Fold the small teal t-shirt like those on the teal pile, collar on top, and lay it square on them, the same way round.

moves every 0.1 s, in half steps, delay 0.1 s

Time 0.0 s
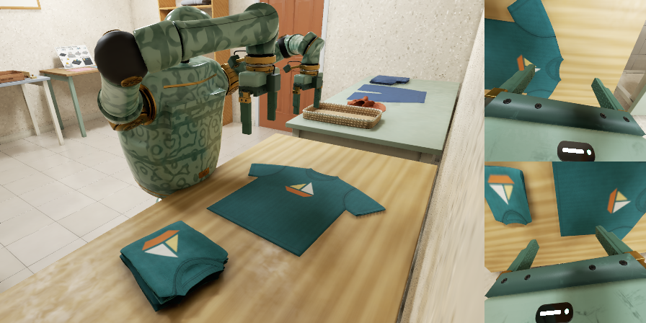C524 R508555428500600500552500586110e445510394 L554572523501600500573499568110e543522595

hold
R500500500500502500500
R500500498500504500497 L502500496500504500497
R500504496500508500500 L505498491500508500500
R501506492500512500495 L509498487500510500496
R503510490500518500500 L514500481500516500500
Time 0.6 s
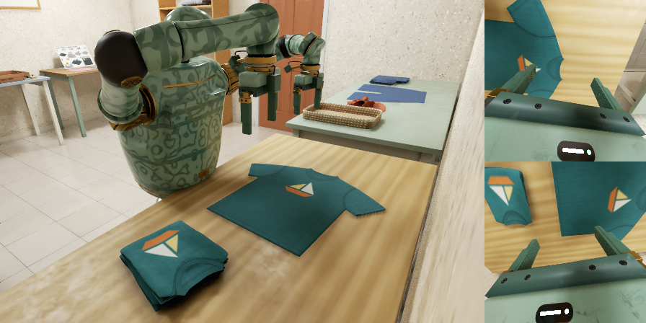C524 R509555427500600500554500584107e445510393 L555572522500600500575499566107e543522594

R505514487500524500495 L518502476500520500495
R506518483500530500500 L523506472500526500500
R506522481500534500495 L525508467500530498494
R506524481500536500500 L525510465500532498500
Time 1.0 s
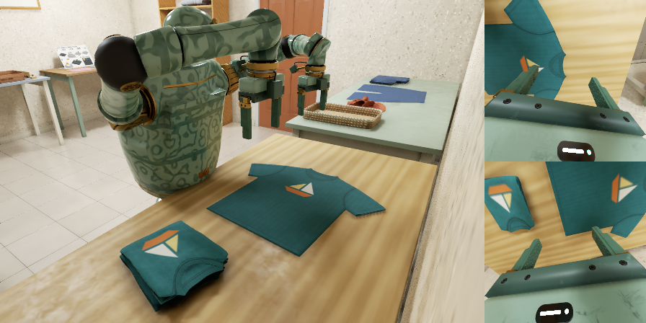C524 R510558424500600500567500574097e445512392 L558573517500600501584500555098e546522589

R506528481500536500494 L525512465500532500495
R508528483500538500500 L527514465500532500500
R508532483500538500495 L525516467498532500494
R506532483500538498500 L523518470498532500500
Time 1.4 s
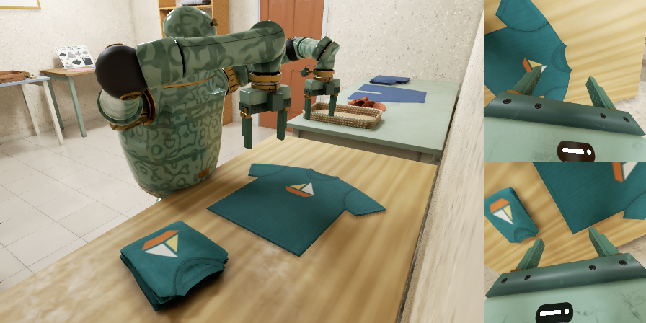C524 R511564421500600500585500553086e446516391 L564575509500600501594500533087e550523581

R504534483500538500495 L523520470500532498495
R507536485500536500500 L521522472500532498500
R507538487500538500494 L521524472500532498495
R507538487498538500500 L522526474500532500500
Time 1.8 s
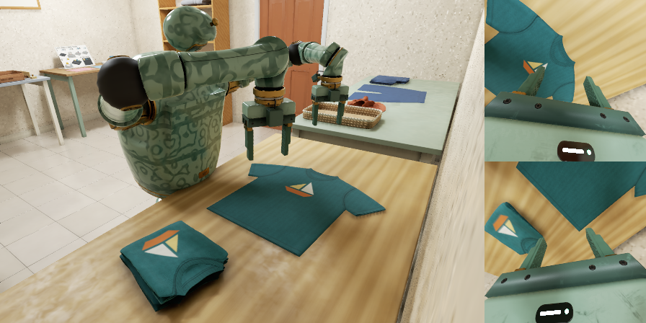C524 R513572417500600500596500528076e446521389 L569580503500600500599500511076e553527574

R507540487498538500495 L520526474500532500494
R507542489500538500500 L518528476500532500500
R507542491500538498494 L518528476500532498495
R505542491500536498500 L516530476500532498500
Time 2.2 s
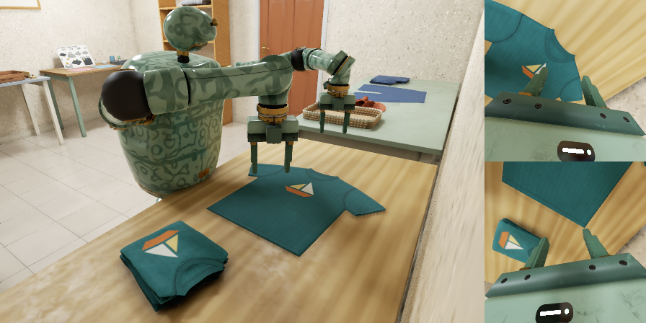C524 R515581414500600500600500497059e447528387 L573586496500600501599501484060e556534567

R505544491500536500495 L516530478498534500495
R507544493500538500500 L516532480498532500500
R508544495500538500497 L516532480500532500496
R506546495500534500500 L514534483500528498500
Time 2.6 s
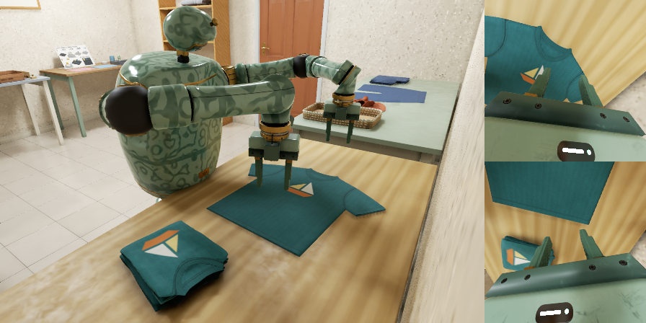C524 R516591413500600500595500470051e449534386 L577593492500600500592500461051e557539562

R506550495500528500497 L512538483500524498497
R506552495500526498500 L513546485500518500500
R506554497500526500500 L511552485500518500500
R506554495498524500500 L509552487500518498500
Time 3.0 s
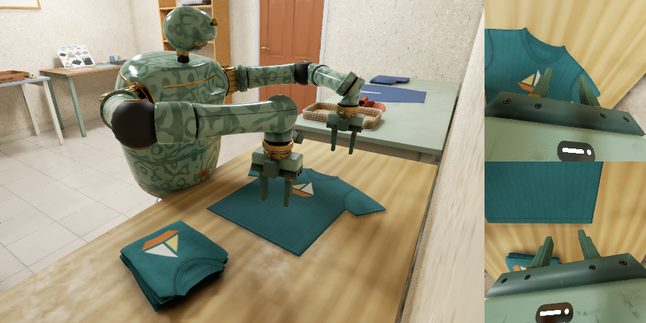C524 R517600412500600500588500453048e450539385 L579600488500600500585500448048e557544558

R504550498498520500496 L509548489500516498496
R502544500500518498500 L507542491500512500500
R502534500500514498500 L503534494500510500500
R502524498500510500500 L502524496500508500500
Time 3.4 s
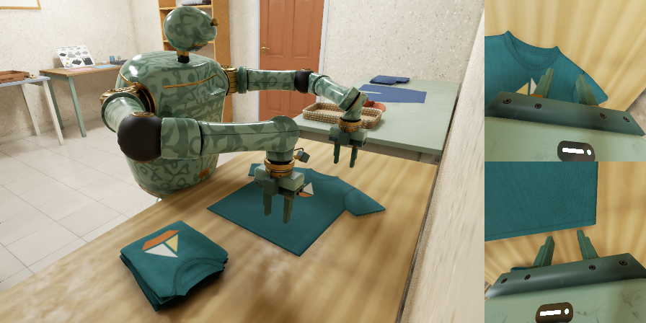C524 R518612411500600500579500438044e451546385 L581612486500600500578501438044e557552554

R500514500500506500500 L502514498
R500506500 L500508500
hold
hold
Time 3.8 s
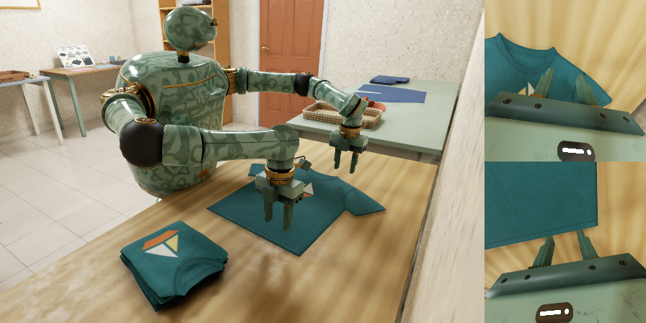C524 R519615411500600500576500435044e452547386 L582615485500600500576501436044e557554554

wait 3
R498498502 L498496500
hold
R498498500
hold
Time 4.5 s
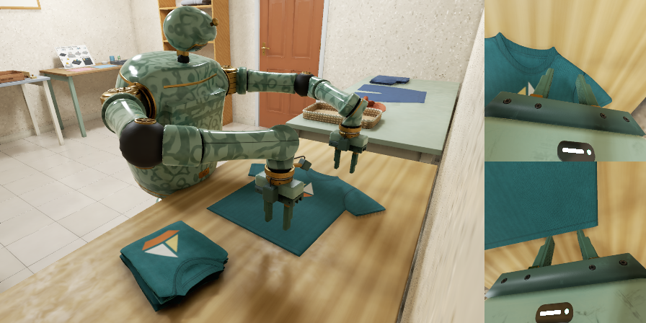C524 R519615411500600500577500436044e452547385 L581615485500600500577500436044e557553554

hold
R500506502 L498506500
R500514502 L498516500
R500528502 L496528498
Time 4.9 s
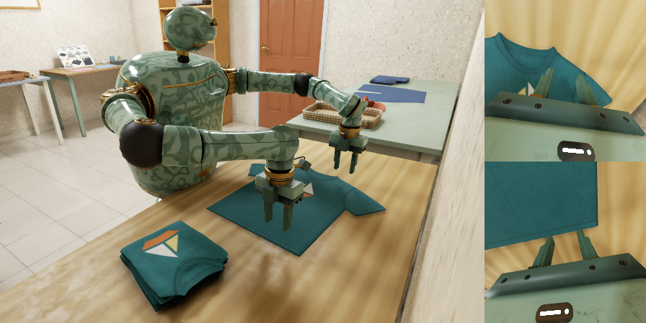C524 R519616411500600500577500436044e452548386 L581616485500600500577501436044e557554554

R500536502 L496536498
R500538502 L496538498
R500534502 L498532498500502498500
R500526500 L496526498
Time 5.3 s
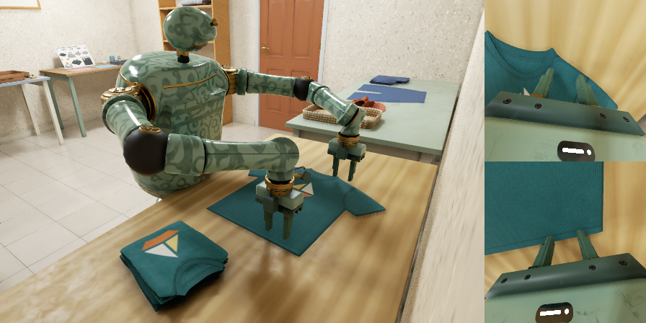C524 R519623411500600500577500436044e452551386 L581623485500600500577501436044e557557553

R498520500 L498520500
R498512500 L498514502
R500506500 L500506500
R500502500
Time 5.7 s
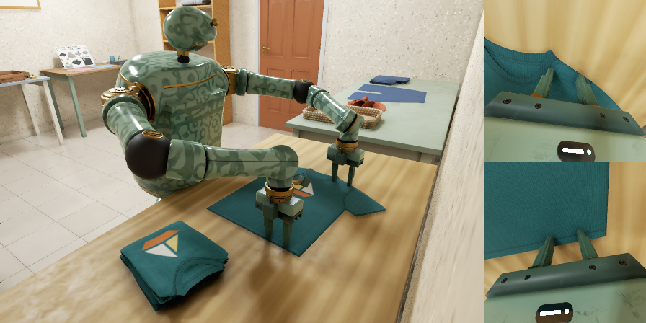C524 R519627411500600500577500436044e453554386 L581627484500600500576500435044e557560553

L498500500
hold
hold
R498502500 L500502500
R498504500 L500506500
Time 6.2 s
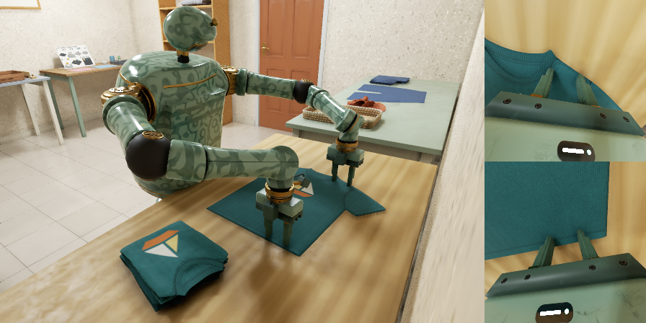C524 R519627411500600500577500436044e453554386 L581627484500600500576500435044e557560553

hold
hold
hold
R500502500500500500490 L498504502500500500492
R500502500500500500490
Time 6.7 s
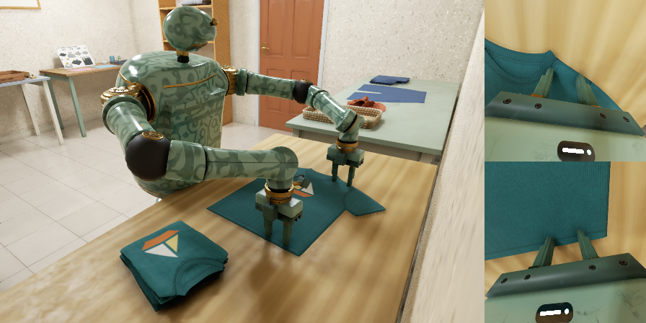C524 R519628411500600500577500436044e453555386 L581627484500600500576500435044e557560553

L500504500
R500500500500500500503
hold
hold
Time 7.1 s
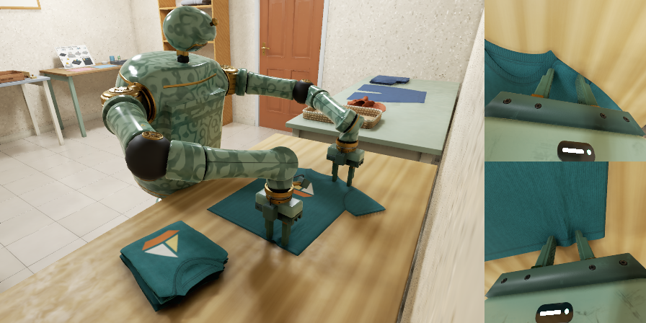C524 R519628411500600500577500436038e453555386 L581627484500600500576500435036e557560553

hold
hold
R500502500500500500492 L498504502500500500494
hold
L500504500
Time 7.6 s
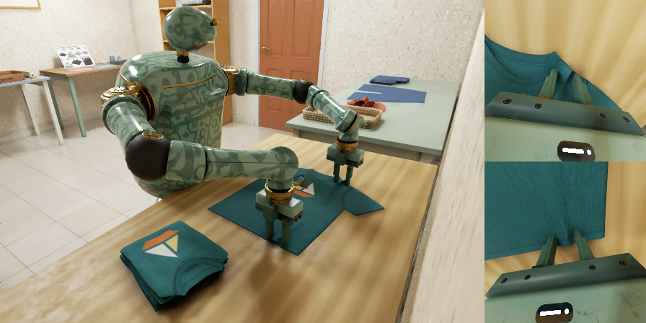C524 R519628411500600500577500436030e453555386 L580627484500600500576500435030e557560553

hold
R498500500500500500495 L500504500500500500494
hold
hold
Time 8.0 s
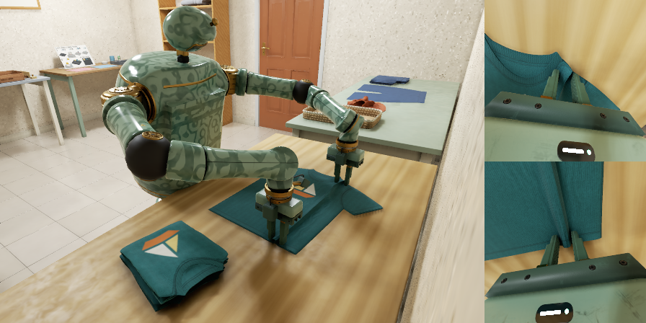C524 R519628411500600500577500436025e453555386 L580627484500600500576500435024e557560553

hold
R500502500500500500494 L500504502500500500494
hold
hold
hold
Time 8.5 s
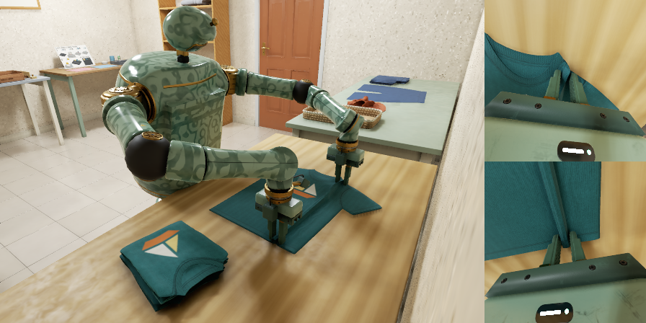C524 R519628411500600500577500436019e453555386 L580627484500600500576500435019e557560553

R500500500500500500493 L500504502500500500494
hold
hold
hold
R500502500500500500496 L500504500500500500495
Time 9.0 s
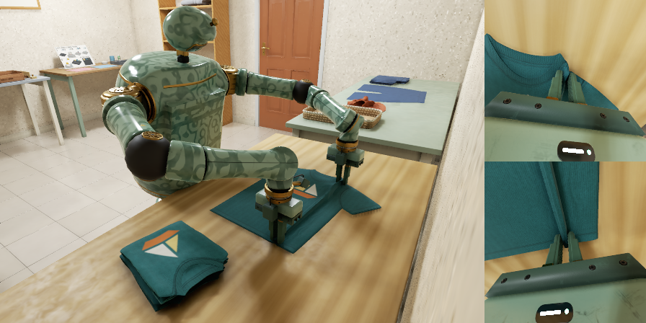C524 R519628411500600500577500436012e453555386 L580627484500600500576500435013e557561553

hold
hold
hold
R500500502500500500495 L500504502502500500495
hold
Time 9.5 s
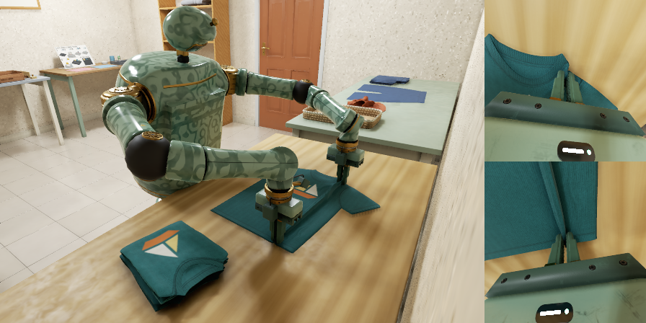C524 R519628411500600500577500436003e453555386 L580627484500600499576500435003e557561553

hold
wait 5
R500494500 L500498502
R500484500 L500488502
R500470500 L500472500
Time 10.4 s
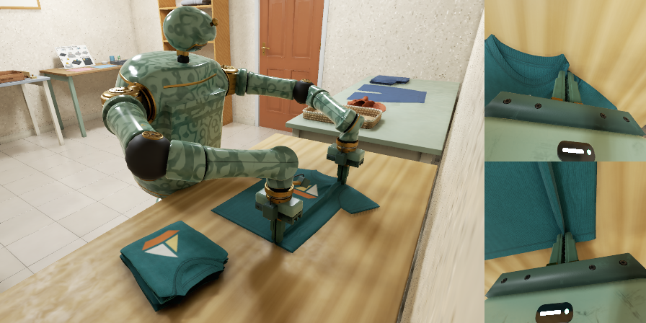C524 R519627411500600500577500436003e453554386 L581627484500600500576500435003e557560553

R500456500 L502456498e502470502
R502448498 L504448498498498498500
R504446498498500498500 L504446498
R506444495496498496500 L506446495498498496500
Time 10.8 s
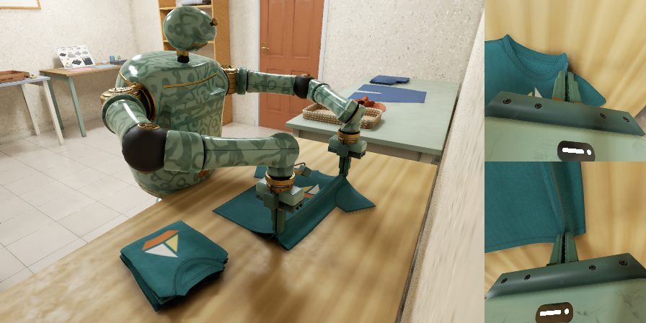C524 R519618411501600500576499436003e452550386 L581618484501600499577499436003e557555553

R507444493496496496500 L505446493498498496500
R511444489496498496500 L505444491495498494500
R513446487495498494500 L507446493495498494500
R515446486 L507448491496498496500
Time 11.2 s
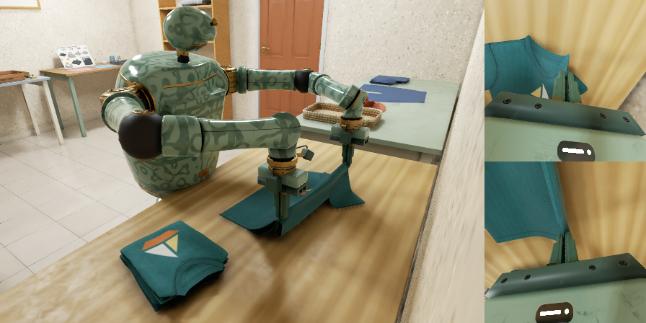C524 R521607409503600497577495437003e452543386 L583607482504600497577495437003e557550554

R517446484497498494500 L507446489496498496500
R517450484495496494500 L507448489497498494500
R516454482 L507452491498498496500
R513466487498498496500 L505464493498498496500
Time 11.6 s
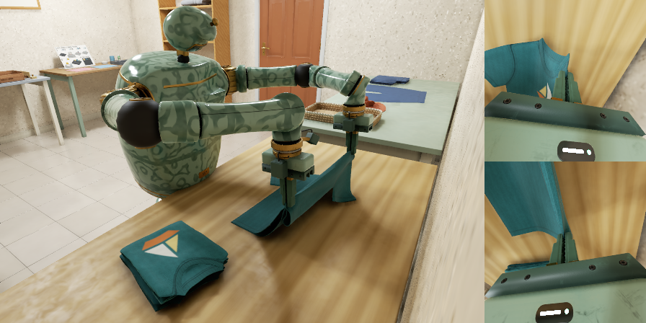C524 R525595405507600494579491439003e452536387 L584595480507600495578491438003e557543553

R507478491 L504478496
R504490496498500498500 L502490498
hold
hold
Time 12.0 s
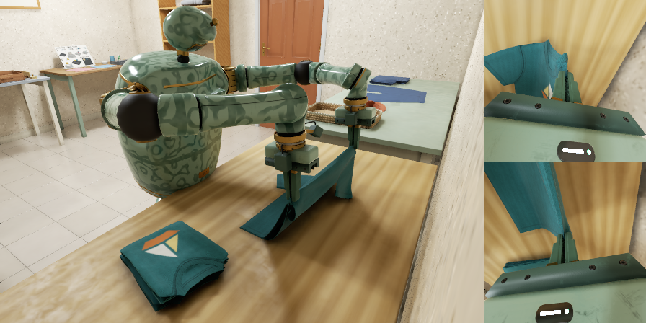C524 R527592404508599493579489439003e452535387 L585592479508599494579490439003e557542552

hold
L498498500
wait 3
R498498500
hold
R502492498 L502492500498500498500
R506484495498498498500 L504484498
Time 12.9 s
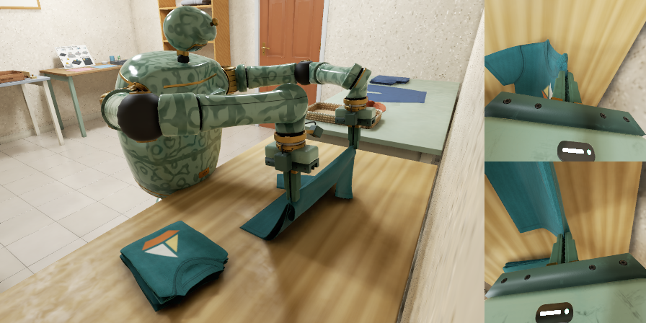C524 R527592404508599493579489439003e452535387 L585592479508599494579490439003e557542552

R513470491495498494500 L509470493495498494500
R521458484495498492500 L513458489495496492500
R526444479493496491500 L519444484493496491500
R530436477493496489500 L520436482493496491500
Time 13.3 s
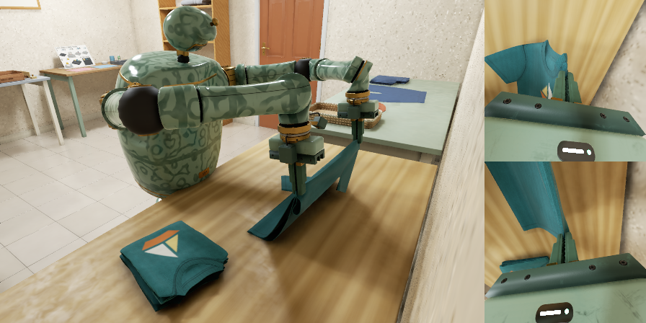C524 R530585401512599491579485440003e453532388 L588585477512599491579485441003e557540552

R534432475491496489500 L522434482493496489500
R533434473491496489500 L524434482493496489500
R535436472491496489500 L526434481493496489500
R535434472493496489500 L526434481491496489500
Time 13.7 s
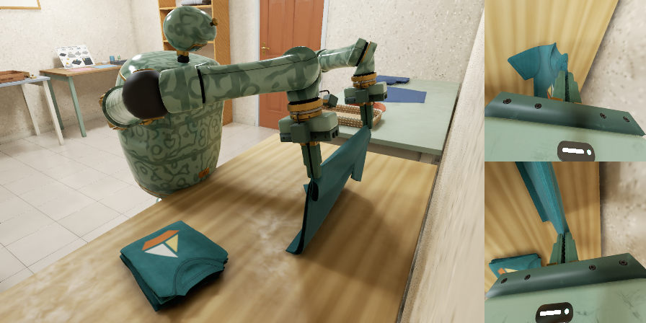C524 R538570395521597485579475445003e455525392 L593570473520597486579475444003e555533547

R535434472493496489500 L524434480491496487500
R535434472491496487500 L526434479493498487500
R535436472491498487500 L528434479493498487500
R537434472493498487500 L528436477493496487500
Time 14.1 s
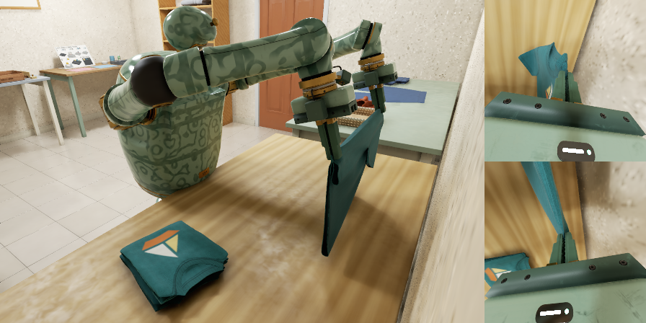C524 R545559390527594481579467448003e458521396 L598558469527594482578467447003e553529543

R539434472493496487500 L528436479491496487500
R539436472491496487500 L528436477491496487500
R535442472491496489500 L528440479493496489500
R532448477493498489500 L524448482495496488500
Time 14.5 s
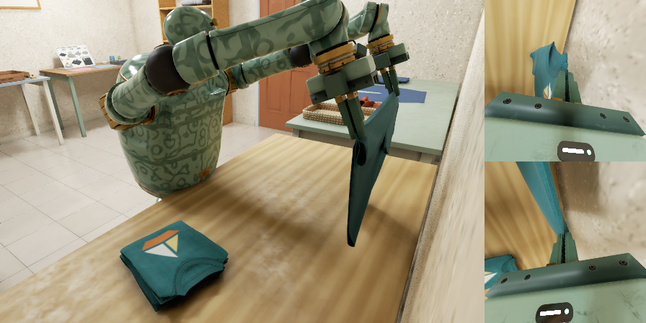C524 R553546384535591478577458451003e463517402 L604546464535591477577458451003e550523536

R522462482495498490500 L517462486495498492500
R513474491 L511474493497498494500
R506486495498500498500 L506488497498500496500
hold
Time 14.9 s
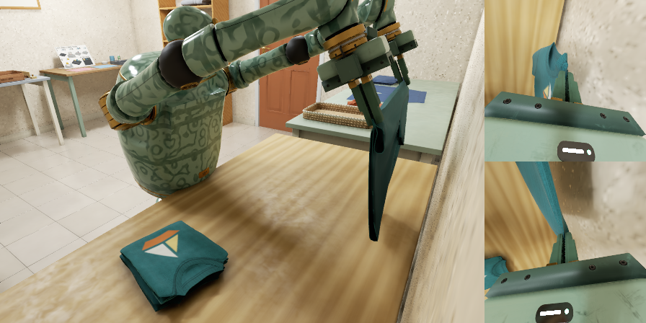C524 R558539380540589476575453453003e469515408 L608539461540589476575454454003e546520528

hold
hold
hold
hold
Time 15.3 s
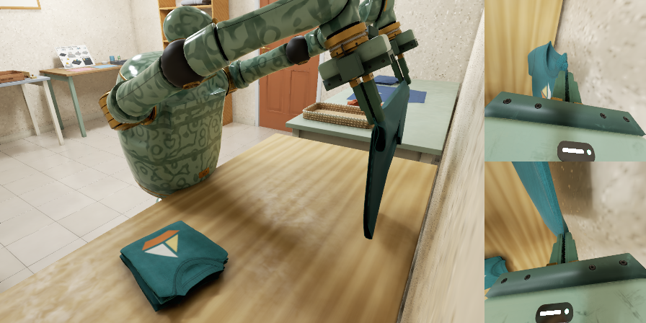C524 R558539380540588475575453454003e469515409 L608539461540588475575453454003e546520528

hold
hold
hold
hold
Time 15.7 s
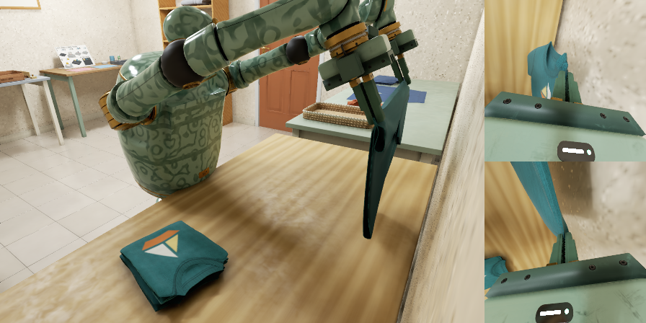C524 R558539380540588475575453453003e469515409 L608539461540588475575453454003e546520528

hold
hold
hold
hold
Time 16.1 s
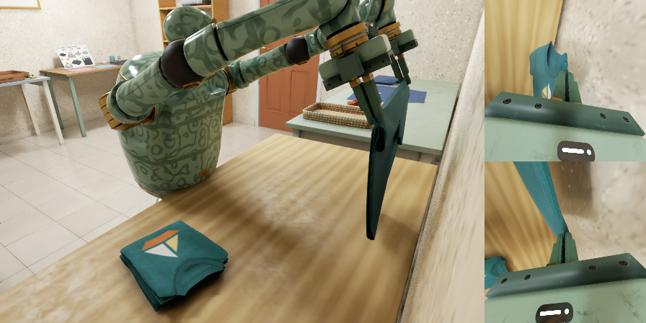C524 R558539380540588475575453453003e469515409 L608539461540588475575453454003e546520528

hold
hold
hold
hold
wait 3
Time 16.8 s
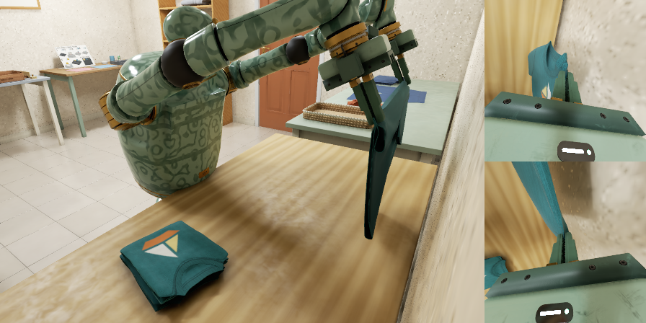C524 R558539380540588475575453453003e469515409 L608539461540588475575453454003e546520528

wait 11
R496500502 L496500502
R492504505 L492502505
R487508507500500502500 L485508510502500502500
R479514512502500504500 L479512512502500504500e511498527
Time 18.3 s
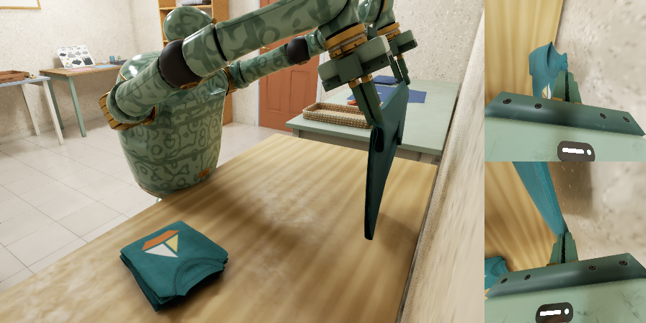C524 R557539380540588475575453454003e468515408 L607539462540588475575453454003e546520530

R472520517503500506500 L472520517503500506500
R464526522505500506500 L466524521503500506500
R458530526505500506500 L458530526505500508500
R455536529505500508500 L455534529505500510500
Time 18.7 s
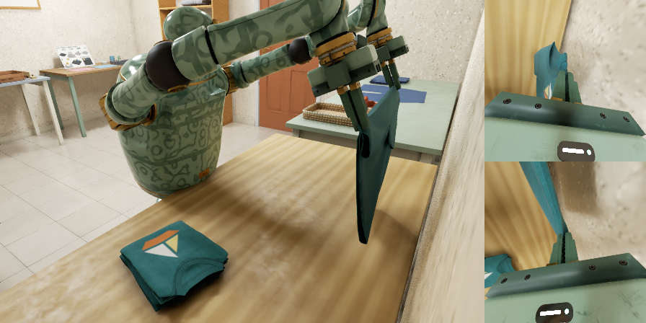C524 R552544384537590477576456453003e462515402 L602543465538590477576456453003e550521538

R455540529505500508500 L452538527505500508500
R454540527505500508500 L454540527505500508500
R454540527505500508500 L454540527505500508500
R454540527505500508500e473518475 L454540527505500508500
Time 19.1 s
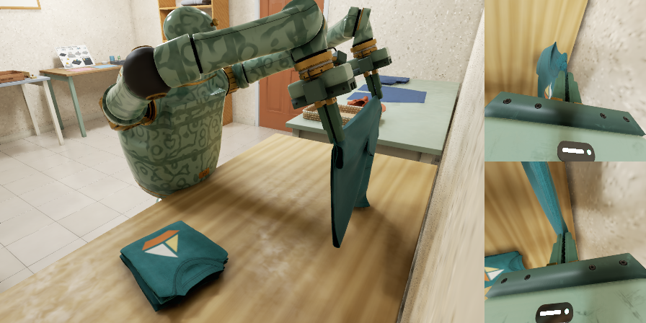C524 R542552390532592480579462451003e453518393 L592552471532593480579462451003e553524550

R454542527505500508500e473522475 L455542529505500508500
R456542526505500508500 L456542526503500508500
R456542526505500508500 L458542526503500508500
R458542526505498508500 L458542526505500508500
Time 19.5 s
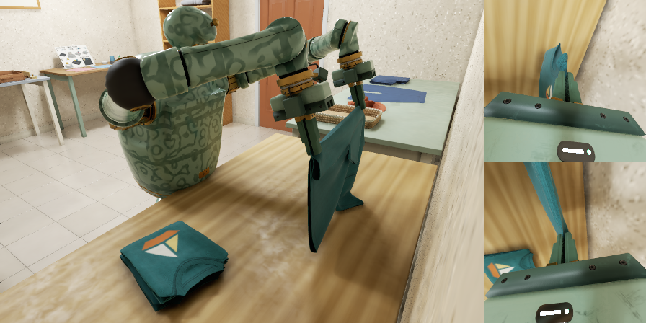C524 R533561396528594483580467450003e447522388 L583561477528594482580467450003e554527557

R458542526505498506500 L458542524505500508500
R458544524503500506500 L458544524505500506500
R458544524503500506500 L458546524503500506500
R460546526505500508500 L460544524503500506500
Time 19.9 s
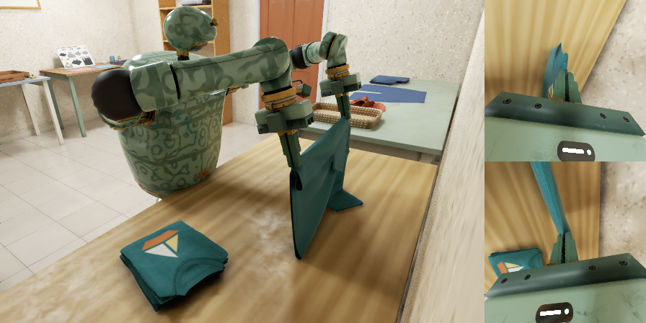C524 R524571401524596485582471450003e442526385 L574570482524596485581472449003e555530563

R460546524505500508500 L460544524505500506500
R460546522503500506500 L462546524505500506500
R460546524503500506500 L460546524503500508500
R462546524505500506500 L460546524503500508500
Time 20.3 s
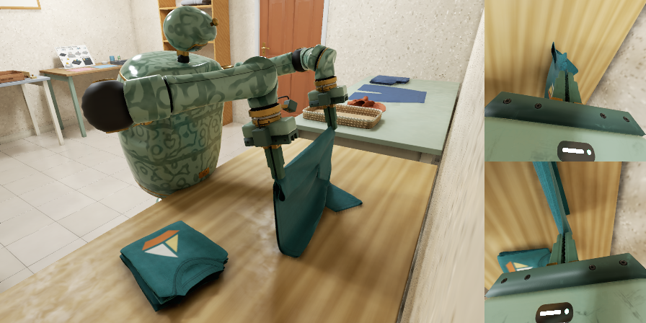C524 R517579405521597487583476449003e439529383 L567579486521597487582475449003e555532567

R462546524505500506500 L460546524505500506500
R460546524503500506500 L462546522505498506500
R460546524503500506500 L460546524
R460546524503500506500 L460546524503500506500
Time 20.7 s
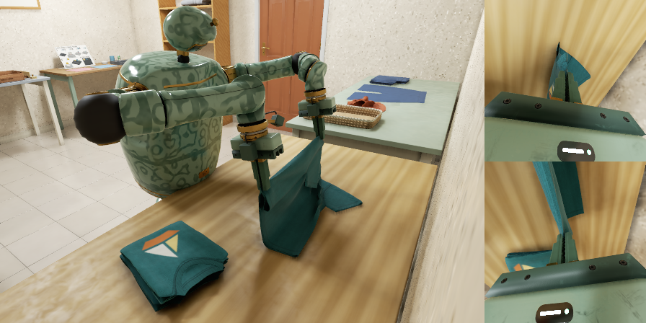C524 R509589410517598489583480449003e436534381 L559589491517598490583480449003e556536570

R462546524503500506500 L462546524503500506500
R462546524505500506500 L462548524505500506500
R462546522505500506500 L462546524
R460546522503500506500 L462544524502500504500
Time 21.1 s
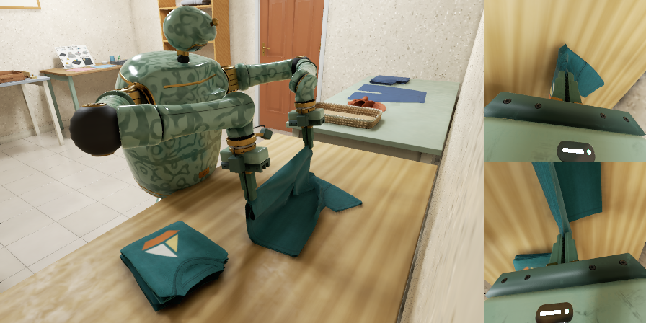C524 R501599415514599491584484448003e434539380 L551599496514599492584484448003e556541573

R460546524503500506500 L460544524503500506500
R462546524 L460546524503500506500
R460546524502500504500 L460546524502500504500
R460544524502500504500 L462544524502500504500
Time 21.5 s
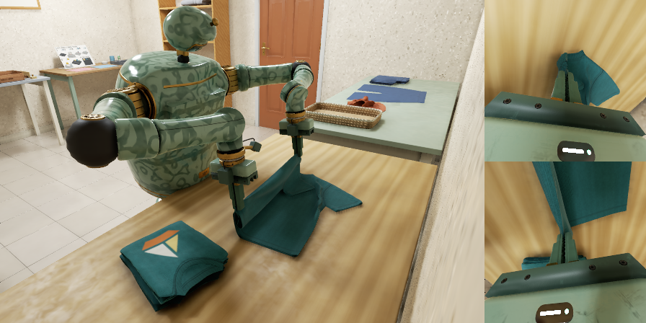C524 R492610421510599493585488448003e431545378 L543610502510599493585488448003e555547576

R460544524502500504500 L462544524502500504500
R462544524502500504500 L460544524504500504500
R464538522502500504500 L464538522504500504500
R468534519502500504500 L468534519502502504500
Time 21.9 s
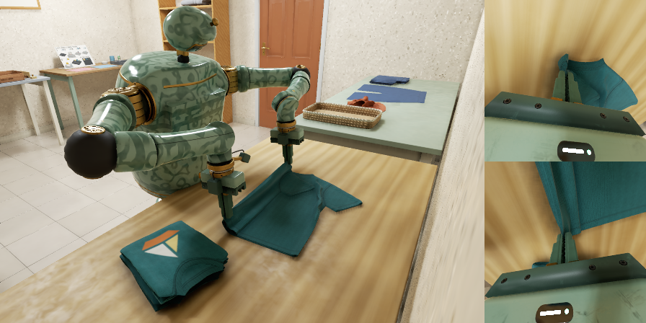C524 R485618425508600495585490448003e430549378 L536618506508600495585490448003e555551577

R474526517 L474526517
R477520514 L477520514500500502500
R485512510500500502500 L485512510
R490508505 L490508505
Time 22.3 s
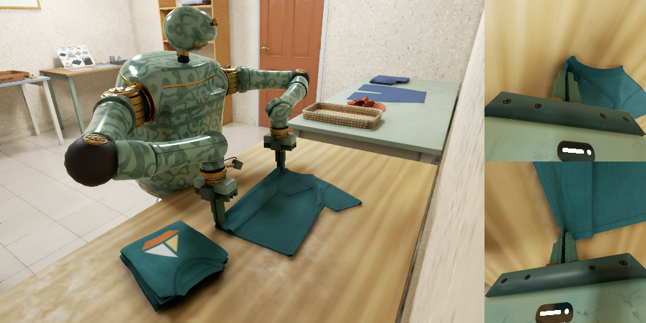C524 R480624429507600496585492448003e429553378 L530624510506600496585492447003e555555578

hold
hold
hold
R496500502500500500511 L496500502500500500511
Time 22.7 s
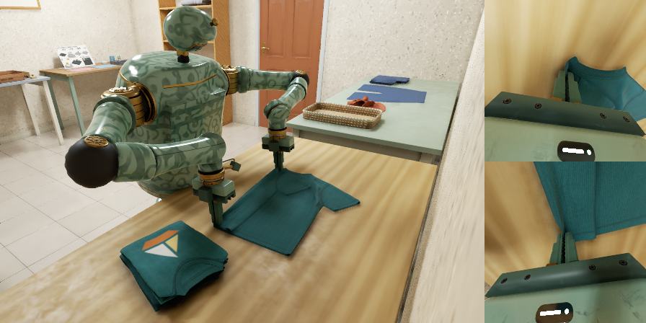C524 R478625429506600496585493448003e429553378 L529625510506600496585493448003e555555578

R492500505500500500527 L492500505500500500527
R489498507 L489498507
R487496507500500500506 L489496507500500500506
R490494505 L491494507
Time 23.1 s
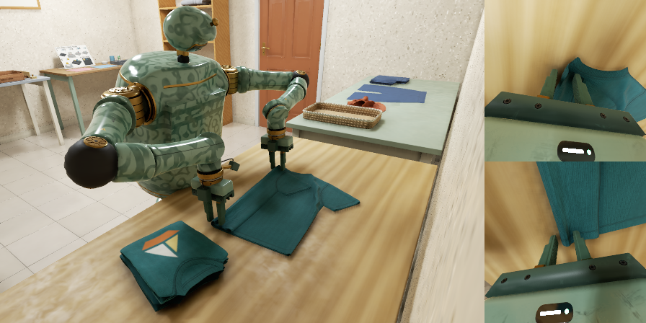C524 R477625430506600496585493448036e428554378 L527625511506600496585493448036e555555578

R494490503 L494490505
R496476502 L496476502
R498464502 L498464498
R502450500 L502450496
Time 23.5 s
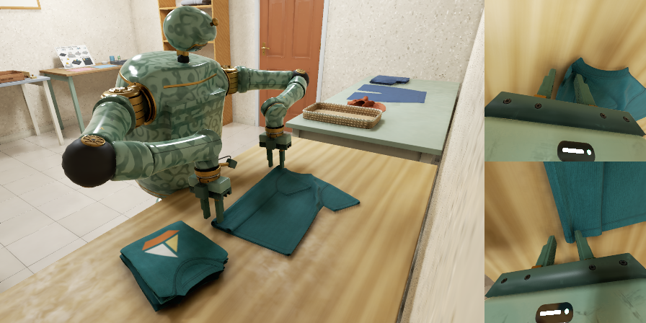C524 R476623431506600496585493448036e428553378 L526622512506600496585493447036e555554579

R506446497 L504446496
R504464498 L504462498
R500486500
hold
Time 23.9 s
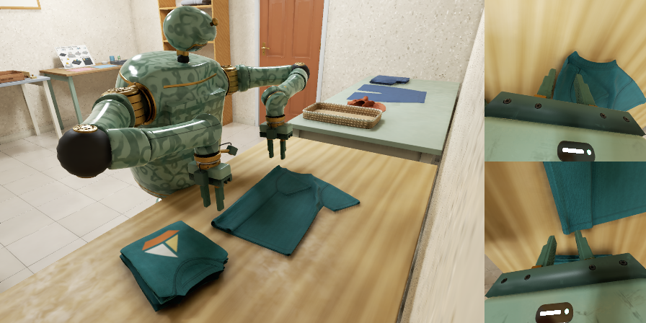C524 R477613430506600496585493448036e427548378 L527613511506600496585492447036e555547579

hold
hold
hold
R504496498 L506494495500500502500
R511492493502500502500 L511490489
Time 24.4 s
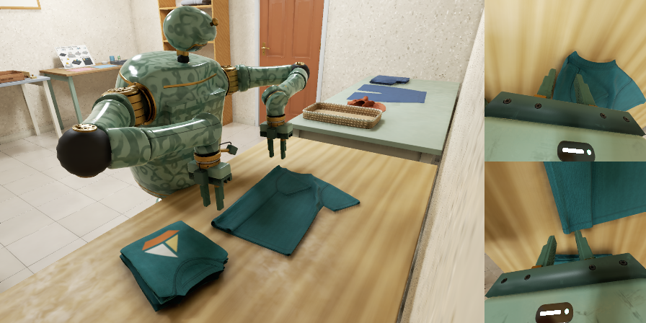C524 R477613430506600496585493448036e427548378 L527613511506600496585493447036e555548579

R521486488502500504500 L524482478502500504500
R528482483504500504500 L535478466505500506500
R540480476505500506500 L546476455505500508500
R545482471505500506500 L553480449503500508500
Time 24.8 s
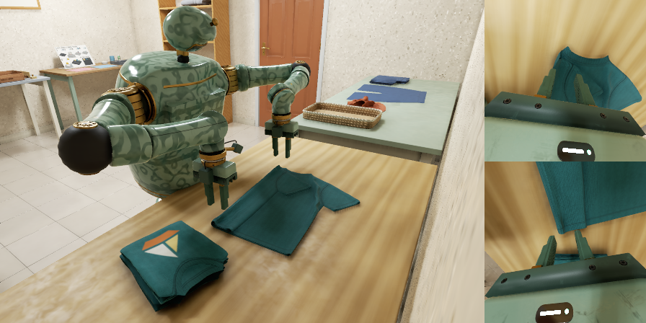C524 R481611428504600498585496448036e428546378 L532610507503600498585496447036e555545576

R549488469502500504500 L559486442
R553494469 L562494440
R555498468500500502500 L562500438
R555500466 L564500437
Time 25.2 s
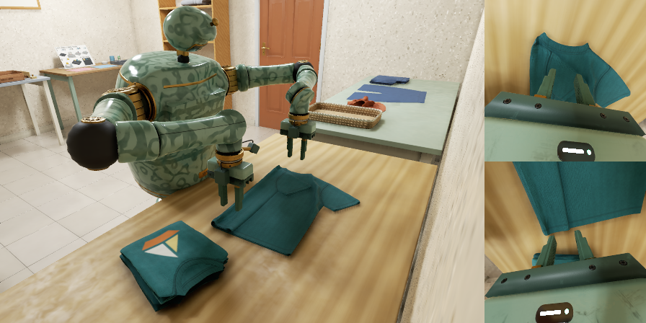C524 R491608422500600500585500447036e433544379 L543607495500600500585500447036e557544567

R555502466 L564500437500500498500
R555502466500500498500 L564502435
R555502466 L562504436
R555502466 L562502438
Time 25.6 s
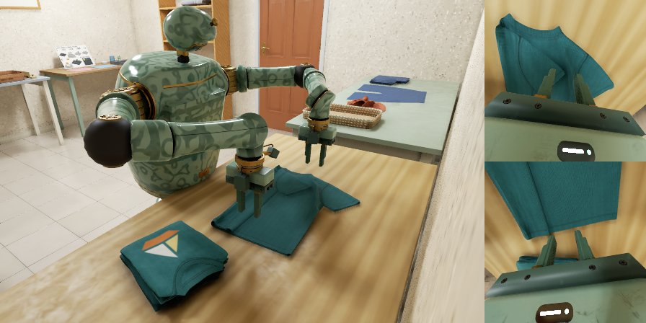C524 R504609413499600500585501447036e441544381 L558608480499600500585501447036e557546551

R553504469 L560502440
R551506471 L561506442
R549514471 L559514444
R546522473 L557526448
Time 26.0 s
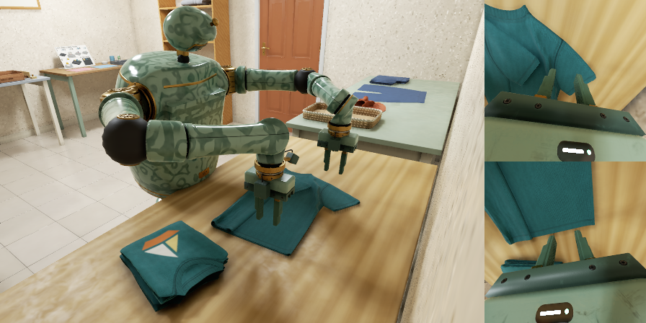C524 R514610408499600500585501447036e446545383 L569608468499600500585501447036e556548540

R538528478 L548534455
R532528481 L541536464
R521520486 L528526475
R511514493 L517518484
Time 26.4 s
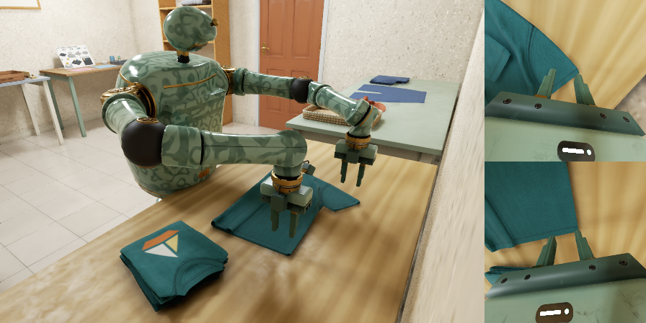C524 R523616402499600500585501448036e454548387 L580615458499600500585501447036e549555523

R506506497 L507508493
R502500500
hold
hold
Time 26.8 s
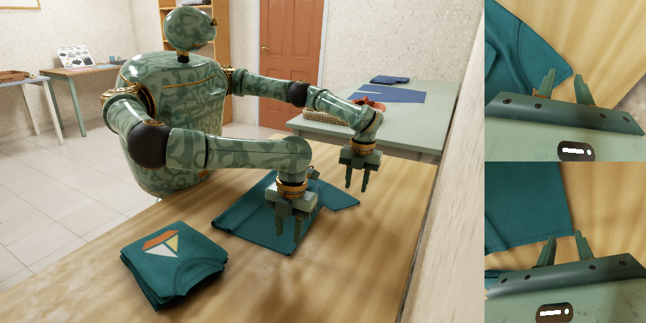C524 R524618401499600500585500447036e454549387 L582617456500600500585500447036e548555521

R498504500 L498504498
R500512500 L495512494
R500522498 L493524491
R500530498 L493532491
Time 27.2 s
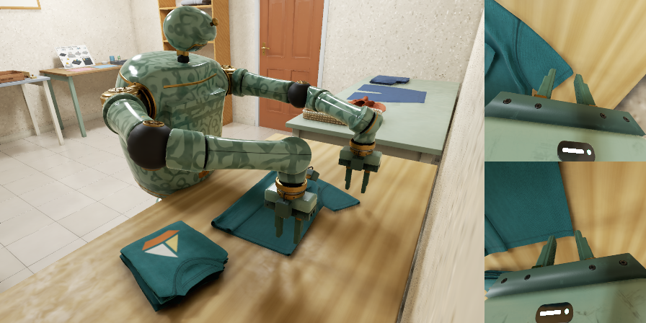C524 R524619401500600500585500448036e454549387 L581618456500600500585500447036e548556520

R498532498 L493532493
R498528500 L493528495
R498522500 L498520496
R500516500 L498516500
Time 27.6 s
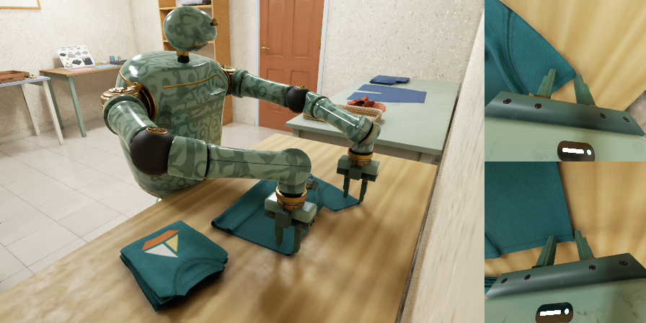C524 R524625401499600500585500447036e455553387 L580625454500600500585500447036e546560518

R500510500 L498510500
L500506500
L500502500
hold
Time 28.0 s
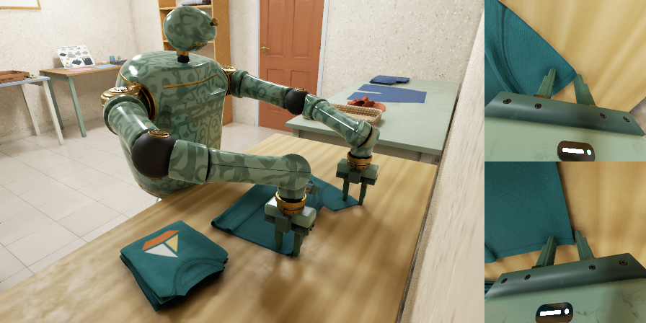C524 R524628401500600500585500447036e455554388 L580627454500600500585500447036e545561517

hold
hold
R498502502500500500496 L498502502500500500496
R496502502500500500490 L496502502500500500490
R494500503
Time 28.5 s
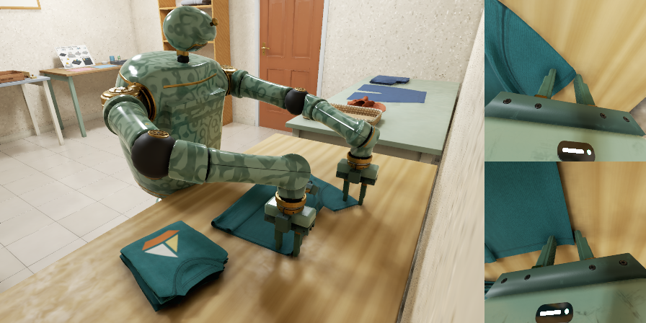C524 R524628401500600500585500448033e455554388 L580627454500600500585500447033e545561517

R494502503500500500492 L498502502500500500490
R494502503 L496502502500500500490
R494502503500500500494 L496502502500500500497
R494502503 L496502502
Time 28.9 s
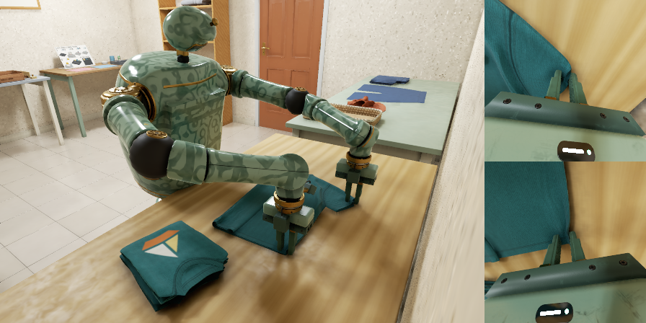C524 R523628402500600500585500448013e454554387 L579627454500600500585500447014e546561518

R494502503500500500496 L496502502500500500494
R494502505
R494502505500500500495 L498502504500500500495
hold
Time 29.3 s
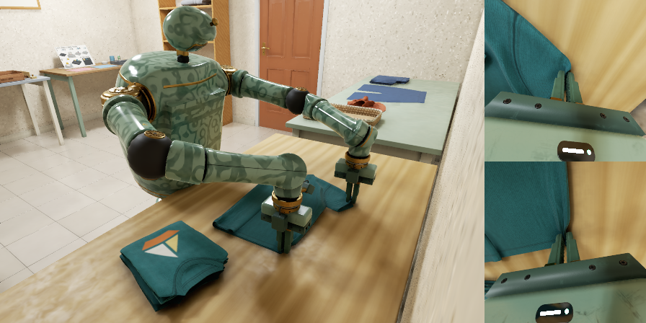C524 R522628402500600500585500448007e454554387 L579627454500600500585500447006e546561519

R496502502 L498502502
R496502502
L498502502
hold
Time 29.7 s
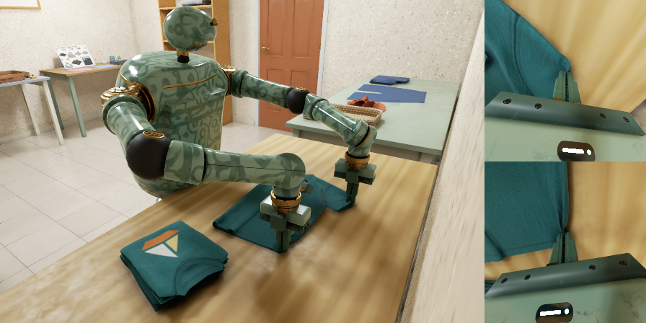C524 R522628403500600500585500448003e453554387 L579627455500600499585500447002e546561520

hold
R498498500 L498494502e502490500
R498494500500500498500 L498484502e507484505
R498488502498500496500 L496470502500500498500e511480513
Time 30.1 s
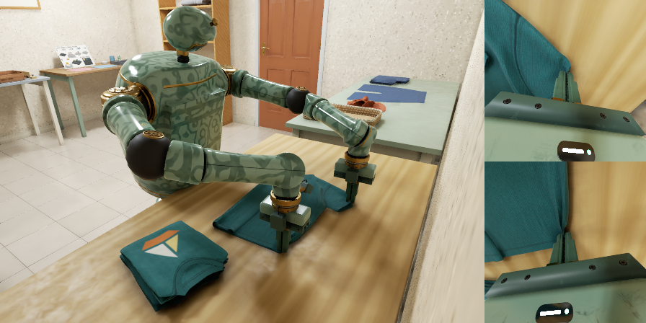C524 R521628403500600500585500448003e453554387 L578627455500600500585500447002e547560520

R498484502498500496500 L494460505498500496500e516476521
R496478502498500496500 L489448507497500494500
R494476505497500494500 L483442512495498494500
R492476505495500492500 L474440517495500494500
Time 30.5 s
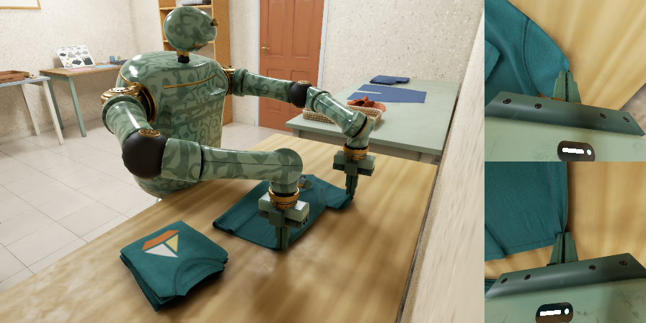C524 R521625403502600498585497448003e451553385 L577619456503600498585497447002e550555524

R490478505495502492500 L466442521495500494500
R487480507495500492500 L456448526497500494500
R485480510495500492500 L451454529497500492500
R485482510495500492500 L445460534495500492500
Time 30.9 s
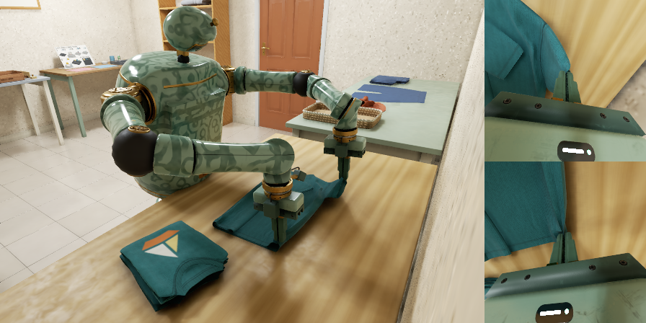C524 R519620404508600495585491448003e448550384 L571608460508600495585491448002e554548535

R483486510495500494500 L441468536495500494500
R483490512495500494500 L437478538497500494500
R481492512495500492500 L433484539497500494500
R481496510495500492500 L434492541495500494500
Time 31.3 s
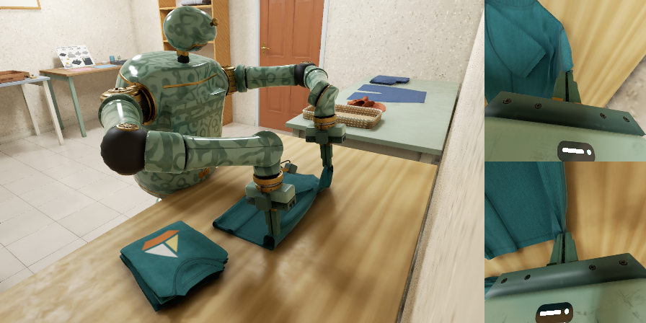C524 R516617406513599492584485448003e444549382 L559601467514599492584484448002e556542545

R481498510495500492500 L434500541495500494500
R483502510495500492500 L435512539497500494500
R483504510495500492500 L439518536497500492500
R485508510495500494500 L443526534497500492500
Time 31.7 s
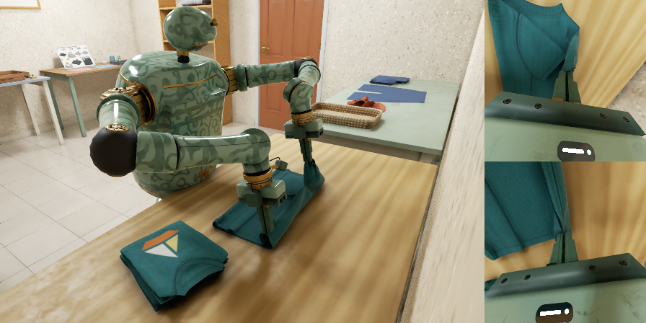C524 R512617408519597488583478449003e439549380 L544601477519598488583478449002e557539553

R485510510495500494500 L447534533495500492500
R487512507495500492500 L455540529495500494500
R489514507495500492500 L462546524495500494500
R492516505495500492500 L470550519497500492500
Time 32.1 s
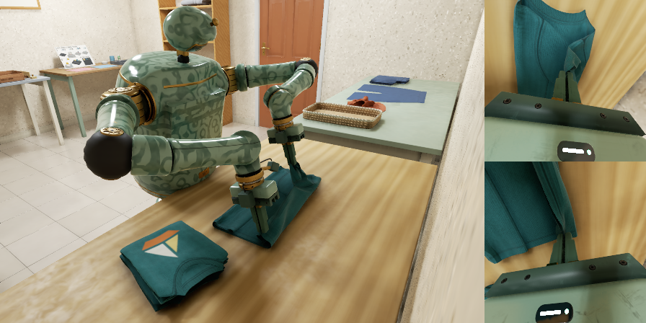C524 R510619410523596486582473450003e437550380 L535607482523596485582472449002e557541554

R494516505495500492500 L477550514497500492500
R496514502497500494500 L487546509497500494500
R496512502498500496500 L492538505498500496500
R498508500498500496500 L496528502498500496500
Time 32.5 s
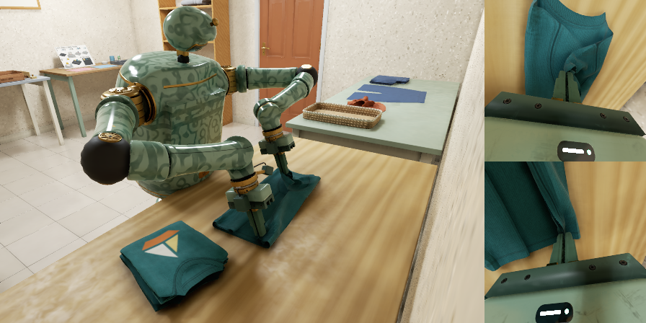C524 R508622411528595483581467450003e435553379 L530618486528595483581468450002e557548552

R500506500 L498518502
L500508502
hold
L500500500
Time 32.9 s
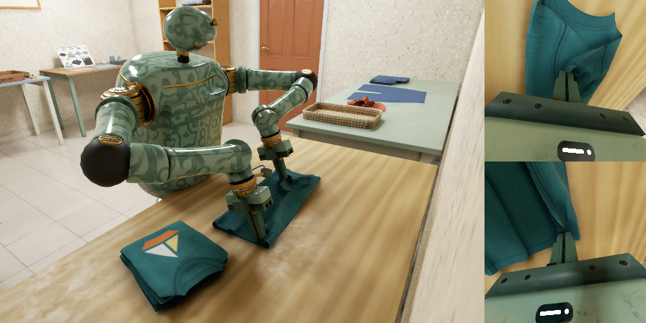C524 R508624411529594482580466451003e435554379 L530622486529594482580466451002e557551551

hold
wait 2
R494498503500500500510 L500498500500500500510
R491498507500500500521 L498498500500500500522
R485500510 L494500505
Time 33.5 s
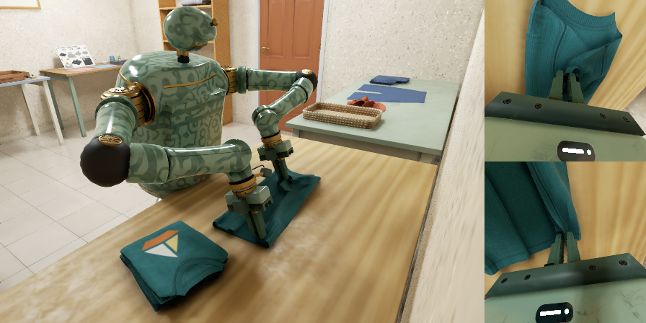C524 R508624411529594482580466451022e435554379 L530622486529594482580466451023e557551551

R483502510500500500508 L489504507500500498508
R481500510 L487502509
R481498510 L483500510500500500500
R479496512 L479498512
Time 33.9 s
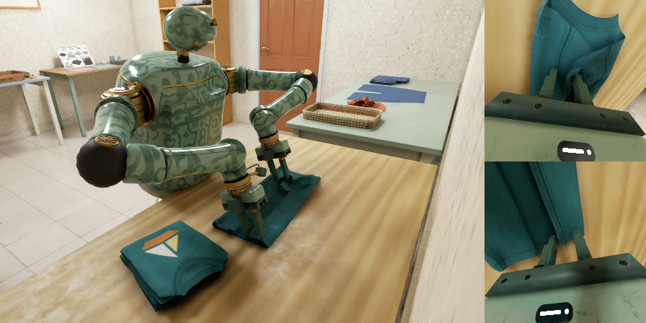C524 R504624413529594482580466451032e433554379 L528623487530594482580465451032e557551551

R479494514 L475496515
R476490516503500506500 L475490515503500506500
R476484516505500512500 L475486515505500512500
R477472514510500515500 L479474512510500515500
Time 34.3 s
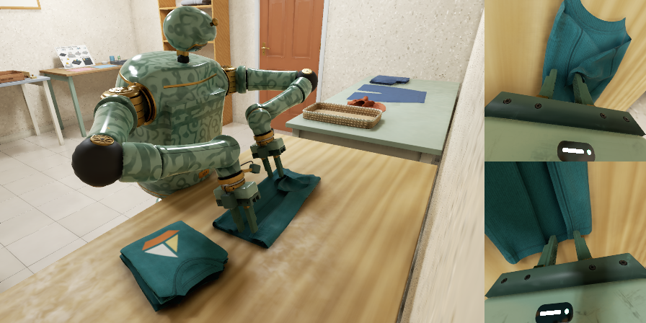C524 R500622416527595483581468451032e432553379 L523621490527595483581468450032e557550550

R481460512512500519503e502468500 L487460509512500519500
R483444512514500521500 L498442500512500521500
R485434512512500519500 L508434495512500521500
R489452509507500513500 L505452493507500513500
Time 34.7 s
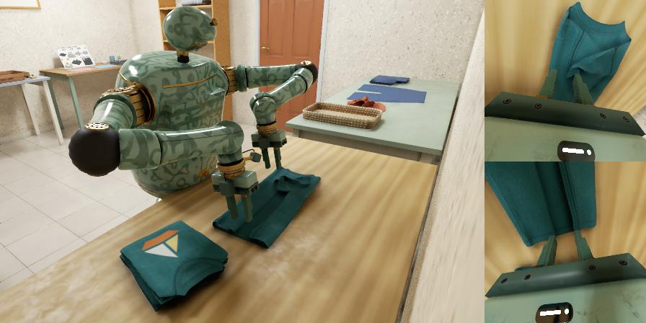C524 R496613418514599491584483449035e432547379 L521612491514599491584483448032e557544552

hold
L500498500
hold
hold
hold
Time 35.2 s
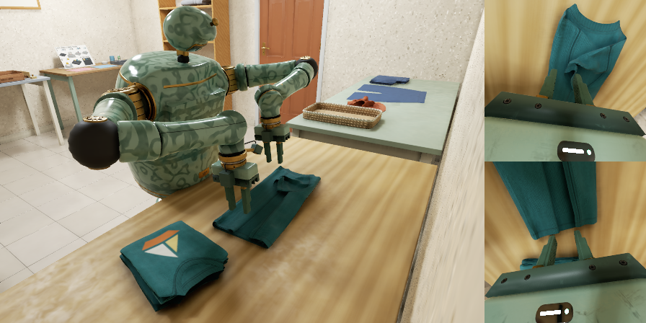C524 R495609419510599493585488448035e432544379 L522608491510599494584488448032e557539554

L506500497500500500497
L513504493500500498488
L523508488498500496500
L531514485498500496490
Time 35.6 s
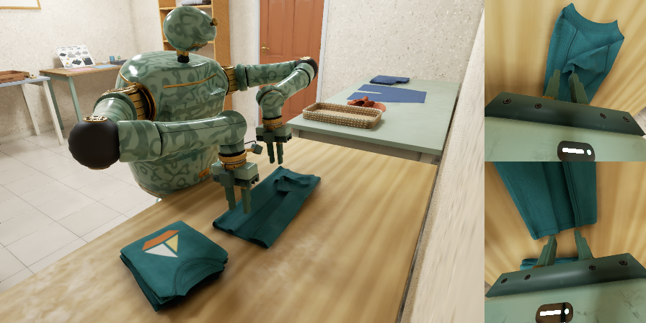C524 R495609419510599493585488448035e432544379 L524609490511599493584487448020e557540554

L535518485498500496500
L533522485497500494500
L531524485
L527528487498500498497
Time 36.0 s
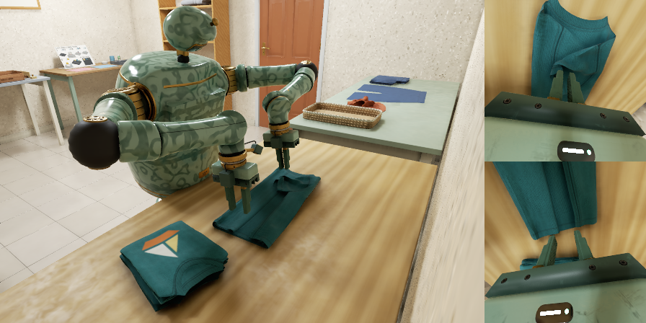C524 R495609419510599493585488448035e432544379 L531613486514599492584484448010e557543554

L521532490
L514534495
L500532500
L489528507500500498500
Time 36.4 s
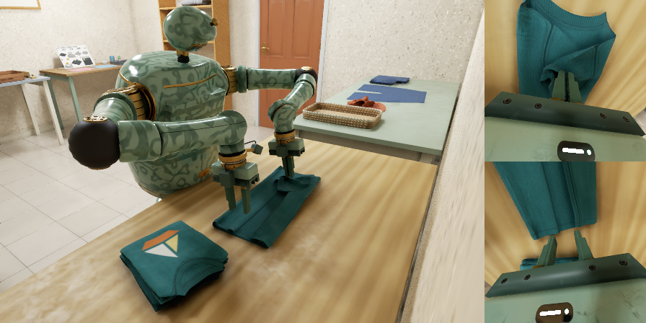C524 R495609419510599493585488448035e432544379 L535620484514599491584483448004e557550554

L479520512
L475512515500500500497
L474508517
L474506517500500500507
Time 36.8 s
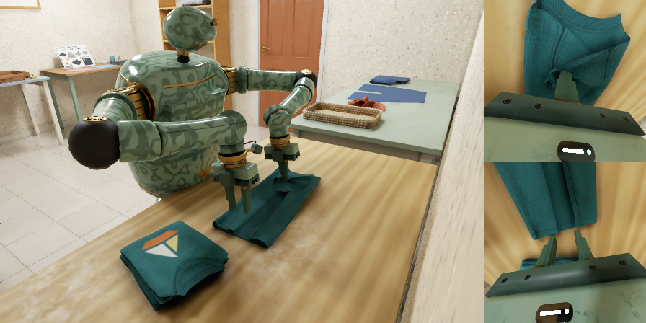C524 R495609419510599493585488448035e432544379 L531624486515599491584483448000e557551553

L474502517
L474498517
L475496515
L477496514
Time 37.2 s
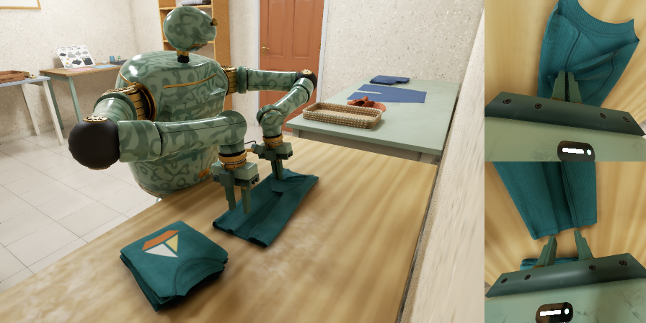C524 R495609419510599493585488448035e432544379 L525624490515598491584483448004e557552554

L477484510
L480472506500500500506
L486462499502504502500
L491456491505510506513
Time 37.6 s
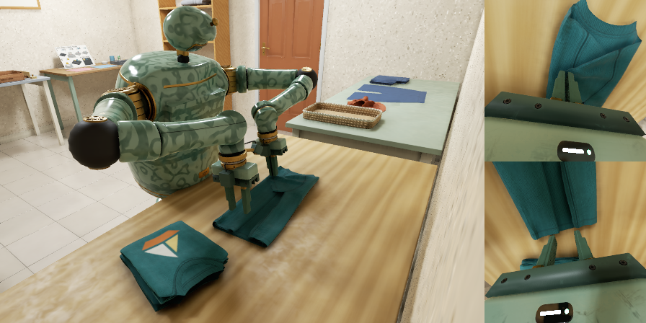C524 R495609419510599493585488448035e432544379 L521620492515599491584483448010e557549553

L498452476507516507500
L504454463507516509503
L509462465507514507500
L508474475504510504500
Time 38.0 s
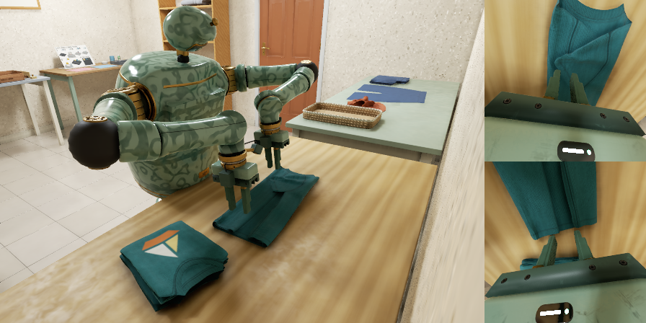C524 R495609419510599493585488448035e432544379 L521611486509599494579490439020e557542550

L505486487
L500494496
hold
hold
L500500500500500502500 B500499500
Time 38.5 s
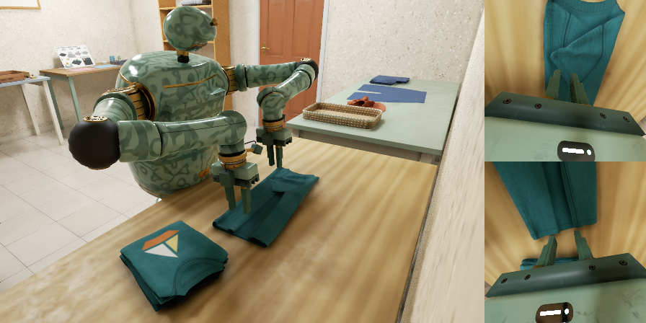C524 R495609419510599493585488448035e432544379 L522608484508600496577491436020e556540547

B500491500
B500479500
B500467500
B500463500
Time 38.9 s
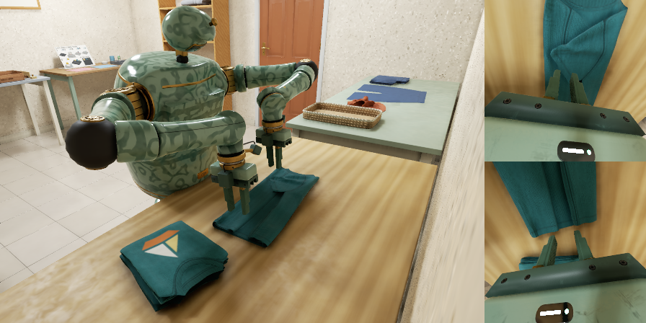C524 R493609417510599493585488448035e431544376 L521608481507600495577492436020e554541544

B500467500
B500481500
hold
hold
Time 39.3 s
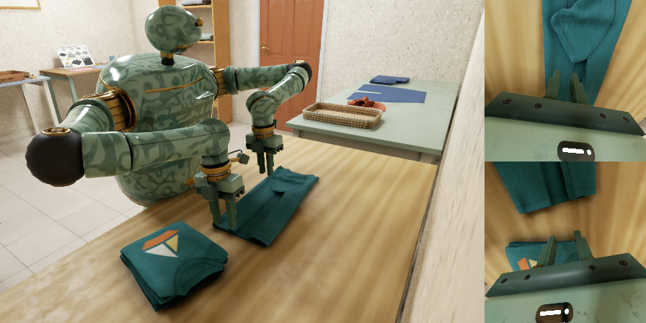C524 R486609404510599494585488448035e424544365 L513608469507600496577492436020e548540533

hold
hold
hold
hold
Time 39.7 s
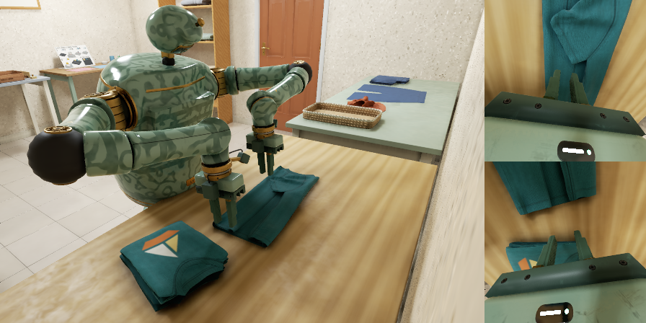C524 R486609405510599493585488448035e424544365 L513608470507600496577492436020e548541533

hold
R498500502500502500500 L502498498500502500500
R496500504500506500500 L505498493500506500500
R495498511502512498500 L511498489502512502500
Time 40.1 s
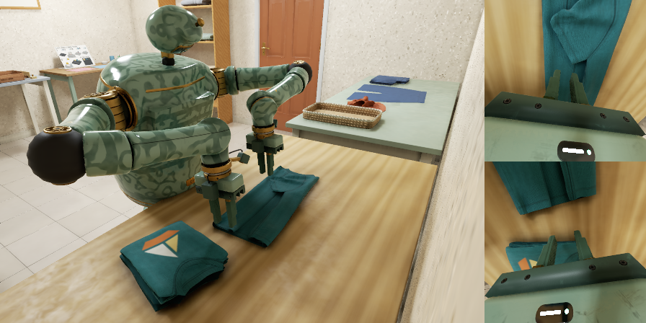C524 R486609405510599493584488448035e424544365 L514608470507600496576492436020e548541534

R493498515502520498500 L514498483502516502503
R490500519502528498500 L519498472502522502500
R488500523504532498500 L523498466502528504500
R488500525504536496500 L524498461502532504500
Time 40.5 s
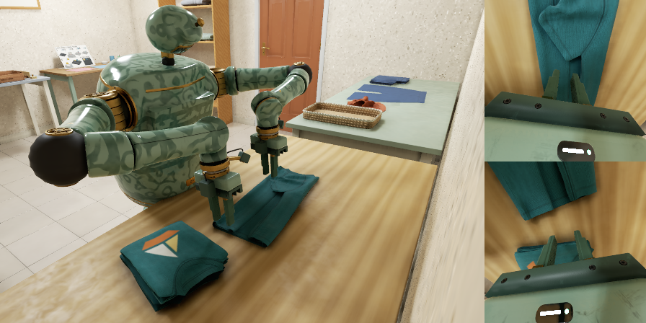C524 R485609408510599493576488437035e424545365 L517608466505600496569494428023e548542532

R489500527504538496500 L524498457502534504504
R489500527504538496500 L520496456502536504500
R490498525504538496500 L516498454502536504500
R492498523504540496500 L512498455502534504500
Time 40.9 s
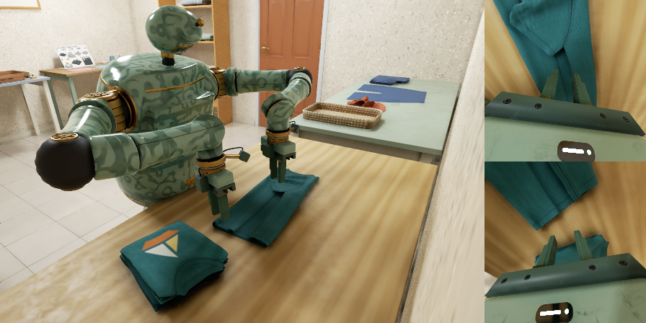C524 R483609413512599493557488418035e426547365 L522608457501600498549497413027e547545526

R492500523504540496500 L510498455502534502503
R494500523504538498500 L506498455502534502500
R494500523504538498500 L504498455502534504500
R496498522504538496500 L500500456502534504500
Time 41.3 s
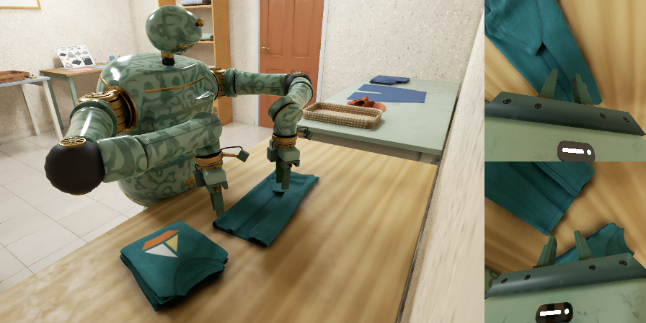C524 R481609419512599492528489404035e430550366 L524608446498600500523501403030e543549515

R496500520504538496500 L495500454502536504503
R498500518504538496500 L491502455500536502500
R500500518504538496500 L487504453500534502500
R502504520504538496500 L485508449498534502500
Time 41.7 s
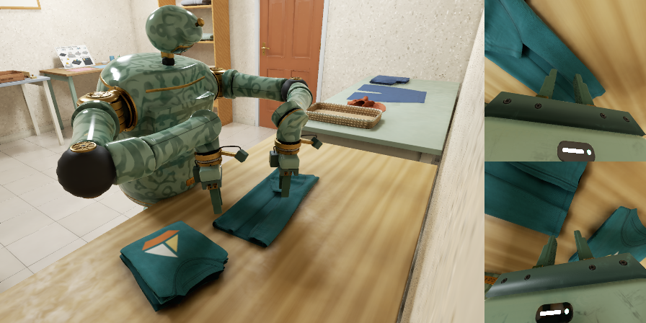C524 R481609422513599492503491400035e432552367 L523608437496600503500503400033e540551508

R502508518506536497500 L483510447498536502500
R500512516506536497500 L478516444498536502500
R502514516504536498500 L476518442498534500503
R502516516504534496500 L474518442498534500500
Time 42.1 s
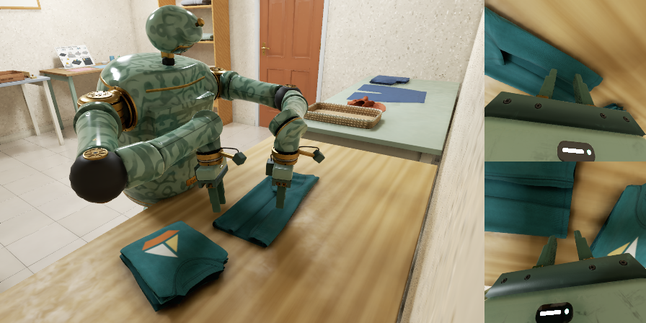C524 R481611426513599492476495403035e436556369 L519610426495600504475502403033e533555497

R504518516504532496500 L474518444498532502500
R503516512504526498500 L475516452498526502500
R503512508502520498500 L480512462498520500500
R503506506502514498500 L485508475498514500500
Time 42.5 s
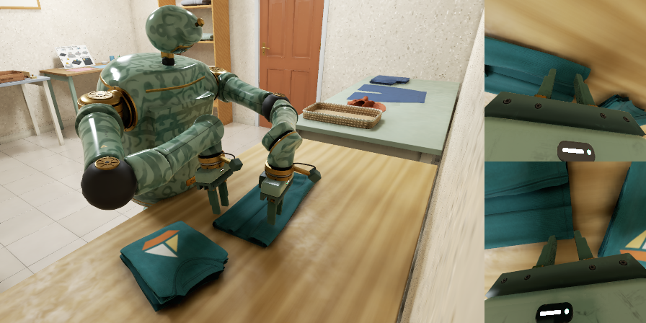C524 R482614429513599492454499411035e439561370 L514614415494600504454501411036e522559486

R500504504502510500500 L490506485498508500500
hold
hold
L500498500500500498500
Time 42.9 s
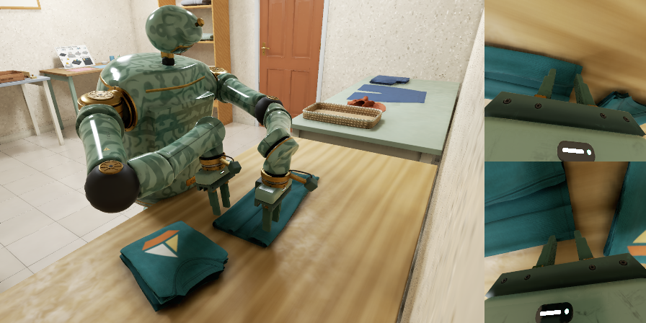C524 R482616429513599492447500415035e439563371 L512616411494600504448500415036e517560482

hold
hold
R500506502 L498504500
R500514502 L498514498
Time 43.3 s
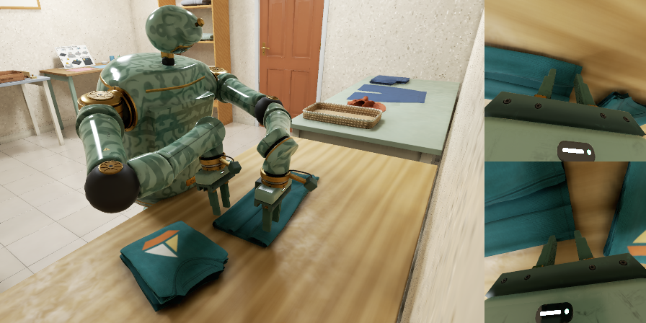C524 R482616429513599492448500415035e439563371 L512616411495600504448501415036e517560482

R502526502 L496526496
R502534502 L494532497
R500536504 L496534496
R500532504 L498530498
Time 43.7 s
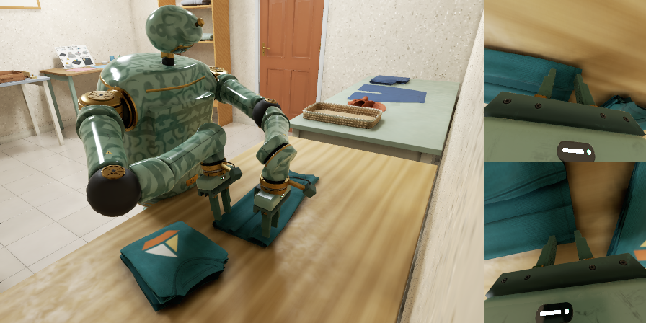C524 R483621430513599492448500415035e439566372 L511620411494600504448501415036e516562481

R500524502 L498526500
R500520500 L498520500
R500514500 L500514500
L500508500
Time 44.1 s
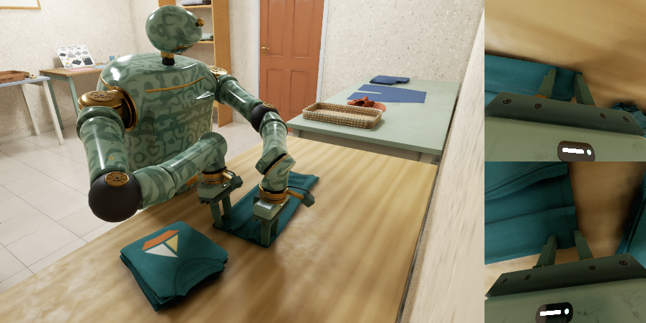C524 R483627430513599492448500415034e438569372 L511626410494600504448500415036e514566481

hold
R498506500
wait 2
R500506500500500500494 L500504502500500500492
hold
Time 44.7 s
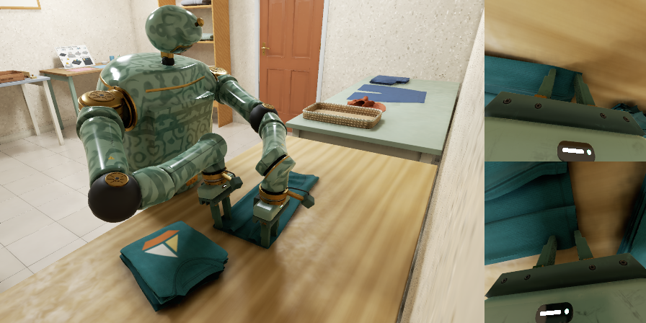C524 R483627430513599492448500415034e438569372 L511626410494600504448500415036e513566481

hold
hold
R498506500500500500495 L500504500502500500496
hold
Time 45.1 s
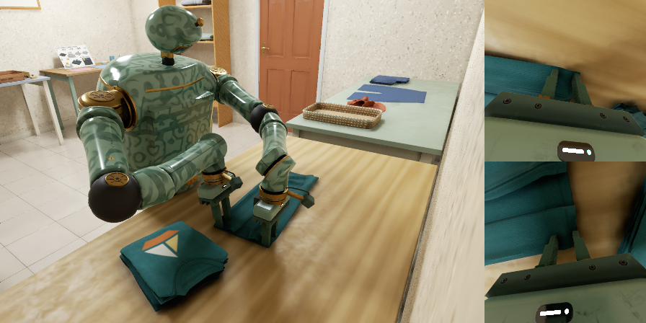C524 R483627430513599492448500415024e439569372 L511626410494600504448500415025e514566481

hold
hold
R498506498500500502494 L500504502500500500494
hold
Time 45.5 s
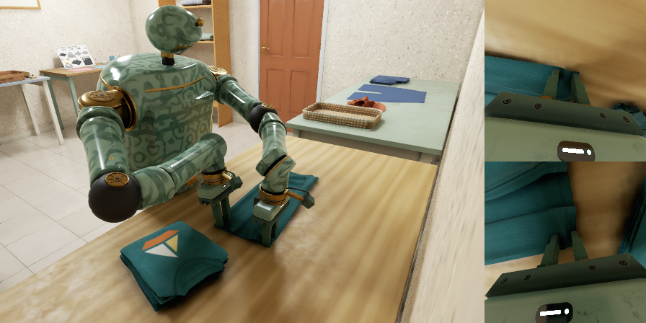C524 R483626430513599492448500415019e439569372 L511626410494600504447500415019e513566480

R500506500500500500500
hold
R500506500500500500493 L500504500500500500493
hold
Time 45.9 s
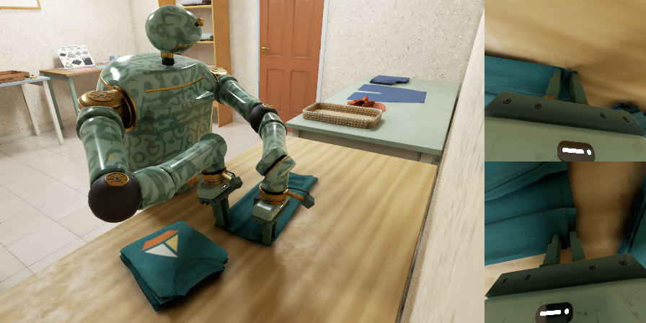C524 R483626430513599492448500415013e439569372 L511626410494600504447500415012e513566481

hold
hold
R498506500500500500496 L500504502500500500496
hold
hold
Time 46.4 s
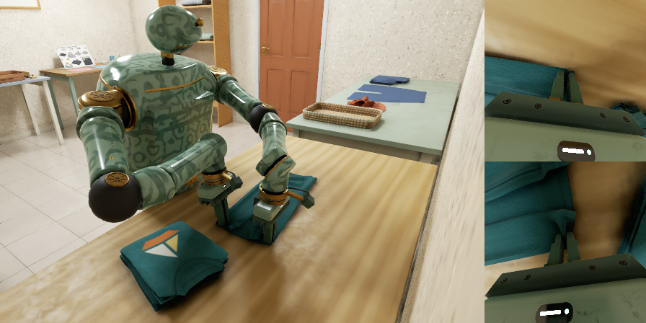C524 R483626430513599492448500415008e439569372 L511626410494600504447500415007e514566481

hold
L500504500500500500495
hold
hold
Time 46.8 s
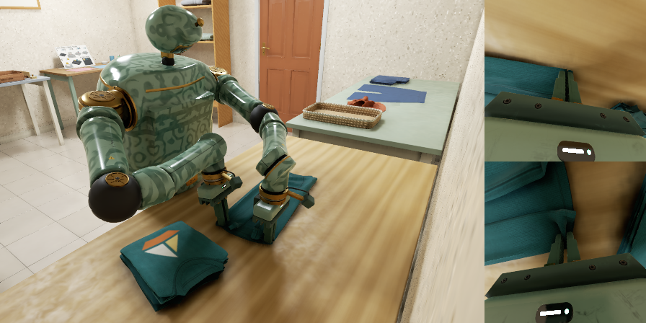C524 R483626430513599492448500415008e439569372 L511626410494600504447500415003e514566481

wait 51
R498498500 L502498500
R498490500 L502488502
R500478500500500500495 L500476502
R502466504 L500464504
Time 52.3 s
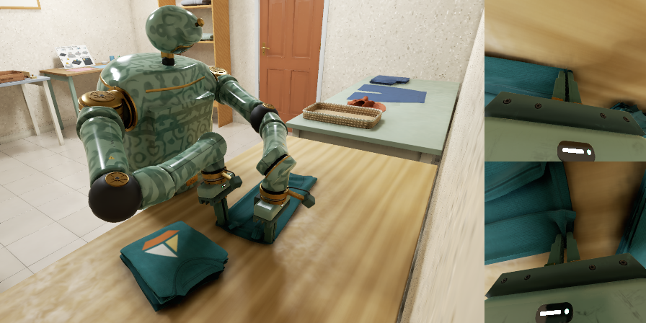C524 R483626430513599492448500415007e439569372 L511626410494600504447500415003e514565481

R503454508 L503452506
R505446512 L505446510502500500500
R508442515502500500500 L508442517
R510440521 L510440523502500498500
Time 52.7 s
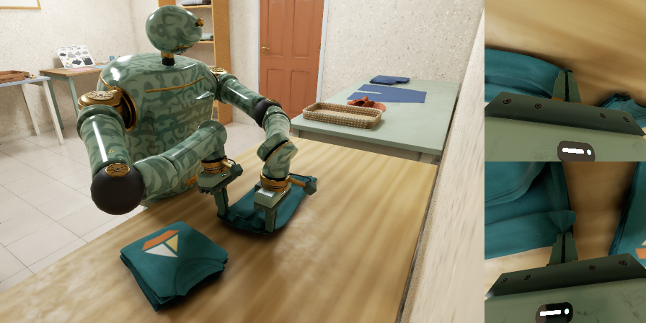C524 R484617431513599492448500415004e441564372 L512617411494600504447500415003e517561482

R515440529 L517440528e534460523
R519444534502500500500 L519442532502500500500
R522448538 L522446540
R524450542502500498500 L522450544504500500500
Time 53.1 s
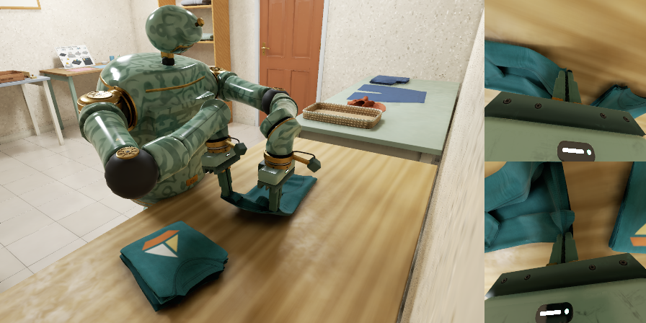C524 R487605437514599493448501415004e448557375 L515604417495600505447502415003e524553487

R527454548502500498500 L527454548
R529458549504500498500 L529458551504500498500
R531464553504500498500 L532462555504500498500
R534468557504500498500 L532466559506500499500
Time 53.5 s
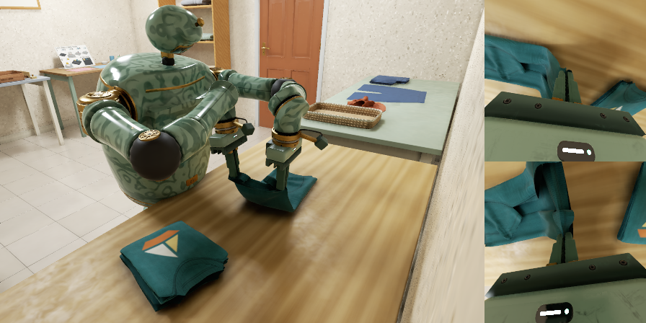C524 R492595446515599495448503415004e458551382 L521595426496600507447504415003e532547495

R536472561504500498500 L534472563
R536476563504500498500 L535476565504500500500
R536482563504500496500 L537482565504500498500
R536488563506500495500 L537486565506498497500
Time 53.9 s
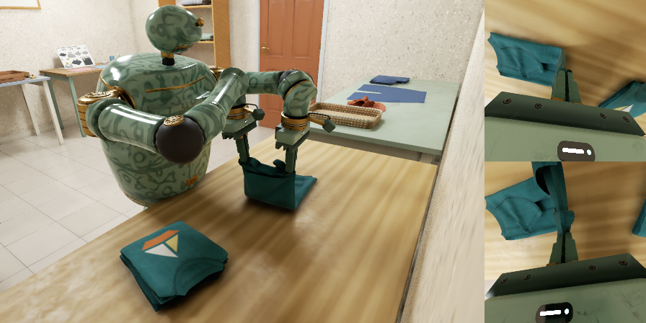C524 R500589458516599497448506415004e468548392 L528589439497600509447506415003e539542506

R536494563 L537494565506498497500
R538498563504500498500 L537498565506500497500
R536502563504500496500 L537502565
R536508563506500495500 L537506565504500498500
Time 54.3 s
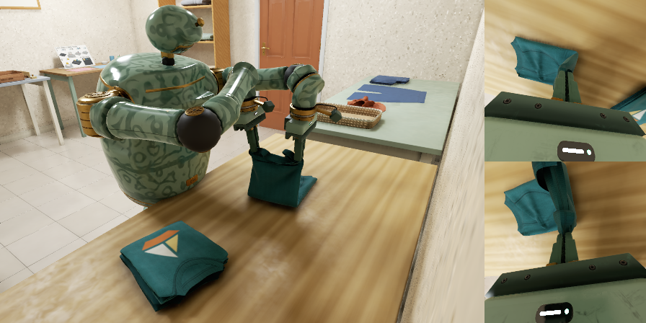C524 R508587471517598500448509415004e476547404 L536587452500599512448510415003e544540518

R534514561e523520554 L534514563504500498500
R534518557504500498500 L532520559506500497500
R533524553504500496500 L532524555
R531528551504500496500e512508543 L529528553504500498500
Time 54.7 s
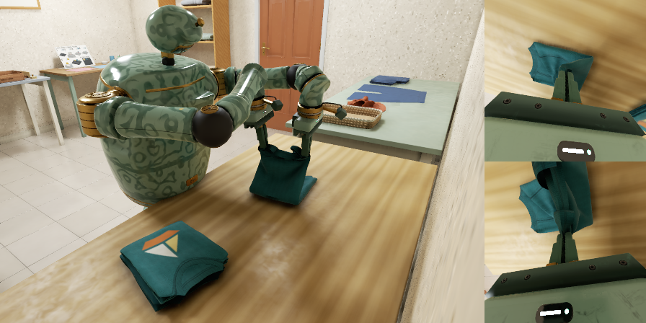C524 R515590484519598502448512415004e481550416 L544590465501599515448513416003e547542530

R527534548504500498500e510508539 L527534550504500498500
R524536544504500498500e508516537 L525538546
R522542538504500498500e507516531 L522542540504500500500
R521548534504500498500e505516530 L522546536
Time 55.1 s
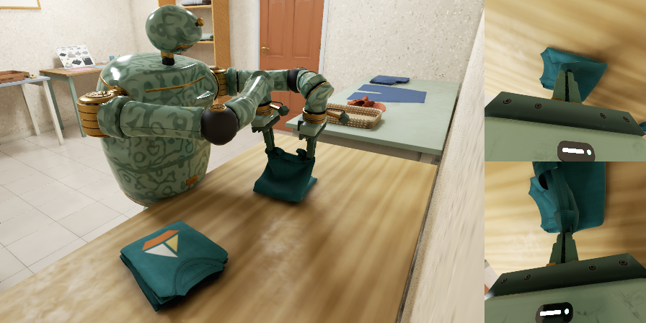C524 R521597494520598504448515416004e483552425 L550597475502599517448515416003e549547539

R517552528 L517550530502500498500
R515554525502500498500 L513554527502500498500
R510554517502500498500 L508556519
R507552511 L507552513
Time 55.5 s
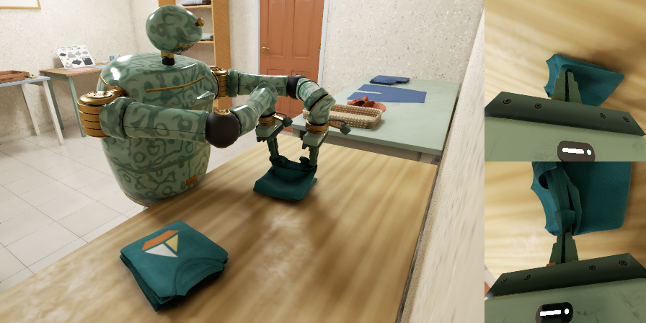C524 R525608500521598506448516416004e484557431 L554608482503598518448517416003e549555545

R503546506 L505546508
R500538504 L502538504
R500528502 L500528502
R500518500 L498518500
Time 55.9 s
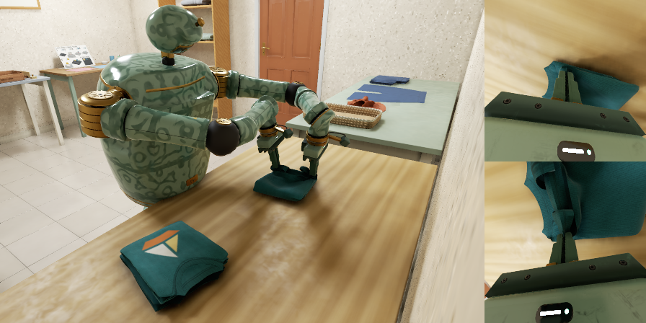C524 R526618502522597506448517416004e484563433 L555618484503598519448517416003e548562547

R498508500
L498502500
hold
hold
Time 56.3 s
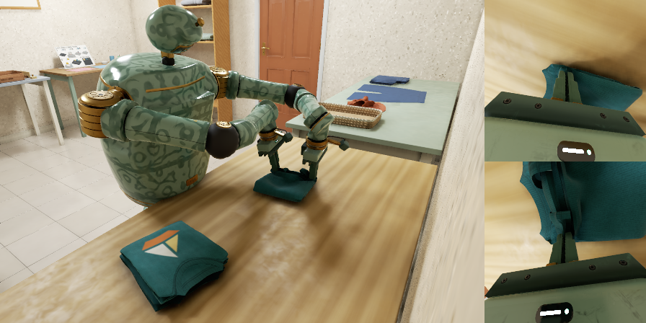C524 R526620502522597506449517416004e483564433 L555620484503598518448517416003e547563547

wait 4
R498500500500500500510 L498498498502500500510
R498500498500500498518 L498500498502500500519
R498500498502500498500 L500498498502500498500
R502498502504500498504 L502498504504500498504
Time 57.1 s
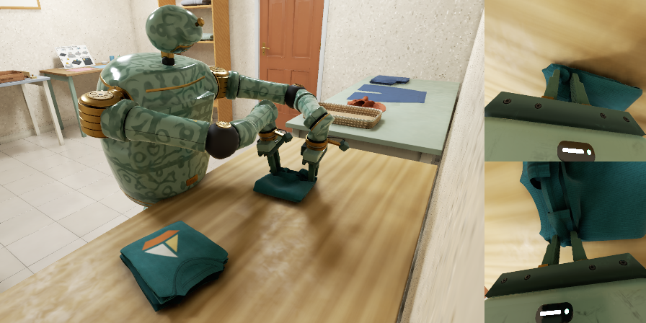C524 R526620502523597507449518416021e483565432 L555620483503598519448518416022e547563546

R505496512508500495500 L505496510508500495500
R510496517511500493500 L510496517509500493500
R515498525513500493500 L513496525511500493500
R517500528511500493500e501502508 L515498531513500493500
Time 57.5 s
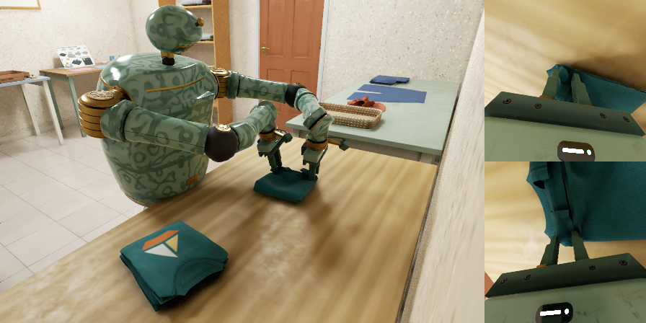C524 R528620505526596514450526418026e482567432 L557620487507596526449526418026e548561546

R517500532511500493500e501500512 L517500532513500493500
R517498530513500493500 L519498530511500493500
R517498530513500493500 L517496530511500493500
R517496528511500491503 L515496529511500493503
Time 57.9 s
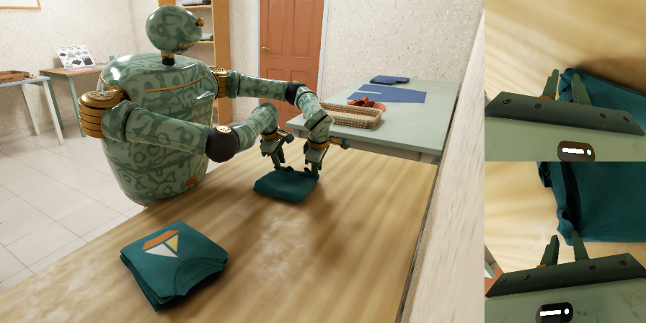C524 R532620512531593522451535420026e482568435 L561620493512593534451535420026e548560547

R512488523509500493500 L512488523509500493500
R507478513506500495504 L507476513506500495503
R500464502500500500500 L500462500500500500500
R491452491494500505506 L491452489494500505506
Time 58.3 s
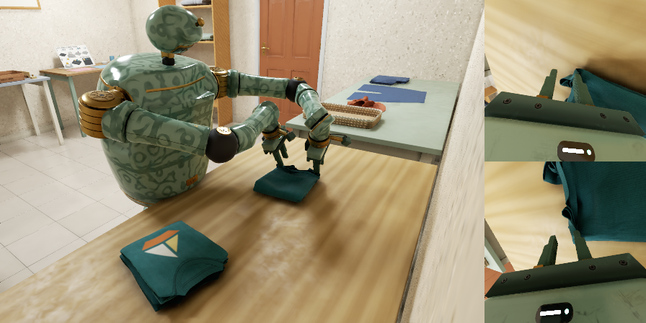C524 R534617515534591526452540422032e482569436 L563617496515591538452540422032e548557548

R481446474485500510500 L481448474485500510500
R476448464481500512500 L476450462481500512500
R481466474485500510500 L483466472485500510500
L493486489
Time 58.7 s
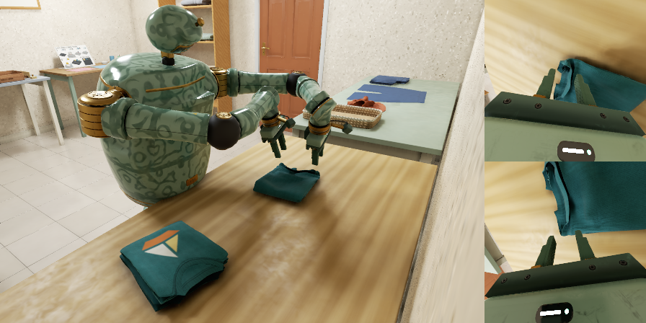C524 R530606509528595516450528418038e484557435 L559606490509596528449528419038e549551548

R498498498
hold
hold
hold
hold
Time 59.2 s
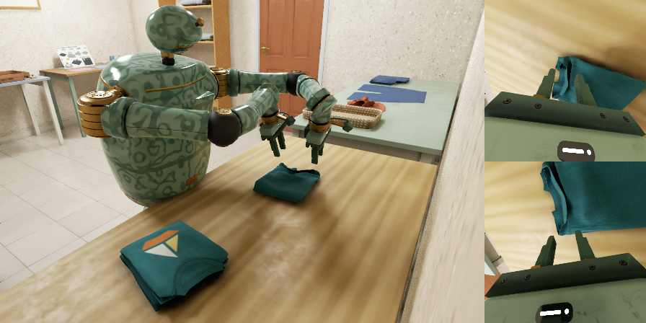C524 R530606509527595515450527418038e485557435 L559606490508596527449528418038e549551548

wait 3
R496500496 L496500496
R493500489498500500500 L493500489498500500500
R486500477494500503500 L486500479494500503500
R481500470492500505503 L479500470492500505503e500512484
R476500462490500505500 L474500464492500505500
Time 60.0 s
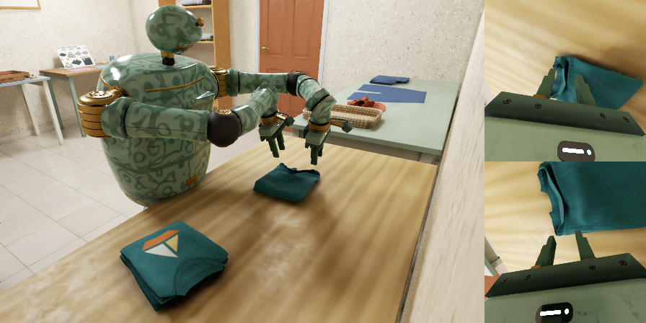C524 R528606505526596513449525417040e484556432 L557606487507597525449525418038e549552546

R474500458490500505500 L474500460490500505505
R474500456491500507500 L474500458490500505500
R472500457491500507503 L472502459491500507500
R472500459491500507500 L472502457491500507500
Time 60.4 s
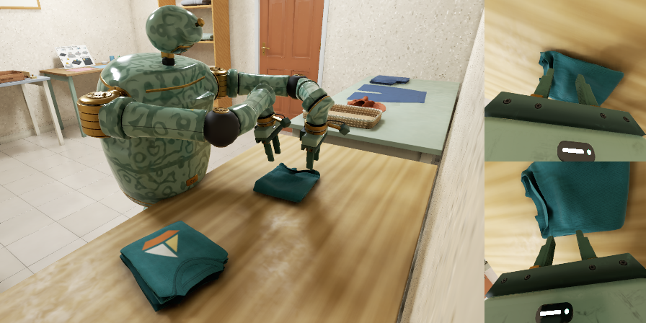C524 R524606498523597507449518416041e484554427 L552606480504598519448519416043e549554542

R472500459489500507500 L474502456488500505500
R474504456489500507500 L474504458490500505500
R474508456490500505500 L472508459490500505500
R472514457492500505500 L472514457490500505500
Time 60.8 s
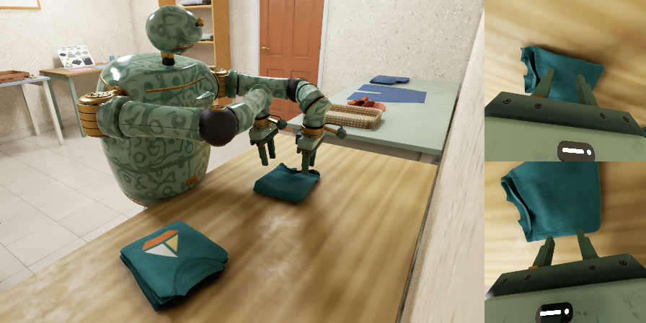C524 R518607489518598500448510415044e483551421 L547607471499599513448511416043e548556537

R470518459493500507500 L472520459490500505500
R472520461493500507500 L474522460492500505500
R477520466492502505500 L479522466494500503500
R484516476494500503500 L484516476494500503500
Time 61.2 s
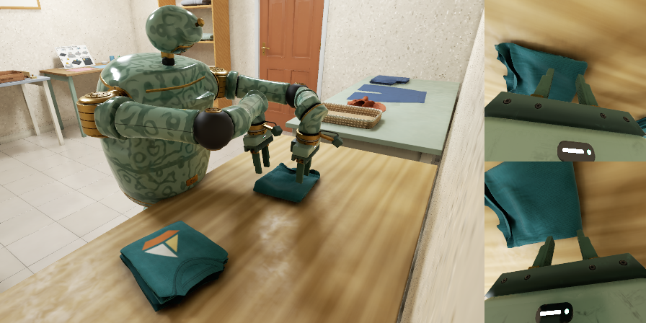C524 R513610480515599495448503415044e481551415 L541611462495600507447503415043e547560532

R488510485496500502500 L488510485
R493504495 L495502492
R498502498
L498500500
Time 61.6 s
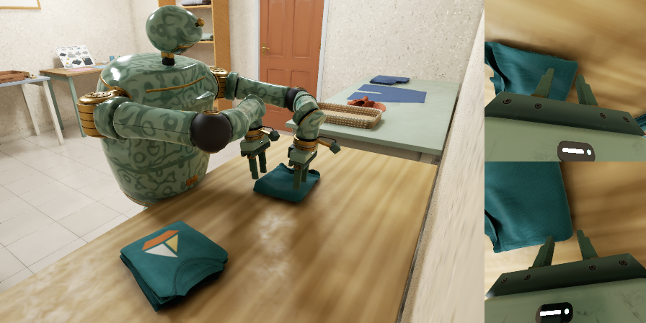C524 R510613477513599492448500415044e480551412 L539613458494600504447501415043e546563529

hold
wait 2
R500502500 L498502500
R500506500502500498500 L498506498502500498500
R500512500504500498500 L498512496504500498500
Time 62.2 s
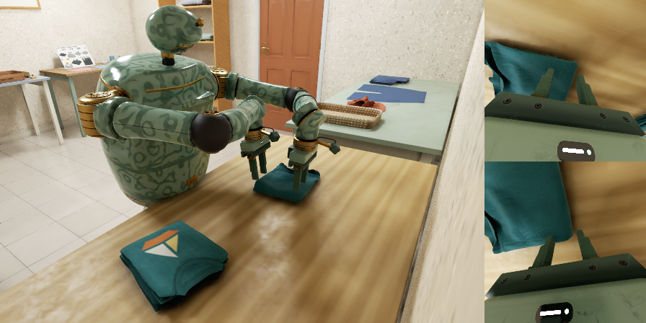C524 R510614476513599492448500415044e480552412 L538614458494600504447501415043e546563529

R500518500506500497500 L495518492504500498500
R500522500506500495500 L493522491506500495500
R498524500506500495500 L493522489506500495500
R495522494 L493520489506500495500
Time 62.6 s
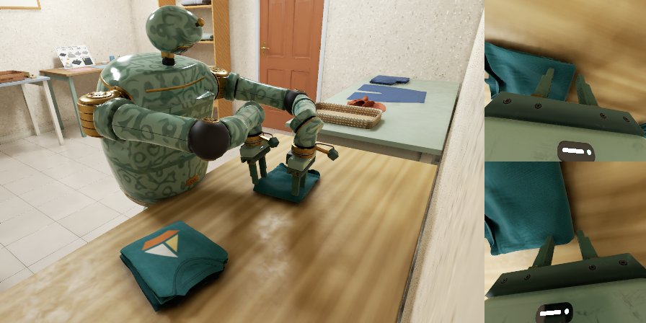C524 R510618477515599496448505415044e479555411 L537618457497600508447505415043e545564526

R493522489504500498500 L491522487
R490520485504500498500 L491520487504500498500
R488520485504500498500e486524479 L491520487
R491518487 L491518487
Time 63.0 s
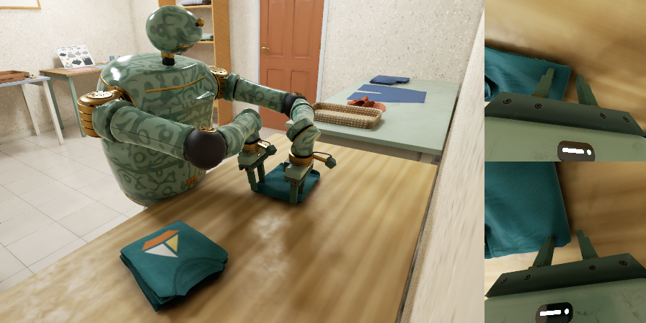C524 R509622474517599499448508415044e477559407 L536622454499599511448509415043e543566521

R491516489 L491516489
R495512492 L495512492
R498510496 L498512498
R498508498 L498508500
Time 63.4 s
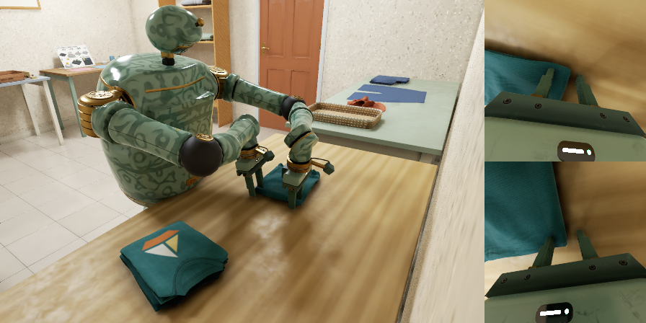C524 R508625472518598500448509415044e475562404 L534625452499599511448509415043e542568518

R498506498 L498506500
hold
R500504498
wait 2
R500504500498500500493 L500504500500500500494
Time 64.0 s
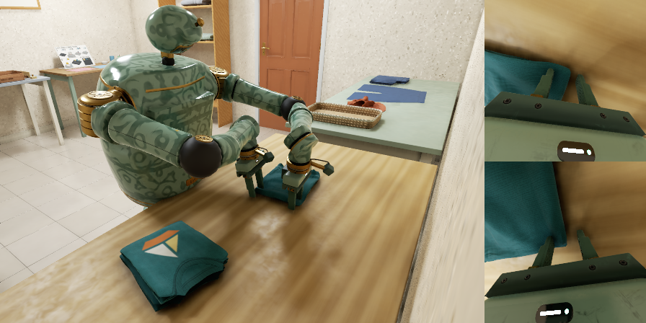C524 R508626472518598500448509415044e474563404 L534626452499599512448509415043e542569518

R500504500498500500486 L500504502500500500487
R500504500
R500504500500500502493 L500504502498500502490
L500504502498500502490
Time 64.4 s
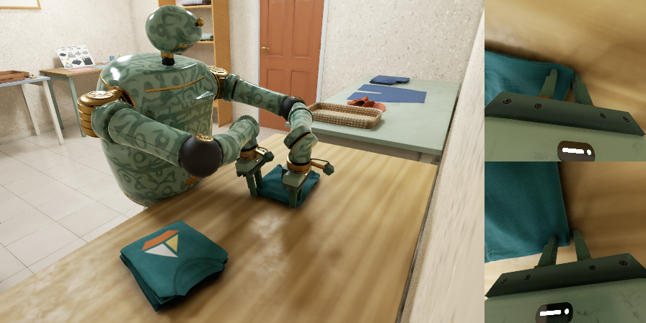C524 R508626472518598500448509415024e475563404 L535626452500599512448510415022e542569518

R500504500498500502492 L498506502498500502495
L498504504500500500500
R500504502498500500493 L500506504500500500493
hold
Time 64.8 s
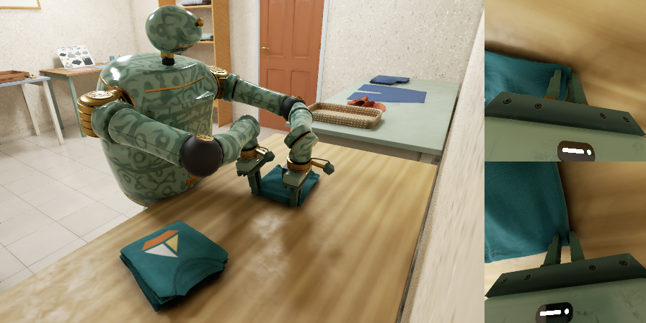C524 R508626473518598500448509415012e475563405 L535626452499599512448510415012e542569519

R500504502500500500495 L500506504500500502494
R502504502 L502506504500500502494
L503506506
hold
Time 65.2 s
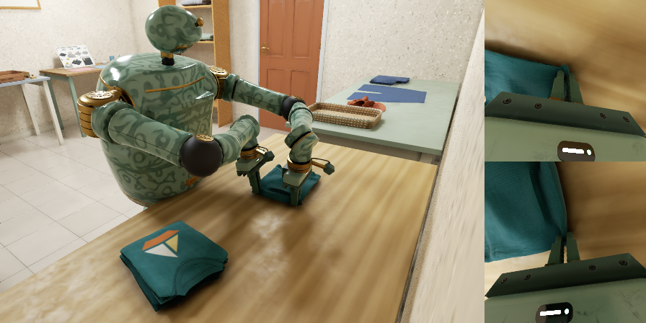C524 R508626473518598500448509415007e475563405 L535626452499599511447509415007e542569519

hold
hold
R500504502
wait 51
R502500502 L500500502
R502494502 L500494502
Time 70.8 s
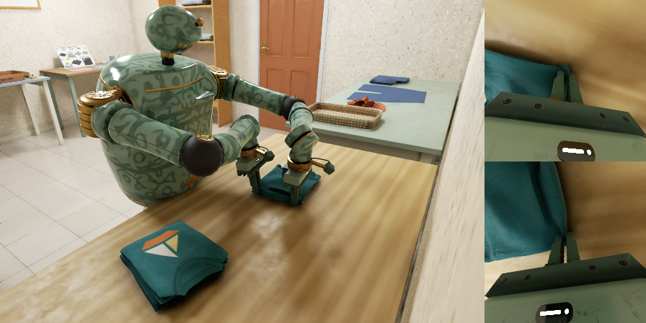C524 R508626473518598500448509415007e475563405 L535626453499599511448509415007e542569520

R500484502 L502484504
R500472504 L502472504500500498500
R501458506 L502458504502500498500
R503450508502500500500 L503450506
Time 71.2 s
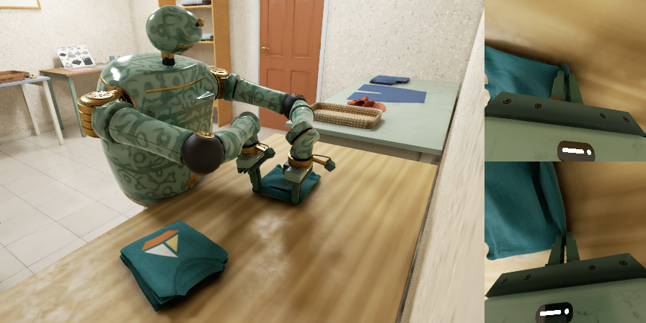C524 R509621473518598500448509415006e476559405 L535621453499599512448509415007e543565520

R503442510 L505442508
R505444512502500498500 L505442512502500500500
R508442515502500498500 L508440515
R510442519504500498500 L510442519504500498500
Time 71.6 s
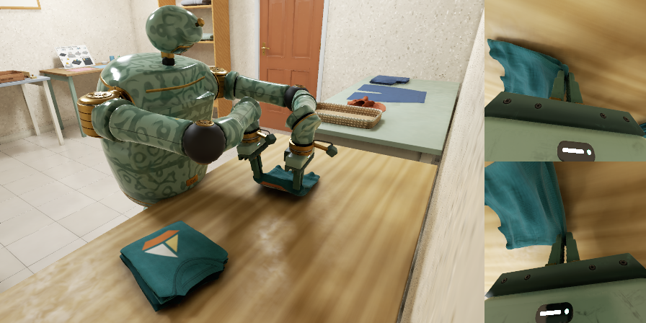C524 R510610475519598501448511415006e477552406 L537610455500599513448511416007e545556521

R513444525502500498500 L512444521504500500500
R515446527502500496500 L515446525504500500500
R515446529 L515446529504498502500
R517448530 L515446531
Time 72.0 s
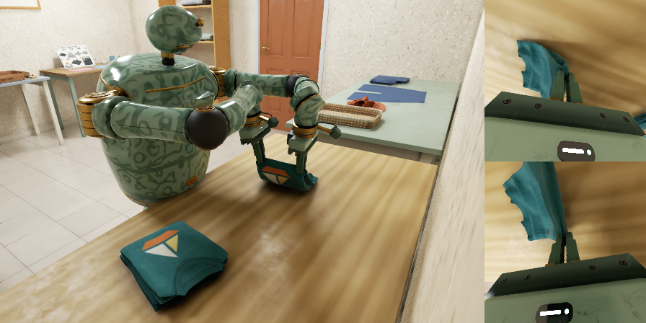C524 R513598480521598502448513416006e479546411 L540598460501599515448513416007e547546525

R517450532 L519448532
R519452534 L519452534
R522454538 L522454536502500502500
R524454540 L524454538
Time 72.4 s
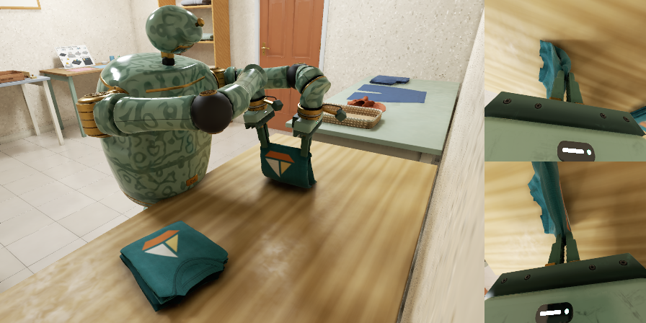C524 R516589486521598502448513416006e481540416 L543589466500599516448514416007e547541530

R524454538502500498500 L524454536
R521454530 L519452530500500502500
R514450521500498500500 L514450521
R511448511498498500500 L511448511500498502500
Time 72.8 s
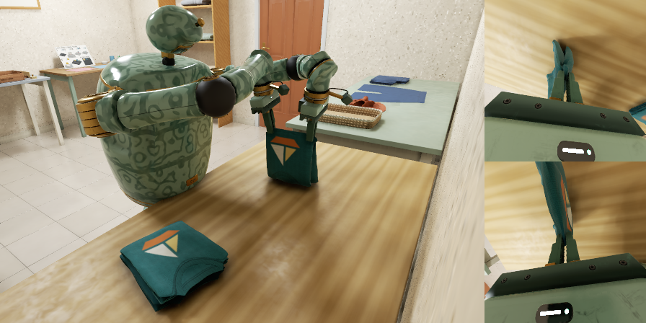C524 R521580493521598503448514416006e482534425 L548580473499599517448514416007e547534537

R509448505496498500500 L513448507496498504500
R508450501494498501500 L511450505494496505500
R508456499494496503500 L510456503494496505500
R506464497494496503500 L508464499496496504500
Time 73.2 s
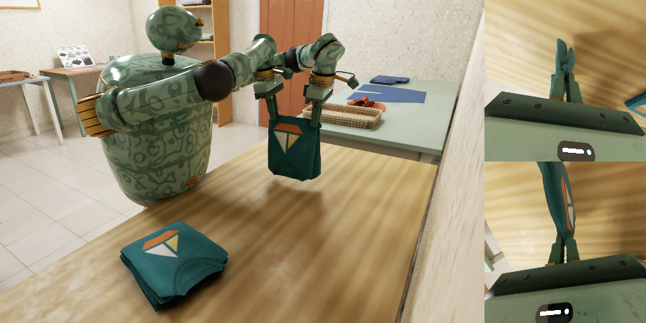C524 R524568495520598499450510414006e481524431 L551568475495599515450510414007e545526539

R504474498496498500500 L504476498496498504500
R502484498496500500500 L502484500
R500492500498500500500
R498498500
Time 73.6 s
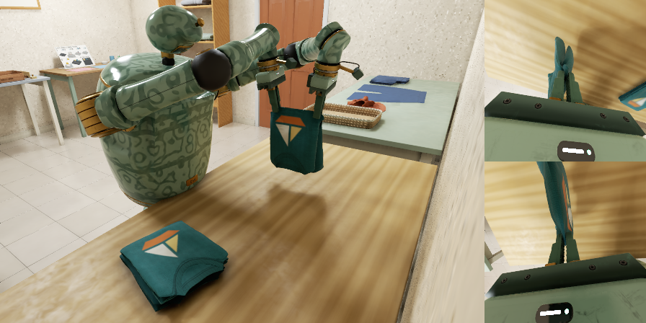C524 R525563494519598497451507413006e480521433 L552564475493599513450507413007e545525539

hold
hold
hold
hold
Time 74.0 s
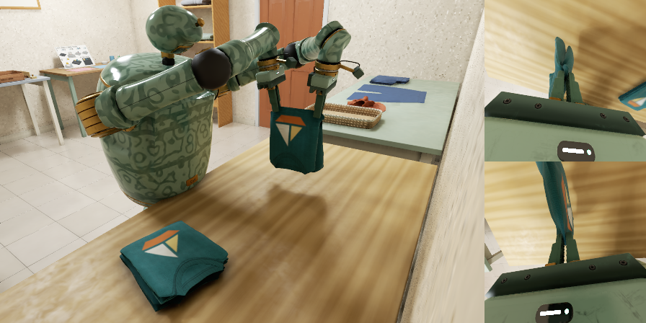C524 R525563494519598497451507413006e480521433 L552563475493599513450507414007e545524539

hold
hold
hold
hold
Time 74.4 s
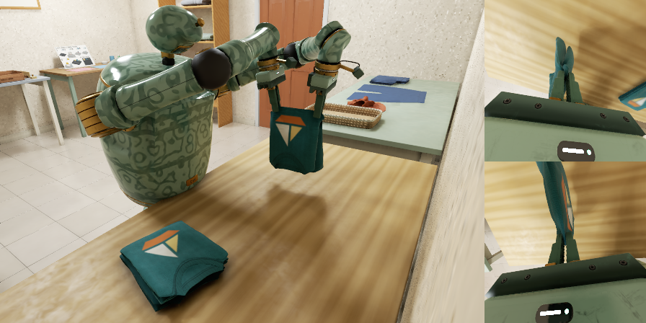C524 R525563494519598497451507413006e480521433 L552563475493599513450507414007e545524539

hold
hold
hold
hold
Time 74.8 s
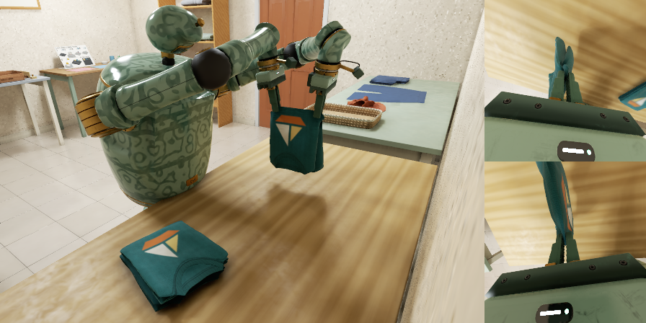C524 R525563494519598497451507413006e480521433 L552563475493599513450507414007e545524539

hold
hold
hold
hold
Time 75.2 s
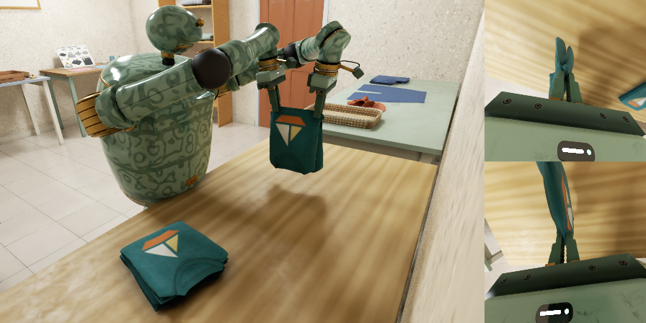C524 R525563494519598497451507413006e480521433 L552563475493599513450507413007e545524539

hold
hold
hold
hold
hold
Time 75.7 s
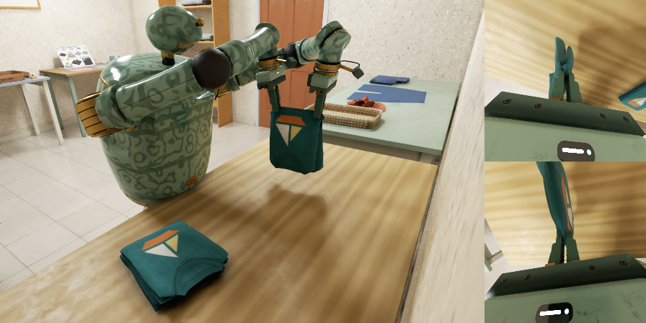C524 R525563494519598497451507413006e480521433 L552563475493599513450507413007e545524539

R500498498500498500500 L500498498498498500500
R501498494498496500500 L504496496498496500500
R503496486496492502500 L507496493498492500500
R502494478496490502500 L509494491496490502500
R503492470494484503500 L513494487494484505500
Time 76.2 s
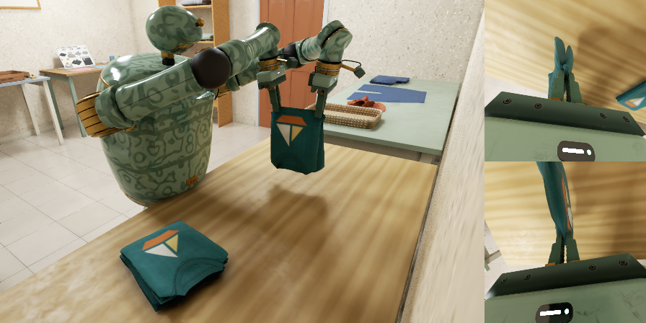C524 R525563493519598496453505412006e479520433 L553563474492599511453506412007e545524538

R506492463492480503500 L516492482492480505500
R510490455490478505500 L518492478490478503500
R511490447490476505500 L520490474488476503500
R510488443488472503500 L521490472488472503500
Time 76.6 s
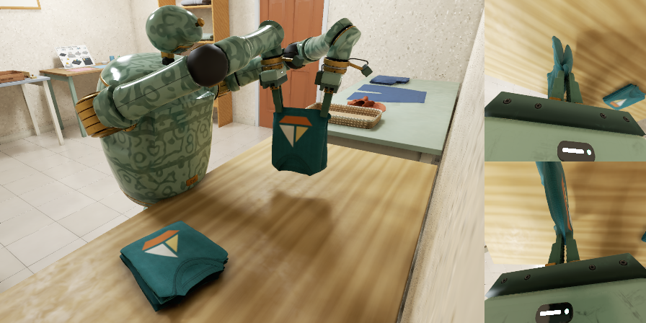C524 R527562485517598493465500406006e478518429 L556562471488599505465500406006e545525537

R510490441488472503500e489490471 L521490472488472503500
R510490441488472501500e491494471 L519490472488472501500
R512492439490474501500e489494467 L517492472488472501500
R512494439490474501500 L515494470488472501500
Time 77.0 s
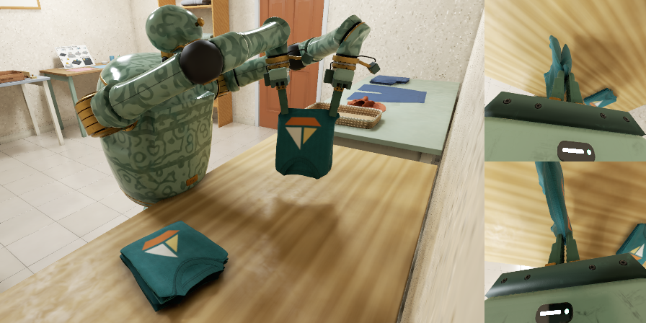C524 R530560473517598489485491402006e475516422 L561560464485599494484492402006e545526534

R512494439490474501500 L515494468488474501500
R512496441488474501500 L511496469490474499500
R512496439490474499500 L511498469490474499500e497496494
R512498439490474499500 L509498469490474499500
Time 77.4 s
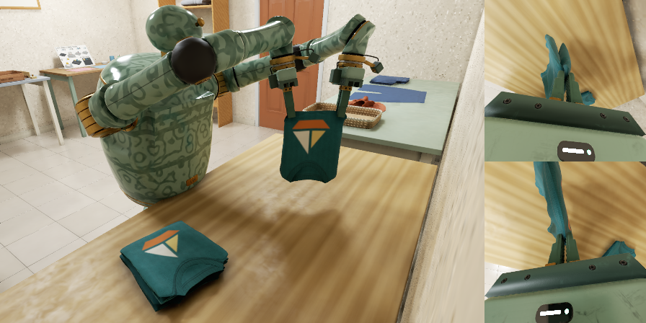C524 R533559460519597485504484401006e472514416 L564559458487598484504484401006e545527532

R510498439492474499500 L509496469490476497500
R510498439492476499500 L509498467490476497500
R512498439492476497500 L507498465492476497500
R512498439492476497500 L505498465492474497500
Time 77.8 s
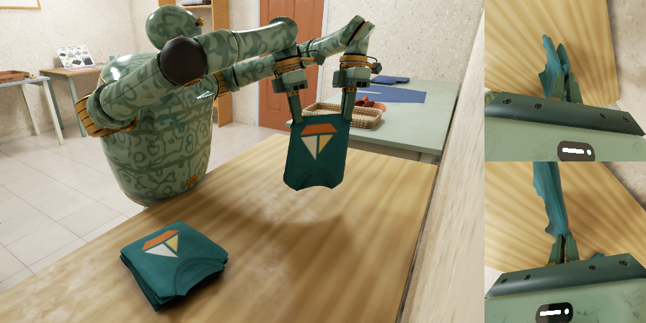C524 R535559446523596482522477405006e469514408 L566559451491596475521477405006e544526530

R512498437492476497500 L502498464492474497500
R512498437492476497500 L502498464492476497500
R512498437492476497500 L502498464492476497500
R512498437492476497490 L500498462491476495500
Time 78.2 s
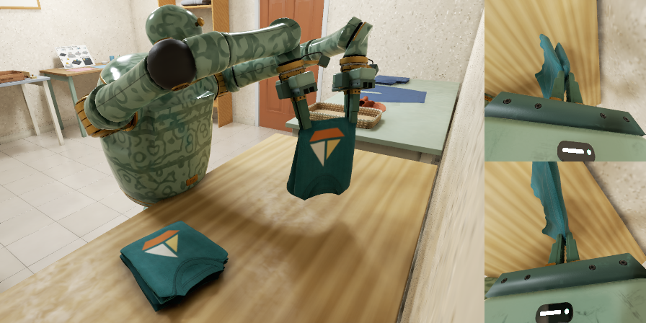C524 R538559433528594481537471412006e464514400 L567559443498595468537471412006e544526527

R512498439493476495500 L500498462493476495500
R510498439493478495500 L498498460493478495500
R510498437494478497500 L498498458494478497500
R510498439494478497500 L496498458494478497500
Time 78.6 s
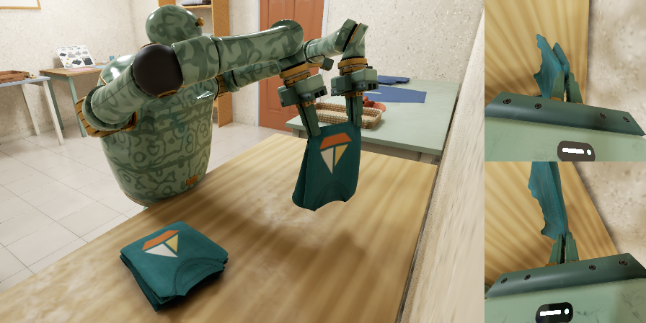C524 R541559420534592482551466421005e460516393 L567559435507593464550466421006e542525523

R510498441496478496500 L496498460493478495500
R509498447496482496500 L496498464495482494500
R508498455496484496500 L495498468496484496500
R505498465498488496500 L496498476498488498500
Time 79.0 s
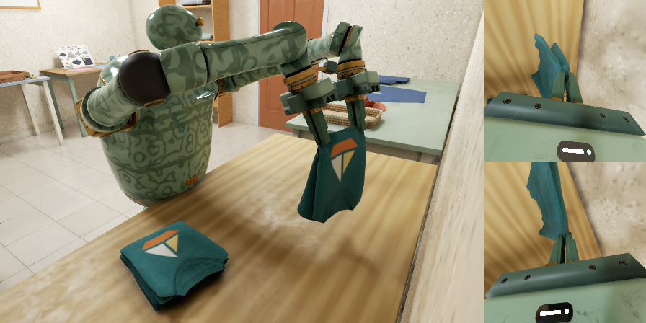C524 R543559407539591484561462431005e456518388 L566559426515591462560462430006e540525516

R503498472498490498500 L496498480498490498500
R502498482498492498500 L497498486498494498500
R501498490 L499498492498496498500
R500498496
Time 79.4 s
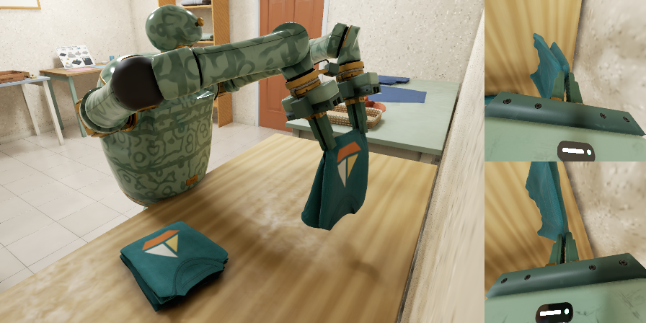C524 R544559401541590485565460436005e454520385 L566559422518591462565460435006e538524512

L498498500500498500500
hold
hold
hold
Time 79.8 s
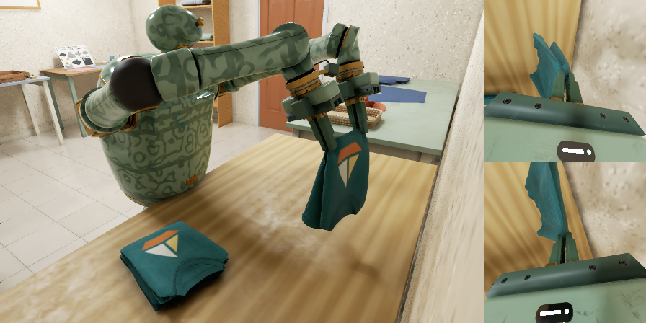C524 R544559400542590485566459436005e453520385 L566559421519591462566460436006e538524512

hold
hold
hold
hold
hold
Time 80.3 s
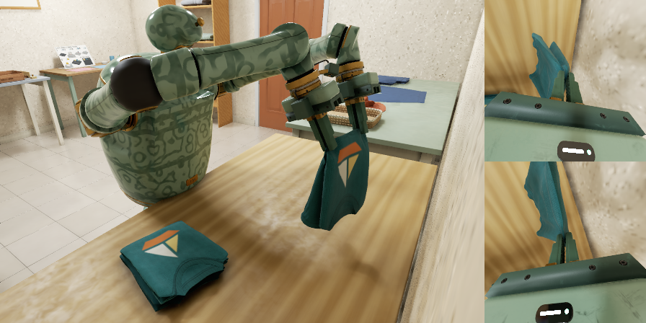C524 R544559400542590485565459436005e453520385 L566559421519591462566460436006e538524512

hold
hold
B499497500
B496492500
B493484500
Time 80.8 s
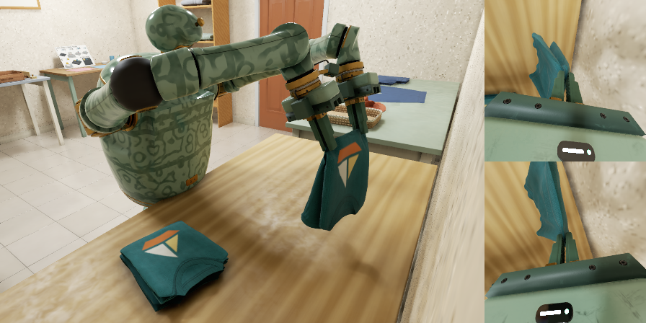C524 R544559400541590485566459436005e453520385 L566559421519591462566460436006e537524512

B490477500
B487470500
B484464500
B482459500
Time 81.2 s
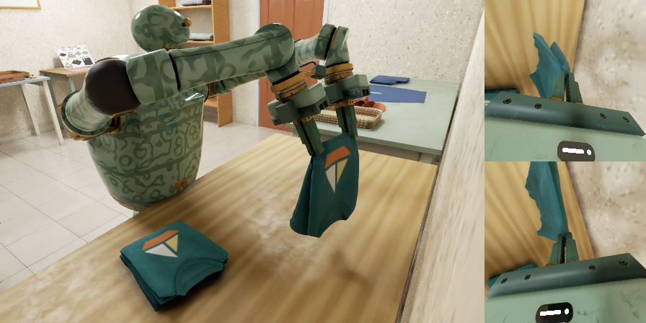C524 R533559392541590485566459436005e441520377 L554559413519591462566460436006e526524504

B480455500
L498498500 B478451499
R498498500500498500500 B477448499
R496498500 B477447500
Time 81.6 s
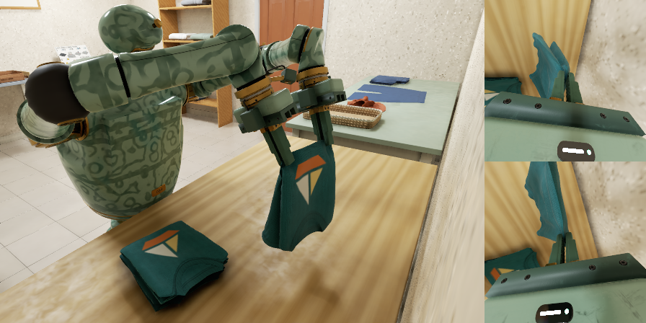C524 R517559382541590485566459436005e428520368 L539559403519591462566460436006e513524495

B477448500
B477448500
B478450500
B480454500
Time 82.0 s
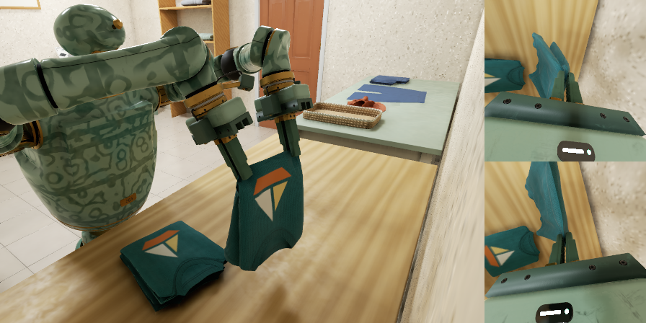C524 R497559368542590486566459437005e408520354 L519559389519591462566460436006e493524481

B482458499
B483462500
B485467500
B488473500
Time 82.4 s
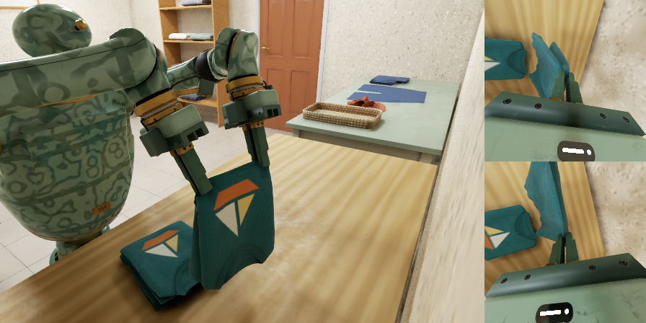C524 R480559356542590486566459437005e389520341 L501559377519591462566460436006e474524468

B492480500
B495488500
hold
hold
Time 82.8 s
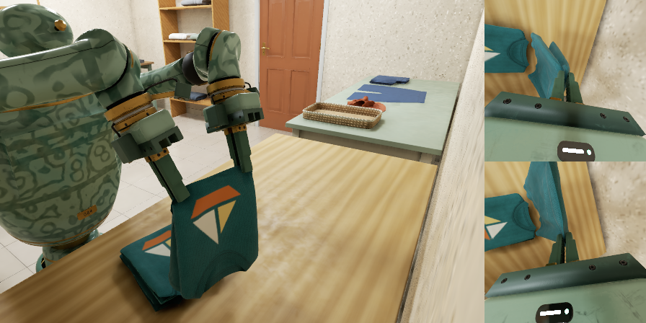C524 R475559352542590486566459436005e384520337 L496559373519591462565460436006e469524464

hold
hold
hold
hold
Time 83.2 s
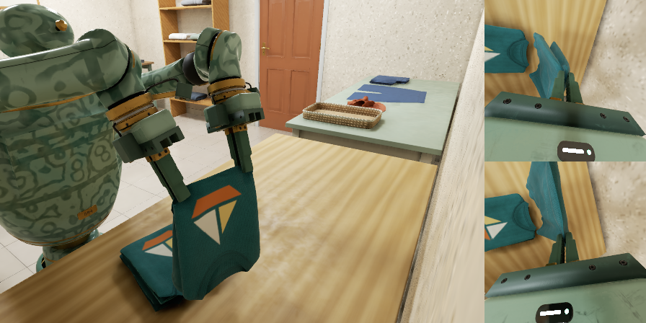C524 R475559353542590486566459437005e384520337 L497559374519591462566460436006e469524464

hold
hold
hold
hold
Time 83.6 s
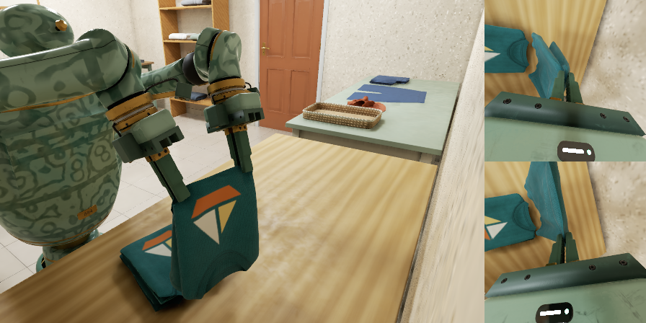C524 R475559353542590486566459437005e384520337 L497559374519591462566460436006e469524464

hold
hold
hold
hold
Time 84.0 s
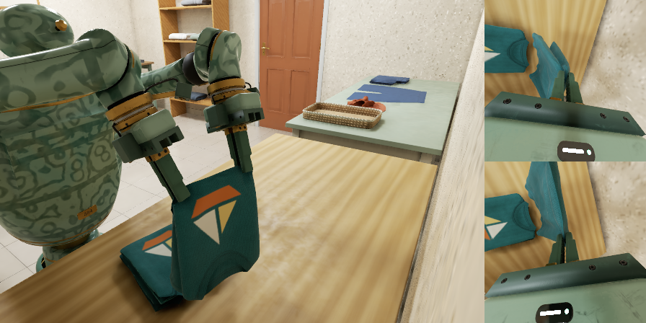C524 R475559353542590486566459437005e384520337 L497559374519591462566460436006e469524464

hold
hold
hold
hold
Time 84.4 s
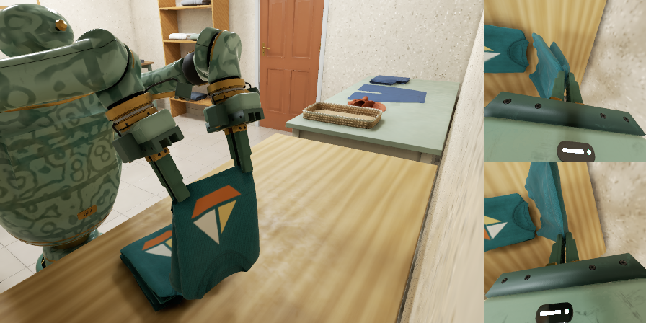C524 R475559353542590486566459437005e384520337 L497559374519591462566460436006e469524464

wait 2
R500502500 L498502500
R500508498 L500508500
R499518494498498498500 L502520498498498498500
R499528492496498496500 L502528498498498496500
R499536494 L500534498498498496500
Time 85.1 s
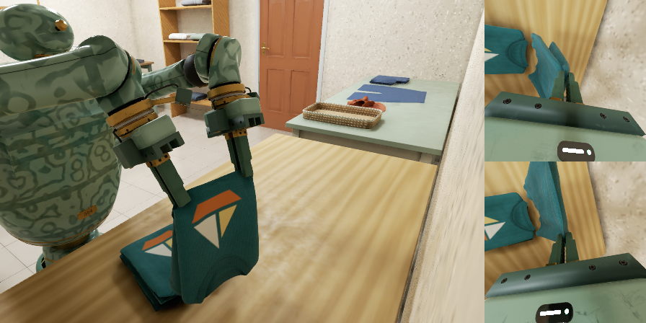C524 R475562352542589485566458437005e384521337 L497562373520590461566459437006e469525464

R498540496498500498500 L500538500498498496500
R496544500498500496500 L498544502496500496500
R494546503498500496500 L494546505
R491540507 L491540507
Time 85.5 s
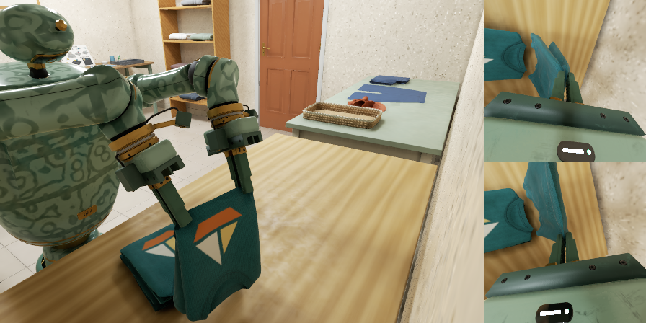C524 R475571351545588483565456438005e383526334 L497571373522589459565456438006e471529467

R487532509 L487532511500500498500
R477520516498500500500 L480522518
R470514525 L472514525
R465508532 L467506531
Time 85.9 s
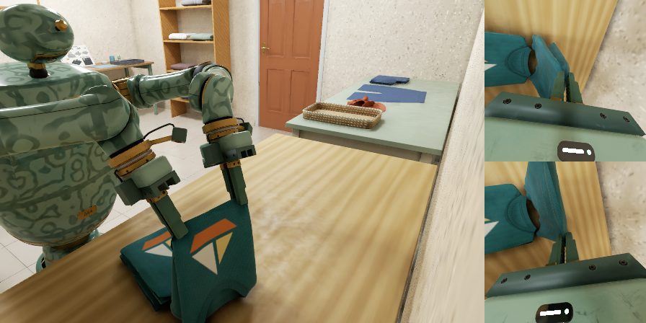C524 R472577354545587483564455439005e382529332 L493577376523588459564455438006e474532471

R463506532 L463504532e507488533
R465504532 L465504532e506486536
R467502531 L467504531e505488530
R467502531 L467502531e505492530
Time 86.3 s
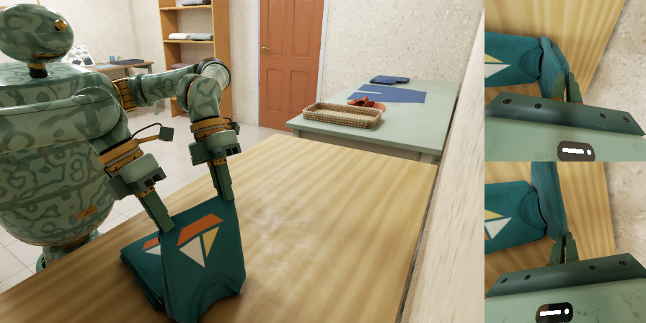C524 R464579361545587483564455438005e379528330 L485579383523588459564454438006e476530479

R467502529 L467502531e503490528
R467502529 L469500531
R467504531 L467504531
R469510531 L469510529
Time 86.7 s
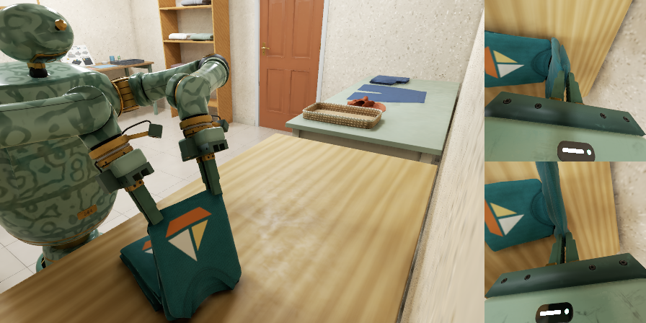C524 R457579368545587483564455438005e377527330 L479579390523588459564454438006e476528485

R471510529 L471510527
R471512527 L471510527
R474510523 L474510525
R481508516 L483508516
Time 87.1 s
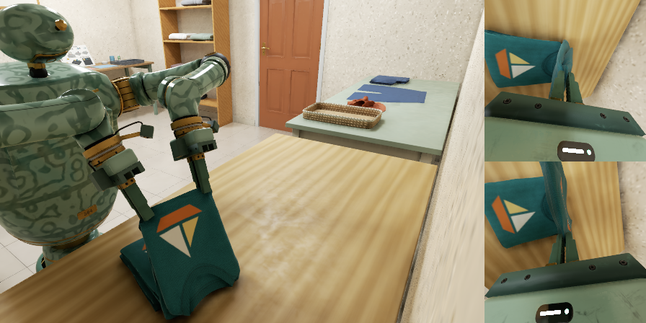C524 R452581373545587483564455438005e377527330 L474581395523588459564455438006e477528488

R489506511 L489506509
L494502505
hold
hold
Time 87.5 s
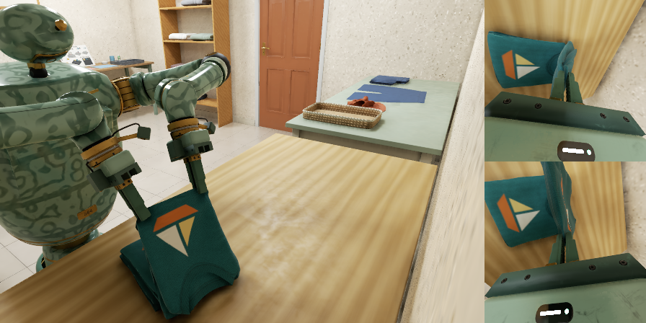C524 R450583375545588483565455438005e377527330 L472583396523588459564455438006e477528490

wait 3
R494500505 L496500504
R491504507498500500500 L493504507
R485510514 L485510514
R480516520 L480516520498500498500
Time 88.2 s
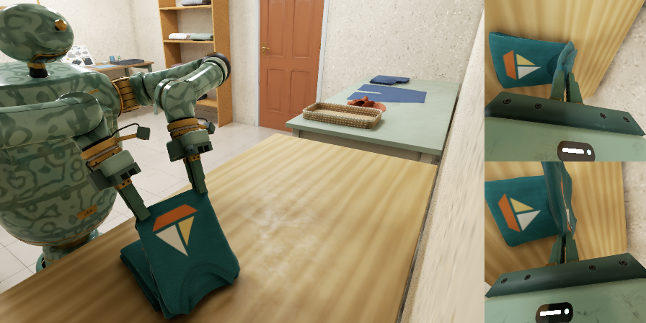C524 R449583375545588483564455438005e378527330 L471583397523588459564455438006e477528491

R474522525498500498500 L474522525
R471528527 L471528527
R469532527 L471532529
R469534529498502500500 L471532527500502498500
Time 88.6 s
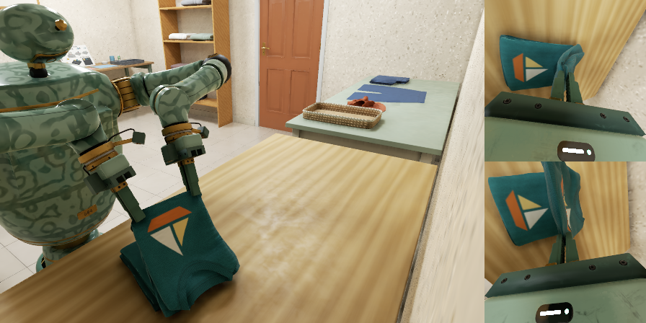C524 R444588381546587482564453439005e380529331 L466588402523588458564454439006e478531494

R471534529 L471534527
R471536527498500498500 L473536527498500498500
R472536525498500498500 L474538525
R474538523 L474540525
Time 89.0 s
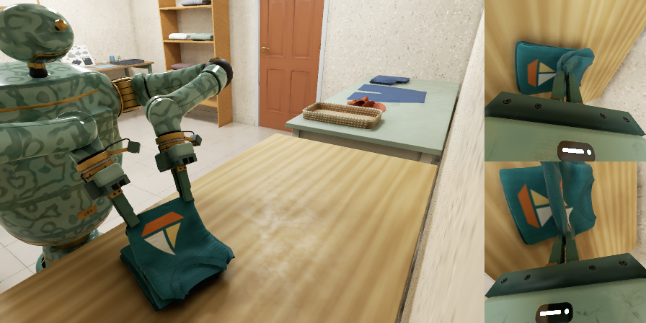C524 R439595386546586481563452439005e383531332 L461595407524587457563452439006e478533496

R476540522498500498500 L476542524500502498500
R478542520 L478542522
R480538518498500498500 L482536518498500498500
R483530514 L483530514
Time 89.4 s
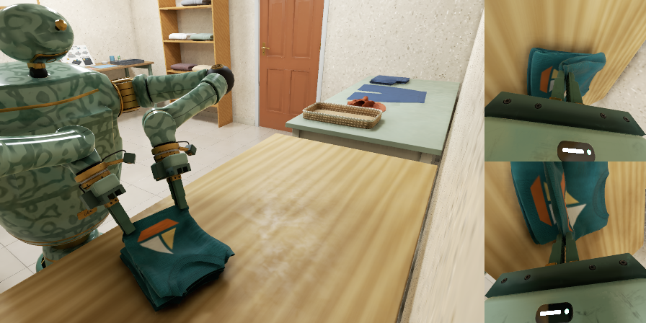C524 R434603391547586480562451439005e388535335 L456604412524587456562451438006e479539497

R489522509 L489522511
R494512505 L493514507
R496506502
L498500500500500498500
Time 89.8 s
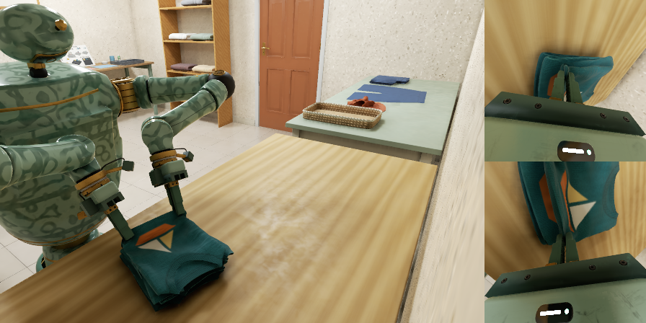C524 R431609393548585479562451439005e390538337 L454609414525586455562451439006e480543498

hold
hold
hold
R498500502498500498500 L500502504
R499504506e511492511 L499504506
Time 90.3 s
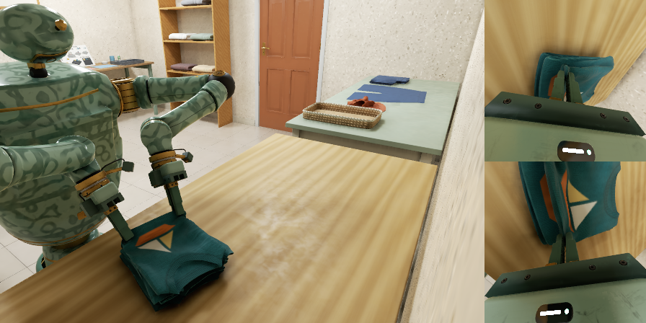C524 R431609393548585479562450439005e391538337 L453609414525586455562450439006e480543497

R499508508498500498500e514488515 L499508510498500498500
R501510510498500498500e516490519 L499512510
R499512508498500498500e514498515 L499514510498500498500
R499514508498500498500e516502517 L497516508498500498500
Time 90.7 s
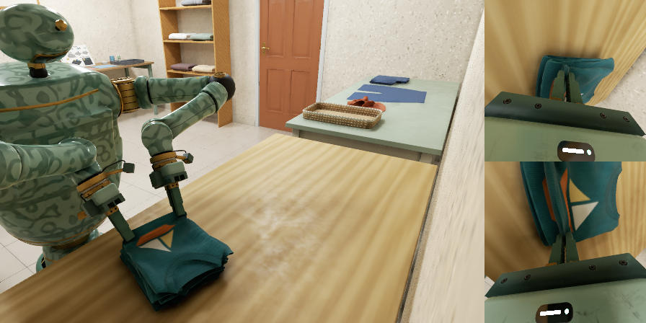C524 R431611394549585478561449440005e393536340 L453610416526585454561449440006e480544499

R498512504498500498500e511500513 L499512506
R498508502498500498500e509494513 L498508504500500498500
hold
L500502502
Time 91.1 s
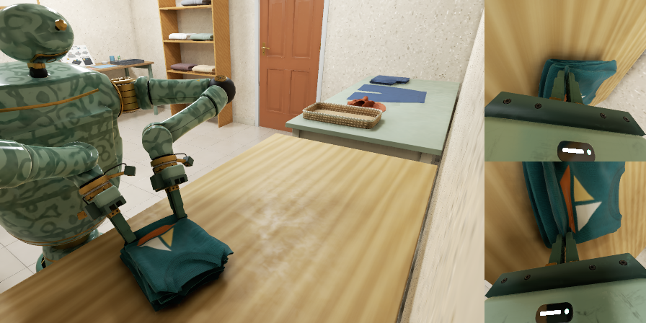C524 R431613396550583477560447440005e396536343 L453613417527584453560447440006e480547500

hold
hold
hold
hold
R498498502500500500510 L498498502500498500507
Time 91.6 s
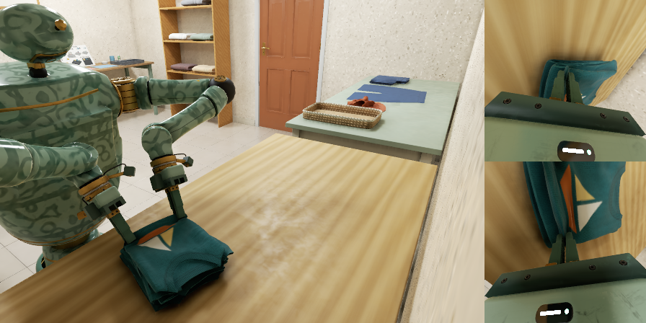C524 R431613396550583477560447440005e396536343 L453613417527584453560447440006e480547500

R496494504500500500519 L496496504500500500517
R495492507 L494492505
R493490509502500502504 L491488507502500502505
R489490511505500506500 L487488509505500506500
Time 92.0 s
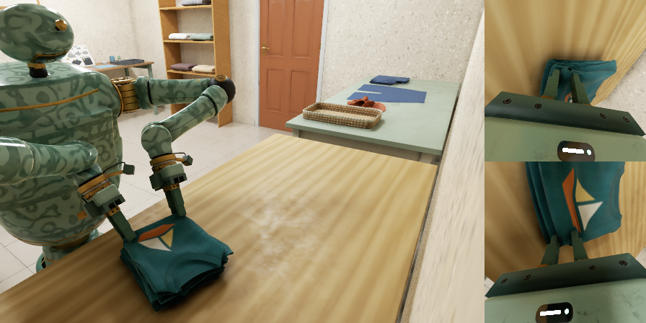C524 R430612397550584477561448440028e396535343 L453612418527584453560447440028e480547500

R485490512507500507500 L485490512507500507500
R483490514509500507500 L483490514509500509500
R481488516509500509500 L481488516509500511500
R482478518511500511500 L482478518511500513500
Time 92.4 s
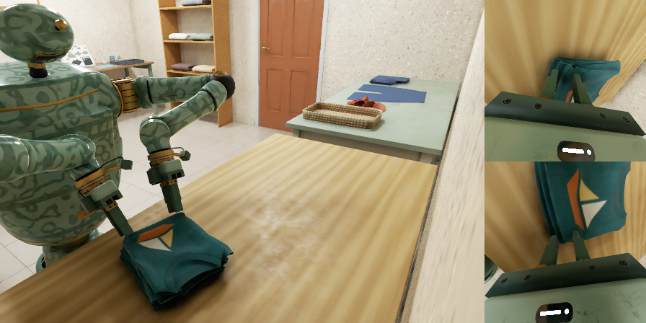C524 R427610399545587481563454438028e395535342 L449610421522588458563454437028e479543500

R481468516514500515508 L486466519513500513507
R479454508516500517500 L494452519516500515500
R478440498518500516508 L502440518516498517508
R483430488518500516500 L512428515516498519500
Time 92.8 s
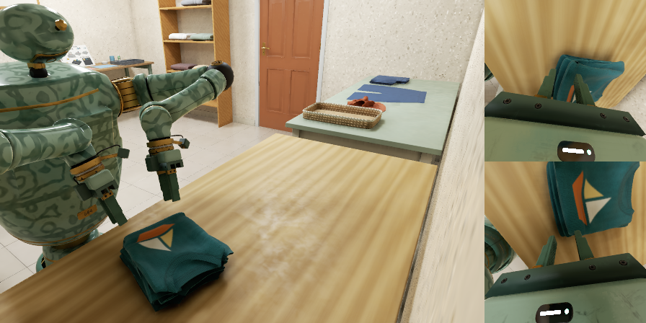C524 R423602401536593490567467434044e391534338 L448602425514593467567467434043e479536502

R486430483516500517500 L515426511516500517500
R493454489511500511500 L511452507509502511500
R498482496 L504482504
R500498500
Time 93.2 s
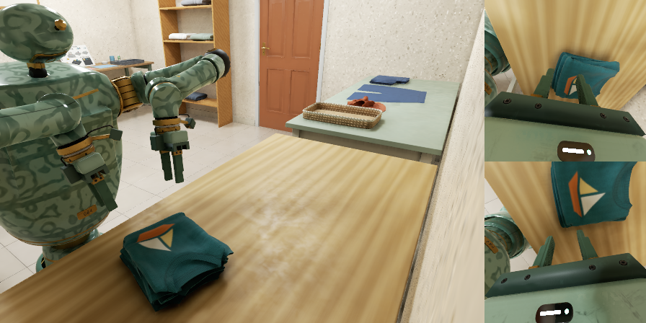C524 R421591398528596499570480431044e381530331 L450591427505597475569479431043e476527507

hold
hold
hold
R500502500
hold
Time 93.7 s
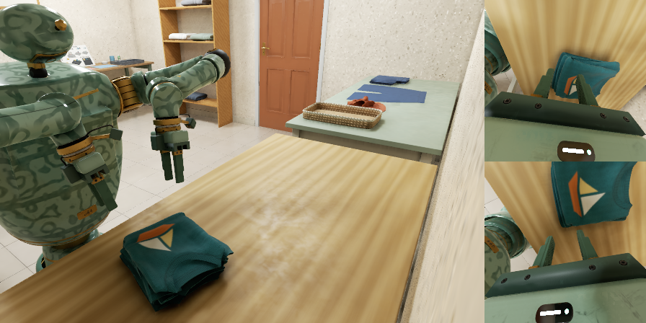C524 R421591398527596499570480431044e381530331 L450591427505597475569479431043e476527507

L498500498
hold
hold
hold
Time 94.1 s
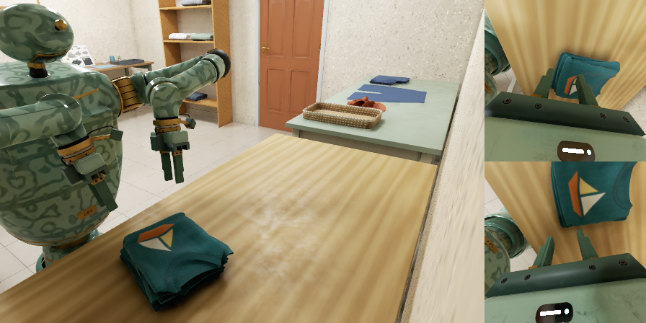C524 R421591398527596499570480431044e381530331 L450591426505597475569479431043e476527507

R497494494498498502503 L504494504502498502504
R495488486498498504513 L509488505504498502513
R491478473501498506500 L517478508506500501500
R488468461501496508513 L523468514508500501514
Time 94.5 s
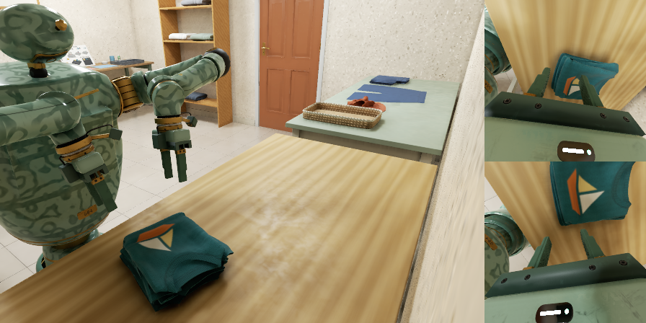C524 R420589395525597499571481432057e378529329 L452589427504597478570482431056e476526507

R483458449501494512500 L532458517510498503500
R480454442500494516514 L538454520512498503513
R480452438500494516500 L540452520514498503500
R482450437500492516513 L540450520514498503514
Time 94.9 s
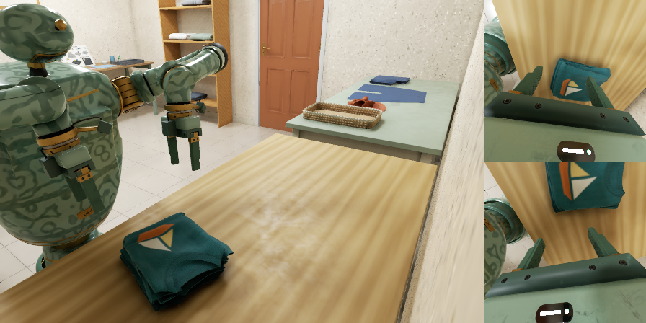C524 R417581385517599500575487435084e369526326 L459581431503599485571488431083e474522510

R482450437500492516500 L540450520514498503500
R480450440500494516510 L540452520512498503509e486468499
R483456445499496514500 L536456519512498503500
R485462453499496512503 L530462515510500503503
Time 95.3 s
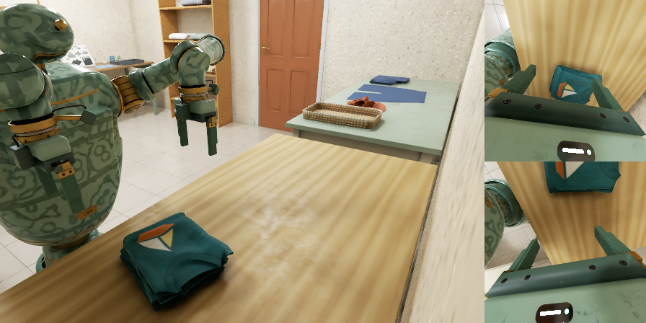C524 R413570370505600501579497439107e356521323 L468570435500600496572497431106e471515511

R489474467499496510500 L521472510508500501500
R494482479 L513484507
R497492490498498502500 L506492503
hold
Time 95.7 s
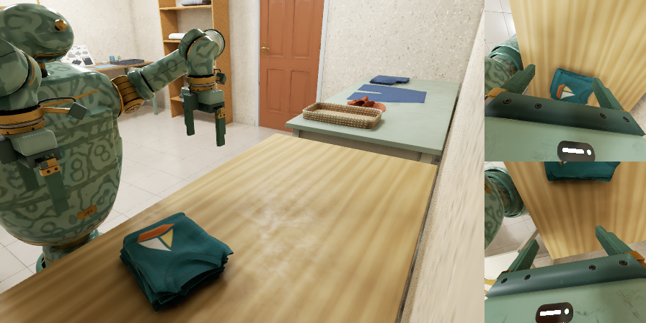C524 R412566365500600500580500440110e353519323 L472566436500600500572500431109e470513510

hold
hold
hold
hold
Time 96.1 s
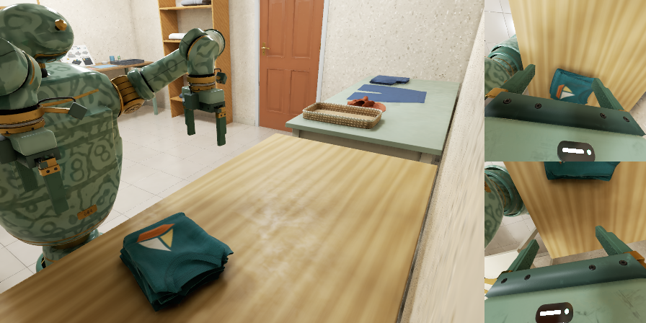C524 R412566365500600500581500441110e353519323 L472566436500600500572500431109e470513510

hold
hold
hold
hold
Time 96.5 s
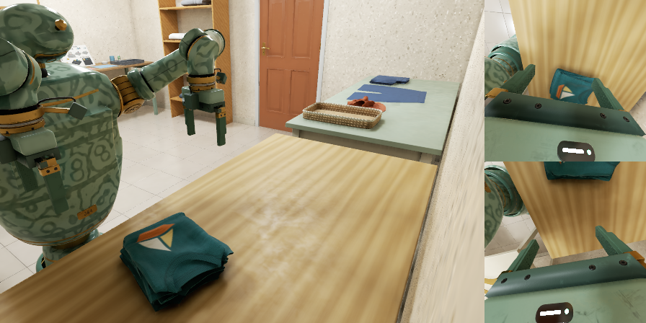C524 R412566365500600500581500441110e353518323 L472566436500600500572500431109e470513510

done
